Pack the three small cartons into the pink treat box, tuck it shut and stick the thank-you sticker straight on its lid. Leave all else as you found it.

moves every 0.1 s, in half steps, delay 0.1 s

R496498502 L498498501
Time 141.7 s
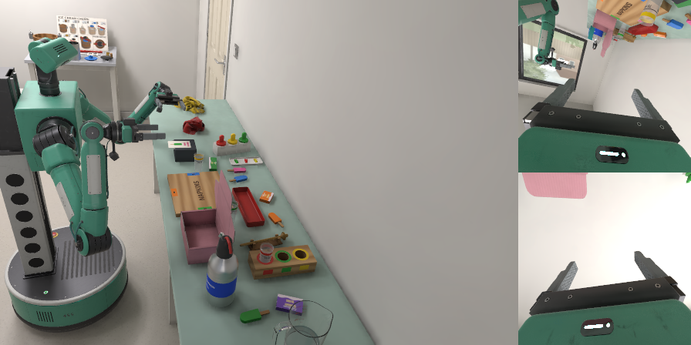C531 R433642540591507541458520589110e386725488 L415678680546508412587517547110e329745724

R496494502 L498496501
R496486502e500490500 L496488502e500488500
R497476499e499480503 L496476502e500476500
R497464499e499470503 L496464502e499464498
R496456502e500458500 L497456499e502458499
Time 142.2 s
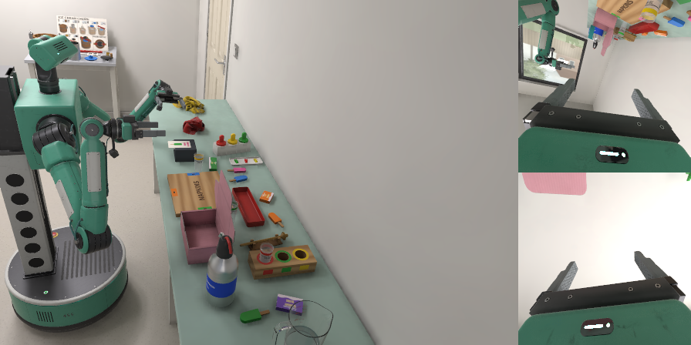C531 R433638540591507541458520589110e386723488 L415675681546508412587517547110e329742724

R496446502e502446495 L497446499e505450502
R496444502e504444494 L496444502e506450504
R498450501e501452497 L496450502e504454500
R498454501e500458500 L498454501e502456499
R496456500e498460501 L498456501e500458500
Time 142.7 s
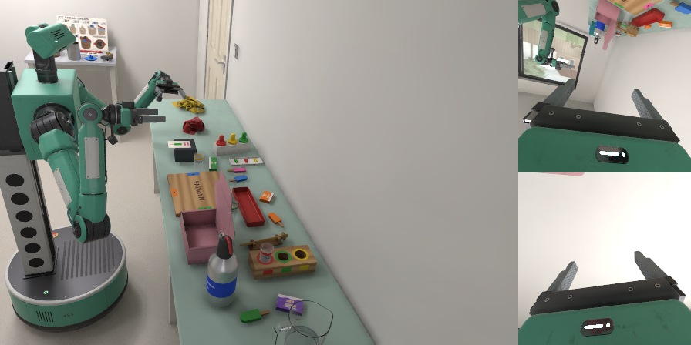C531 R433625540591507541458520589110e386710487 L415662680546508412587517547110e330730725

R496454500e500458500 L496456502e500458500
R496452502e500456500 L496454502e502456499
R498452501e500456500 L497454499e502456499
R496456500e499460503 L498456501e499458498
R496458500e499462503 L496458502e499458498
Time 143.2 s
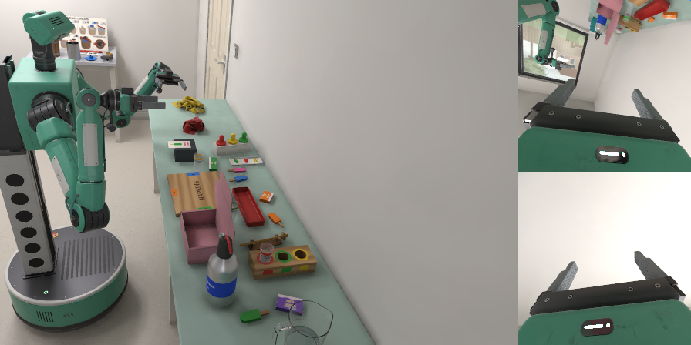C531 R433614540591507541458520589110e386698486 L416650680546508412587517547110e330719725

R496456502e498460501 L496456502e500458500
R498456501e500458500 L496456500e500458500
R496454502e500458500 L498456501e502458499
R496454502e500458500 L498456501e502456499
R496452502e500456500 L498452501e502454499
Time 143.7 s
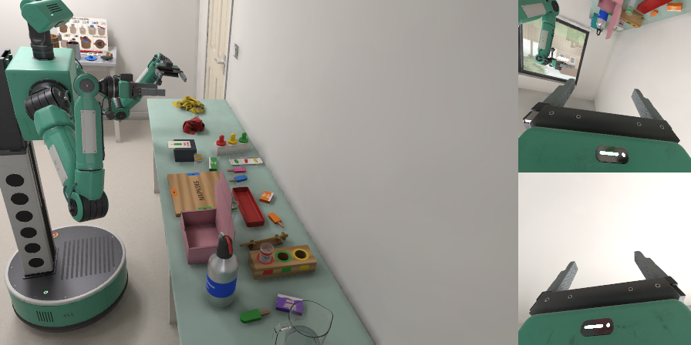C531 R433604540591507541458520589110e386687487 L415641680546508412587517547110e330708725

R496456500e499460503 L496456500e500456500
R496456500e499460503 L496456502e499458498
R496464502e496470506 L496466502e496462495
R498474501e495480509 L496474502e496470495
R496486502 L496486502e497484499
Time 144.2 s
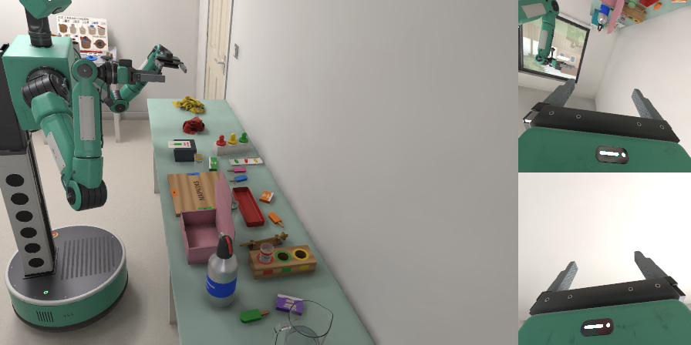C531 R433592540591507541458520589110e386676487 L416629680546508412587517547110e330696725

R496494502 L498494501
L498498501
hold
hold
hold
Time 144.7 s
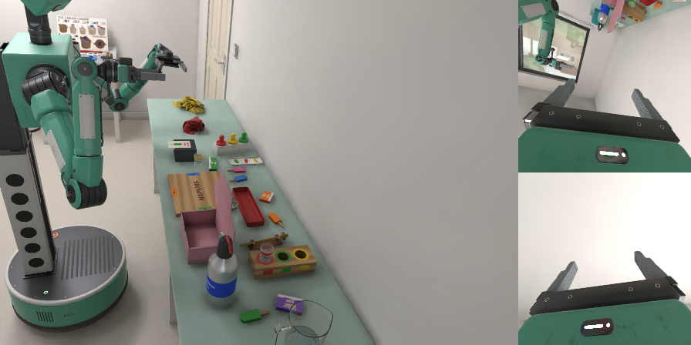C531 R433592540591507541458520589110e386675488 L416629680546508412587517547110e329695724

B500498500
B501493500
B502485499
B503477499
B504471499
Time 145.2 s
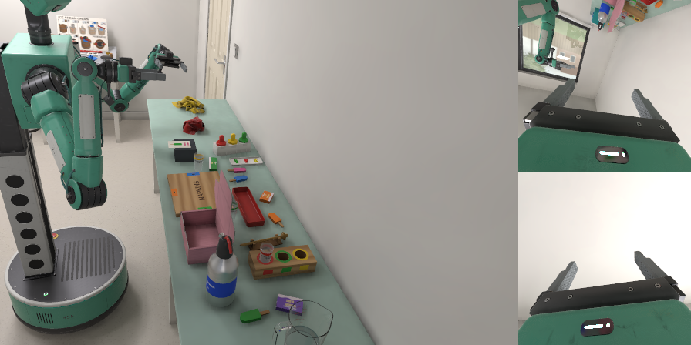C531 R434591537591507541458521589110e387675485 L417628678546508412587517547110e331695722

B505464498
B506458498
B507452498
B507447498
B508442497
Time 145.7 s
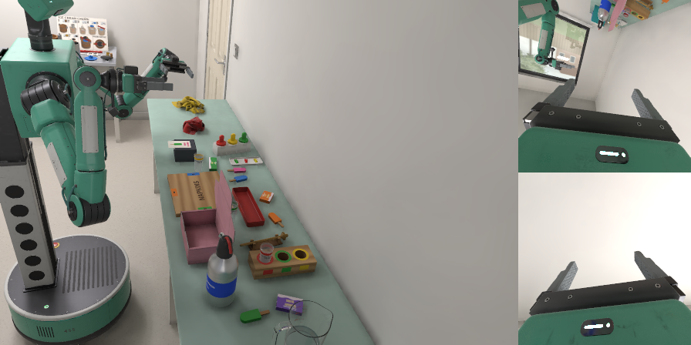C531 R444592517591507540459520589110e396675467 L428628658545508411587517546110e341695704

B509438497
B509434496
B509431496
B509428496
B510427497
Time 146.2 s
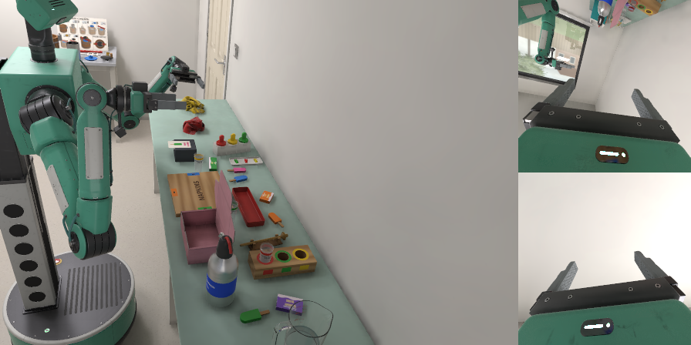C531 R460592485592507539460520589110e410675437 L445628626544508411588517545110e358695675

B510425497
B511425497
B510426496
B510425496
B510428496
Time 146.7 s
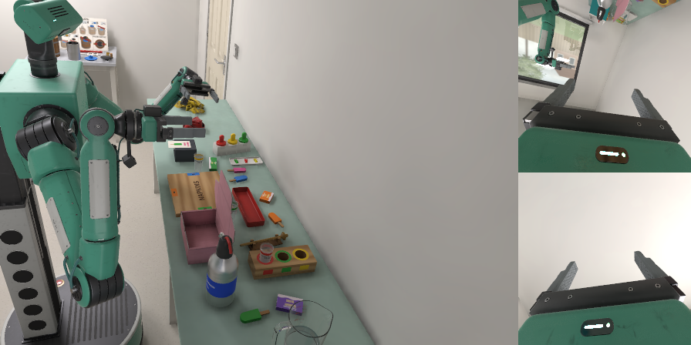C531 R475592452592507538461520590110e427675401 L463628593543508410588517544110e378695639

B510430497
B509435497
B508437497
B508442497
B507448498
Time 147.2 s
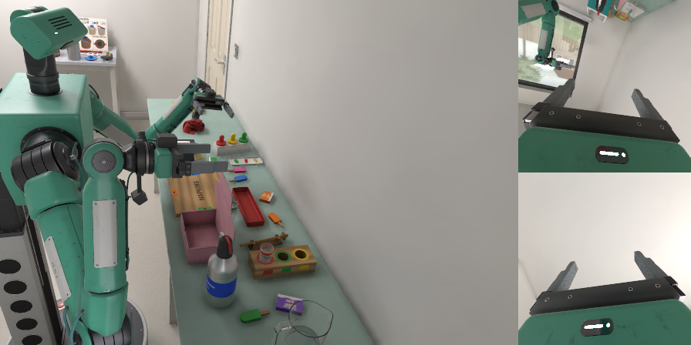C531 R491592418593507537462520590110e442675368 L480628559542508410589517543110e395695607

B506453498
B506458498
B505465498
B504472498
B503479499
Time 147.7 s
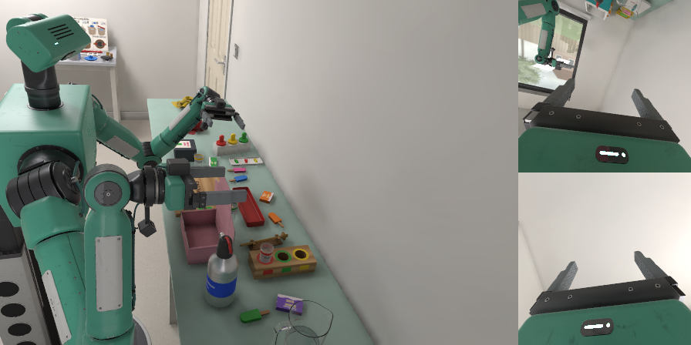C531 R501592395593507537463520591110e451675346 L491628537542508409589517542110e407695585

B502485499
hold
hold
hold
hold
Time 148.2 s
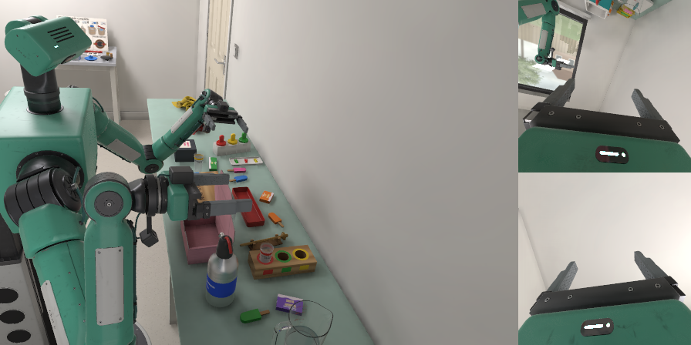C531 R503592389593507536463520591110e454675340 L494628530541508409589517542110e410695579

hold
hold
hold
hold
hold
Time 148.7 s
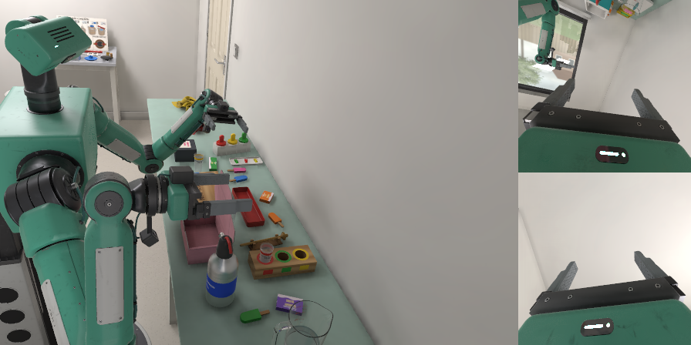C531 R503592389593507536463520591110e454675340 L494628530541508409589517542110e410695579

hold
R498498505500498500500
R501498513503494501500
R504498523506488499500e501504506
R505496535509484500500e502506505
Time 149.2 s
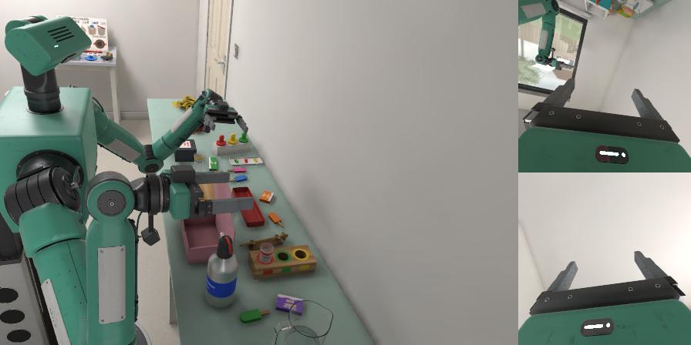C531 R504592391592507539460519590110e454675340 L494628531541508409589517542110e410695579

R507496545512478501500e503506507
R508494556516472501500e505508511
R508496567521468503500e504510514
R506494572525464506500e507510515
R504492577530460508500e505512515
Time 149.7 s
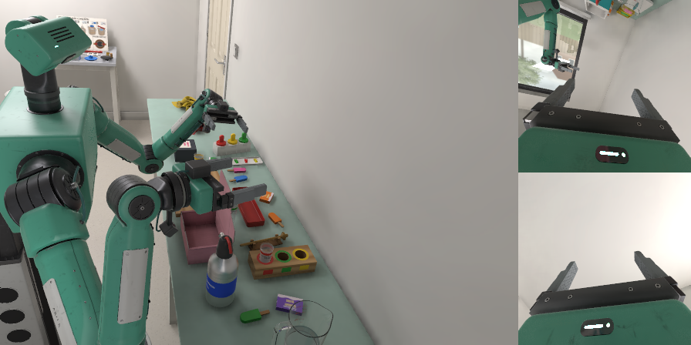C531 R507591405580502560440506580110e455677342 L494628531541508409589517542110e410695579

R503488580535456510500e506514519
R502486581541454512500e509516524
R502482576545454517500e511516524
R505480573552452522500e510518526
R510478566557452529500e510516526
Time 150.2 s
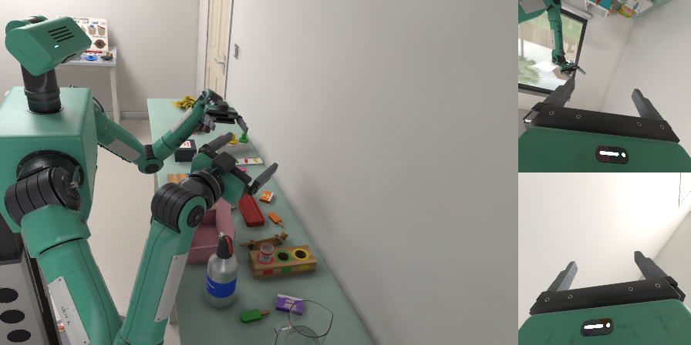C531 R509588425551484584416473546110e457680347 L494628531541508409589517542110e410695579

R519478557561454533500e511518528
R533482549565458541500e511518530
R549490539566462549500e510520533
R568502533569466554500e510520535
R586520529569472561500e510520535
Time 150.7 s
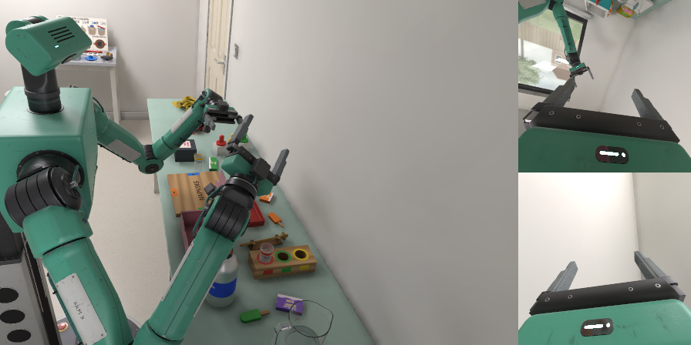C531 R518584438531449580427433486110e459685354 L494628531541508409589517542110e410695579

R603544528567476569500e510520537
R617574530565482574500e510518537
R625606533561490580500e510516535
R626642539554496585500e509514533
R616674546549502588500e509514533
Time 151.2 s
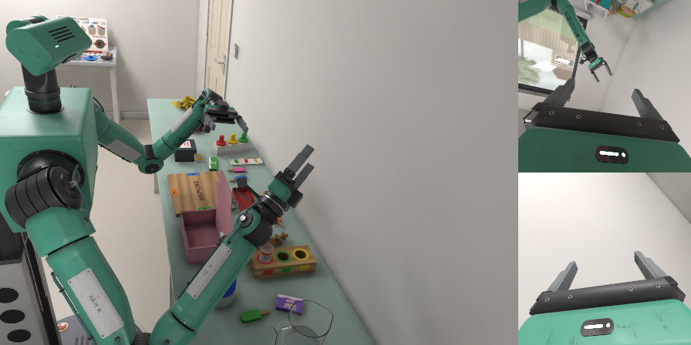C531 R548603446559438551483428433110e462690363 L494628531541508409589517542110e410695579

R598706552542508591500e510512535
R576734555533514592500e510512535
R548752557525518592500e510508537
R518754553518520593500e517504536
R498730543517520591500e528490531
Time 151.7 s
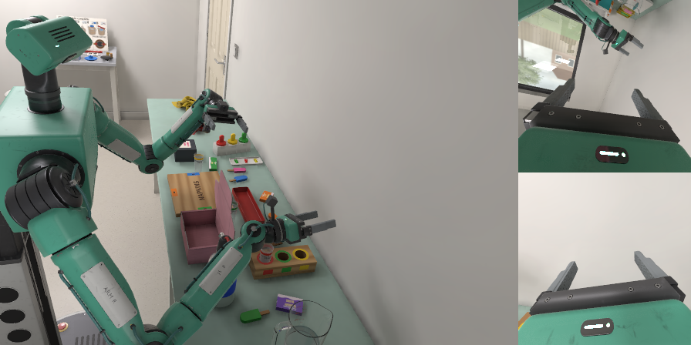C531 R569661460595490529523458412110e463694373 L494628531541508409589517542110e410695579

R488688527519520584500e539476524
R487634510518522573500e547462516
R483612501516522568500e544460511
R483590497515522561500e543458507
R482564490514522555500e541454503
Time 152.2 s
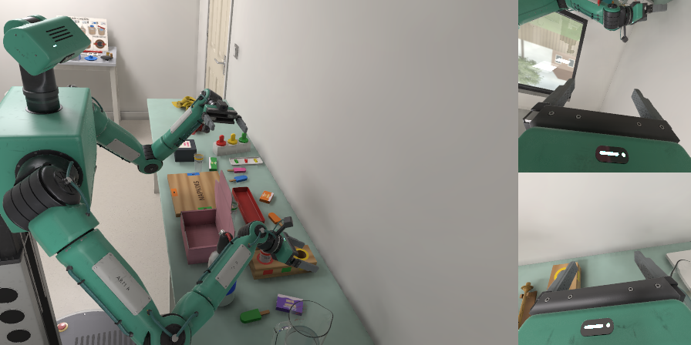C531 R567702465586549515523491403110e471688377 L494629531541508409589517542110e410695579

R472550482510524550500e538456502
R467542476506524546500e535458504
R467536476504522542500e528462505
R470530478502522539500e525464506
R470524478501520535500e523468507
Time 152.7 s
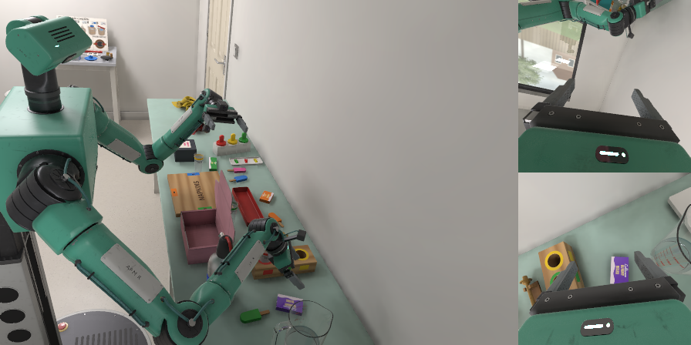C531 R561713461563577506505503400110e480678377 L493628531541508409589517542110e410695579

R472516478498518529500e520472506
R473510479498516525500e518476505
R476508482498514521500e515480504
R480504485499512516500e511484506
R486502489497508512500e510488507
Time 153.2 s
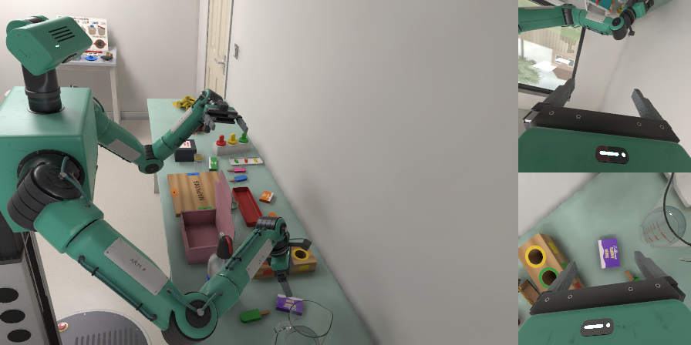C531 R554719456541591496487502401110e484671377 L494628531541508409589517542110e410695579

R489500494500506509500e508492507
hold
hold
R497498499
hold
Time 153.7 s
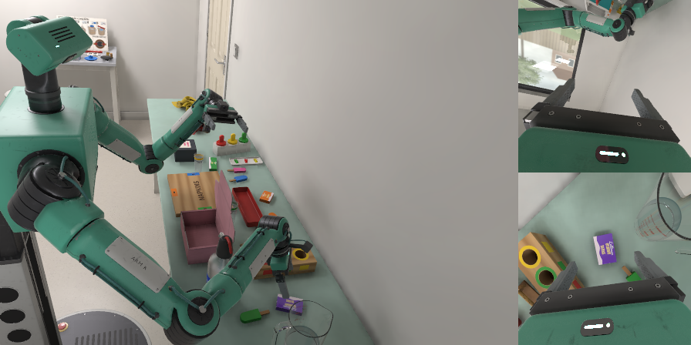C531 R552719455536593494483500401110e486669377 L494628531541508409589517542110e410695579

R499498498498500501500
R500504500498500501460
R503518501500500500460
R506536499500498500467
R510556498
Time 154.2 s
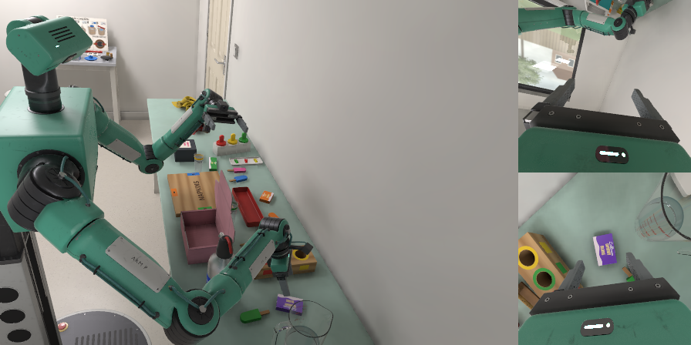C531 R553721455535593494483500401070e485670378 L494628531541508409589517542110e410695579

R513570499500498500500
R513566499
R511556499
R505548498500498500500
R504536498e500508513
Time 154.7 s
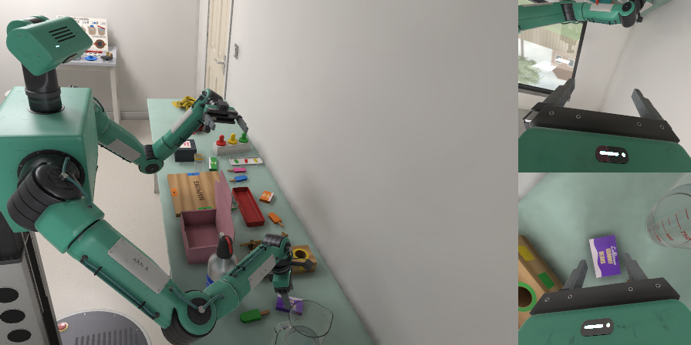C531 R556736454535594494485500401069e483675382 L494628531541508409589517542110e410695579

R502518499e502500510
hold
hold
hold
hold
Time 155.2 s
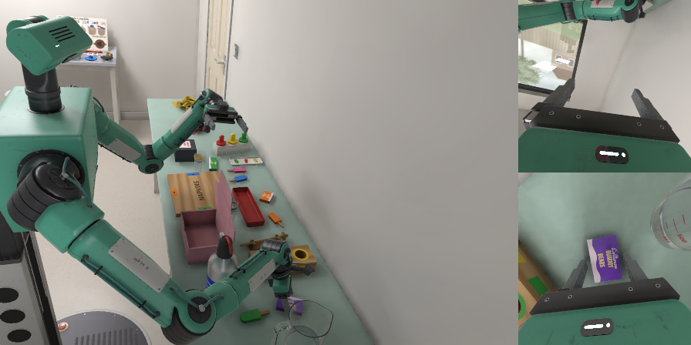C531 R557742454535594494486500401069e483676383 L494628531541508409589517542110e410695579

hold
R497496499
R497494499
hold
hold
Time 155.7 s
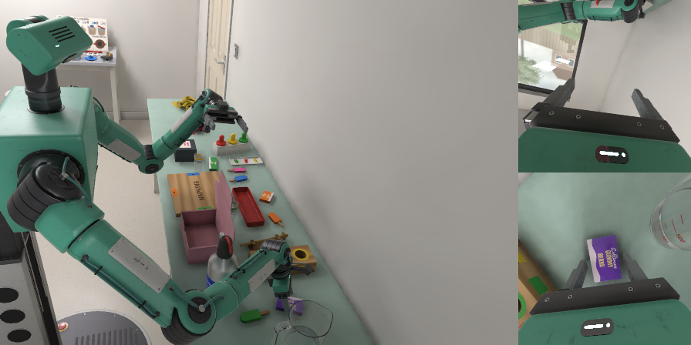C531 R557741454535594494485500401069e483676383 L494628531541508409589517542110e410695579

R497498499
R497498499499500498497
R499508498
R502520499500500500497
R502518499
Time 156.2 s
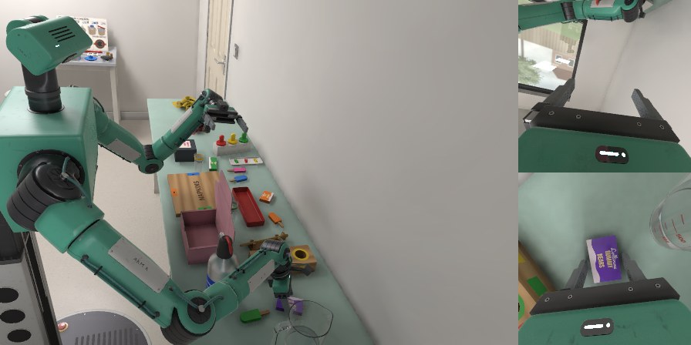C531 R557742454535593494485499401066e483676383 L494628531541508409589517542110e410695579

R500508500500500500497
hold
R497498499500500500497
hold
R497498499500500500497
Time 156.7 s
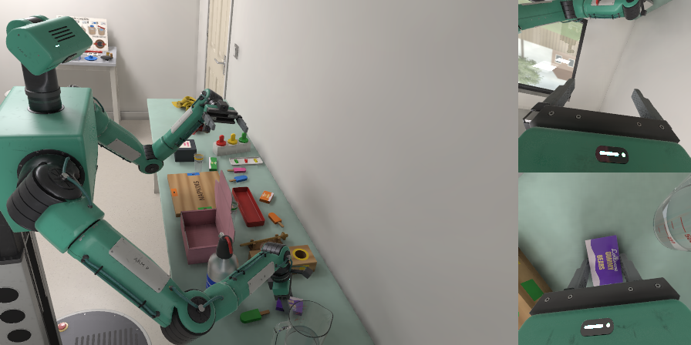C531 R558745454535593494485499401057e483677384 L494628531541508409589517542110e410695579

hold
R497498499500500500497
hold
hold
hold
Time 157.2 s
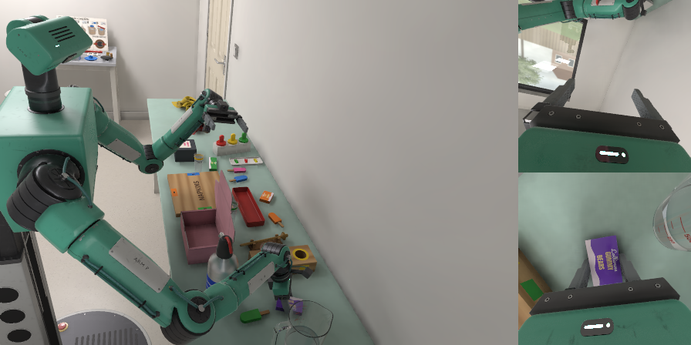C531 R557745454535594494485499401054e483677384 L494628531541508409589517542110e410695579

hold
hold
hold
R498486501
R498470501
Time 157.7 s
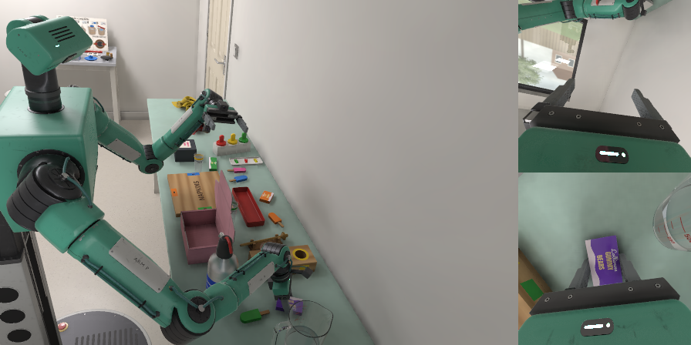C531 R557745454535593494486499401054e483677384 L494628531541508409589517542110e410695579

R500448500
R499434498
R500436500
R498452501
R497474499
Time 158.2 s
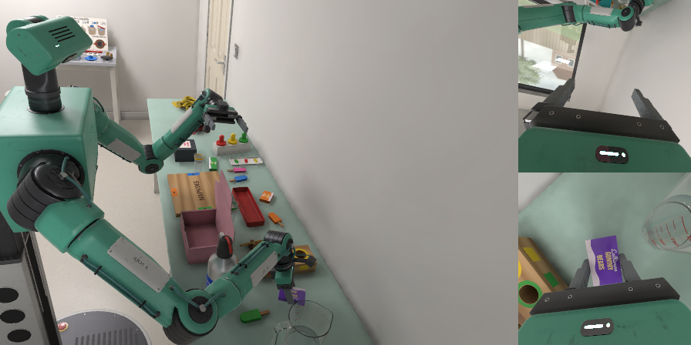C531 R558732454535593494486499401054e484673381 L494628531541508409589517542110e410695579

hold
hold
hold
hold
L497496499498500501500
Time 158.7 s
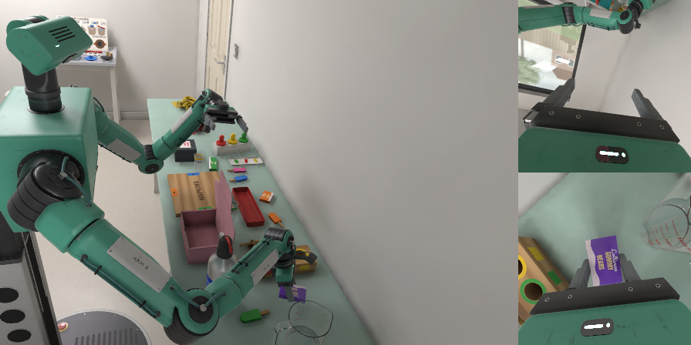C531 R558729454535594494486499401054e485672381 L494628531541508409589517542110e410695579

L497492497495502502500e501498502
L495488498490504502500e500496504
L493482499486506504500e497496508
L493478499481506506500e498496510
L493472499477506508500e497494512
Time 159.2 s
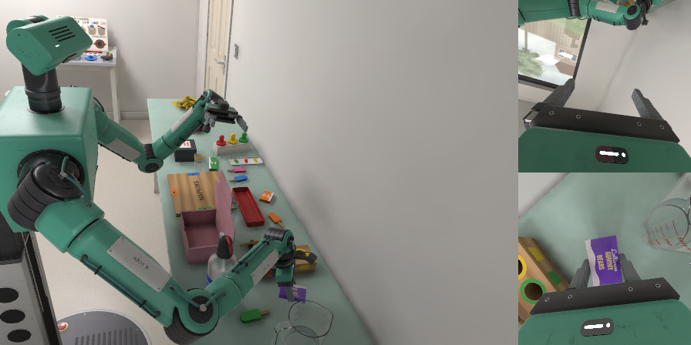C531 R558730454535594494486499401054e485672381 L493626531539503408590521539110e409694580

L495468502472508511500e495494513
L494462507467510515500e494490516
L497458512462512517500e492490517
L499456518459510521500e490490518
L504454527454510525500e488490521
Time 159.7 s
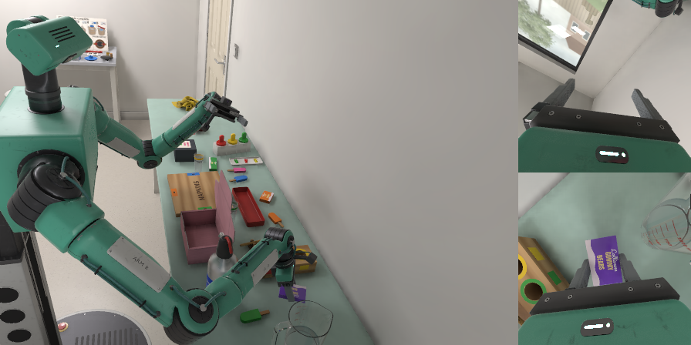C531 R558729454535594494485499401054e485672381 L493617532532479408588543521110e407692584

L510454535451512527500e488488523
L517454547446512531500e487486524
L525458559444510537500e485486525
L534464570442510542500e483486525
L544474581438510546500e483484525
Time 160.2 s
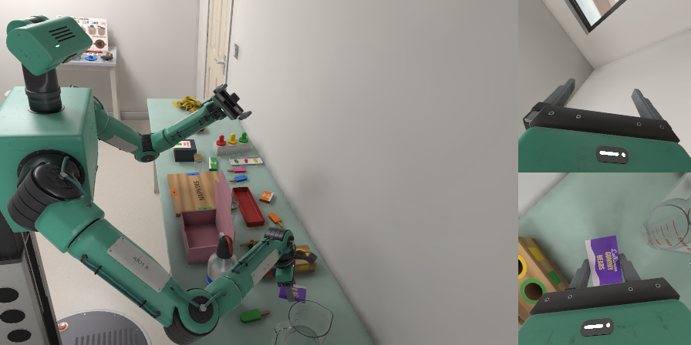C531 R558729454535594494486499401054e485672381 L497607542534451419574566491110e403689591

L555486591435508550500e483482525
L563502603434508552500e481482526
L568520610431508556500e481480526
L572540614429506561500e479480527
L573560616430504563500e478478528
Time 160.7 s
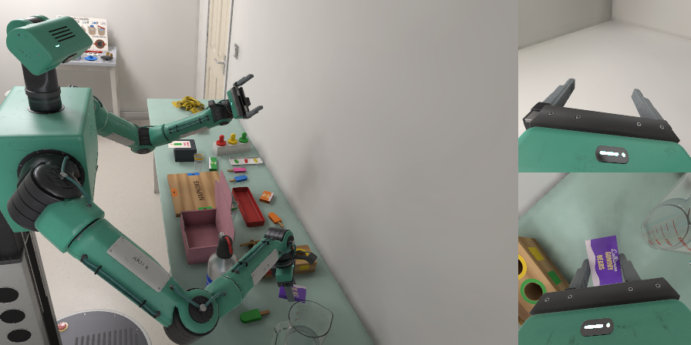C531 R558729454535594494486499401054e485672381 L514606571560433455534571438110e398684599

L569580618428504564500e478476528
L564600616426502565500e478476528
Re503496503 L555620611427500566500e477476526
L540636603427500566500
L526646596425498567500
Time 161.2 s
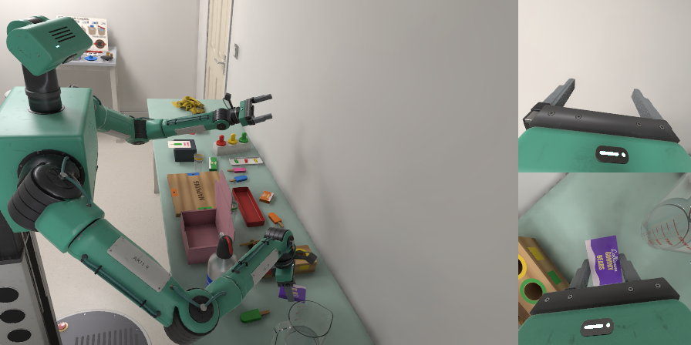C531 R557730454535594494486499401054e485672381 L530628598589456488503533406110e391678606

L509658586425496567500e478472523
L490672584421492573500e479468525
L469682582421488578500
L452674583426480578500
L437658584437472573500e498474514
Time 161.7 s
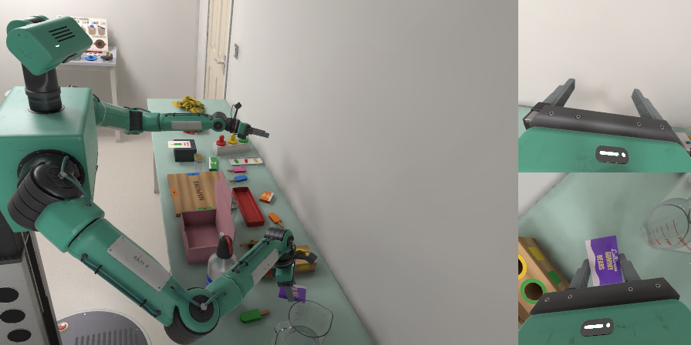C531 R557729454535594494486499401054e485672380 L530676625597524504514460409110e383671613

L428634583449466567500e505476511
L422608589462462561500e513478509
L415592587470458560500
L410574587477454555500
L406560583482452552500
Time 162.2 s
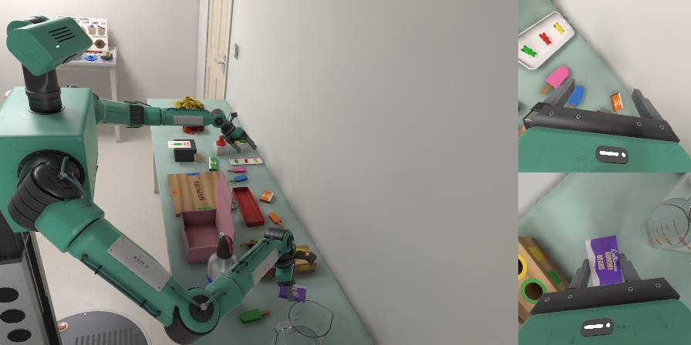C531 R557729454535594494486499401054e485672380 L510708648565575512566451443110e383665616

L405546576487452548500
L407534567490452542500
L411524556493454538500
L418514546495458533500
L425508539498462529500
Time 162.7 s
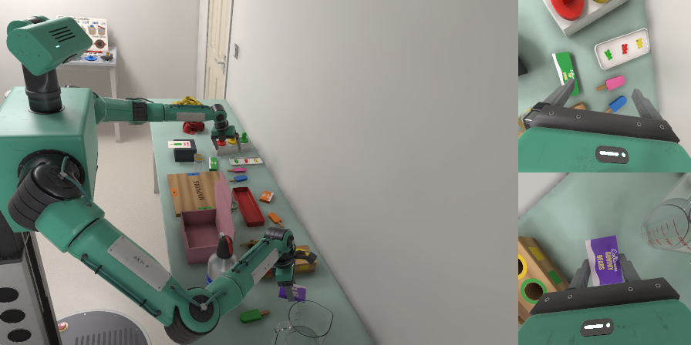C531 R557729454535594494486499401054e485672380 L486718666525594522596479483110e386661617

L435502532498468525500
L446498522498472521500
L455498516500478515500
L465496510501482513500
L477496506502488508500
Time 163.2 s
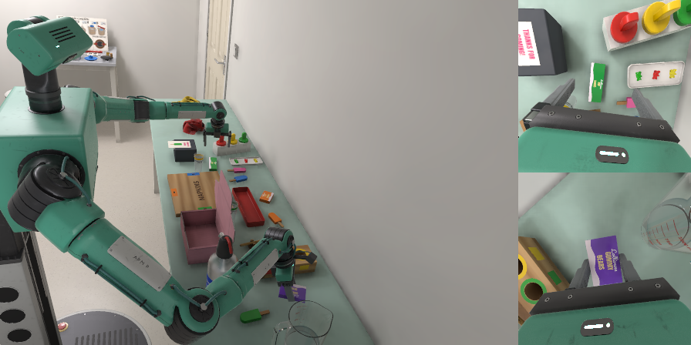C531 R557729454535594494486499401054e485672380 L473719673502597524600496508110e388659617

L489496501
hold
hold
hold
hold
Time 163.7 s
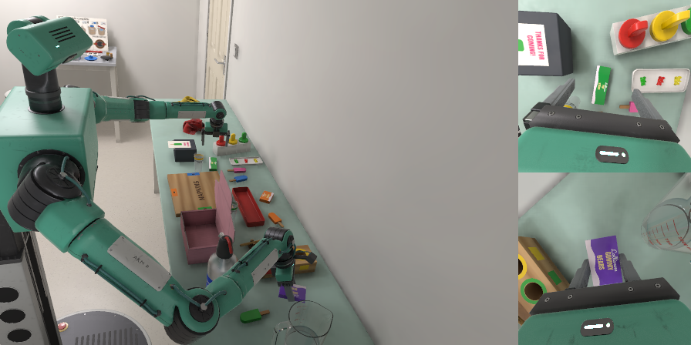C531 R557729454535594494486499401054e485672380 L470719674497597524599500513110e388658617

hold
L498494495
hold
hold
hold
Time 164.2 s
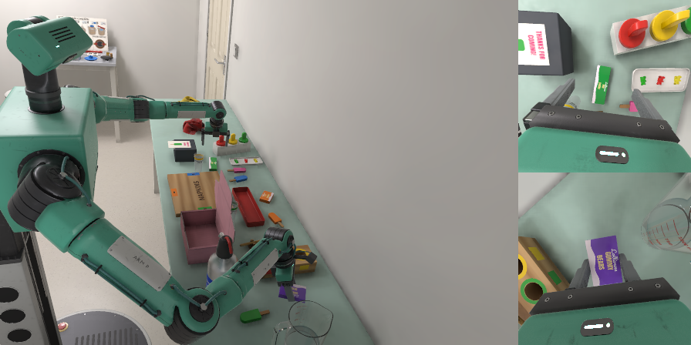C531 R557729454535594494486499401054e485672380 L469719674497597524599500513110e388658618

L498512496500500500460
L497530497500500500460
L496554495500500500460
L494568496500500500467
L494570496
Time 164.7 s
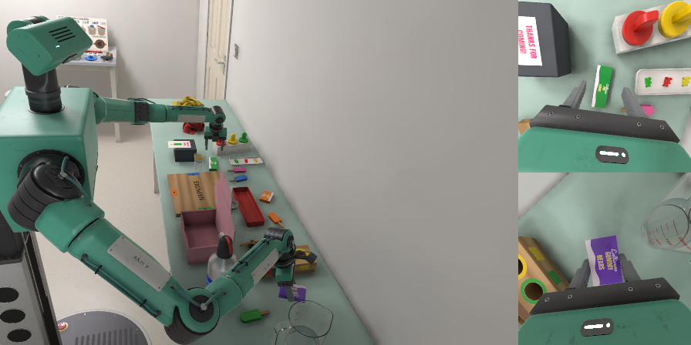C531 R557729454535594494486499401054e485672380 L469727674497597524599500513058e389661616

L497562497500500500500
L496550500
L497542499
L498522501
hold
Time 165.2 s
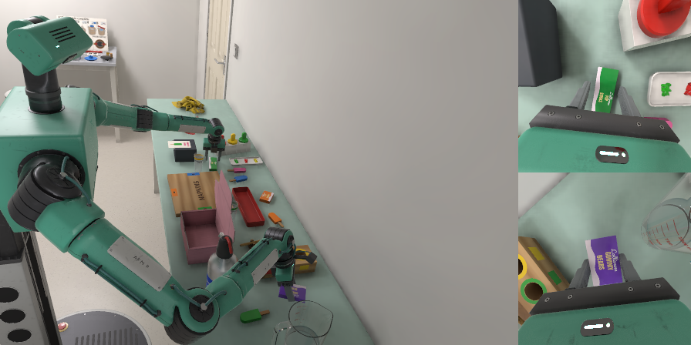C531 R557729454535594494486499401054e485672380 L468742674497597524599500513054e392667612

hold
hold
hold
hold
L497510499500500500497
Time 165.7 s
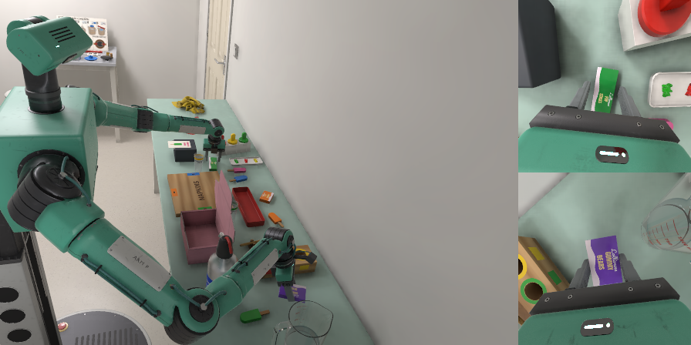C531 R557729454535594494486499401054e485672380 L468742674497597524599500513054e393667612

L498520501
L497516499500500500497
hold
L498498496500500500497
hold
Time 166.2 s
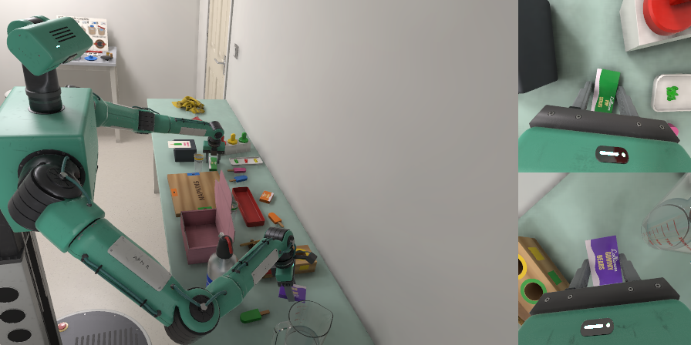C531 R558730454535594494486499401054e485672380 L468746675497597524599500513048e395668611

L498496496500500500497
hold
L499496498500500500497
hold
L499496498502500499497
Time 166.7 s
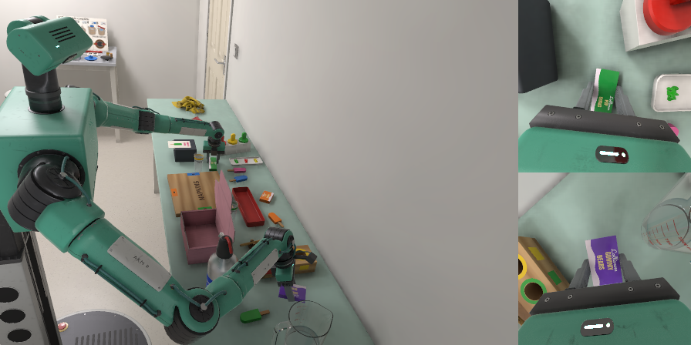C531 R557729454535594494486499401054e485672380 L468746675496597523599501513040e395668611

hold
hold
L498498496500500500500
hold
L498494496
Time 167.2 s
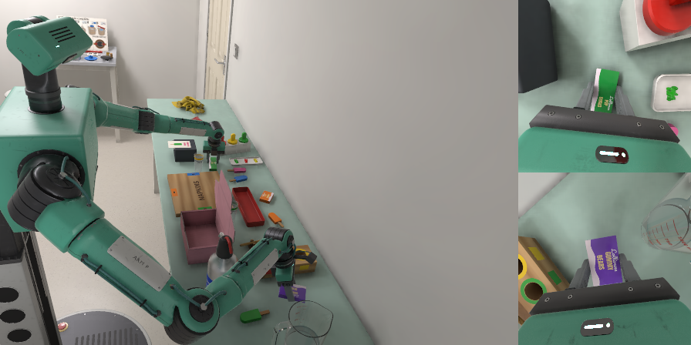C531 R557729454535594494486499401054e485672380 L468746675497597524599500513039e395668611

L498482496
L497464499
L497444499
L497432497
L498438496
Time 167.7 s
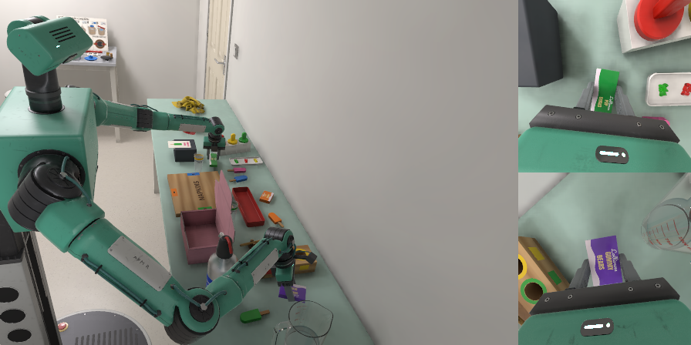C531 R557729454535594494486499401054e485672380 L468740675497597524599500513039e392666613

L498456496
L499476498
hold
hold
hold
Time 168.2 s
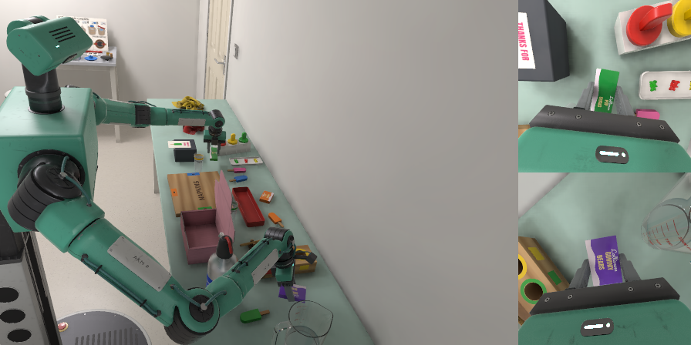C531 R557729454535594494486499401054e485672380 L468731675497597524599500513039e390663615

L504486485500506500500
L508474470499512498500
L515456451498518496500
L520442438499524494500
L525432425499530494500
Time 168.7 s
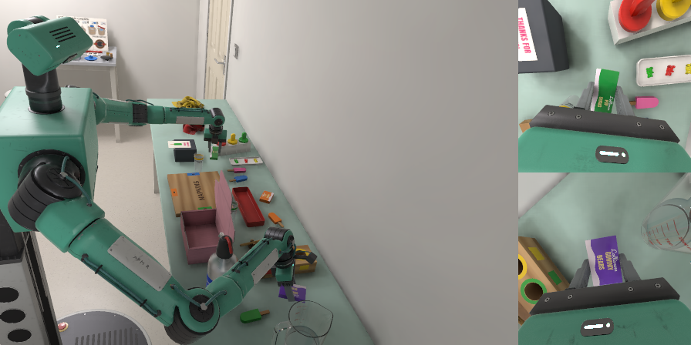C531 R557729454535594494486499401054e485672380 L471725668500597523600499503039e386663616

L524430414498534495500
L519436406498534495500e476482511
L509444399498534495500
L493458393498532496500
L480474388497530499500
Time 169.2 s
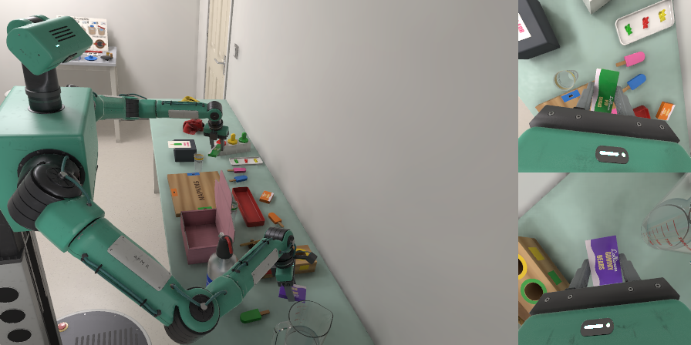C531 R558729454535594494485499401054e485672381 L476709645512597520596493474039e377658620

L469490389498528501500
L462498392500526500500
L457504392500524500500
L456504390498524501500
L457506392498524501500
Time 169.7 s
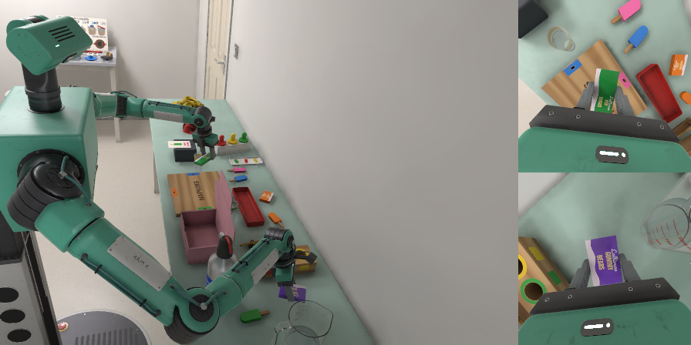C531 R557729454535594494486499401054e485672381 L469708620517597517588493454039e366657621

L461506390498524501500
L467508390500524500500e499506498
L473508389501524502500
L484508388501526502500
L494508386501526502500
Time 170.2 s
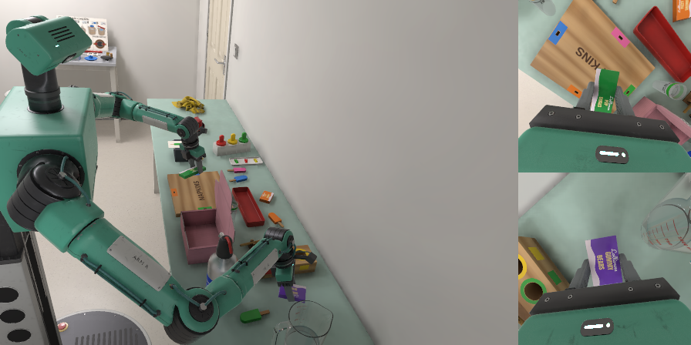C531 R557729454535594494486499401054e485672381 L459710589519597513575494434039e363657621

L505510386500526500500
L515510388500526500500
L524510390501524502500
L531510394503524501500
L540512396503524501500
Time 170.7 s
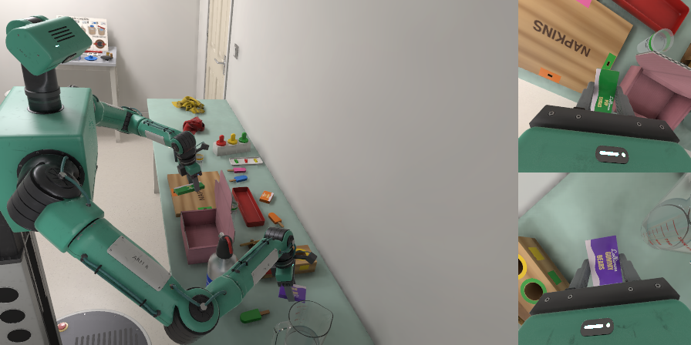C531 R557729454535594494486499401054e485672381 L462713563521597510559495420039e377671614

L546512398503524501500e595542443
L550512398503524501500e596534441
L549512401503524501500e593528438
L545512407502522499500e582524438
L539508421502518499500
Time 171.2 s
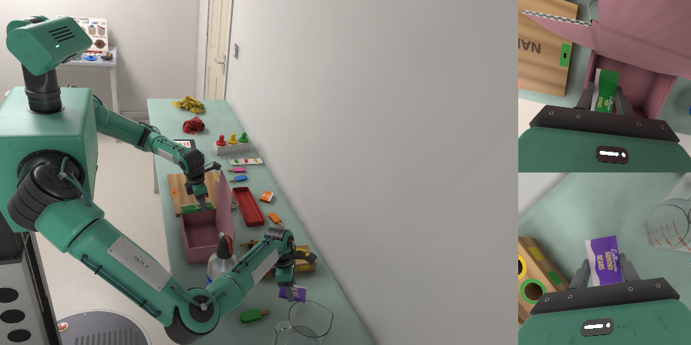C531 R558730454535594494486499401054e485672381 L475717533522597508539499408039e401681599

L527506439502514499500
L519502460500508500500
L507502481500504500500
hold
L497498499
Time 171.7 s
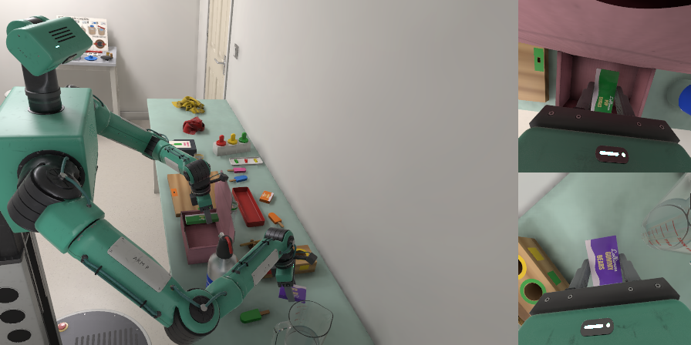C531 R558730454535594494486499401054e485672380 L481718522522597507530500405039e412684589

hold
L498500501
L503512501
L509528500
L513550500
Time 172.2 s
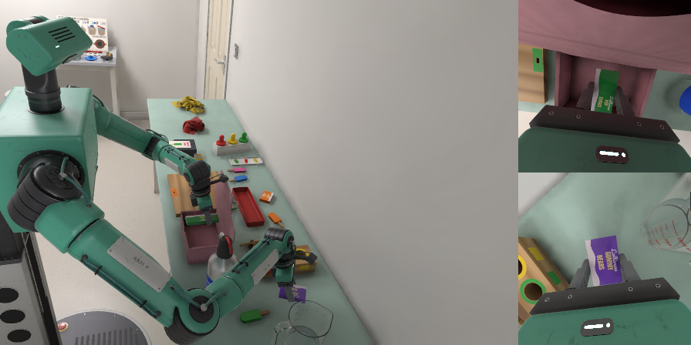C531 R558730454535594494485499401054e485672380 L482720522523597507530500405039e412685589

L513566500
L506574499
L500568500
L498556501e489512494
L497542499e494506496
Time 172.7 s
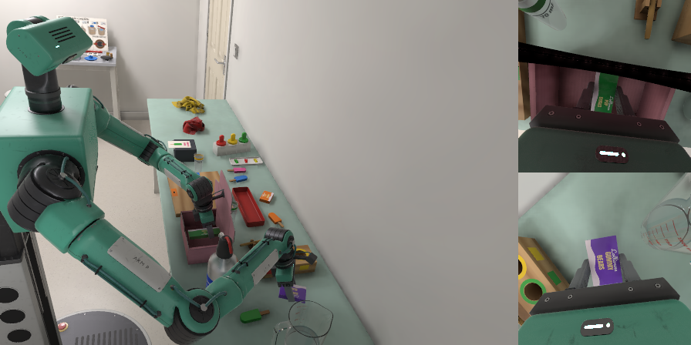C531 R558730454535594494486499401054e485672380 L484736522522597507530500405039e409690586

L498532501
L498526501500500500514
L497516499
hold
hold
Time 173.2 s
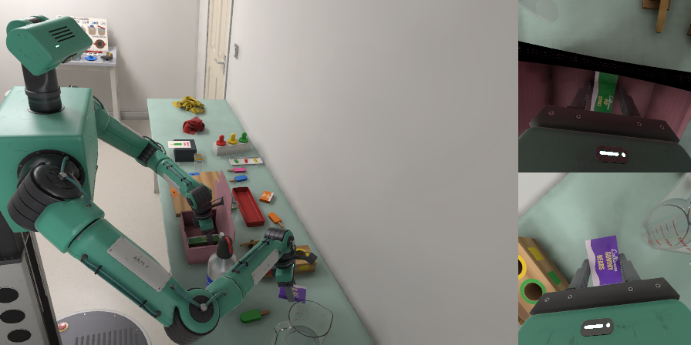C531 R558730454535594494486499401054e485672381 L484745522523597507530500405053e407691585

hold
hold
hold
L498498501
L497498503
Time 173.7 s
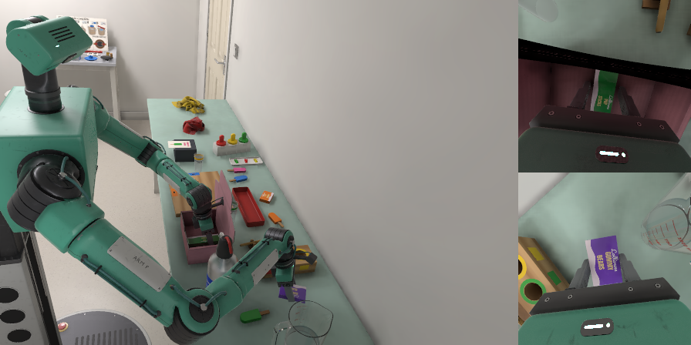C531 R558730454535594494486499401054e485672381 L484745522522597507530500405053e407691585

hold
hold
hold
L496482500
L493464499
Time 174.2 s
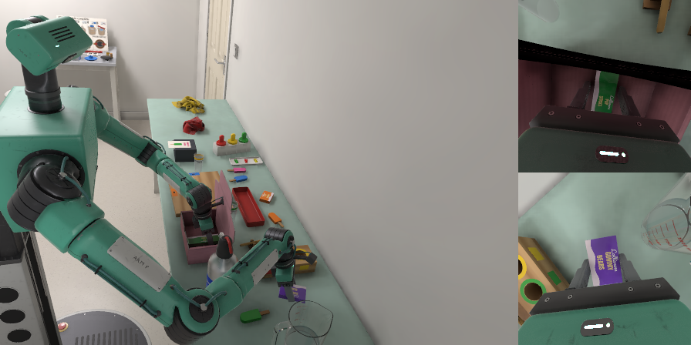C531 R558730454535594494486499401054e485672381 L484745522522597507530500405053e407691586

L488436499
L485418500500500500540
L480408518499502498540
L473414541501504497540e488460550
L467442572500506496523
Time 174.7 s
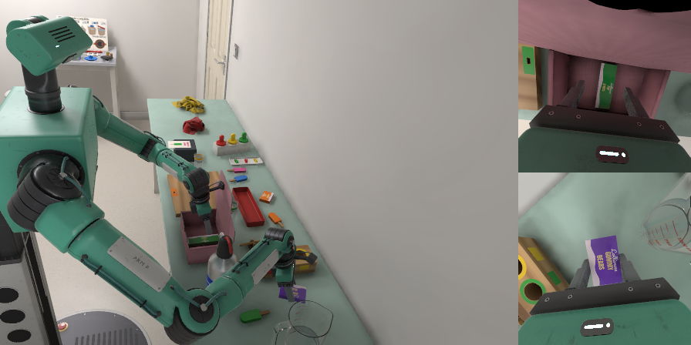C531 R558730454535594494486499401054e485672381 L481726524523597507529499404085e408687589

L464470595499508494500
L463490607499508494500
L466492608499508494500
L468492607499508494500
L467492605499510494500
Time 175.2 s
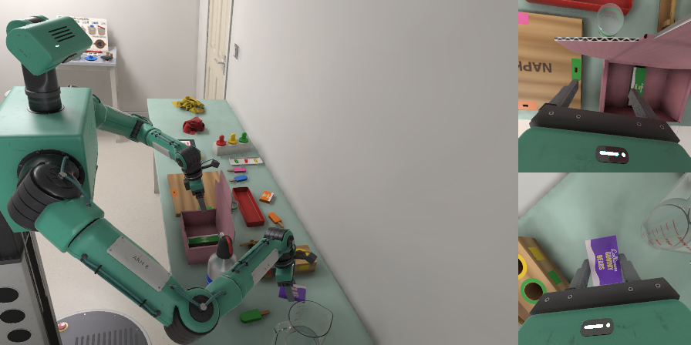C531 R557729454535594494486499401054e485672381 L472720549529596504523498403097e390676608

L469492606499510494500e411432551
L475492604499510494500e420432541
L494490606499510494500e435438532
L517488604498512492500
L547486588498514492500
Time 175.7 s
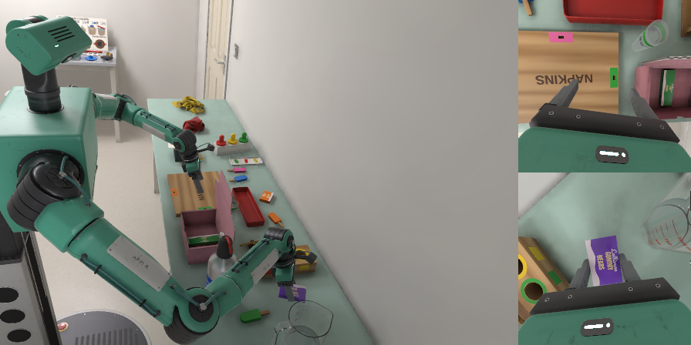C531 R557729454535594494486499401054e485672381 L467718575534594501514496401097e367659620

L574486576497516493500
L592486557497514493500
L600488546498514492500
L603492539500516491500
L606496535500516491500
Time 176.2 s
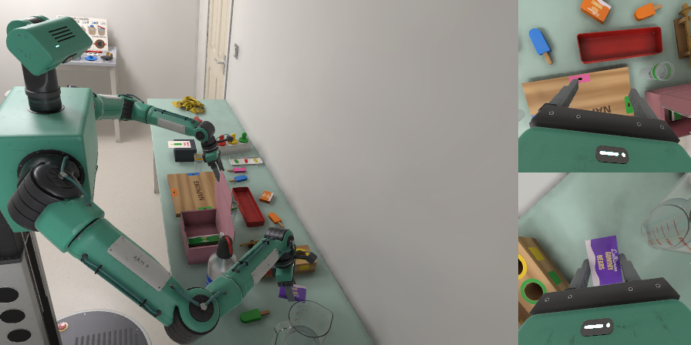C531 R558730454535594494486499401054e485672381 L489715595541591493499493400097e373658620

L608500530502516490500
L609504527503518488500
L612508524503520488500e597514462
L611510522505520487500
L603510519506520489500
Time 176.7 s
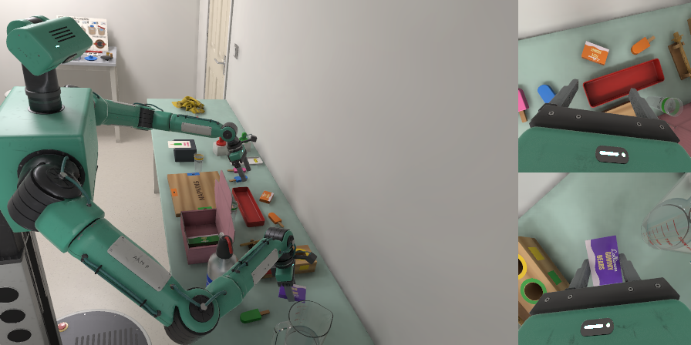C531 R557729454535594494486499401054e485672380 L518716604547587487482494402097e395664613

L588510515506516489500
L566506509505512491500
L542504505504508494500
L521502502
hold
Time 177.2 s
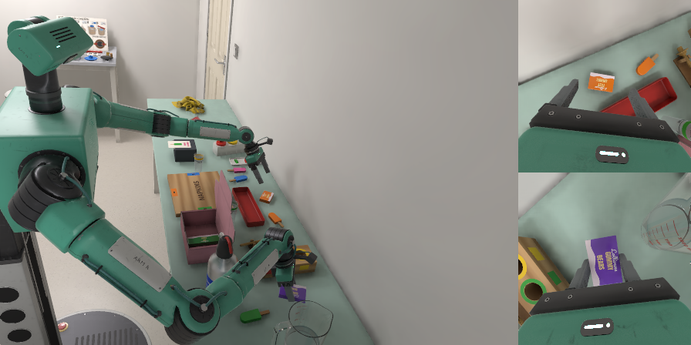C531 R558730454535594494486499401054e485672380 L536719607551584484470499405097e414665603

hold
hold
hold
hold
hold
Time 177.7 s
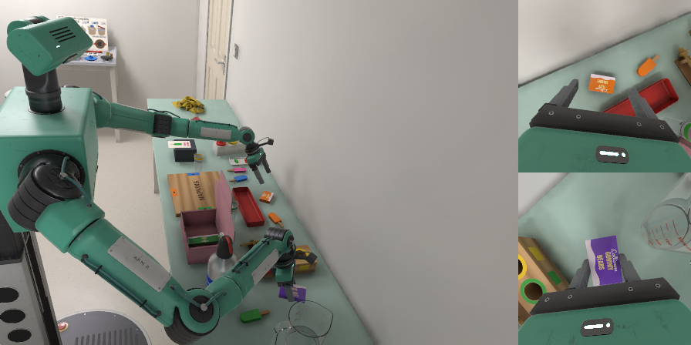C531 R557729454535594494485499401054e485672380 L536719607551584484470500404097e415665602

L497496497
hold
hold
hold
L503514497500500500497
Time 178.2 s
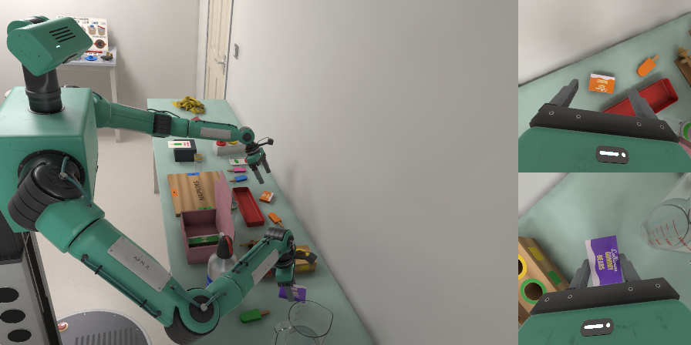C531 R557729454535594494486499401054e485672380 L536719607551584484470500404097e415665602

L506532495
L513554494500500500497
L517566494
L518568492
L515560493
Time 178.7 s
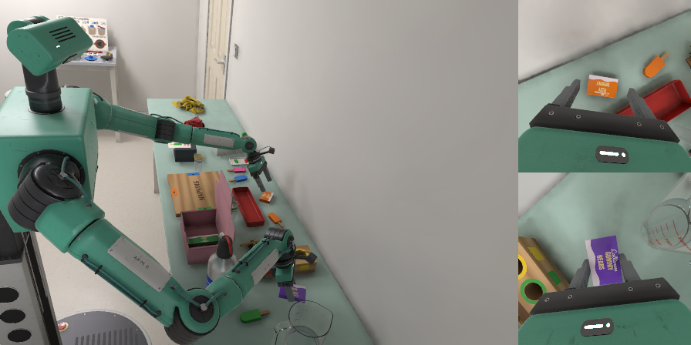C531 R558729454535594494486499401054e485672380 L539731606551584483470499405091e420668596

L511548495
L509540496499500498497
L509534496
L506528495500500500497
L503514497
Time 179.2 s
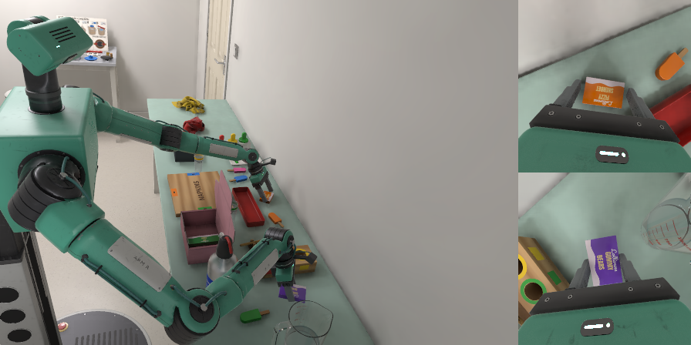C531 R557729454535594494486499401054e485672380 L543744605552584483470499405085e428671587

L499502498502498499497
hold
L495498498500500500497
hold
L495498498500500500497
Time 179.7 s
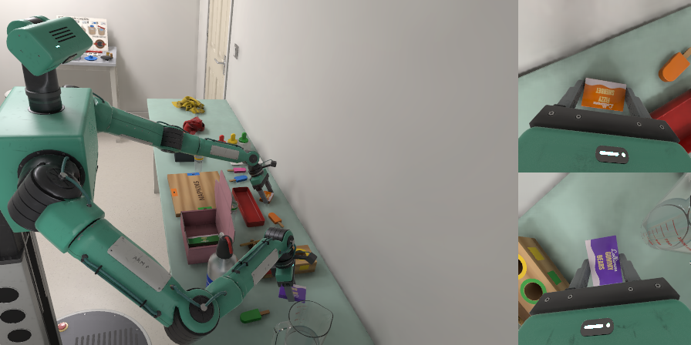C531 R557729454535594494486499401054e485672380 L543745605552584484470500404079e430671584

hold
L497498497498500501497
hold
L497498497500500500497
hold
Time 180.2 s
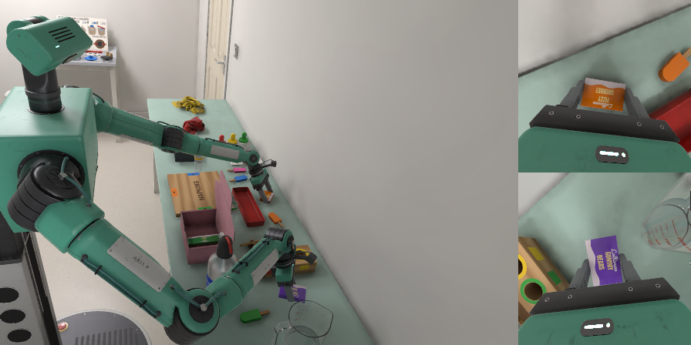C531 R557729454535594494486499401054e485672380 L543745605552584484470500404074e430671584

hold
hold
L497494497
L497482497
L495464498
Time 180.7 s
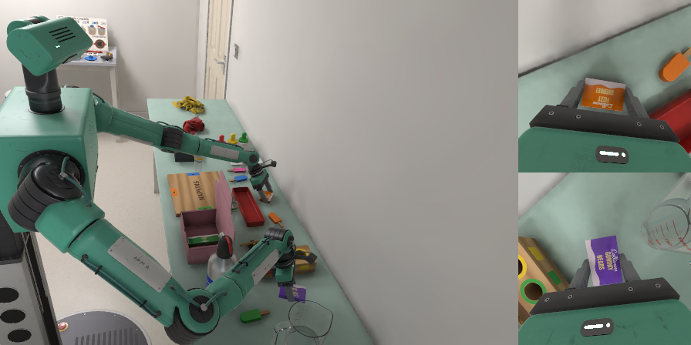C531 R558730454535594494486499401054e485672380 L543745605552584484470500405074e430671584

L496442500e490480527
L495432498
L497438499
L497460497
L499476498
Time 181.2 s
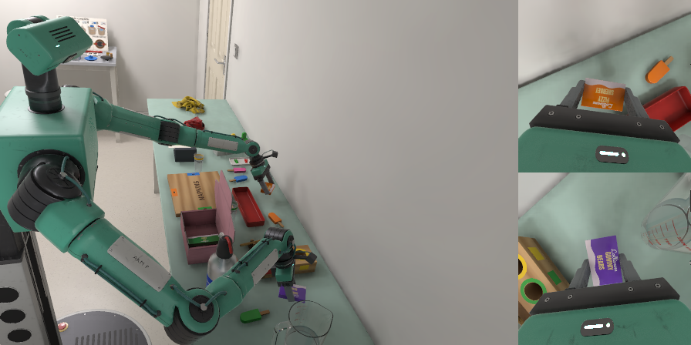C531 R557729454535594494485499401054e485672380 L543732605552584484470500404074e425668592

hold
hold
hold
L481492498500498500500
L461486496499494498500
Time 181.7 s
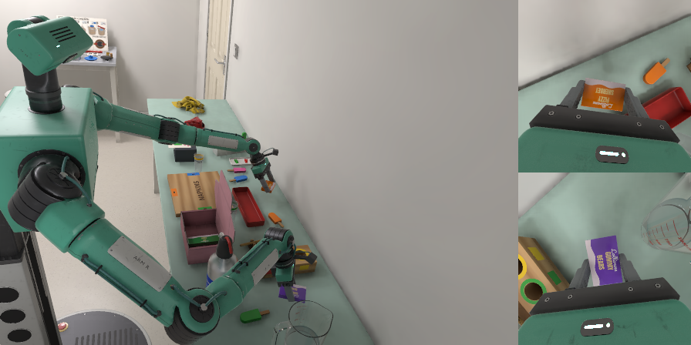C531 R558730454535594494486499401054e485672380 L543730605552584484470500404074e425667593

L434478495497490497500
L413470493496488495500
L400464493496486495500
L391462493496484495500e385488561
L390462491496482495500
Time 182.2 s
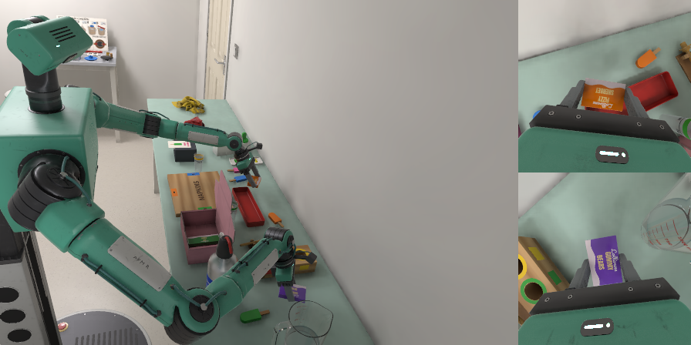C531 R557729454535594494486499401054e485672380 L524723604556582488481498402074e403670607

L389464489496484495500
L389464483496484495500
L387466479496484495500
L390470467495484498500
L397476457496484502500
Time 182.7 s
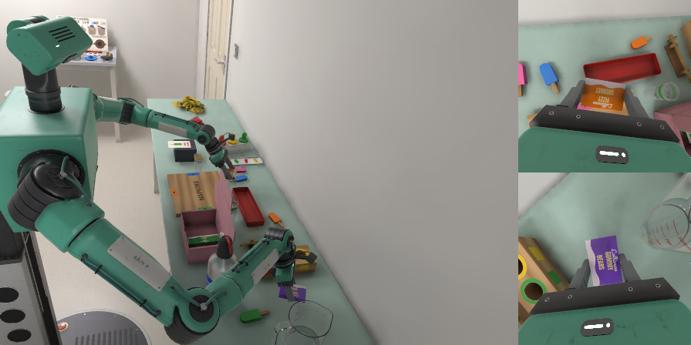C531 R557729454535594494486499401054e485672380 L498715601561579493494496400074e372662619

L400480445497484503500
L406486433497486503500
L417490419498486505500
L432496408498486505500
L458502398500486504500
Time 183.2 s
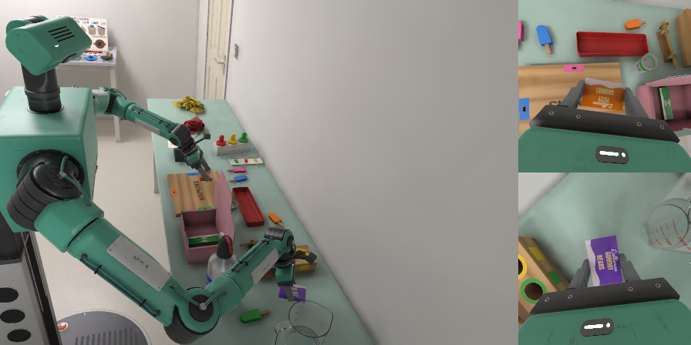C531 R557729454535594494486499401054e485672381 L474711586560580499508493401074e355654622

L481508392502488504500e546568477
L502512389502490505500e572586465
L513514389502490504500e585596450
L519514388503490503500e591600439
L520516390503490503500e593594429
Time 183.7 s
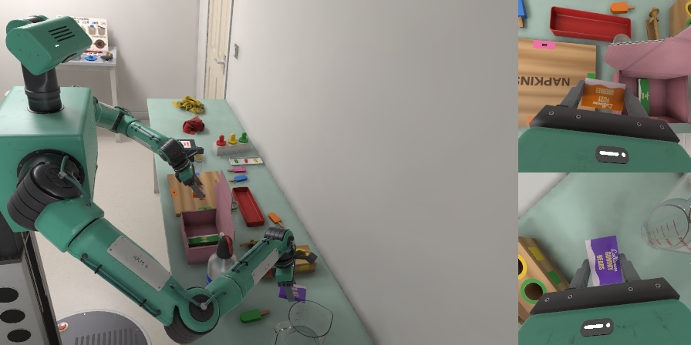C531 R558730454535594494486499401054e485672381 L470714556556583507520495402074e367671614

L519516388503490503500e595586419
L519516392503492503500
L517514398503492503500
L517514411502492504500
L510510431501494502500
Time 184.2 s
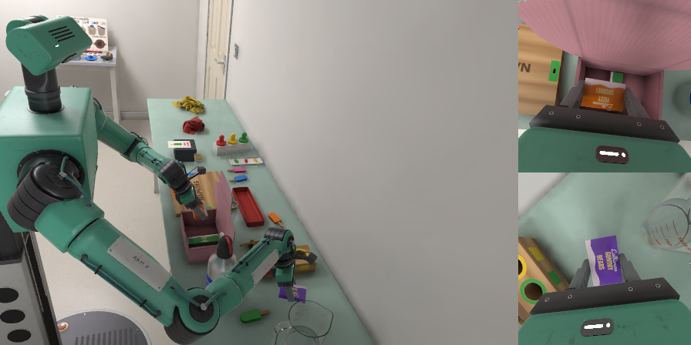C531 R558730454535594494486499401054e485672381 L475718531553584514527499404074e389693594

L506506455501496502500
L502502479
L499498494
hold
hold
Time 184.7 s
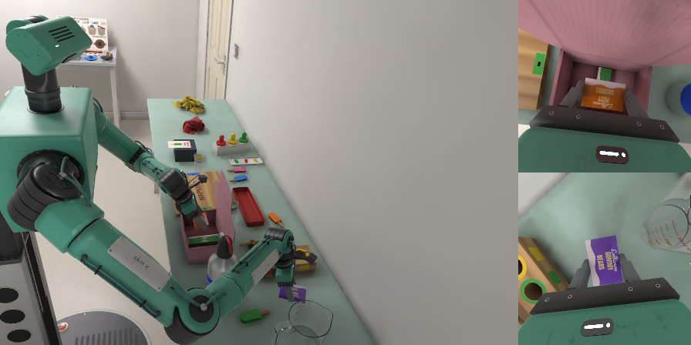C531 R558730454535594494486499401054e485672381 L477720520551584516531500405074e397698584

hold
hold
L498500501
L499500503
hold
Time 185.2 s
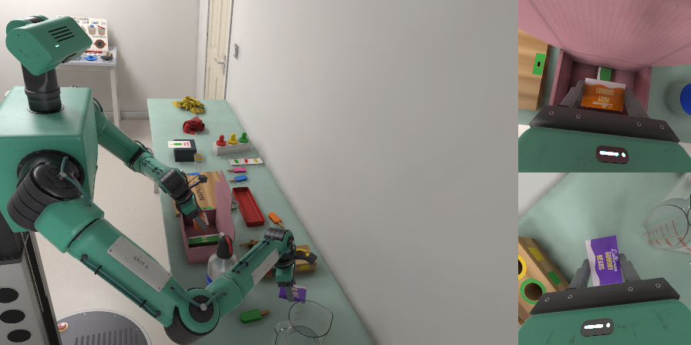C531 R558730454535594494485499401054e485672381 L477720520551584516531500405074e397698584

hold
hold
L505512502
L515530504e501498502
L513552505e494502501
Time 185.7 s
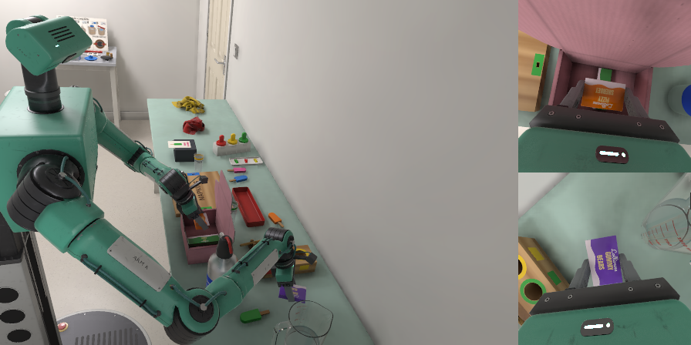C531 R558730454535594494486499401054e485672381 L478722520551584516530500405074e396698584

R498498501 L508564503e486508498
L500562500
L498548501
L498536501
L497530499500500500514
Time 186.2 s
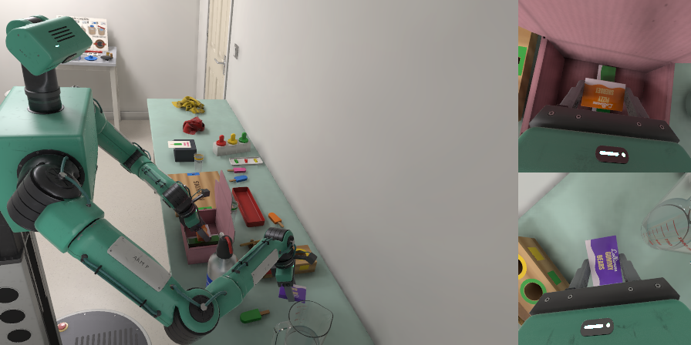C531 R558730454535594494486499401054e485672381 L480736521551584516531500405074e393700584

L497516499
L497504499
hold
hold
hold
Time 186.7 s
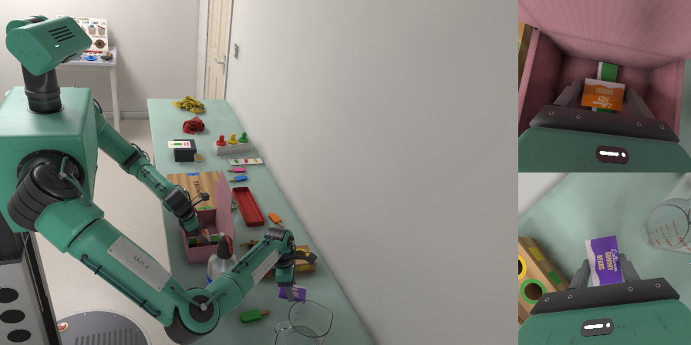C531 R558730454535594494486499401054e485672381 L480740521551584516531500405088e392701583

R502482508502498499500 L496484500
R506466517502494499500 L493464499
R509440529502488499500 L488440497e515488509
R510422537502482499500 L485424496502504499500e521484512
R507402539502478499500 L485418496503514501500e525478517
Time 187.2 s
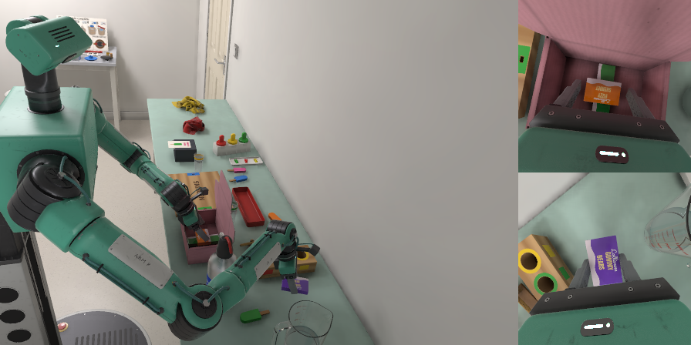C531 R559721458536593497492500400054e487670382 L478731520551584516530500405088e393700584

R497396532503474501500 L487430495502524505500e525472521
R487390526504472500500 L489454496504530509500
R481388522504472498500 L493474494504534509500
R478390530502476499500e519458509 L496486495504536509500
R481394544498482501500e524454529 L497488497504536509500
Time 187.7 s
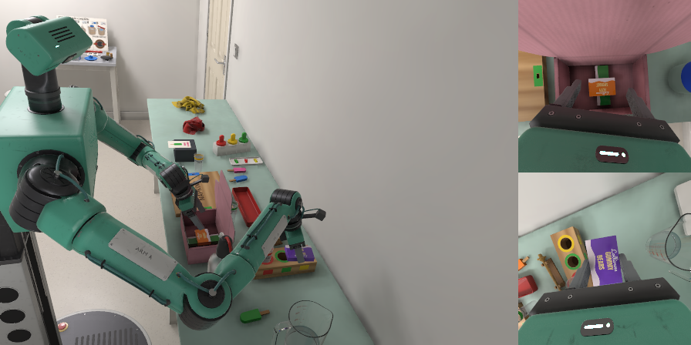C531 R558694466536593508515503401054e491660382 L476718519549587507507504400088e398693589

R483396554496486502500e527450545 L497488497504536509500
R484402556496488500500 L497490497504536509500
R484410551497488499500 L497488497504536509500
R486418546498490501500 L496486495504536509500
R489438534498492501500 L494488496504534509500
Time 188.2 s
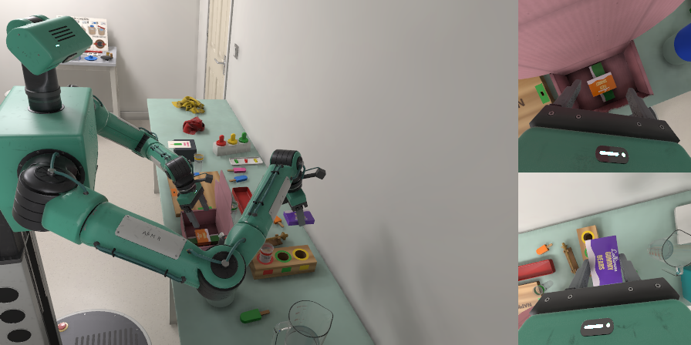C531 R554670479534593510528500404054e498648391 L476716518542591495474507404088e400686595

R493458523 L497490497503530507500
R495480509 L497492497502520505500
L497494497502514504500
L497496497
hold
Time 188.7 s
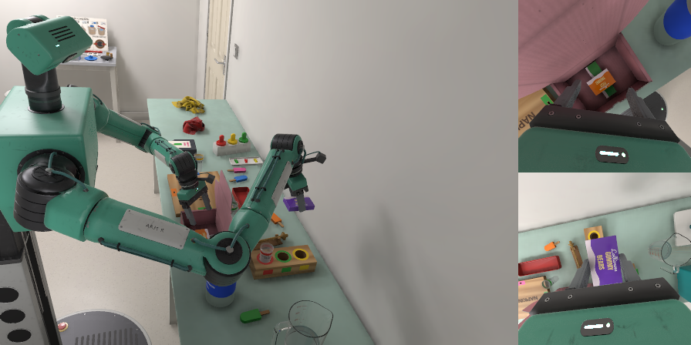C531 R553662483533594510530500405054e500643397 L475714518535593490454507411088e403681598

hold
hold
B497502500
B490506500
B478513500
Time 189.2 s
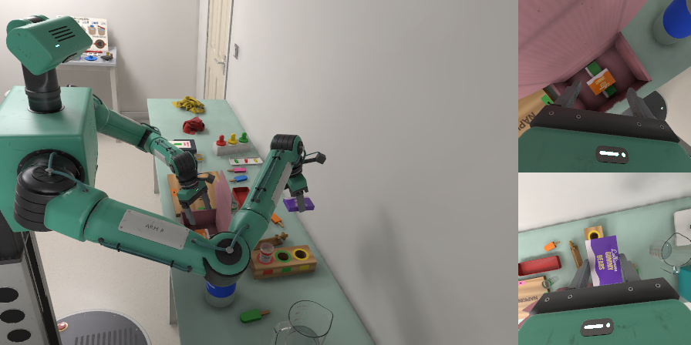C531 R552663483533594510530500405054e499643397 L475714518535593490454507411088e402681598

B466519499
B457525499
B450529500
B444532500
B443533499
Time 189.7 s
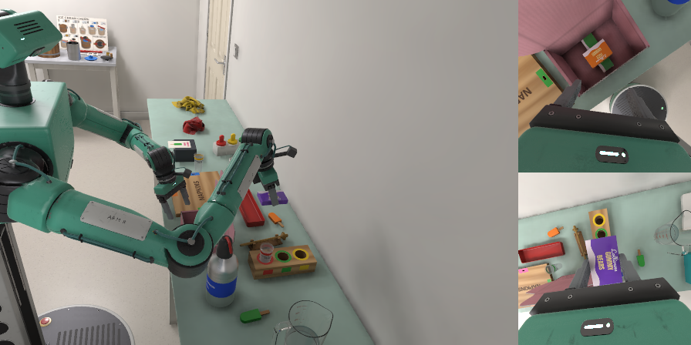C531 R528662488534594510530500405054e479643401 L451714523535593490454507411088e382681603

B444532499
B448530500
B453527500
B462522499
L502500499 B472516499
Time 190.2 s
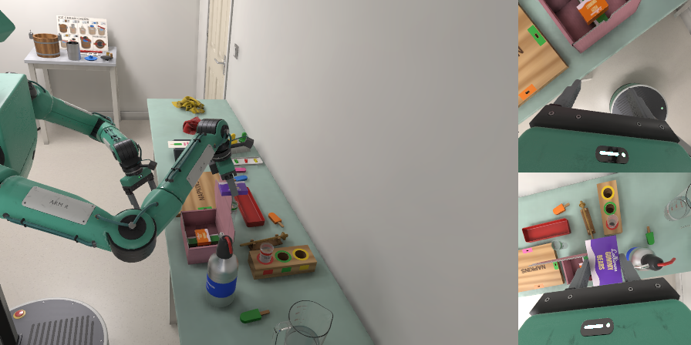C531 R498662494534594510530500405054e447643408 L421714529535593489454507411088e351681609

B485509500
hold
hold
hold
hold
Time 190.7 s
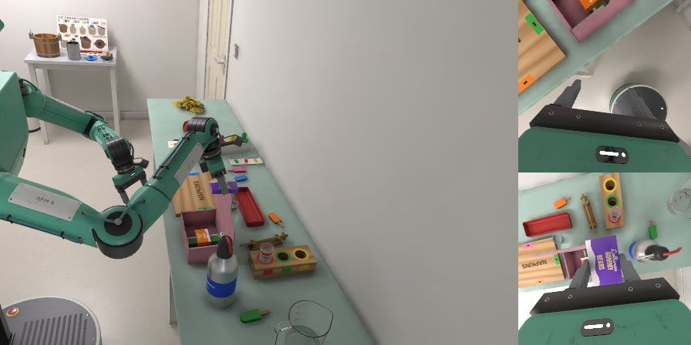C531 R493663496533594510530500404054e439643410 L415714531535593489454507412088e343681611

hold
hold
hold
hold
hold
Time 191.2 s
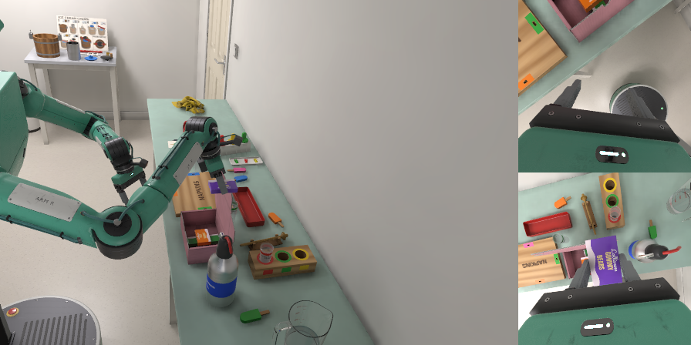C531 R492662495534594510530500404054e439643409 L415714531535593489454507412088e343681611

hold
R486506504
R476520511502500499500
R465538520502502499500
R457550526504502498500
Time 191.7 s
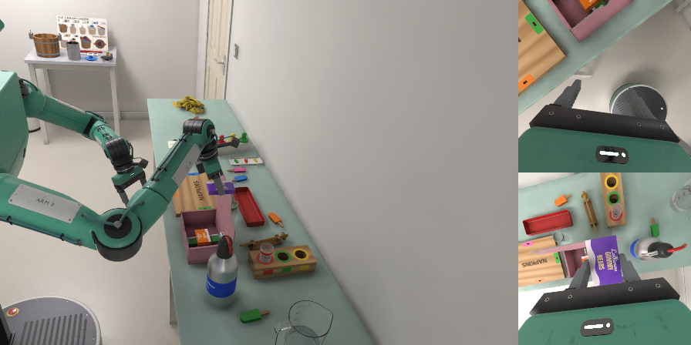C531 R489665497534593511529500404054e438645409 L415714531535593489454507412088e343681611

R454570530504502500500
R462584528
R473596528
R487598524e486542513
R489598525
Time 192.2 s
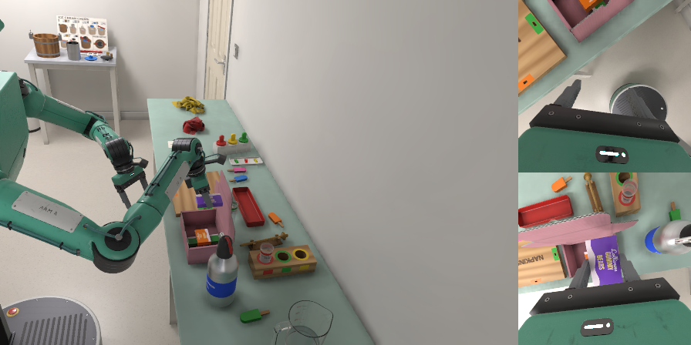C531 R481686504534593512528502404054e435657411 L415714531535593489454507412088e343681611

R487598530500498500500
R484594538
R483588545497498499500
R484578542497498497500
R485568540
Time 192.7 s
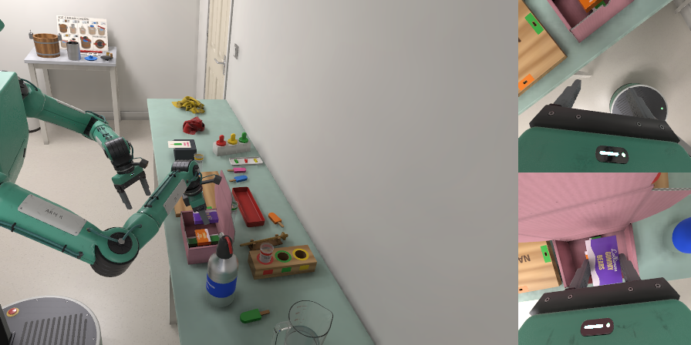C531 R478711514534593511529501404054e431667418 L415714531535593489454507412088e343681611

R490548527499498498500e492514530
R490532518
R496512506
R496502502
hold
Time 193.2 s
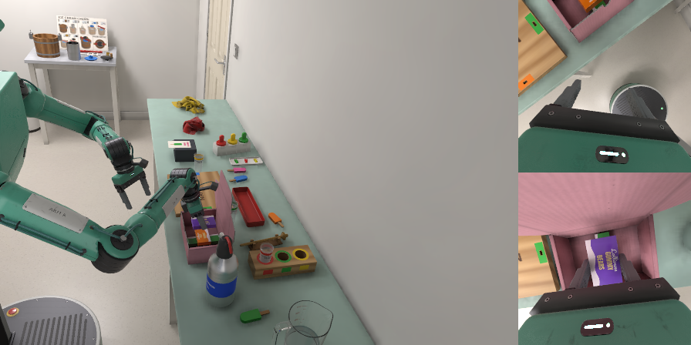C531 R476721520534593511530500405054e429672425 L415714531535593489454507412088e343681611

hold
R502510504
R503524507
R503542507
R504550505500498500500
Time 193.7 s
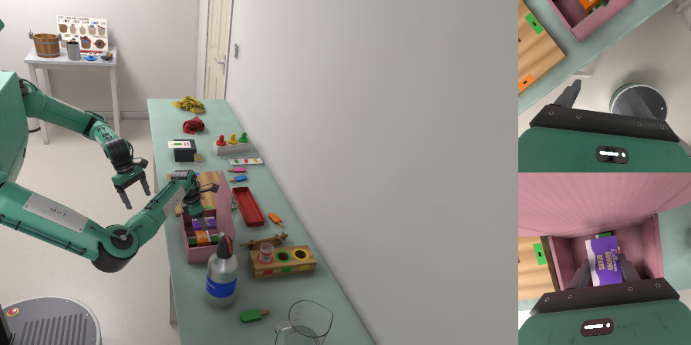C531 R477725521534593511530500405054e428672426 L415714531535593489454507412088e343681611

R501550502
R497538499
R497528497
R498524496500500500514
R497514499
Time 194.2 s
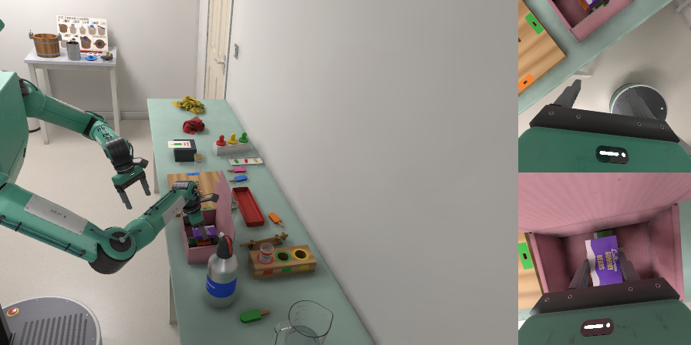C531 R477736522534593511531500405054e425677428 L415714531535593489454507412088e343681611

hold
hold
hold
hold
R494486496 L511492504501504502460
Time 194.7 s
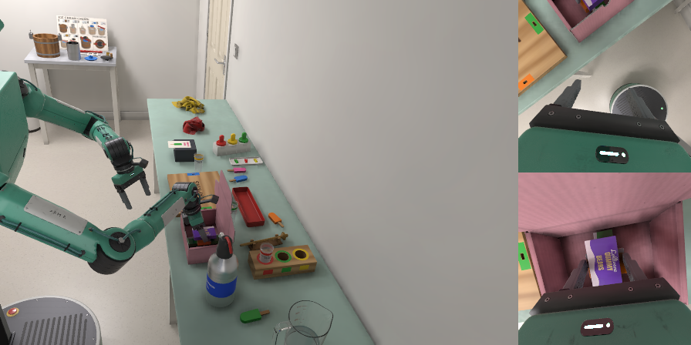C531 R477737522534593511531500405068e425677429 L415714531535593489454507412088e343681611

R489466496500500500460e510486493 L526482508502508504460
R488436492500498500460e518474485 L549470515503512503460
R489414485498494501472e521466479 L562460520504518505466
R501402473495484504500e525458473 L573454526505522506500
R517404461492474506500e527450468 L582448531506524508500
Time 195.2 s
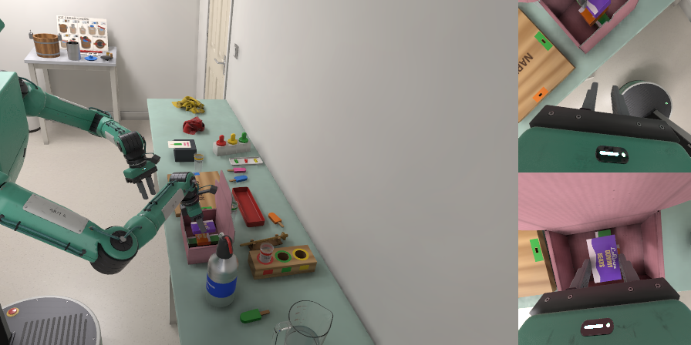C531 R475725520534593511533500406052e428673425 L424709534532594488446508416026e349676611

R531408453491466509500e528444465 L586446533506526508500
R535414451491464509500 L583446537503526507500
R535418451491464509500 L580446540503526507500
R532422455491462509500 L579446543502526508500
R530432455493462508500 L582456544502530508500
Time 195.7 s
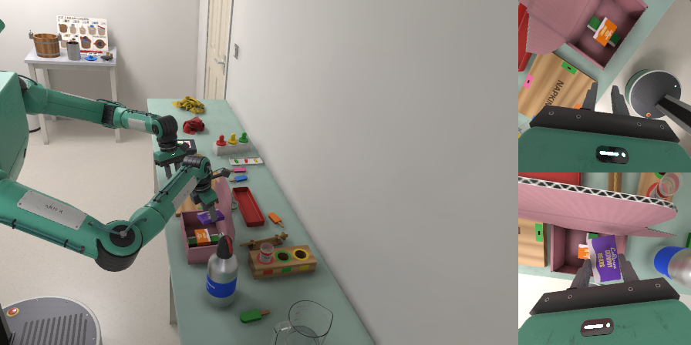C531 R483703509524596512559496419050e434659416 L446695543521597486428506431026e364664609

R528444456494462507500 L587468546501532506500
R524460461494462507500 L589486545502532505500
R523468463494462505500 L591500544504532505500
R518480468495462504500 L583512541503532503500
R518488472497462503500 L573516535503528501500
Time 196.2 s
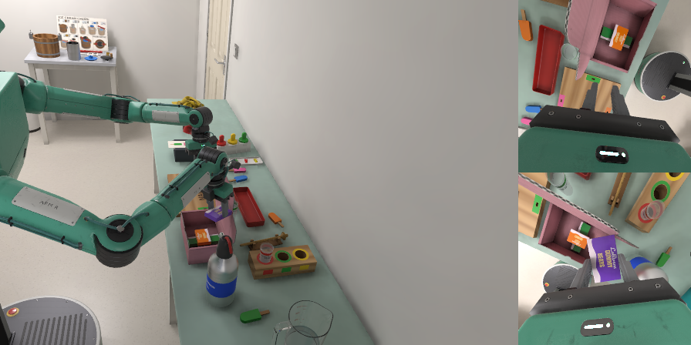C531 R490689498513598513585496447050e437650411 L471689556509598483410500456026e378653600

R515494475497460503500 L554516526503520501500
R516496482497462503500 L533510515504512500500
R518498485495462502500 L515504509504506498500
R518498492494460501500 L502500504
R518500496494460501500e510478531
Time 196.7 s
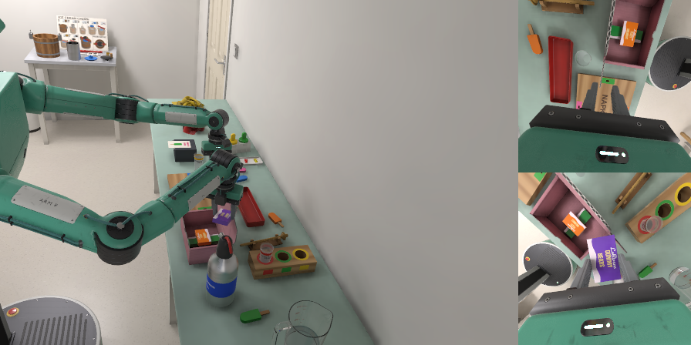C531 R496689492505599513598498480050e438647410 L482692561505598483405500469026e387647589

R520504500492462502500 L496500502500500500500
R521506502492462502500 L498500501
R519508502492462502500
R517512503492464502500
R515512504492466502500
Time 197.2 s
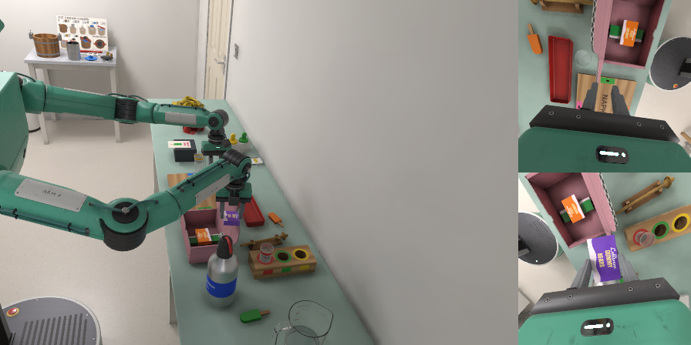C531 R502688492501600509599498514050e439642416 L482692561505598483405500469026e387647589

R510512502493474503500
R503512503495482502500
hold
hold
hold
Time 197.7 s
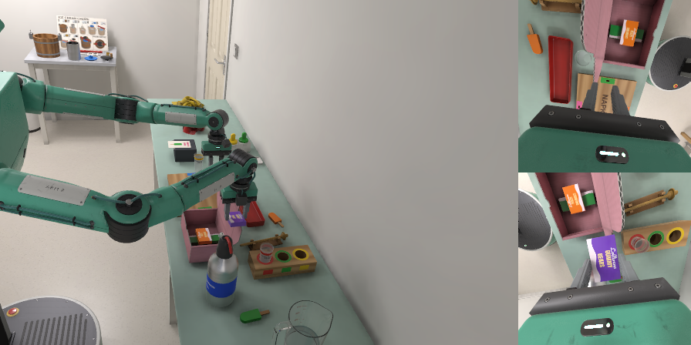C531 R505689492500600506595498530050e440640421 L482692561505598483405500469026e387647589

R477508502497498503508
R459506501
R438500500500504500508
R427500498502512499500
R439510506504524498500
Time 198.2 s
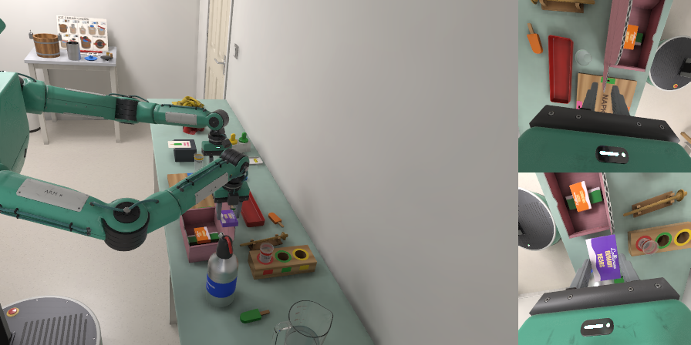C531 R496689492500600506596499529052e439643417 L482692562505598483405500469026e387647589

R464520517505532498500
R480526523505538498500e495518502
R485528525507538497500
R484526523507538497500
R480526524506538495500
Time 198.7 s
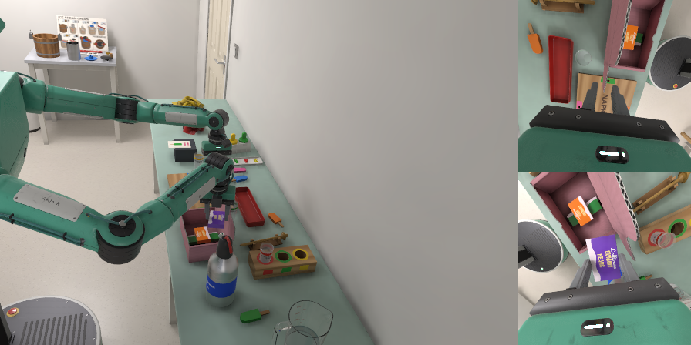C531 R489696496504599510600496499052e438648411 L482692562505598483405500469026e387647589

R480524523506538495500
R478524523505536496500
R476526524505536498500
R473524528505538496500
R470524525505538496500
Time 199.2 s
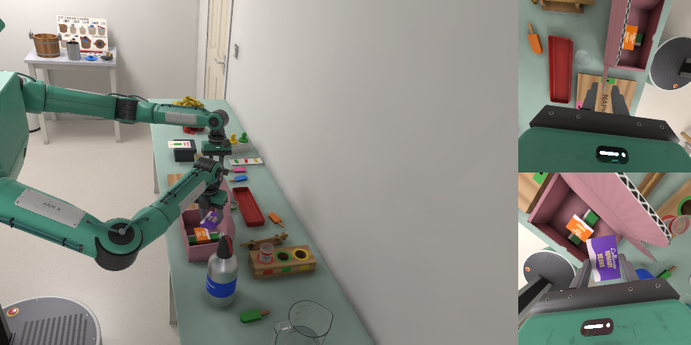C531 R484703503511599512594494466052e436655412 L482692562505598483405500469026e387647589

R468522526503536497500
R470522525504538498500
R474520525505538496500
R479520525505538496500e495516522
R481518526505536496500
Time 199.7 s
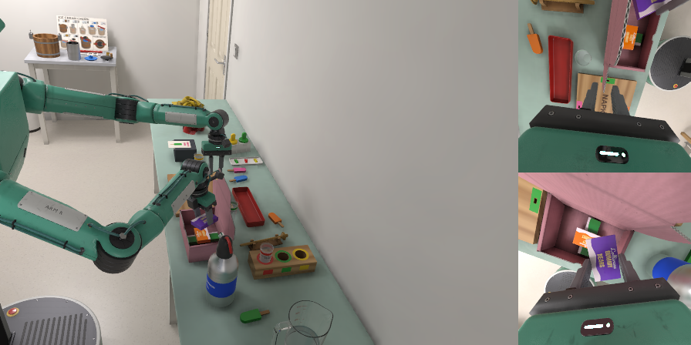C531 R477709509518598511576493436052e433662416 L482692562505598483405500469026e387647589

R487516526506536495500
R491516524506538495500
R495514522506538495500
R498514521506536495500
R500512520506532493500
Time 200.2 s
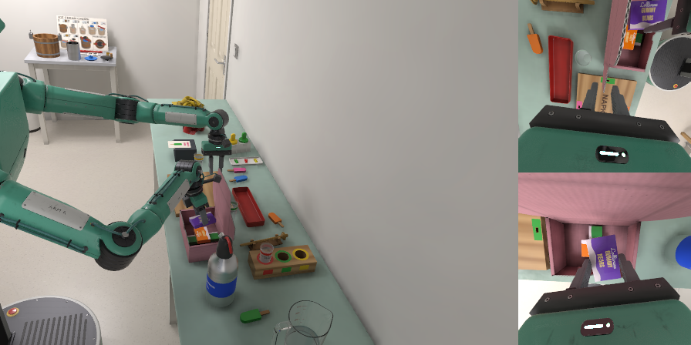C531 R475714516525596508550494414052e432666422 L482692562505598483405500469026e387647589

R499510518506530493500
R498506514505522496500
R497504508504514498500
R499500503502508499500
hold
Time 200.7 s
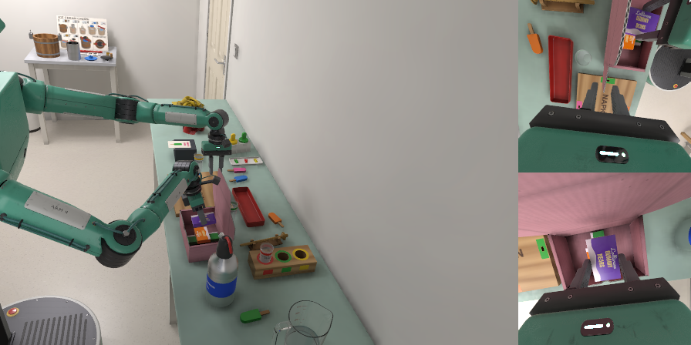C531 R475716520530595506531497405052e430669427 L482692562505598483405500469026e387647589

hold
R499504503497500503500
R499512507497500508500
R499522516496502515500
R501532517495504518500
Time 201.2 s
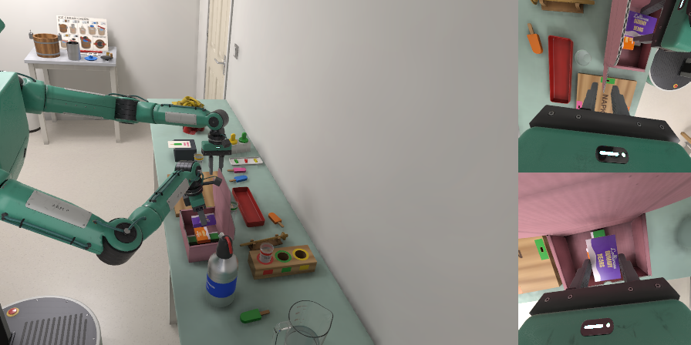C531 R475718521526596505530496405052e429669430 L482692562505598483405500469026e387647589

R500542513496504515500
R498546505497502508500
R497542499e492508517
R497534499e494506511
R499528498
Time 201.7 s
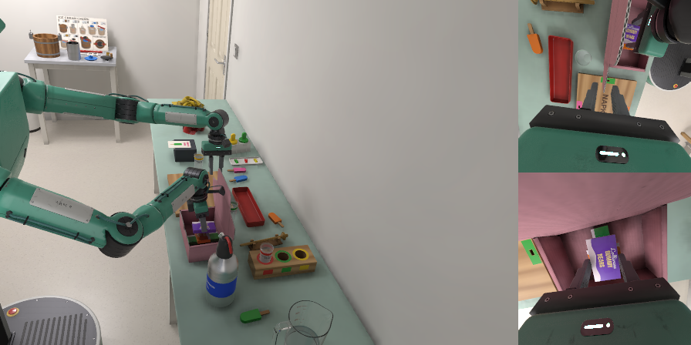C531 R476729524517599501529496404052e427671438 L482692562505598483405500469026e387647589

R497524499500500500514
R497512499
hold
hold
hold
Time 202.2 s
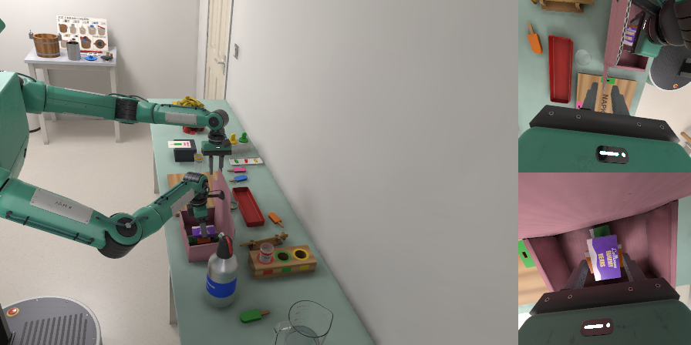C531 R476734524517599501529496404066e426673439 L482692562505598483405500469026e387647589

hold
R494482496 L497496508
R491462495 L497494517
R488436492500498500500 L495494513
R488416488500494500500 L495496504
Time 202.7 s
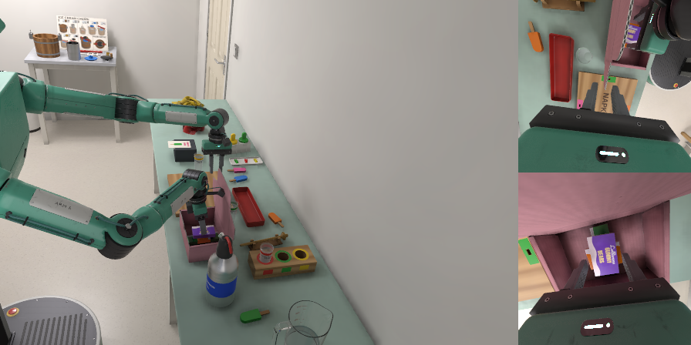C531 R475730523517599501529496404066e427672437 L482692564505598483405500469026e387647590

R502406475498482501500
R520408462495470502460e529450471
R532416455495464502500e529446471
R536422455495462502500e524448471
R538432454495462504500
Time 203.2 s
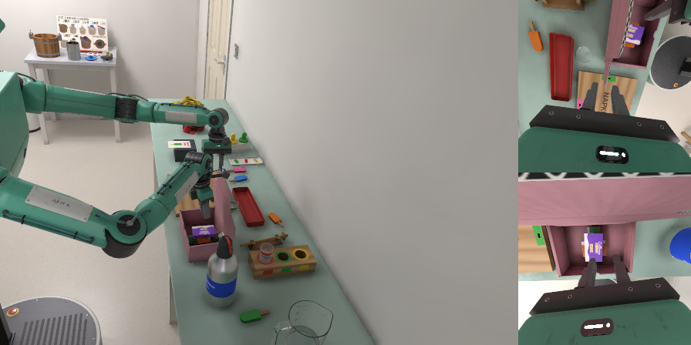C531 R478708517516599502546494412032e433662429 L482692564505598483405500469026e387647590

R538436454495460504500
R538446454498460505500
R538452454498462505500
R538458454499462507500
R535464456501462506500
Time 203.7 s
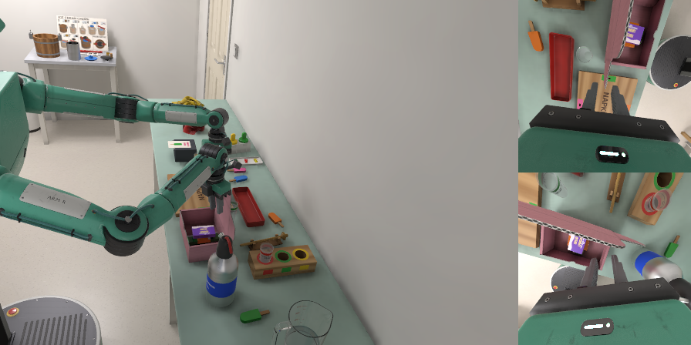C531 R489692504511599504577494436026e437652421 L482692564505598483405500469026e387647590

R532472464501462506500
R528478470500462504500
R523484478500460504500
R521490484499460503500
R516498491498460501500
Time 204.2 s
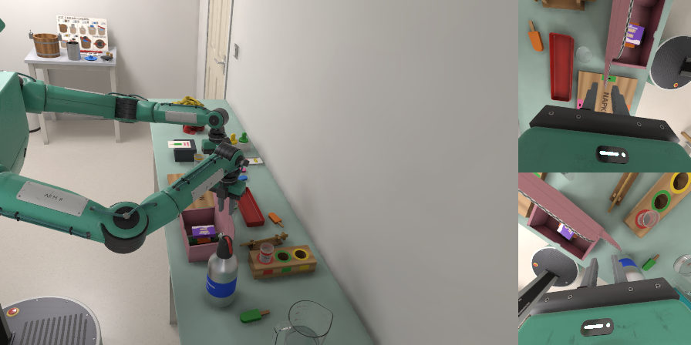C531 R497687495504600507594499466026e439646418 L482692564505598483405500469026e387647590

R514502496498462501500
R511504499498462501500
R511506499498460501500
R509506500498460501500
R510506502500462500500
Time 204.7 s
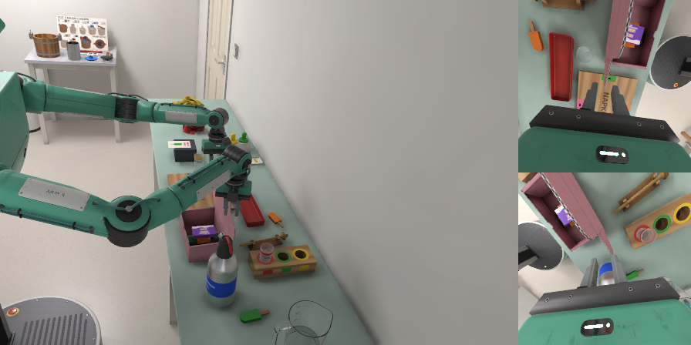C531 R501688495501600506600500498026e439644421 L482692564505598483405500469026e387647590

R510506502500464500500
R508504498497468499500
R506502499497476499500
R502500499500486500500
R500500500500492500500
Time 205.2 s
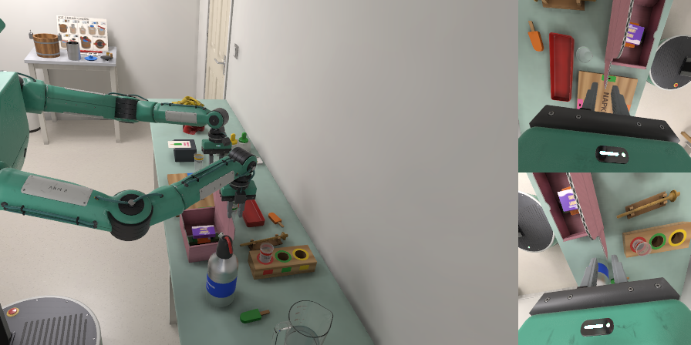C531 R504690495499600505596500529026e439643425 L482692564505598483405500469026e386647590

hold
hold
hold
hold
hold
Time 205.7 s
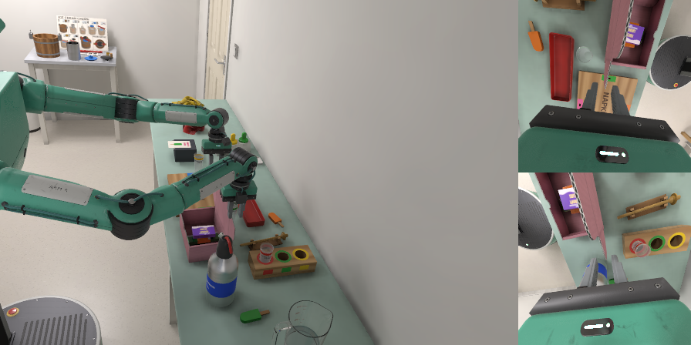C531 R504690495498600505595500531026e439643426 L482692564505598483405500469026e386647590

R495498498e499494503 L496496500
hold
hold
hold
L497498499
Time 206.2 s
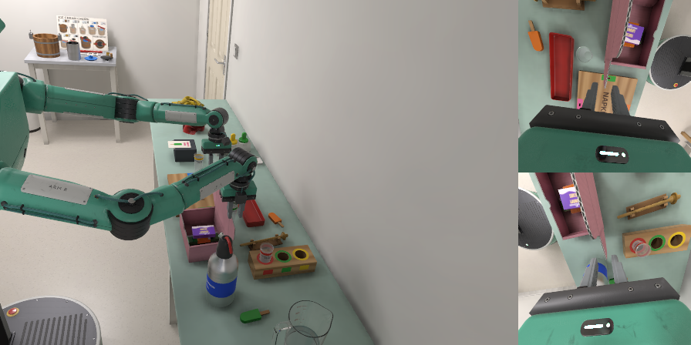C531 R504690495499600505595500531026e440642425 L481691564505598483405500469026e386647590

L497500497
R496508500500498500500 L496508495500498500500
R494520501500496500500 L494520492500496500500
R495532502500496500500 L495532489500496500500
R495538502502496499500 L496540486500496500500
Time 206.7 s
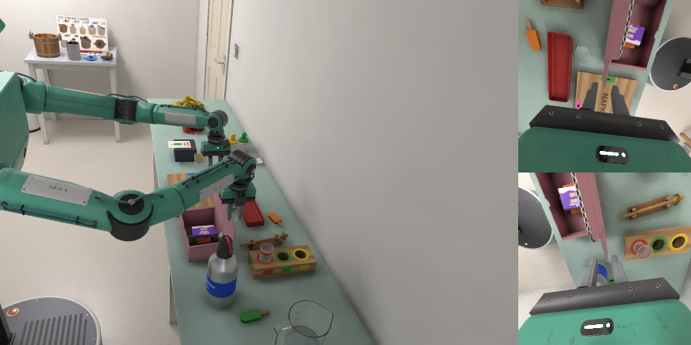C531 R504692495498600505595500532026e439643425 L481694563505598483405500468026e386648590

R496542502 L497542488500496500500
R496540500 L498542490
R496532502 L499532494
R496524500 L498524495
L498512496
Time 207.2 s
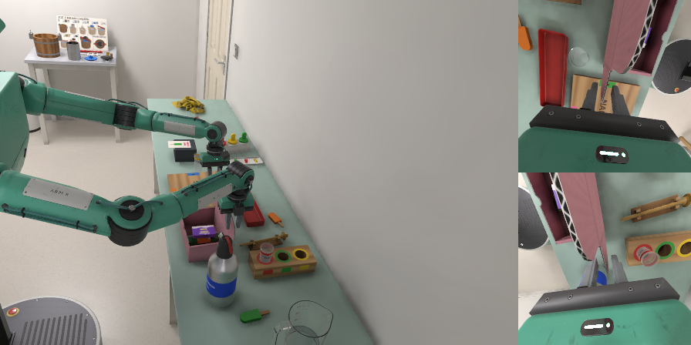C531 R503703496498600505594500534026e438648426 L481705561506599484406500466026e386653588

R497502499
L497498499
R497496499500500500474 L496498500500500500474
hold
hold
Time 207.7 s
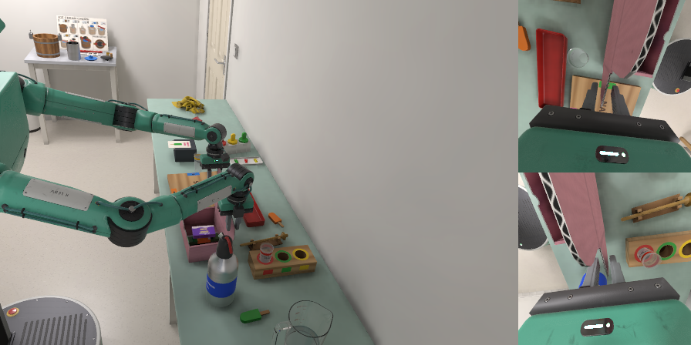C531 R503704496498600505594500534009e438649426 L481706561506599484406500466016e386654587

hold
L497496499
hold
hold
hold
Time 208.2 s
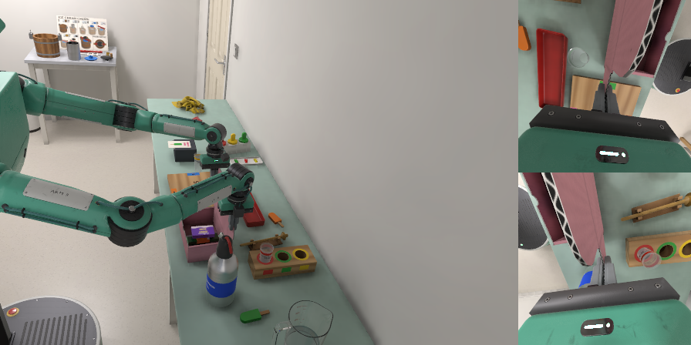C531 R503704496498600505594500534002e438649426 L481706561506599484406500466002e386654588

hold
hold
hold
R494498501500506500507 L495496498500494500507e504494498
R491498500500512500500 L494496496500486500500e501494502
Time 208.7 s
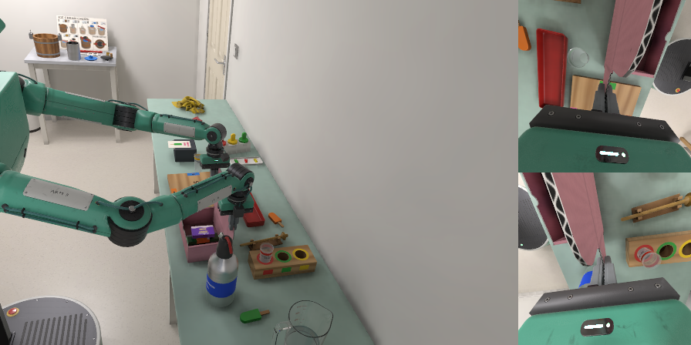C531 R503704496498600505594500534002e438649426 L481706561506599484406500465002e386654588

R488498499499520498500 L491496495500478500500
R486498498499528498500 L488496492500472500500
R482498499500536500500 L485496491500466500500
R480498500500540500500 L487496491500460500500
R480500500500540500500e500502496 L486498489500458500500
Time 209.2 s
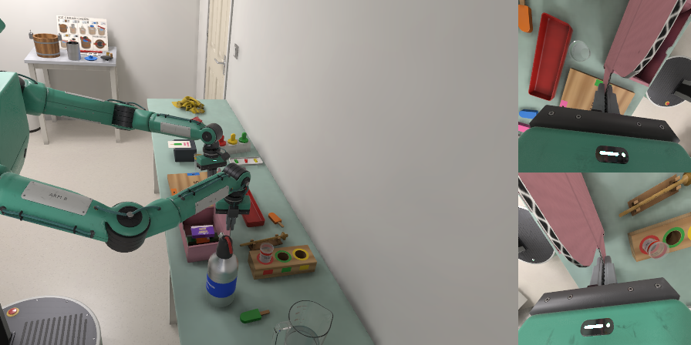C531 R501704495499600506599500514002e438650423 L479706560509599486415500447002e383655591

R481500502500540500500e499502498 L488498488498460501500
R481498502500540500500 L488498488498460501500
R482498504500540500500 L490498487500460500500
R483498506500542500500 L489498485500458500500
R481498506499542498500 L491496484498458501500
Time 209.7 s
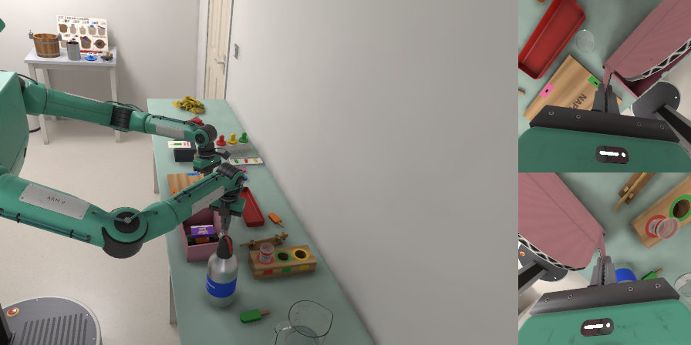C531 R497704496501600505597500475002e437652420 L477706557514598491442501418002e380658593

R481498506499540498500 L491498484498460501500
R482500508500540500500 L493496484500460500500
R484500509500540500500 L493498484500460500500
R484500509500540500500 L494498483500460500500
R483500510499540498500 L494498483499460498500
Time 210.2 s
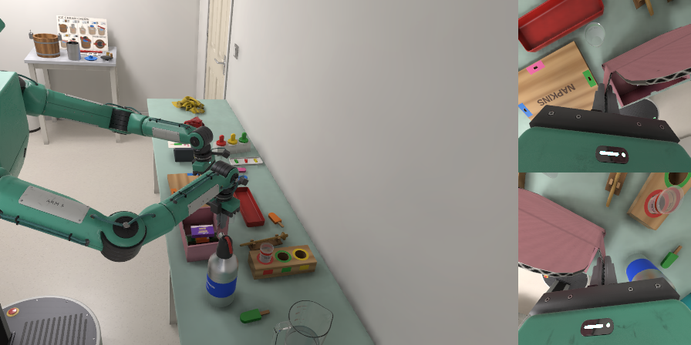C531 R493704497503600505582500442002e436655419 L475706554517598496475501403002e379661592

R483500510501540497500 L494498483499460498500
R483500512501540497500 L494498483499460498500
R483500512501538497500e497506508 L494498483499462498500
R483502512502538495500e498506505 L494500483500462496500e505506487
R483502512505538491500 L494500481499462494500e503508488
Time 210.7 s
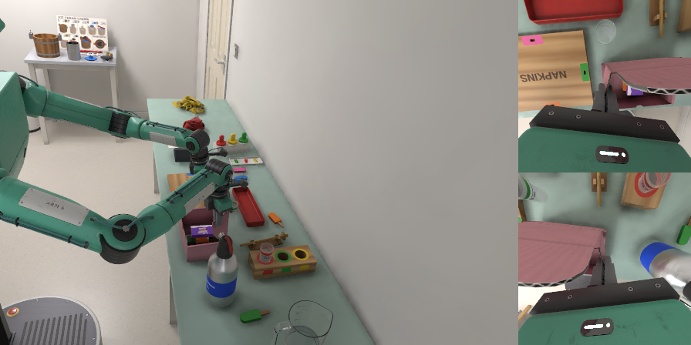C531 R490704500506600504556500417002e435657420 L474706551520598503510501401002e380664590

R481504511506538489500 L493502479499462489500e499514489
R478508510509536485500 L491504480500464485500
R475512507511530480500 L486506480503470479500
R473516504514524474500 L480510481505476473500
R471522498514514467500 L476516482507484468500
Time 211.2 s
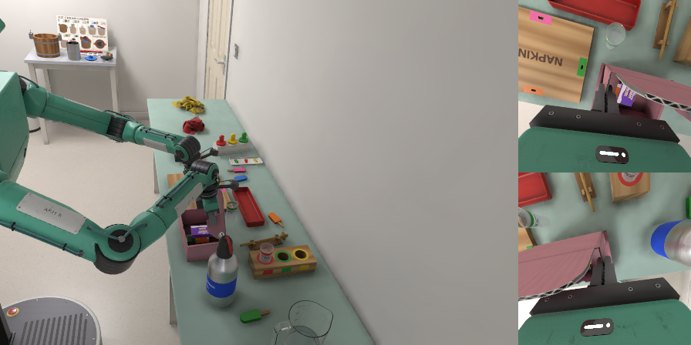C531 R486706502518598506530501405002e433662416 L473708547529595512539499408002e378668589

R469526494515508465500 L474520486510492465500
R471530494515502465500 L474522487512498464500
R473532495514500463500 L477524488514500463500
R475534494514500463500 L480526489514500463500
R477536493512500464500 L481528491514500463500e464532508
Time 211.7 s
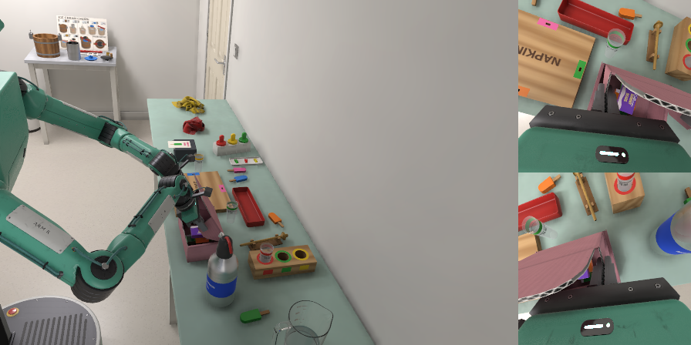C531 R479712500551584518523506403002e426672402 L467714544559577524545494411002e367678594

R480538494512498464500 L481528491514500463500
R480538496513498466500 L483530492514500463500
R483536497512500468500e467534480 L486528493514500467500
R485534496509500472500 L489526494511502471500
R488528499506498480500 L491518495510502478500
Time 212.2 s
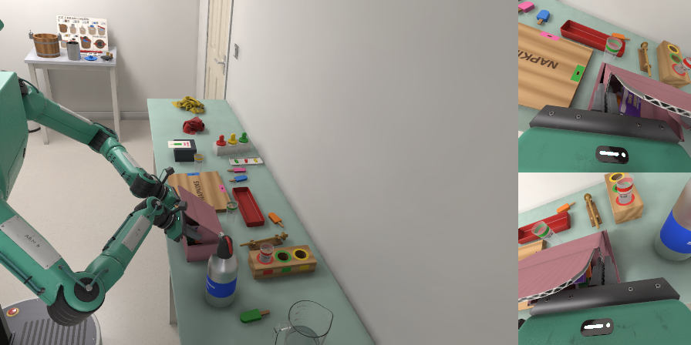C531 R476719499574563526526509404002e417682393 L463721542578554531543491410002e358687594

R489520501503498488500 L494512496507500486500
R491512500503500497500 L498504496
R494508501500500500500 L498502496501500497500
hold
hold
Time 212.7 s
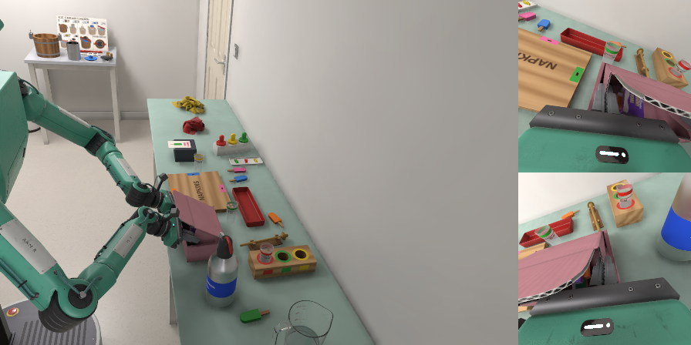C531 R475723498581552528527510404002e413686392 L462724542585542533541489409002e354690593

R494504501499500503520
hold
hold
hold
R496498500
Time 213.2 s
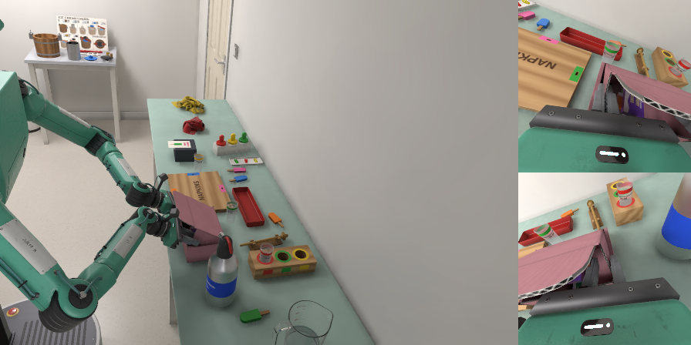C531 R474723498580552528527510404022e413686392 L462724542584542533541490409002e354690593

R485490496
R471480489498500501507
R451466485498498501500
R436456485496494500500e501488473
R435454492489484501500e510476473
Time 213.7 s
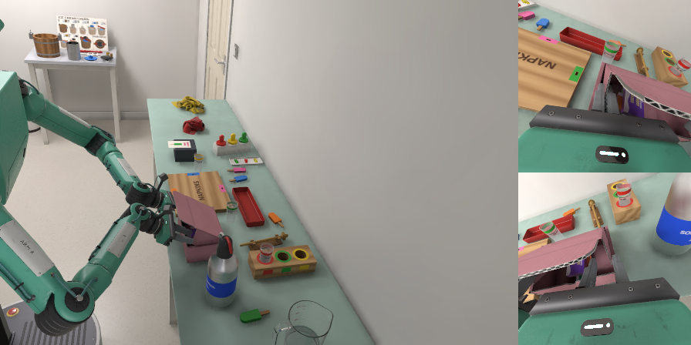C531 R467719496580553529528509405029e412686389 L462724542584543533541490409002e354690593

R437454502483474501500e518468481
R441458510478470501500e522466486
R443458511478468501500
R444458512478468501500
R447458513478468501500
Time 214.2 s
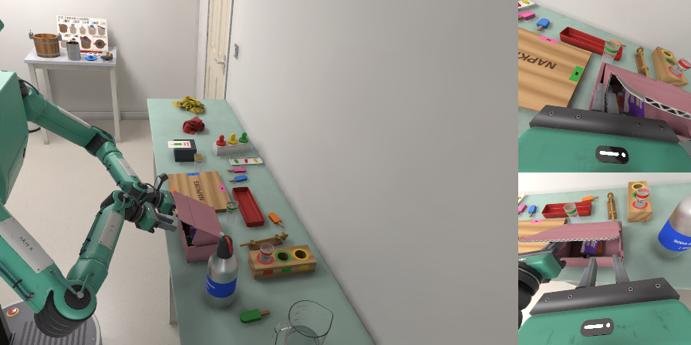C531 R451708497571559538550495414029e416678384 L462724542584543533541490409002e354690593

R456460518477468502500
R468458526478468499500
R481458535478468499500
R490460542478468499500e542452538
R504460553478470499500e545448550
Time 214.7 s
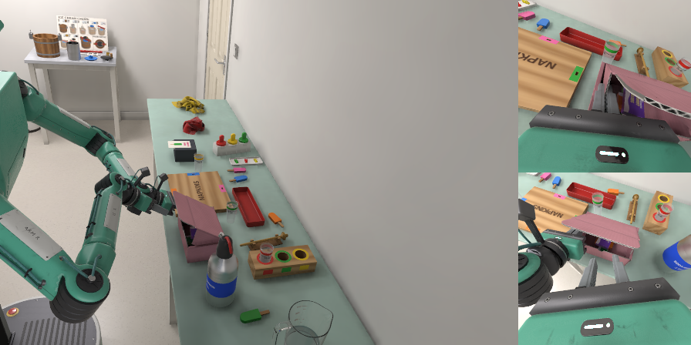C531 R443697504559567544573479435029e423669387 L462724542584543533541490409002e355690593

R518462560479470497500e542448558
R533462568479468497500
R545462574478468495500
R554462581478470495500
R557466582480472494500
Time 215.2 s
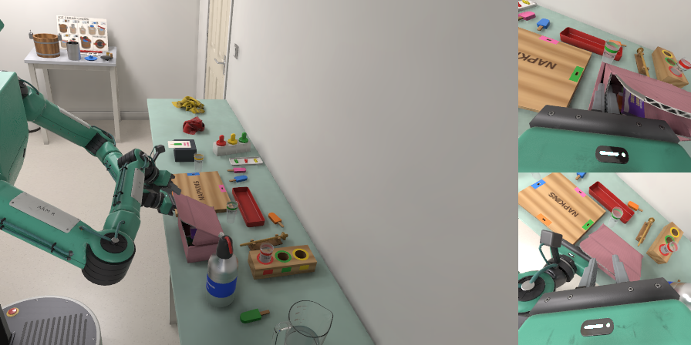C531 R451688521549575545586466463029e434656402 L462724542584543533541490409002e355690593

R562466584480470494500
R566472577480470494500
R573486568480470494500
R575506554480470494500e505468568
R578534530482470495500e500486548
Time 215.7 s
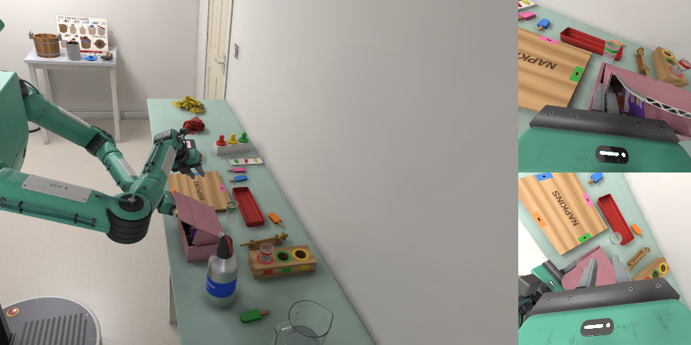C531 R469683541541581542590457494029e439643423 L462724542584542533541490409002e355690593

R581556509484472494500
R572576485487478495500
R562586467489482496500
R555592457492484497500
R553590456494486496500
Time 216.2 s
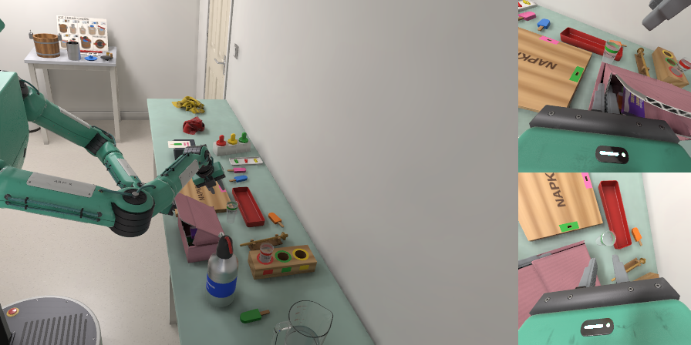C531 R487700541535585540587455519029e439645431 L462724542584542533541490409002e355690593

R547582459494488496500
R539572465495488498500e491526504
R528552474497492497500
R519532483499496498500
R507516490499498498500
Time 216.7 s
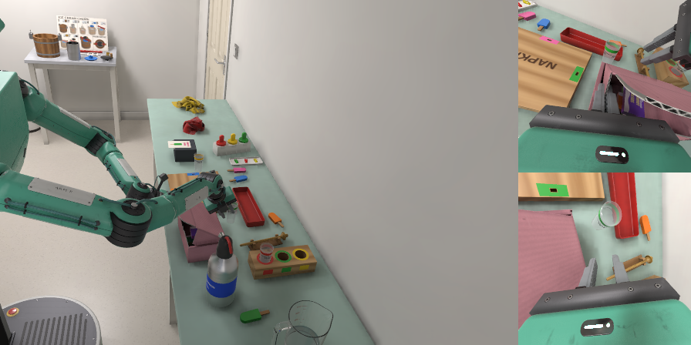C531 R498718532533586539584454530029e437652430 L462724542584542533541490409002e354690593

hold
hold
hold
hold
R496506500
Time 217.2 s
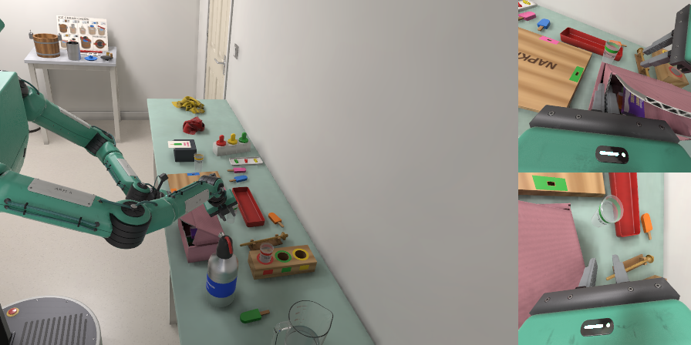C531 R499720531533586539583454530029e436654430 L462724542584542533541490409002e354690593

R495516502
R493528503500498500500
R493530503
R493528503
R495520502 L497498499500500500519
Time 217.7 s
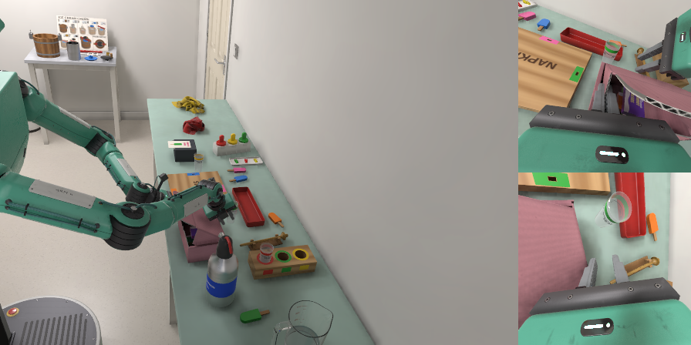C531 R498726532533586540583454531029e435656431 L462724542584542533541490409002e354690593

R496510500
hold
hold
L497496499
R497500499 L486490493
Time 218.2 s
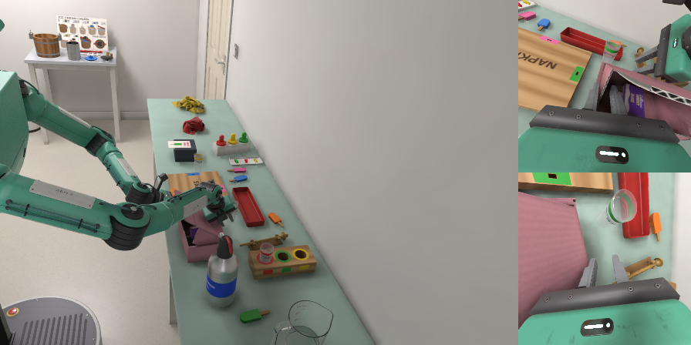C531 R498728533533586539583454531029e434658432 L462724542584543533541490409021e354690593

L470484487e495498509
L451476479503502501500e491498513
L438470471506506504500e489498514
L446476468515514509500e496494511
L461486467522520514497e508486507
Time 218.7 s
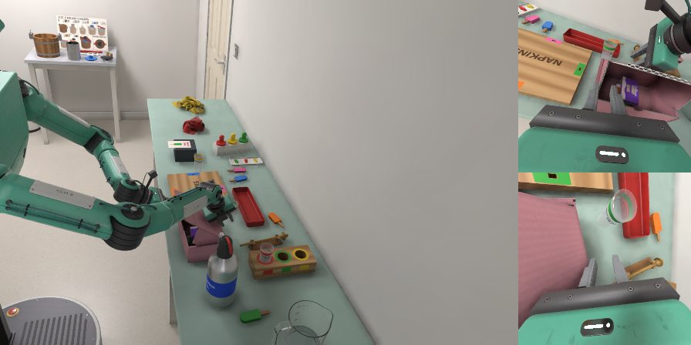C531 R498728533533586539583454531029e434658432 L451719537584543532538493408021e352690595

L472492469525522517500e518482505
L473494466525522517497e520482504
L476492467527524516500e521480503
L476488467527524516497e525478502
L481482467525524517500
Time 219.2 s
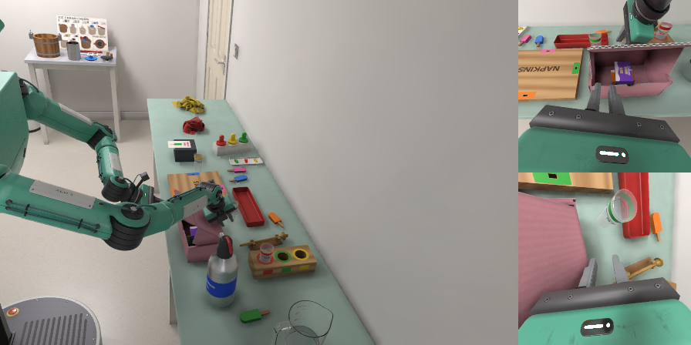C531 R498728533532586539583454531029e434658432 L444717529584549525518520404012e356686597

L483476468525524517497
L489468470525522517500
L491462471527522516497
L496454471527522516500
L500450471526524519497e549450491
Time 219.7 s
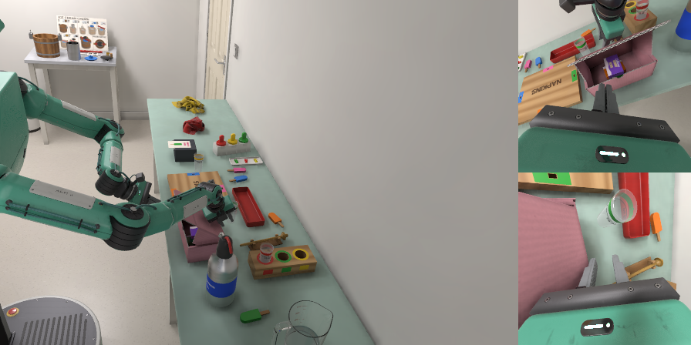C531 R498728533533586539583454531029e434658432 L441710521581556521493543410001e364679597

L503450472525524517500e549446491
L504452476525524517500
L505460478525522517500
L508464483526522519500
L509472487526522519500
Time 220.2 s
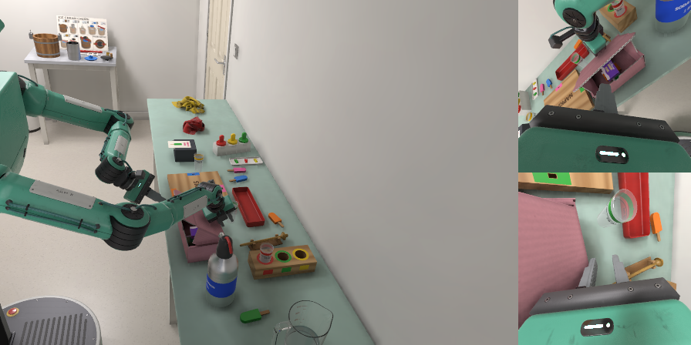C531 R498728533533586539583454531029e434658432 L443698514575563519468560426000e375667594

L511478491525522517500
L510484493524524518500
L511488495524524520500
L513492499524522520500
L514494498524522520500e522460490
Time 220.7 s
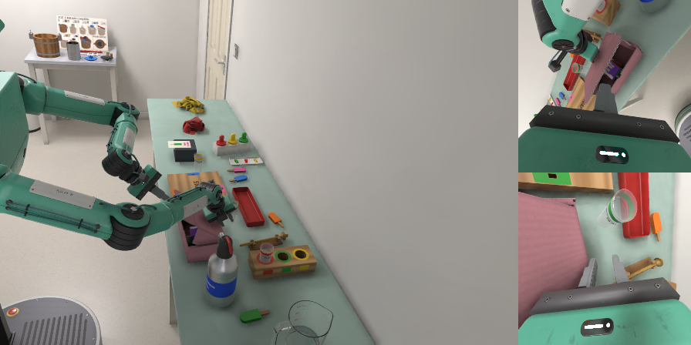C531 R498728533533586539583454531029e434658432 L446694513568570519446566447000e383656592

L513496499524522518500e520460491
L511494499520520515500
L507494501514514511500
L504496500510508507500
hold
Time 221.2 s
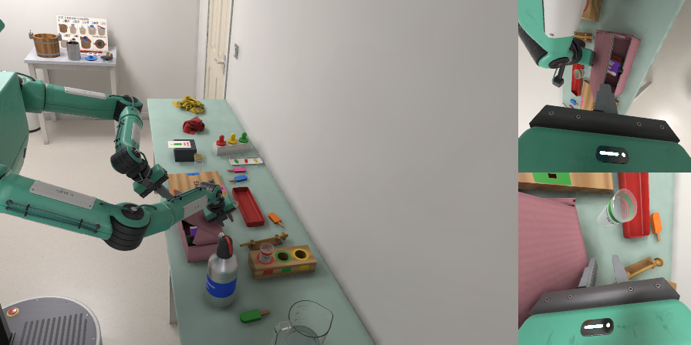C531 R498728533532586539583454531029e434658432 L449692513561576522429564472000e387647589

L497498499503502501500
hold
hold
hold
hold
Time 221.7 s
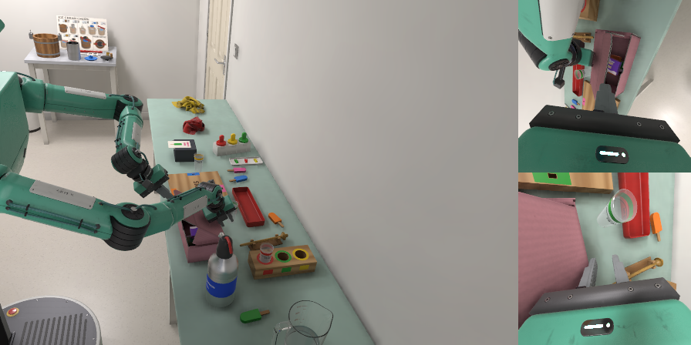C531 R498728533533586539583454531029e434658432 L449692513560576522428564474000e388646589

L500500500
L500502500
hold
hold
hold
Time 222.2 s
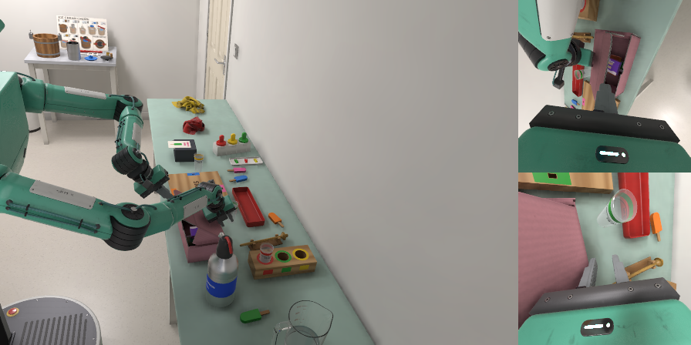C531 R498728533532586539583454531029e434658432 L450693513560577522428564474000e388646589

L505508502498500501500
L513518505
L517522508499498503500
L517520508
L513516505
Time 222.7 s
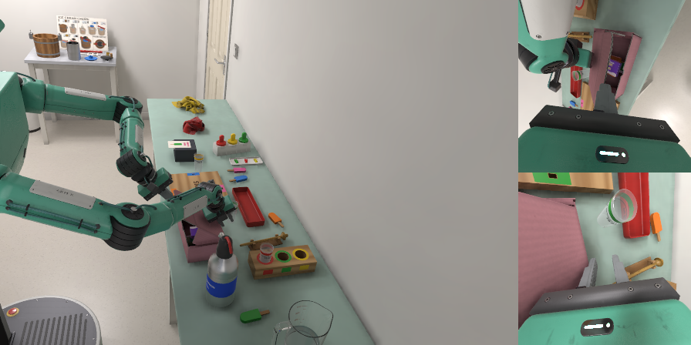C531 R498728533532586539583454531029e434658432 L452696514559577522427563473000e387648589

L511516504
L506520504501500497500
L503526503501500493500
L501530502502500490500
L501532502504500489500
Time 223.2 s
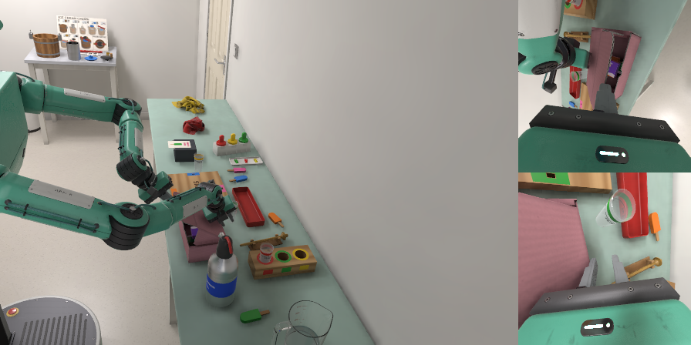C531 R498727533533586540583453531028e434658433 L453700514561576522428565473000e387650588

L501530502505500491500
L503530503504500489500
R491502500499498503500 L504530505505500487500
L507528506505500482500
L507524506508500479500e499512494
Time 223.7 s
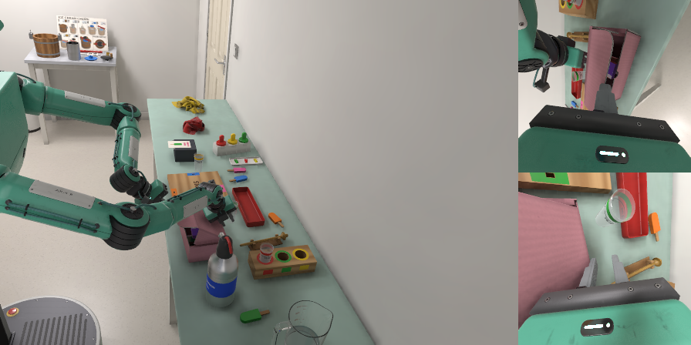C531 R499728533533586540583454531028e434658433 L451707513568569525435573476000e386655587

L507522506507500477500
L509522505508500479500
L509522505508500479500
L509522505507500481500
L510524507506500484500
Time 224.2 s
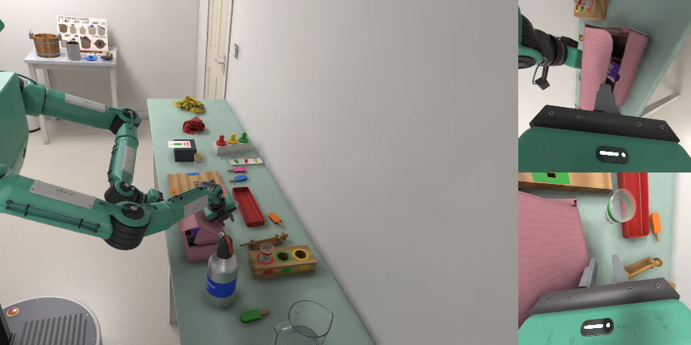C531 R498727533532586539583454532029e435658433 L452713513579554529450584481000e386659584

R493502499502500499500 L511524506505500487500
L511524506505500487500
L514522507505500487500
L514522507505500487500
L517520508504500489500
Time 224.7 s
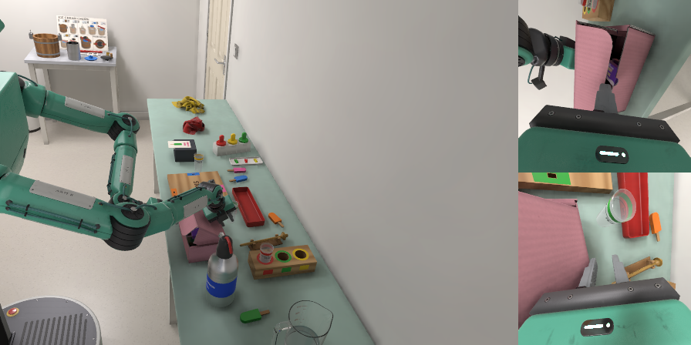C531 R498727533533586539583454531029e435658432 L455718514584544531459590485000e385664582

L517518508505500491500e503506488
L518516510503498492500e503504488
L519514509502500490500
L519512509503500492500
L517510508502500495500
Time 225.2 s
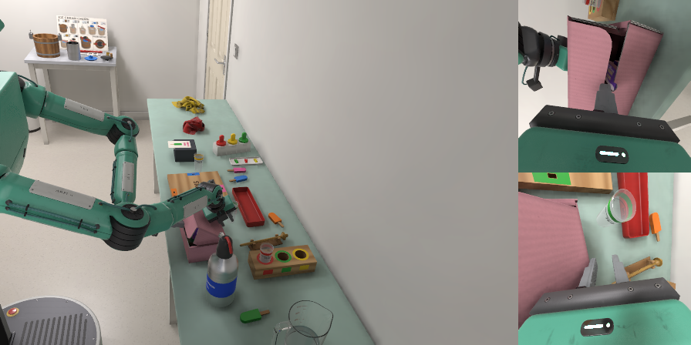C531 R498727532533586540583454531029e435658432 L459723516588535533467594488000e385666579

L514508507503498497500
R496502500501500497500 L514506507503500497500
R496500500504500489500 L509504505501500497500
R496498500507500477500
R493496499511500471500
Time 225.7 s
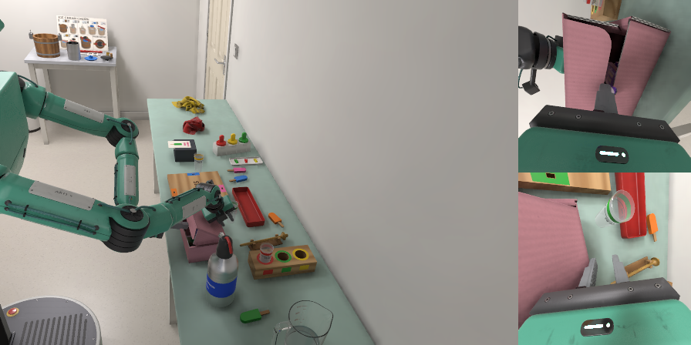C531 R498727533537583541581449530029e435658431 L463725518589531533471595490000e385667578

R493498499512498468500 L498496501
R493498499514500467500 L497494499
R493498499515500469500 L495494498
R493502499511500480500e490524483
hold
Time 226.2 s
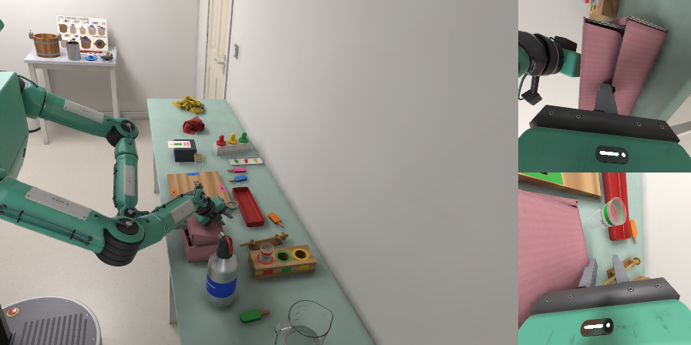C531 R497725533555568548565429526029e433662423 L462726517589531533471595489000e385667578

hold
hold
R495504498508500488500 L489488496
R495502498512500479500 L472482491
R492502497514502474500 L447476489e498496510
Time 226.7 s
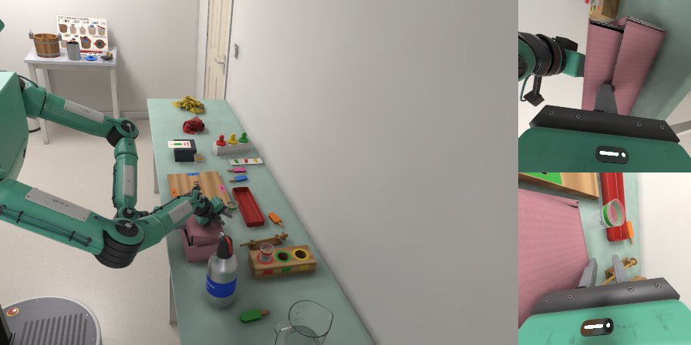C531 R497724533559564549561425525029e433663422 L460725517589531533471595489000e384668578

R494500496513502474500 L431478498e493496519
R492502497511500475500 L423486529e480496542
R493502499511500475500 L425494563e465494567
R493502499508500479500 L429500581e456490577
R493504499506500484500 L433502584e453488576
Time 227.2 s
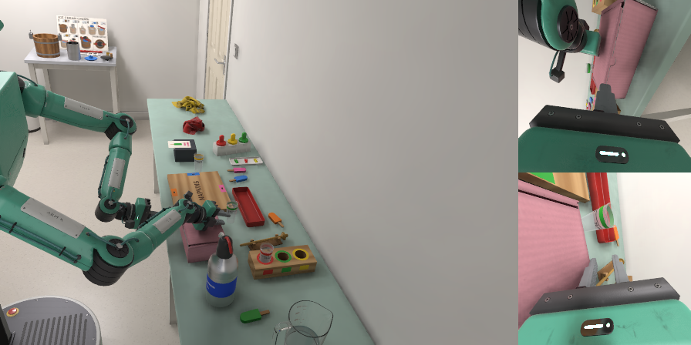C531 R497723532570547554546413517029e427674418 L445722522589531533471595489000e380667587

R495506498506500489500 L439504578e455486569
R495506498504500489500 L449502567e459486559
L461502549e469488543
R495508498503500497500 L475502531
L487500515
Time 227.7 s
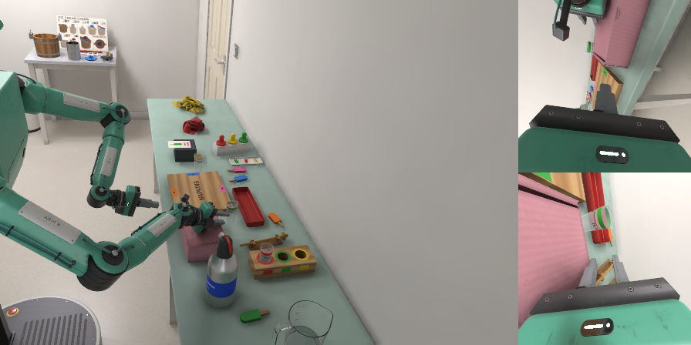C531 R496722532574538555537408515029e424679417 L430723541589531533471595489000e369663603

hold
hold
hold
hold
hold
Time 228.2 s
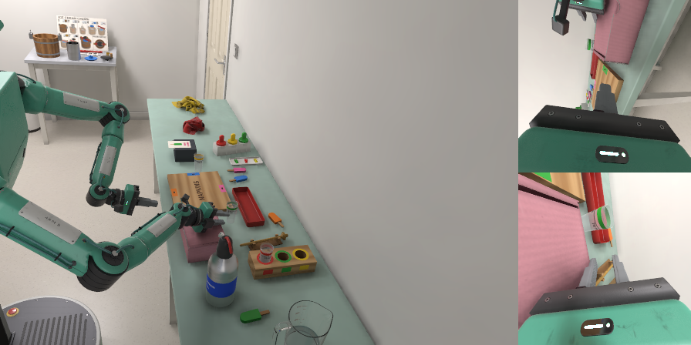C531 R496722532574538555537408515029e424679417 L429723542589531533471595489000e368663605

L502500499
hold
hold
hold
R496494500 L498496514498500501535
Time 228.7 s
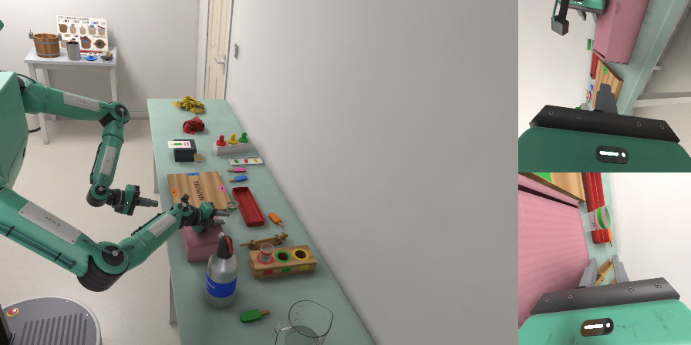C531 R496722532574538555537408515029e424679417 L429723542589531533471595489000e368663605

R496476500 L495496533497500503500
R496452500502498499500 L492494559496502506500
R497438499498494501500 L488492576495504509500e454450563
R496448500491488504500 L486490594493504510500e440438571
R495468502484480507470 L487492601493504510500e428436573
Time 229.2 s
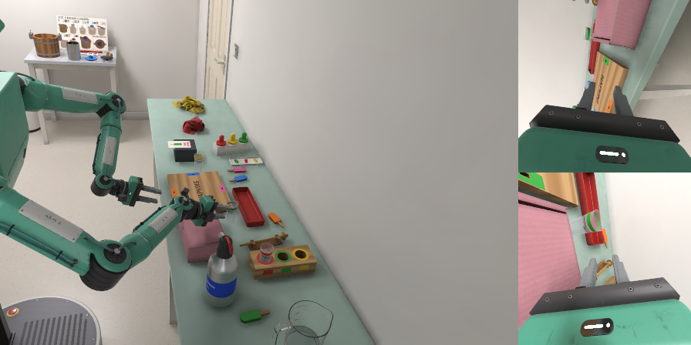C531 R496715532573539556537408516029e427675414 L428722553588535531467593487035e361657615

R496480502478476510500 L486494605493502510500
R496484500476474511500 L486496605493502510500e399458564
R493486499476474511500 L486500605495502509500e399468553
R492486497476474511500 L485500608497502508500e405466543
R492486497479476512500 L486502605498502505500e420466532
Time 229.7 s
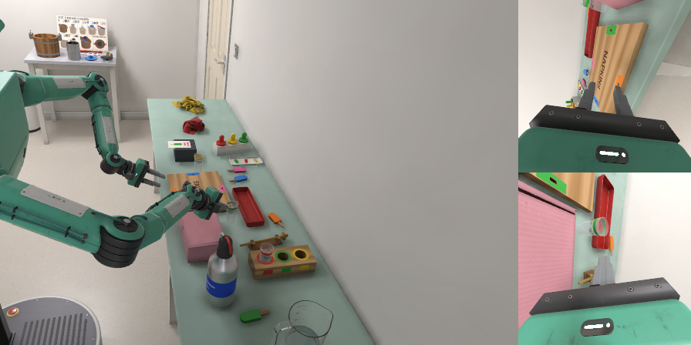C531 R495710533557555561538416540000e436653413 L425721581585545527458589483035e338644632

R494488496481478511500 L489506606498502505500e430464525
R497490497485484507500 L489510606498502505500e436472518
R497492497491490504500 L487508607e439478515
Re503474516 L482506605500500504500e432492511
R497498497499498503500 L480502606500502504500e433492508
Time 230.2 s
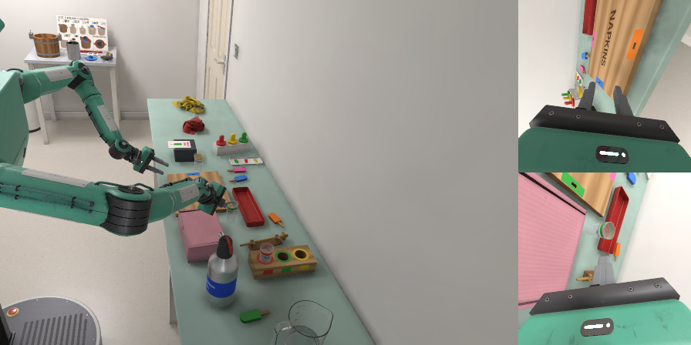C531 R494707533542568560535426558000e441634418 L421724612583550524453587482035e318636638

R497498497 L476498606500502504500e439486506
L475496604e453484504
L472494603500500504500
L471492601500502504500
L465488602502502504500
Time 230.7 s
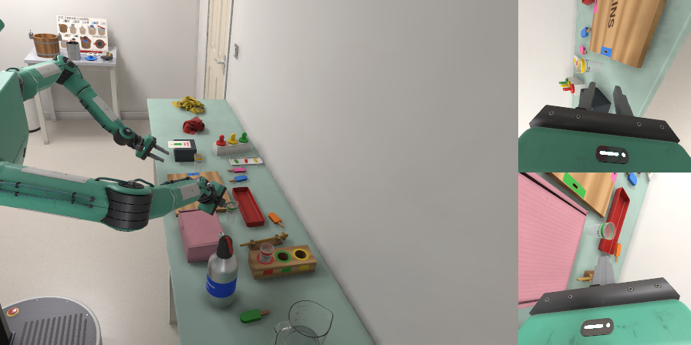C531 R493707533541568560536427558000e441631419 L415724640581554523449584482035e303632640

L463486598502502504500
L462484599502502504500
L464484595
L472488572501502502500
L480492547
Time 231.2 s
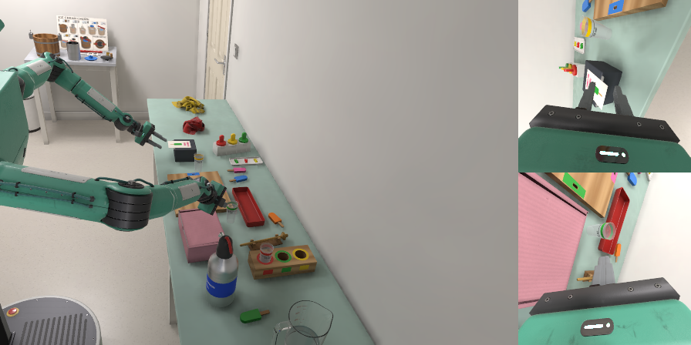C531 R493707533541568560535427558000e441631419 L406721666580556522447583483035e291631639

L486492533501500502500
L487492530
L490490527503500501500
L488494523e487526495
L493492519e487530495
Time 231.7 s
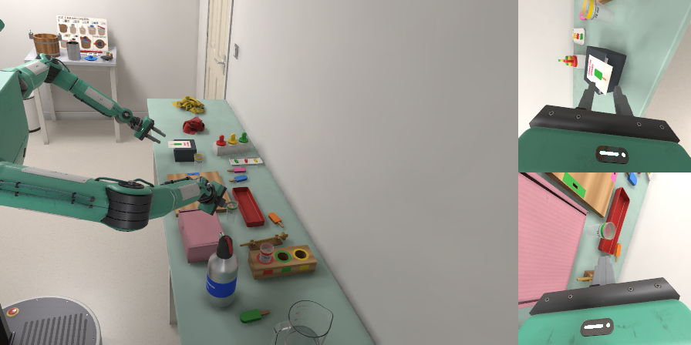C531 R493707533541568560536427558000e441631419 L402720674579557522445582484035e287632638

L490496518e486530493
L494494511e494518496
hold
L499494498
hold
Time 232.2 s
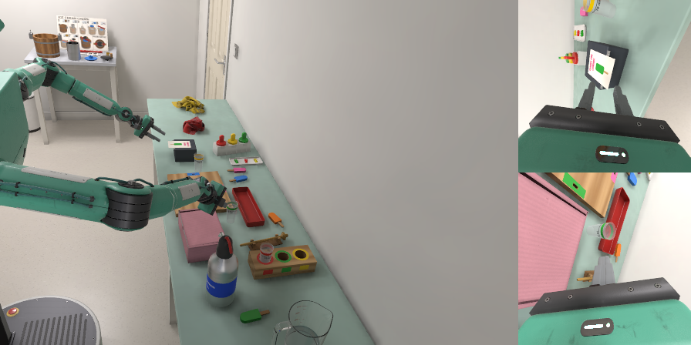C531 R493707533541568560535427558000e441631419 L401719678579557522445582484035e284637637

hold
hold
hold
hold
L498496496
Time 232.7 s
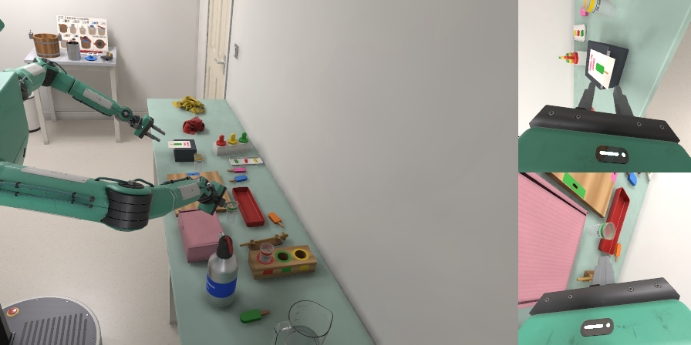C531 R493707533541568560535427558000e441631419 L401719678579557522445582484035e284636637

hold
hold
hold
L507504497
L517512494
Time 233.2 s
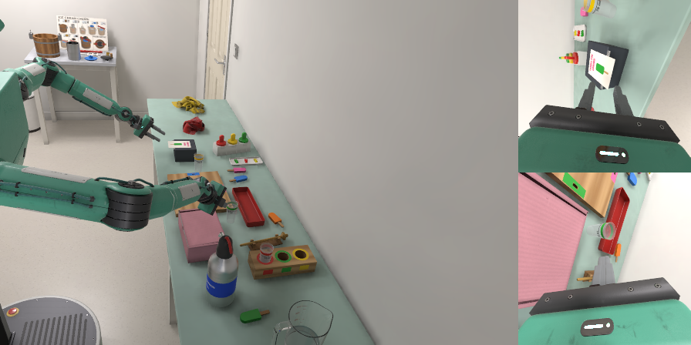C531 R493707533541568560536427558000e441631419 L401719678579557522445582484035e284636637

L528522494
L533524496
L532524498
L529520500
L523516503
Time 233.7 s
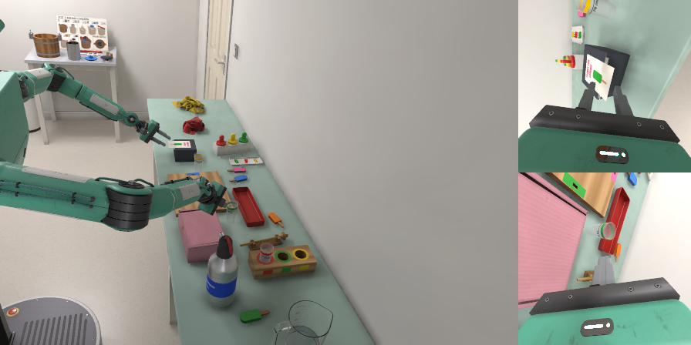C531 R493707533541568560536427558000e441631419 L409725678579557522445582484035e291642638

L519510502
L510506502
hold
hold
L498494496500500500478
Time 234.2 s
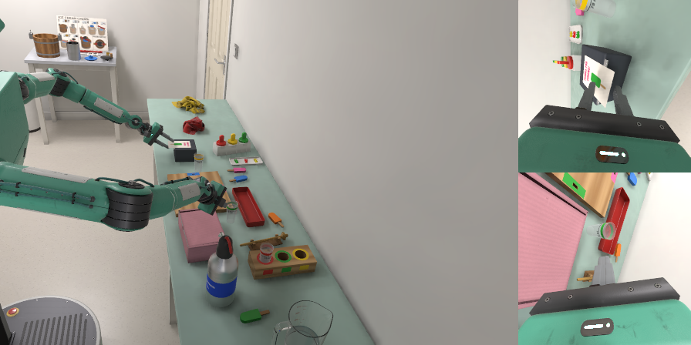C531 R493707533541568560536427558000e441631419 L412728679579557522445582484035e295646637

hold
hold
hold
L502496499500500500495
L504492498
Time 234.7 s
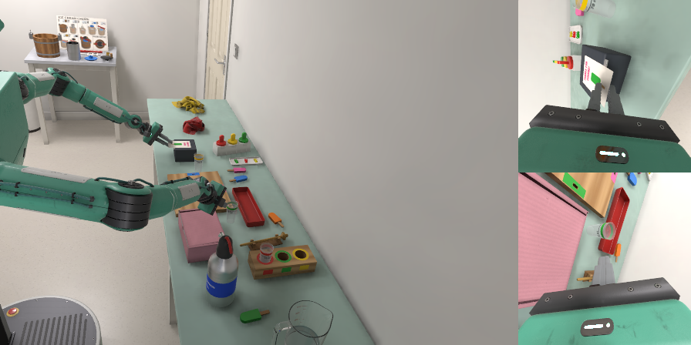C531 R493707533541568560535427558000e441631419 L411728678579558522445582484007e295646637

L506488499502500499495
L507484501502500499493
L501500497499500503500
L501502497
L501502497
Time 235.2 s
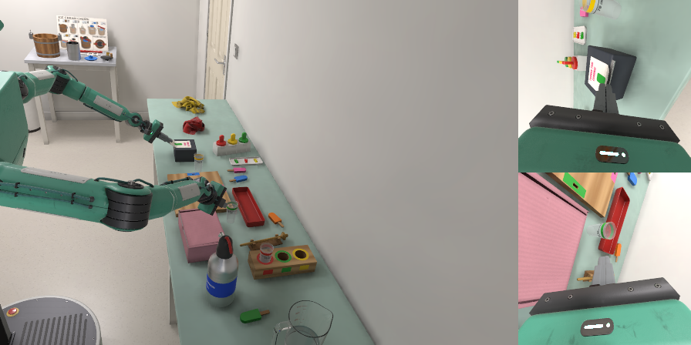C531 R493707532541568560536427558000e441631419 L413724679579556523446583485000e295644638

hold
hold
hold
R496498495496496502500 L500484496
R491494491492494502500 L500466496
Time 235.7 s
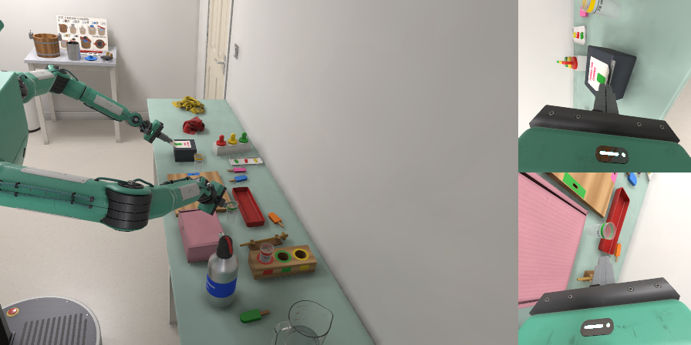C531 R493707532541568560535427559000e441631419 L413724679579557522445582485000e295643638

R487490482486488504500 L498440495
R482490471482484508500 L494430492500500500500
R484488459477480508500 L497430488501500493500
R486492449474476510500 L501446482500500487500
R491496442475474512500e500496480 L505482473503500479500e495498498
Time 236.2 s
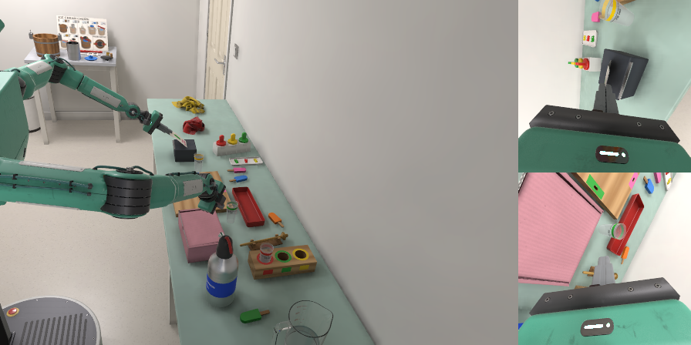C531 R490705526530579554530439573000e442623419 L413710678581554522448584485000e293632639

R494500439476474511500 L509512467506500469500e508524498
R497508444483476510500 L516522444508502464500
R495514452485478511500 L519512425510502465500
R496512462489482509500 L524482408512500473500
R496508473494488507500 L524462399510498484500
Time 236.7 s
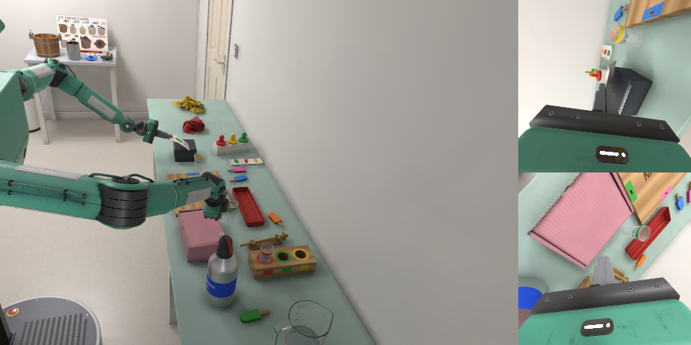C531 R490707514512589544519454587000e441624412 L416712668592532523470595490000e293636639

R497506484497494503500 L524446394511498491500
L525444396510498493500
L526446398509498496500
L527450395509498496500e529502502
L529454395509500496500
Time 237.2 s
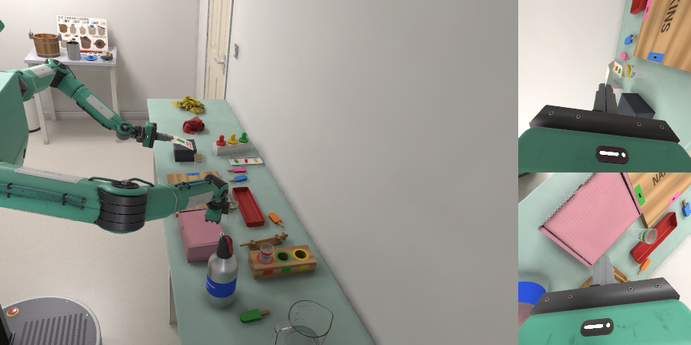C531 R489708510507591542515458589000e441626411 L424699639594520528480598499000e294637639

L532458391506500495500
L533468388505498498500
L534474388504498498500
L535482389e584526490
L535490389500498500500e590532485
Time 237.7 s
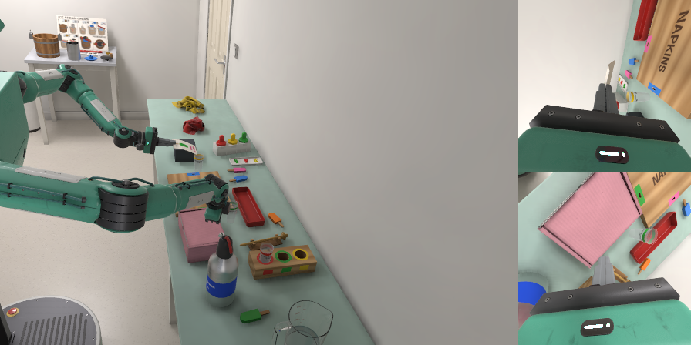C531 R489708510507591542515458589000e441626411 L432691611594516530482598503000e306641638

L537498389499498503500e596538478
L537506389497498503500e599544470
L540512390497498503500e602546462
L540520391496498506500e602548453
L540524391494498507500e601546447
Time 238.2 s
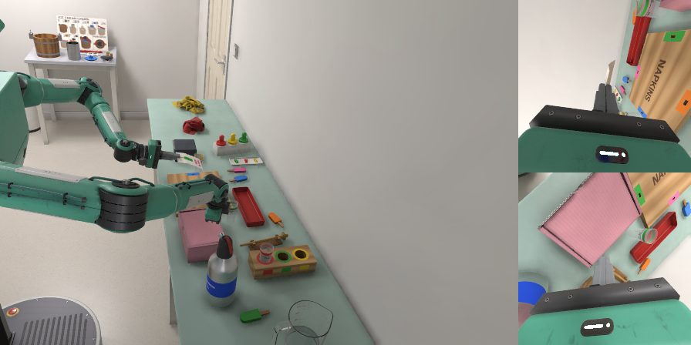C531 R489708510507591542515458589000e441626411 L442692585593518531480598502000e330651632

L541524393494498505500e598544440
L540524394494498505500e593544433
L541524393494498505500e589542426
L539524392494496507500e584542420
L539524392494496507500e579540413
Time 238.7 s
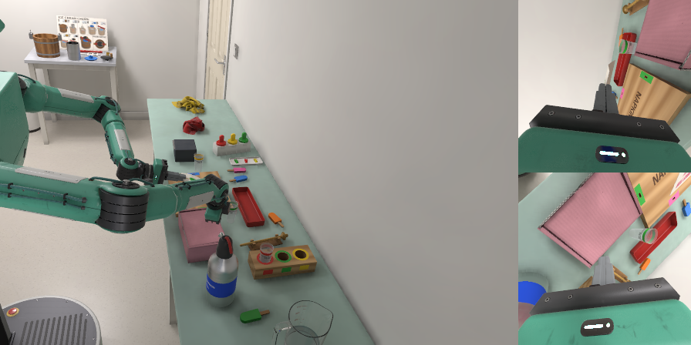C531 R489708510507591542515458589000e441626411 L454699555591525532475597495000e355662616

L540526394494498507500e572536412
L541524393494498505500e566532408
L538522401494498505500e558528410
L531520413495498504500e546524417
L522516433495500504500e533516437
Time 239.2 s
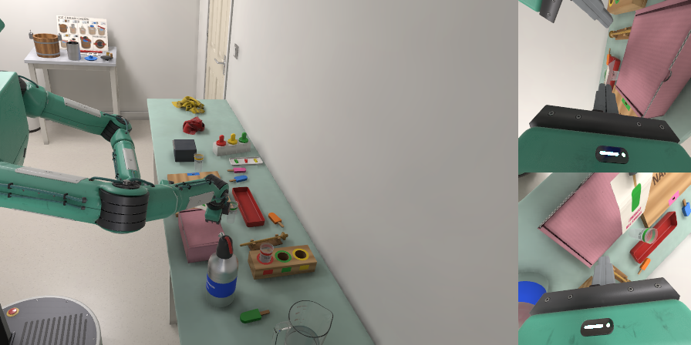C531 R489708510507591542515458589000e441626411 L464705530589531533470595490000e373671593

L514508454
L507502477498500501500
L501500493
hold
hold
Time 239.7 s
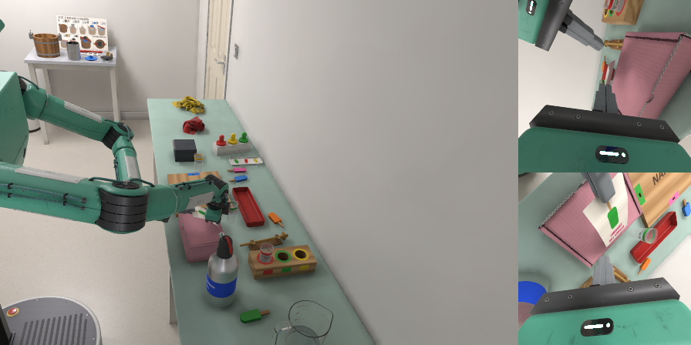C531 R489708510507591542515458589000e441626411 L468708519588534533468594488000e378674583

hold
hold
L496498502
R498498501 L497498503
hold
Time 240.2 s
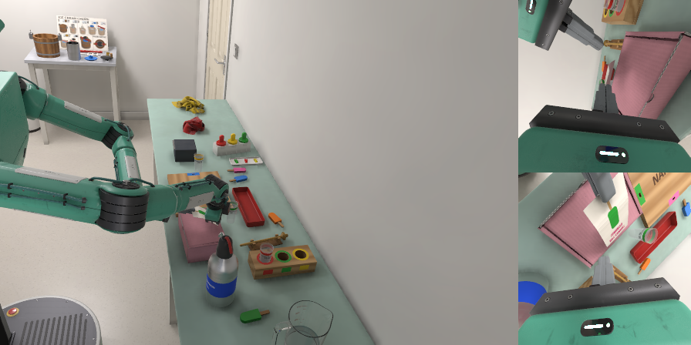C531 R489708510507591542515458589000e441626411 L468708519588534533468594488000e378674583

hold
L496498502
hold
R494500507 L494506501
R490508518 L490520502500502500500
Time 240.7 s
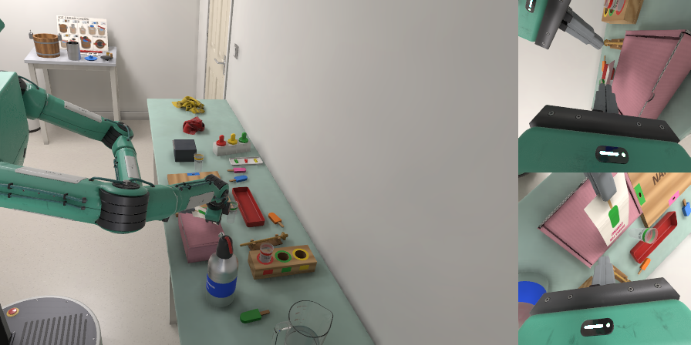C531 R490709510507591542515458589000e441626411 L468708520588534533468594488000e377674583

R485518535e501514537 L485532505498504501500
R480528553e502516556 L485538505497504499500
R476534559 L488540503
R477536555 L493538503500502500500
R482534543 L496536500500502500500
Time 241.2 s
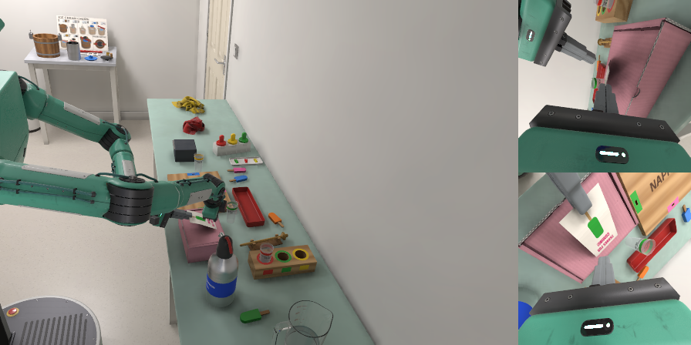C531 R486715521507591542515458589000e441628421 L465717521589534530468594488000e374677584

R486532528 L499530498
R491530515 L499522498
R495530504 L497510499
R496530502
R498528501e496520515
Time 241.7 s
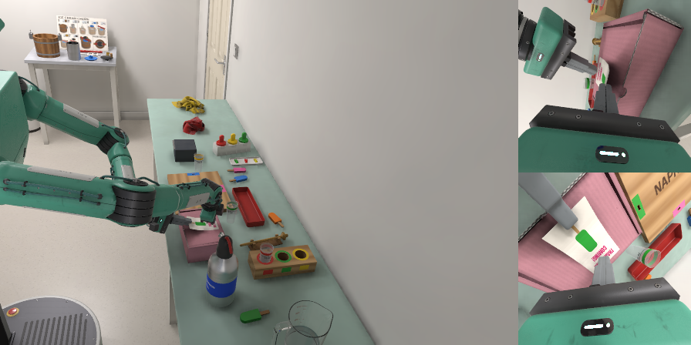C531 R484724527507591542515458589000e440635428 L465723520589534530468594488000e373680583

R497522499 Le506496499
hold
hold
hold
hold
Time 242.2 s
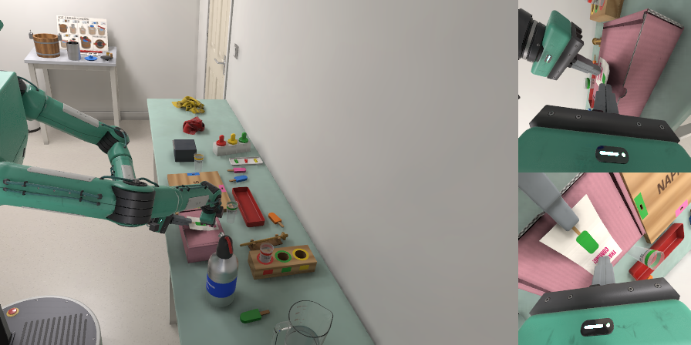C531 R484726527508590542515457589000e440636429 L465723520589534530468594489000e373680583

R497510499 L498498501500500500513
R497508499
hold
L496498500
L487498495
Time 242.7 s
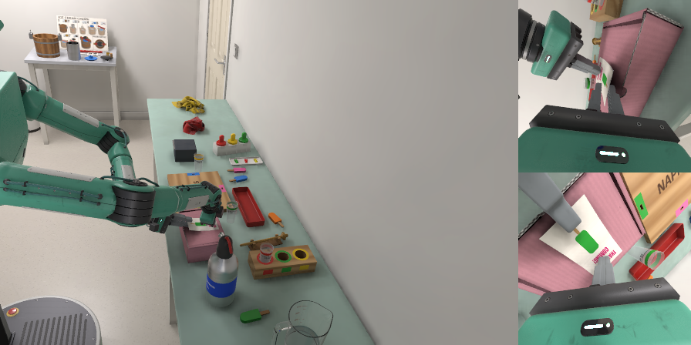C531 R484726527507590542515457589000e440636429 L465723520589534530468594489013e373680583

L473498490
L454498486
R497504499 L440496484498500501540
R495488498 L430488492500500500540e483508516
R487474495 L426476507500500500540e481498531
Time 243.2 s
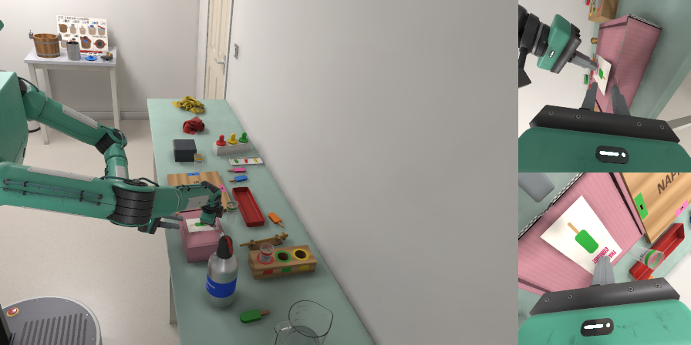C531 R484726527507590542515457589000e440636429 L455723517589535530468594488038e371682584

R463474486 L423464524499500498521e474492545
R442488478 L420456532
R450514481 L427458533
R473532490 L439464530
R492528497 L458476524
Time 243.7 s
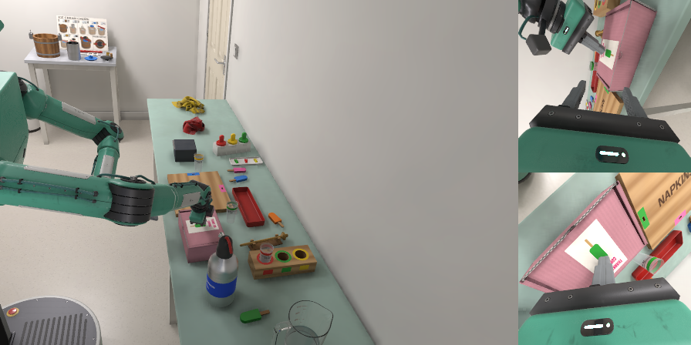C531 R475725523508590542515457589000e441631423 L436714524589534529468594488070e364681595

L473484517
L486490508
R497504499
R495488498e501492502
R489474494e502480495
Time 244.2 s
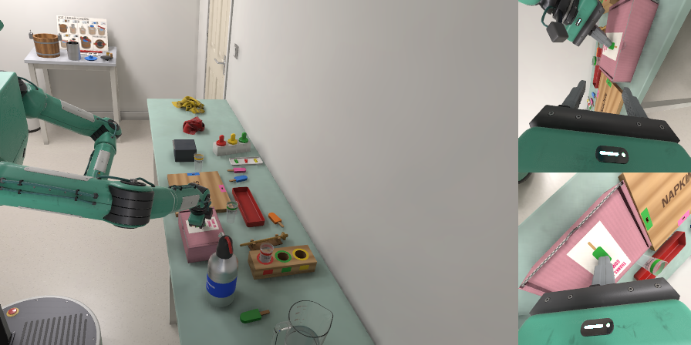C531 R474726523507590542515457589000e441633423 L431711527589534529468594488070e360680600

R466474487e502468486 L497498499
R444490479
R453514484
R476530491
R492526497
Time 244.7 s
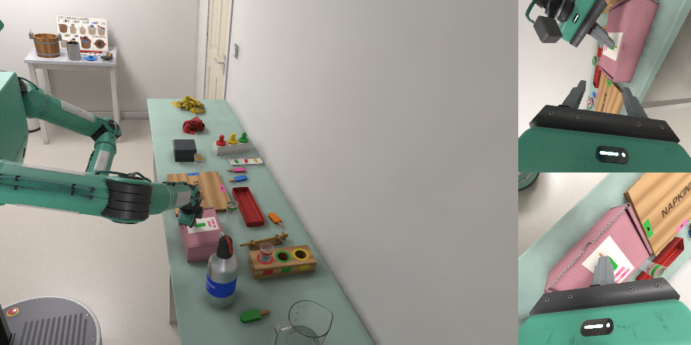C531 R466724520507590542515457589000e441627420 L431711527589534530468594488070e360680600

R497510499
hold
hold
hold
hold
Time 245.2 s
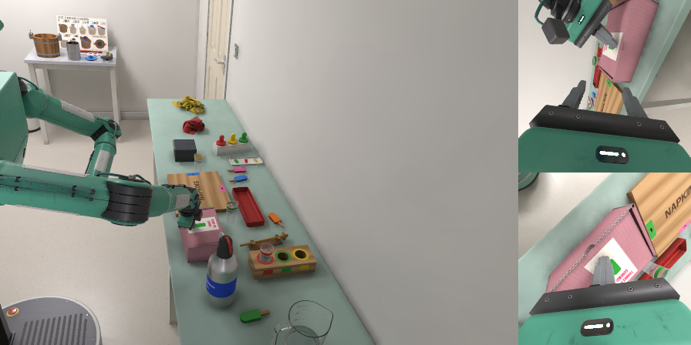C531 R465727520507590542515457589000e441628420 L431711527589534529468594488070e360680600

L501500497
hold
hold
hold
R497492499
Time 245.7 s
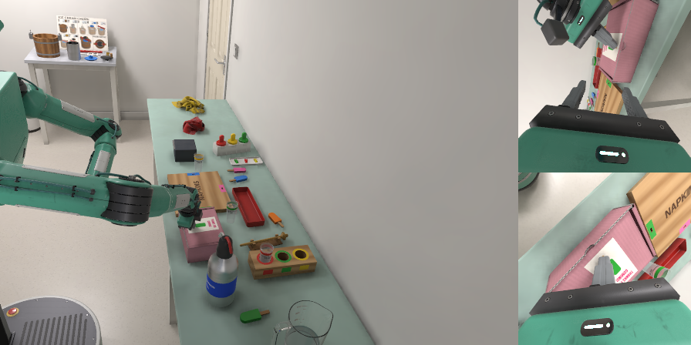C531 R465727520507590542515457589000e441628420 L431711526589534530468594488070e360680599

R498474496498500501540
R496448486500500500540e500468480 L498498501e498500501
R493430470500500500540e499454463 Le504494500
R487432442500500500540e495454436
R484444417500500500529e490462415
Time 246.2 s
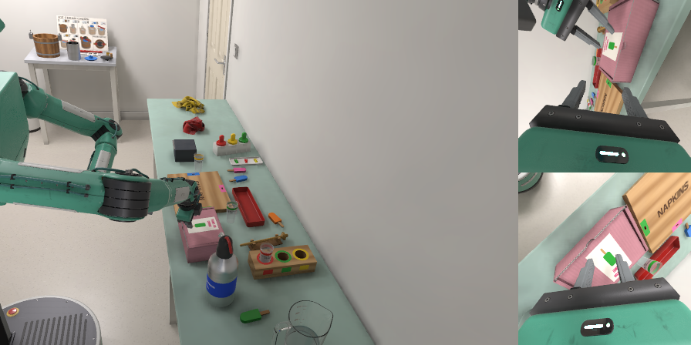C531 R465716516507591542515458589051e441622415 L431711527589534529468594488070e360680600

R482450403e484464406
R483450405e477468403
R482454413e474478411
R485460423e474480424
R486472445
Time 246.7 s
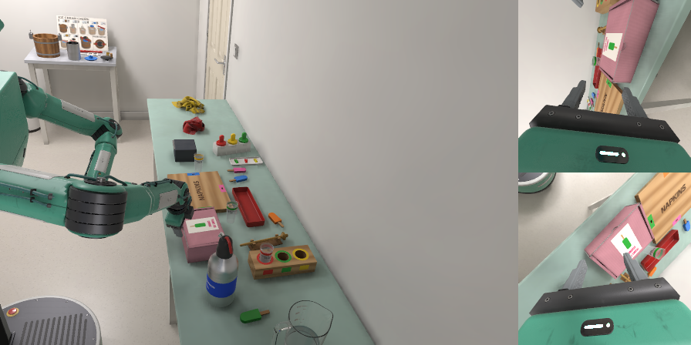C531 R461704494508590542515457589070e436612391 L431711526589534529468594488070e361679600

R490480465
R494488483
hold
hold
hold
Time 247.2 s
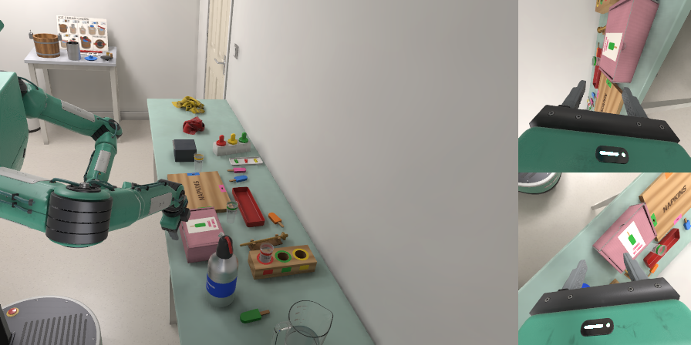C531 R460700486507591542515457589070e433609382 L431711526589534530468594488070e361679600

hold
hold
hold
hold
hold
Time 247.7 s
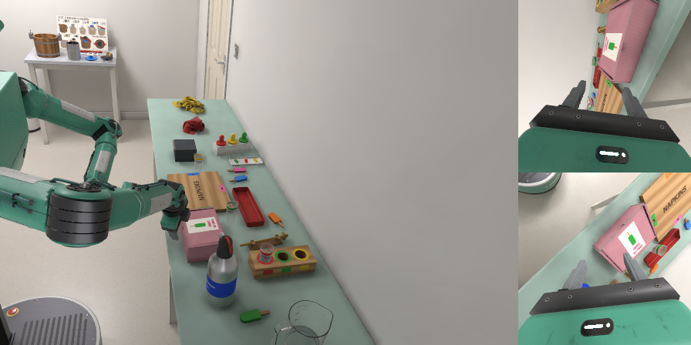C531 R460700486507591542515458589070e433609382 L431711526589534530468594488070e361679600

hold
hold
hold
hold
hold
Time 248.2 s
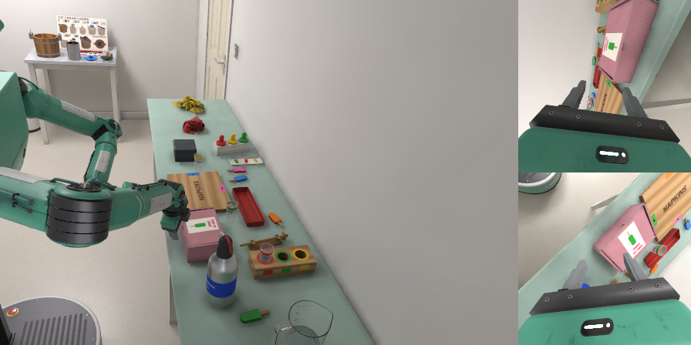C531 R460700486507591542515458589070e433609382 L431711526589534530468594488070e361679600

hold
hold
hold
hold
hold
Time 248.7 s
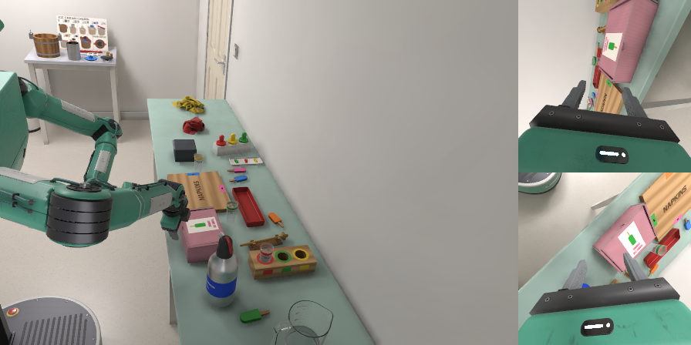C531 R460700486507591542515458589070e433609382 L431711526589534530468594488070e361679600

done
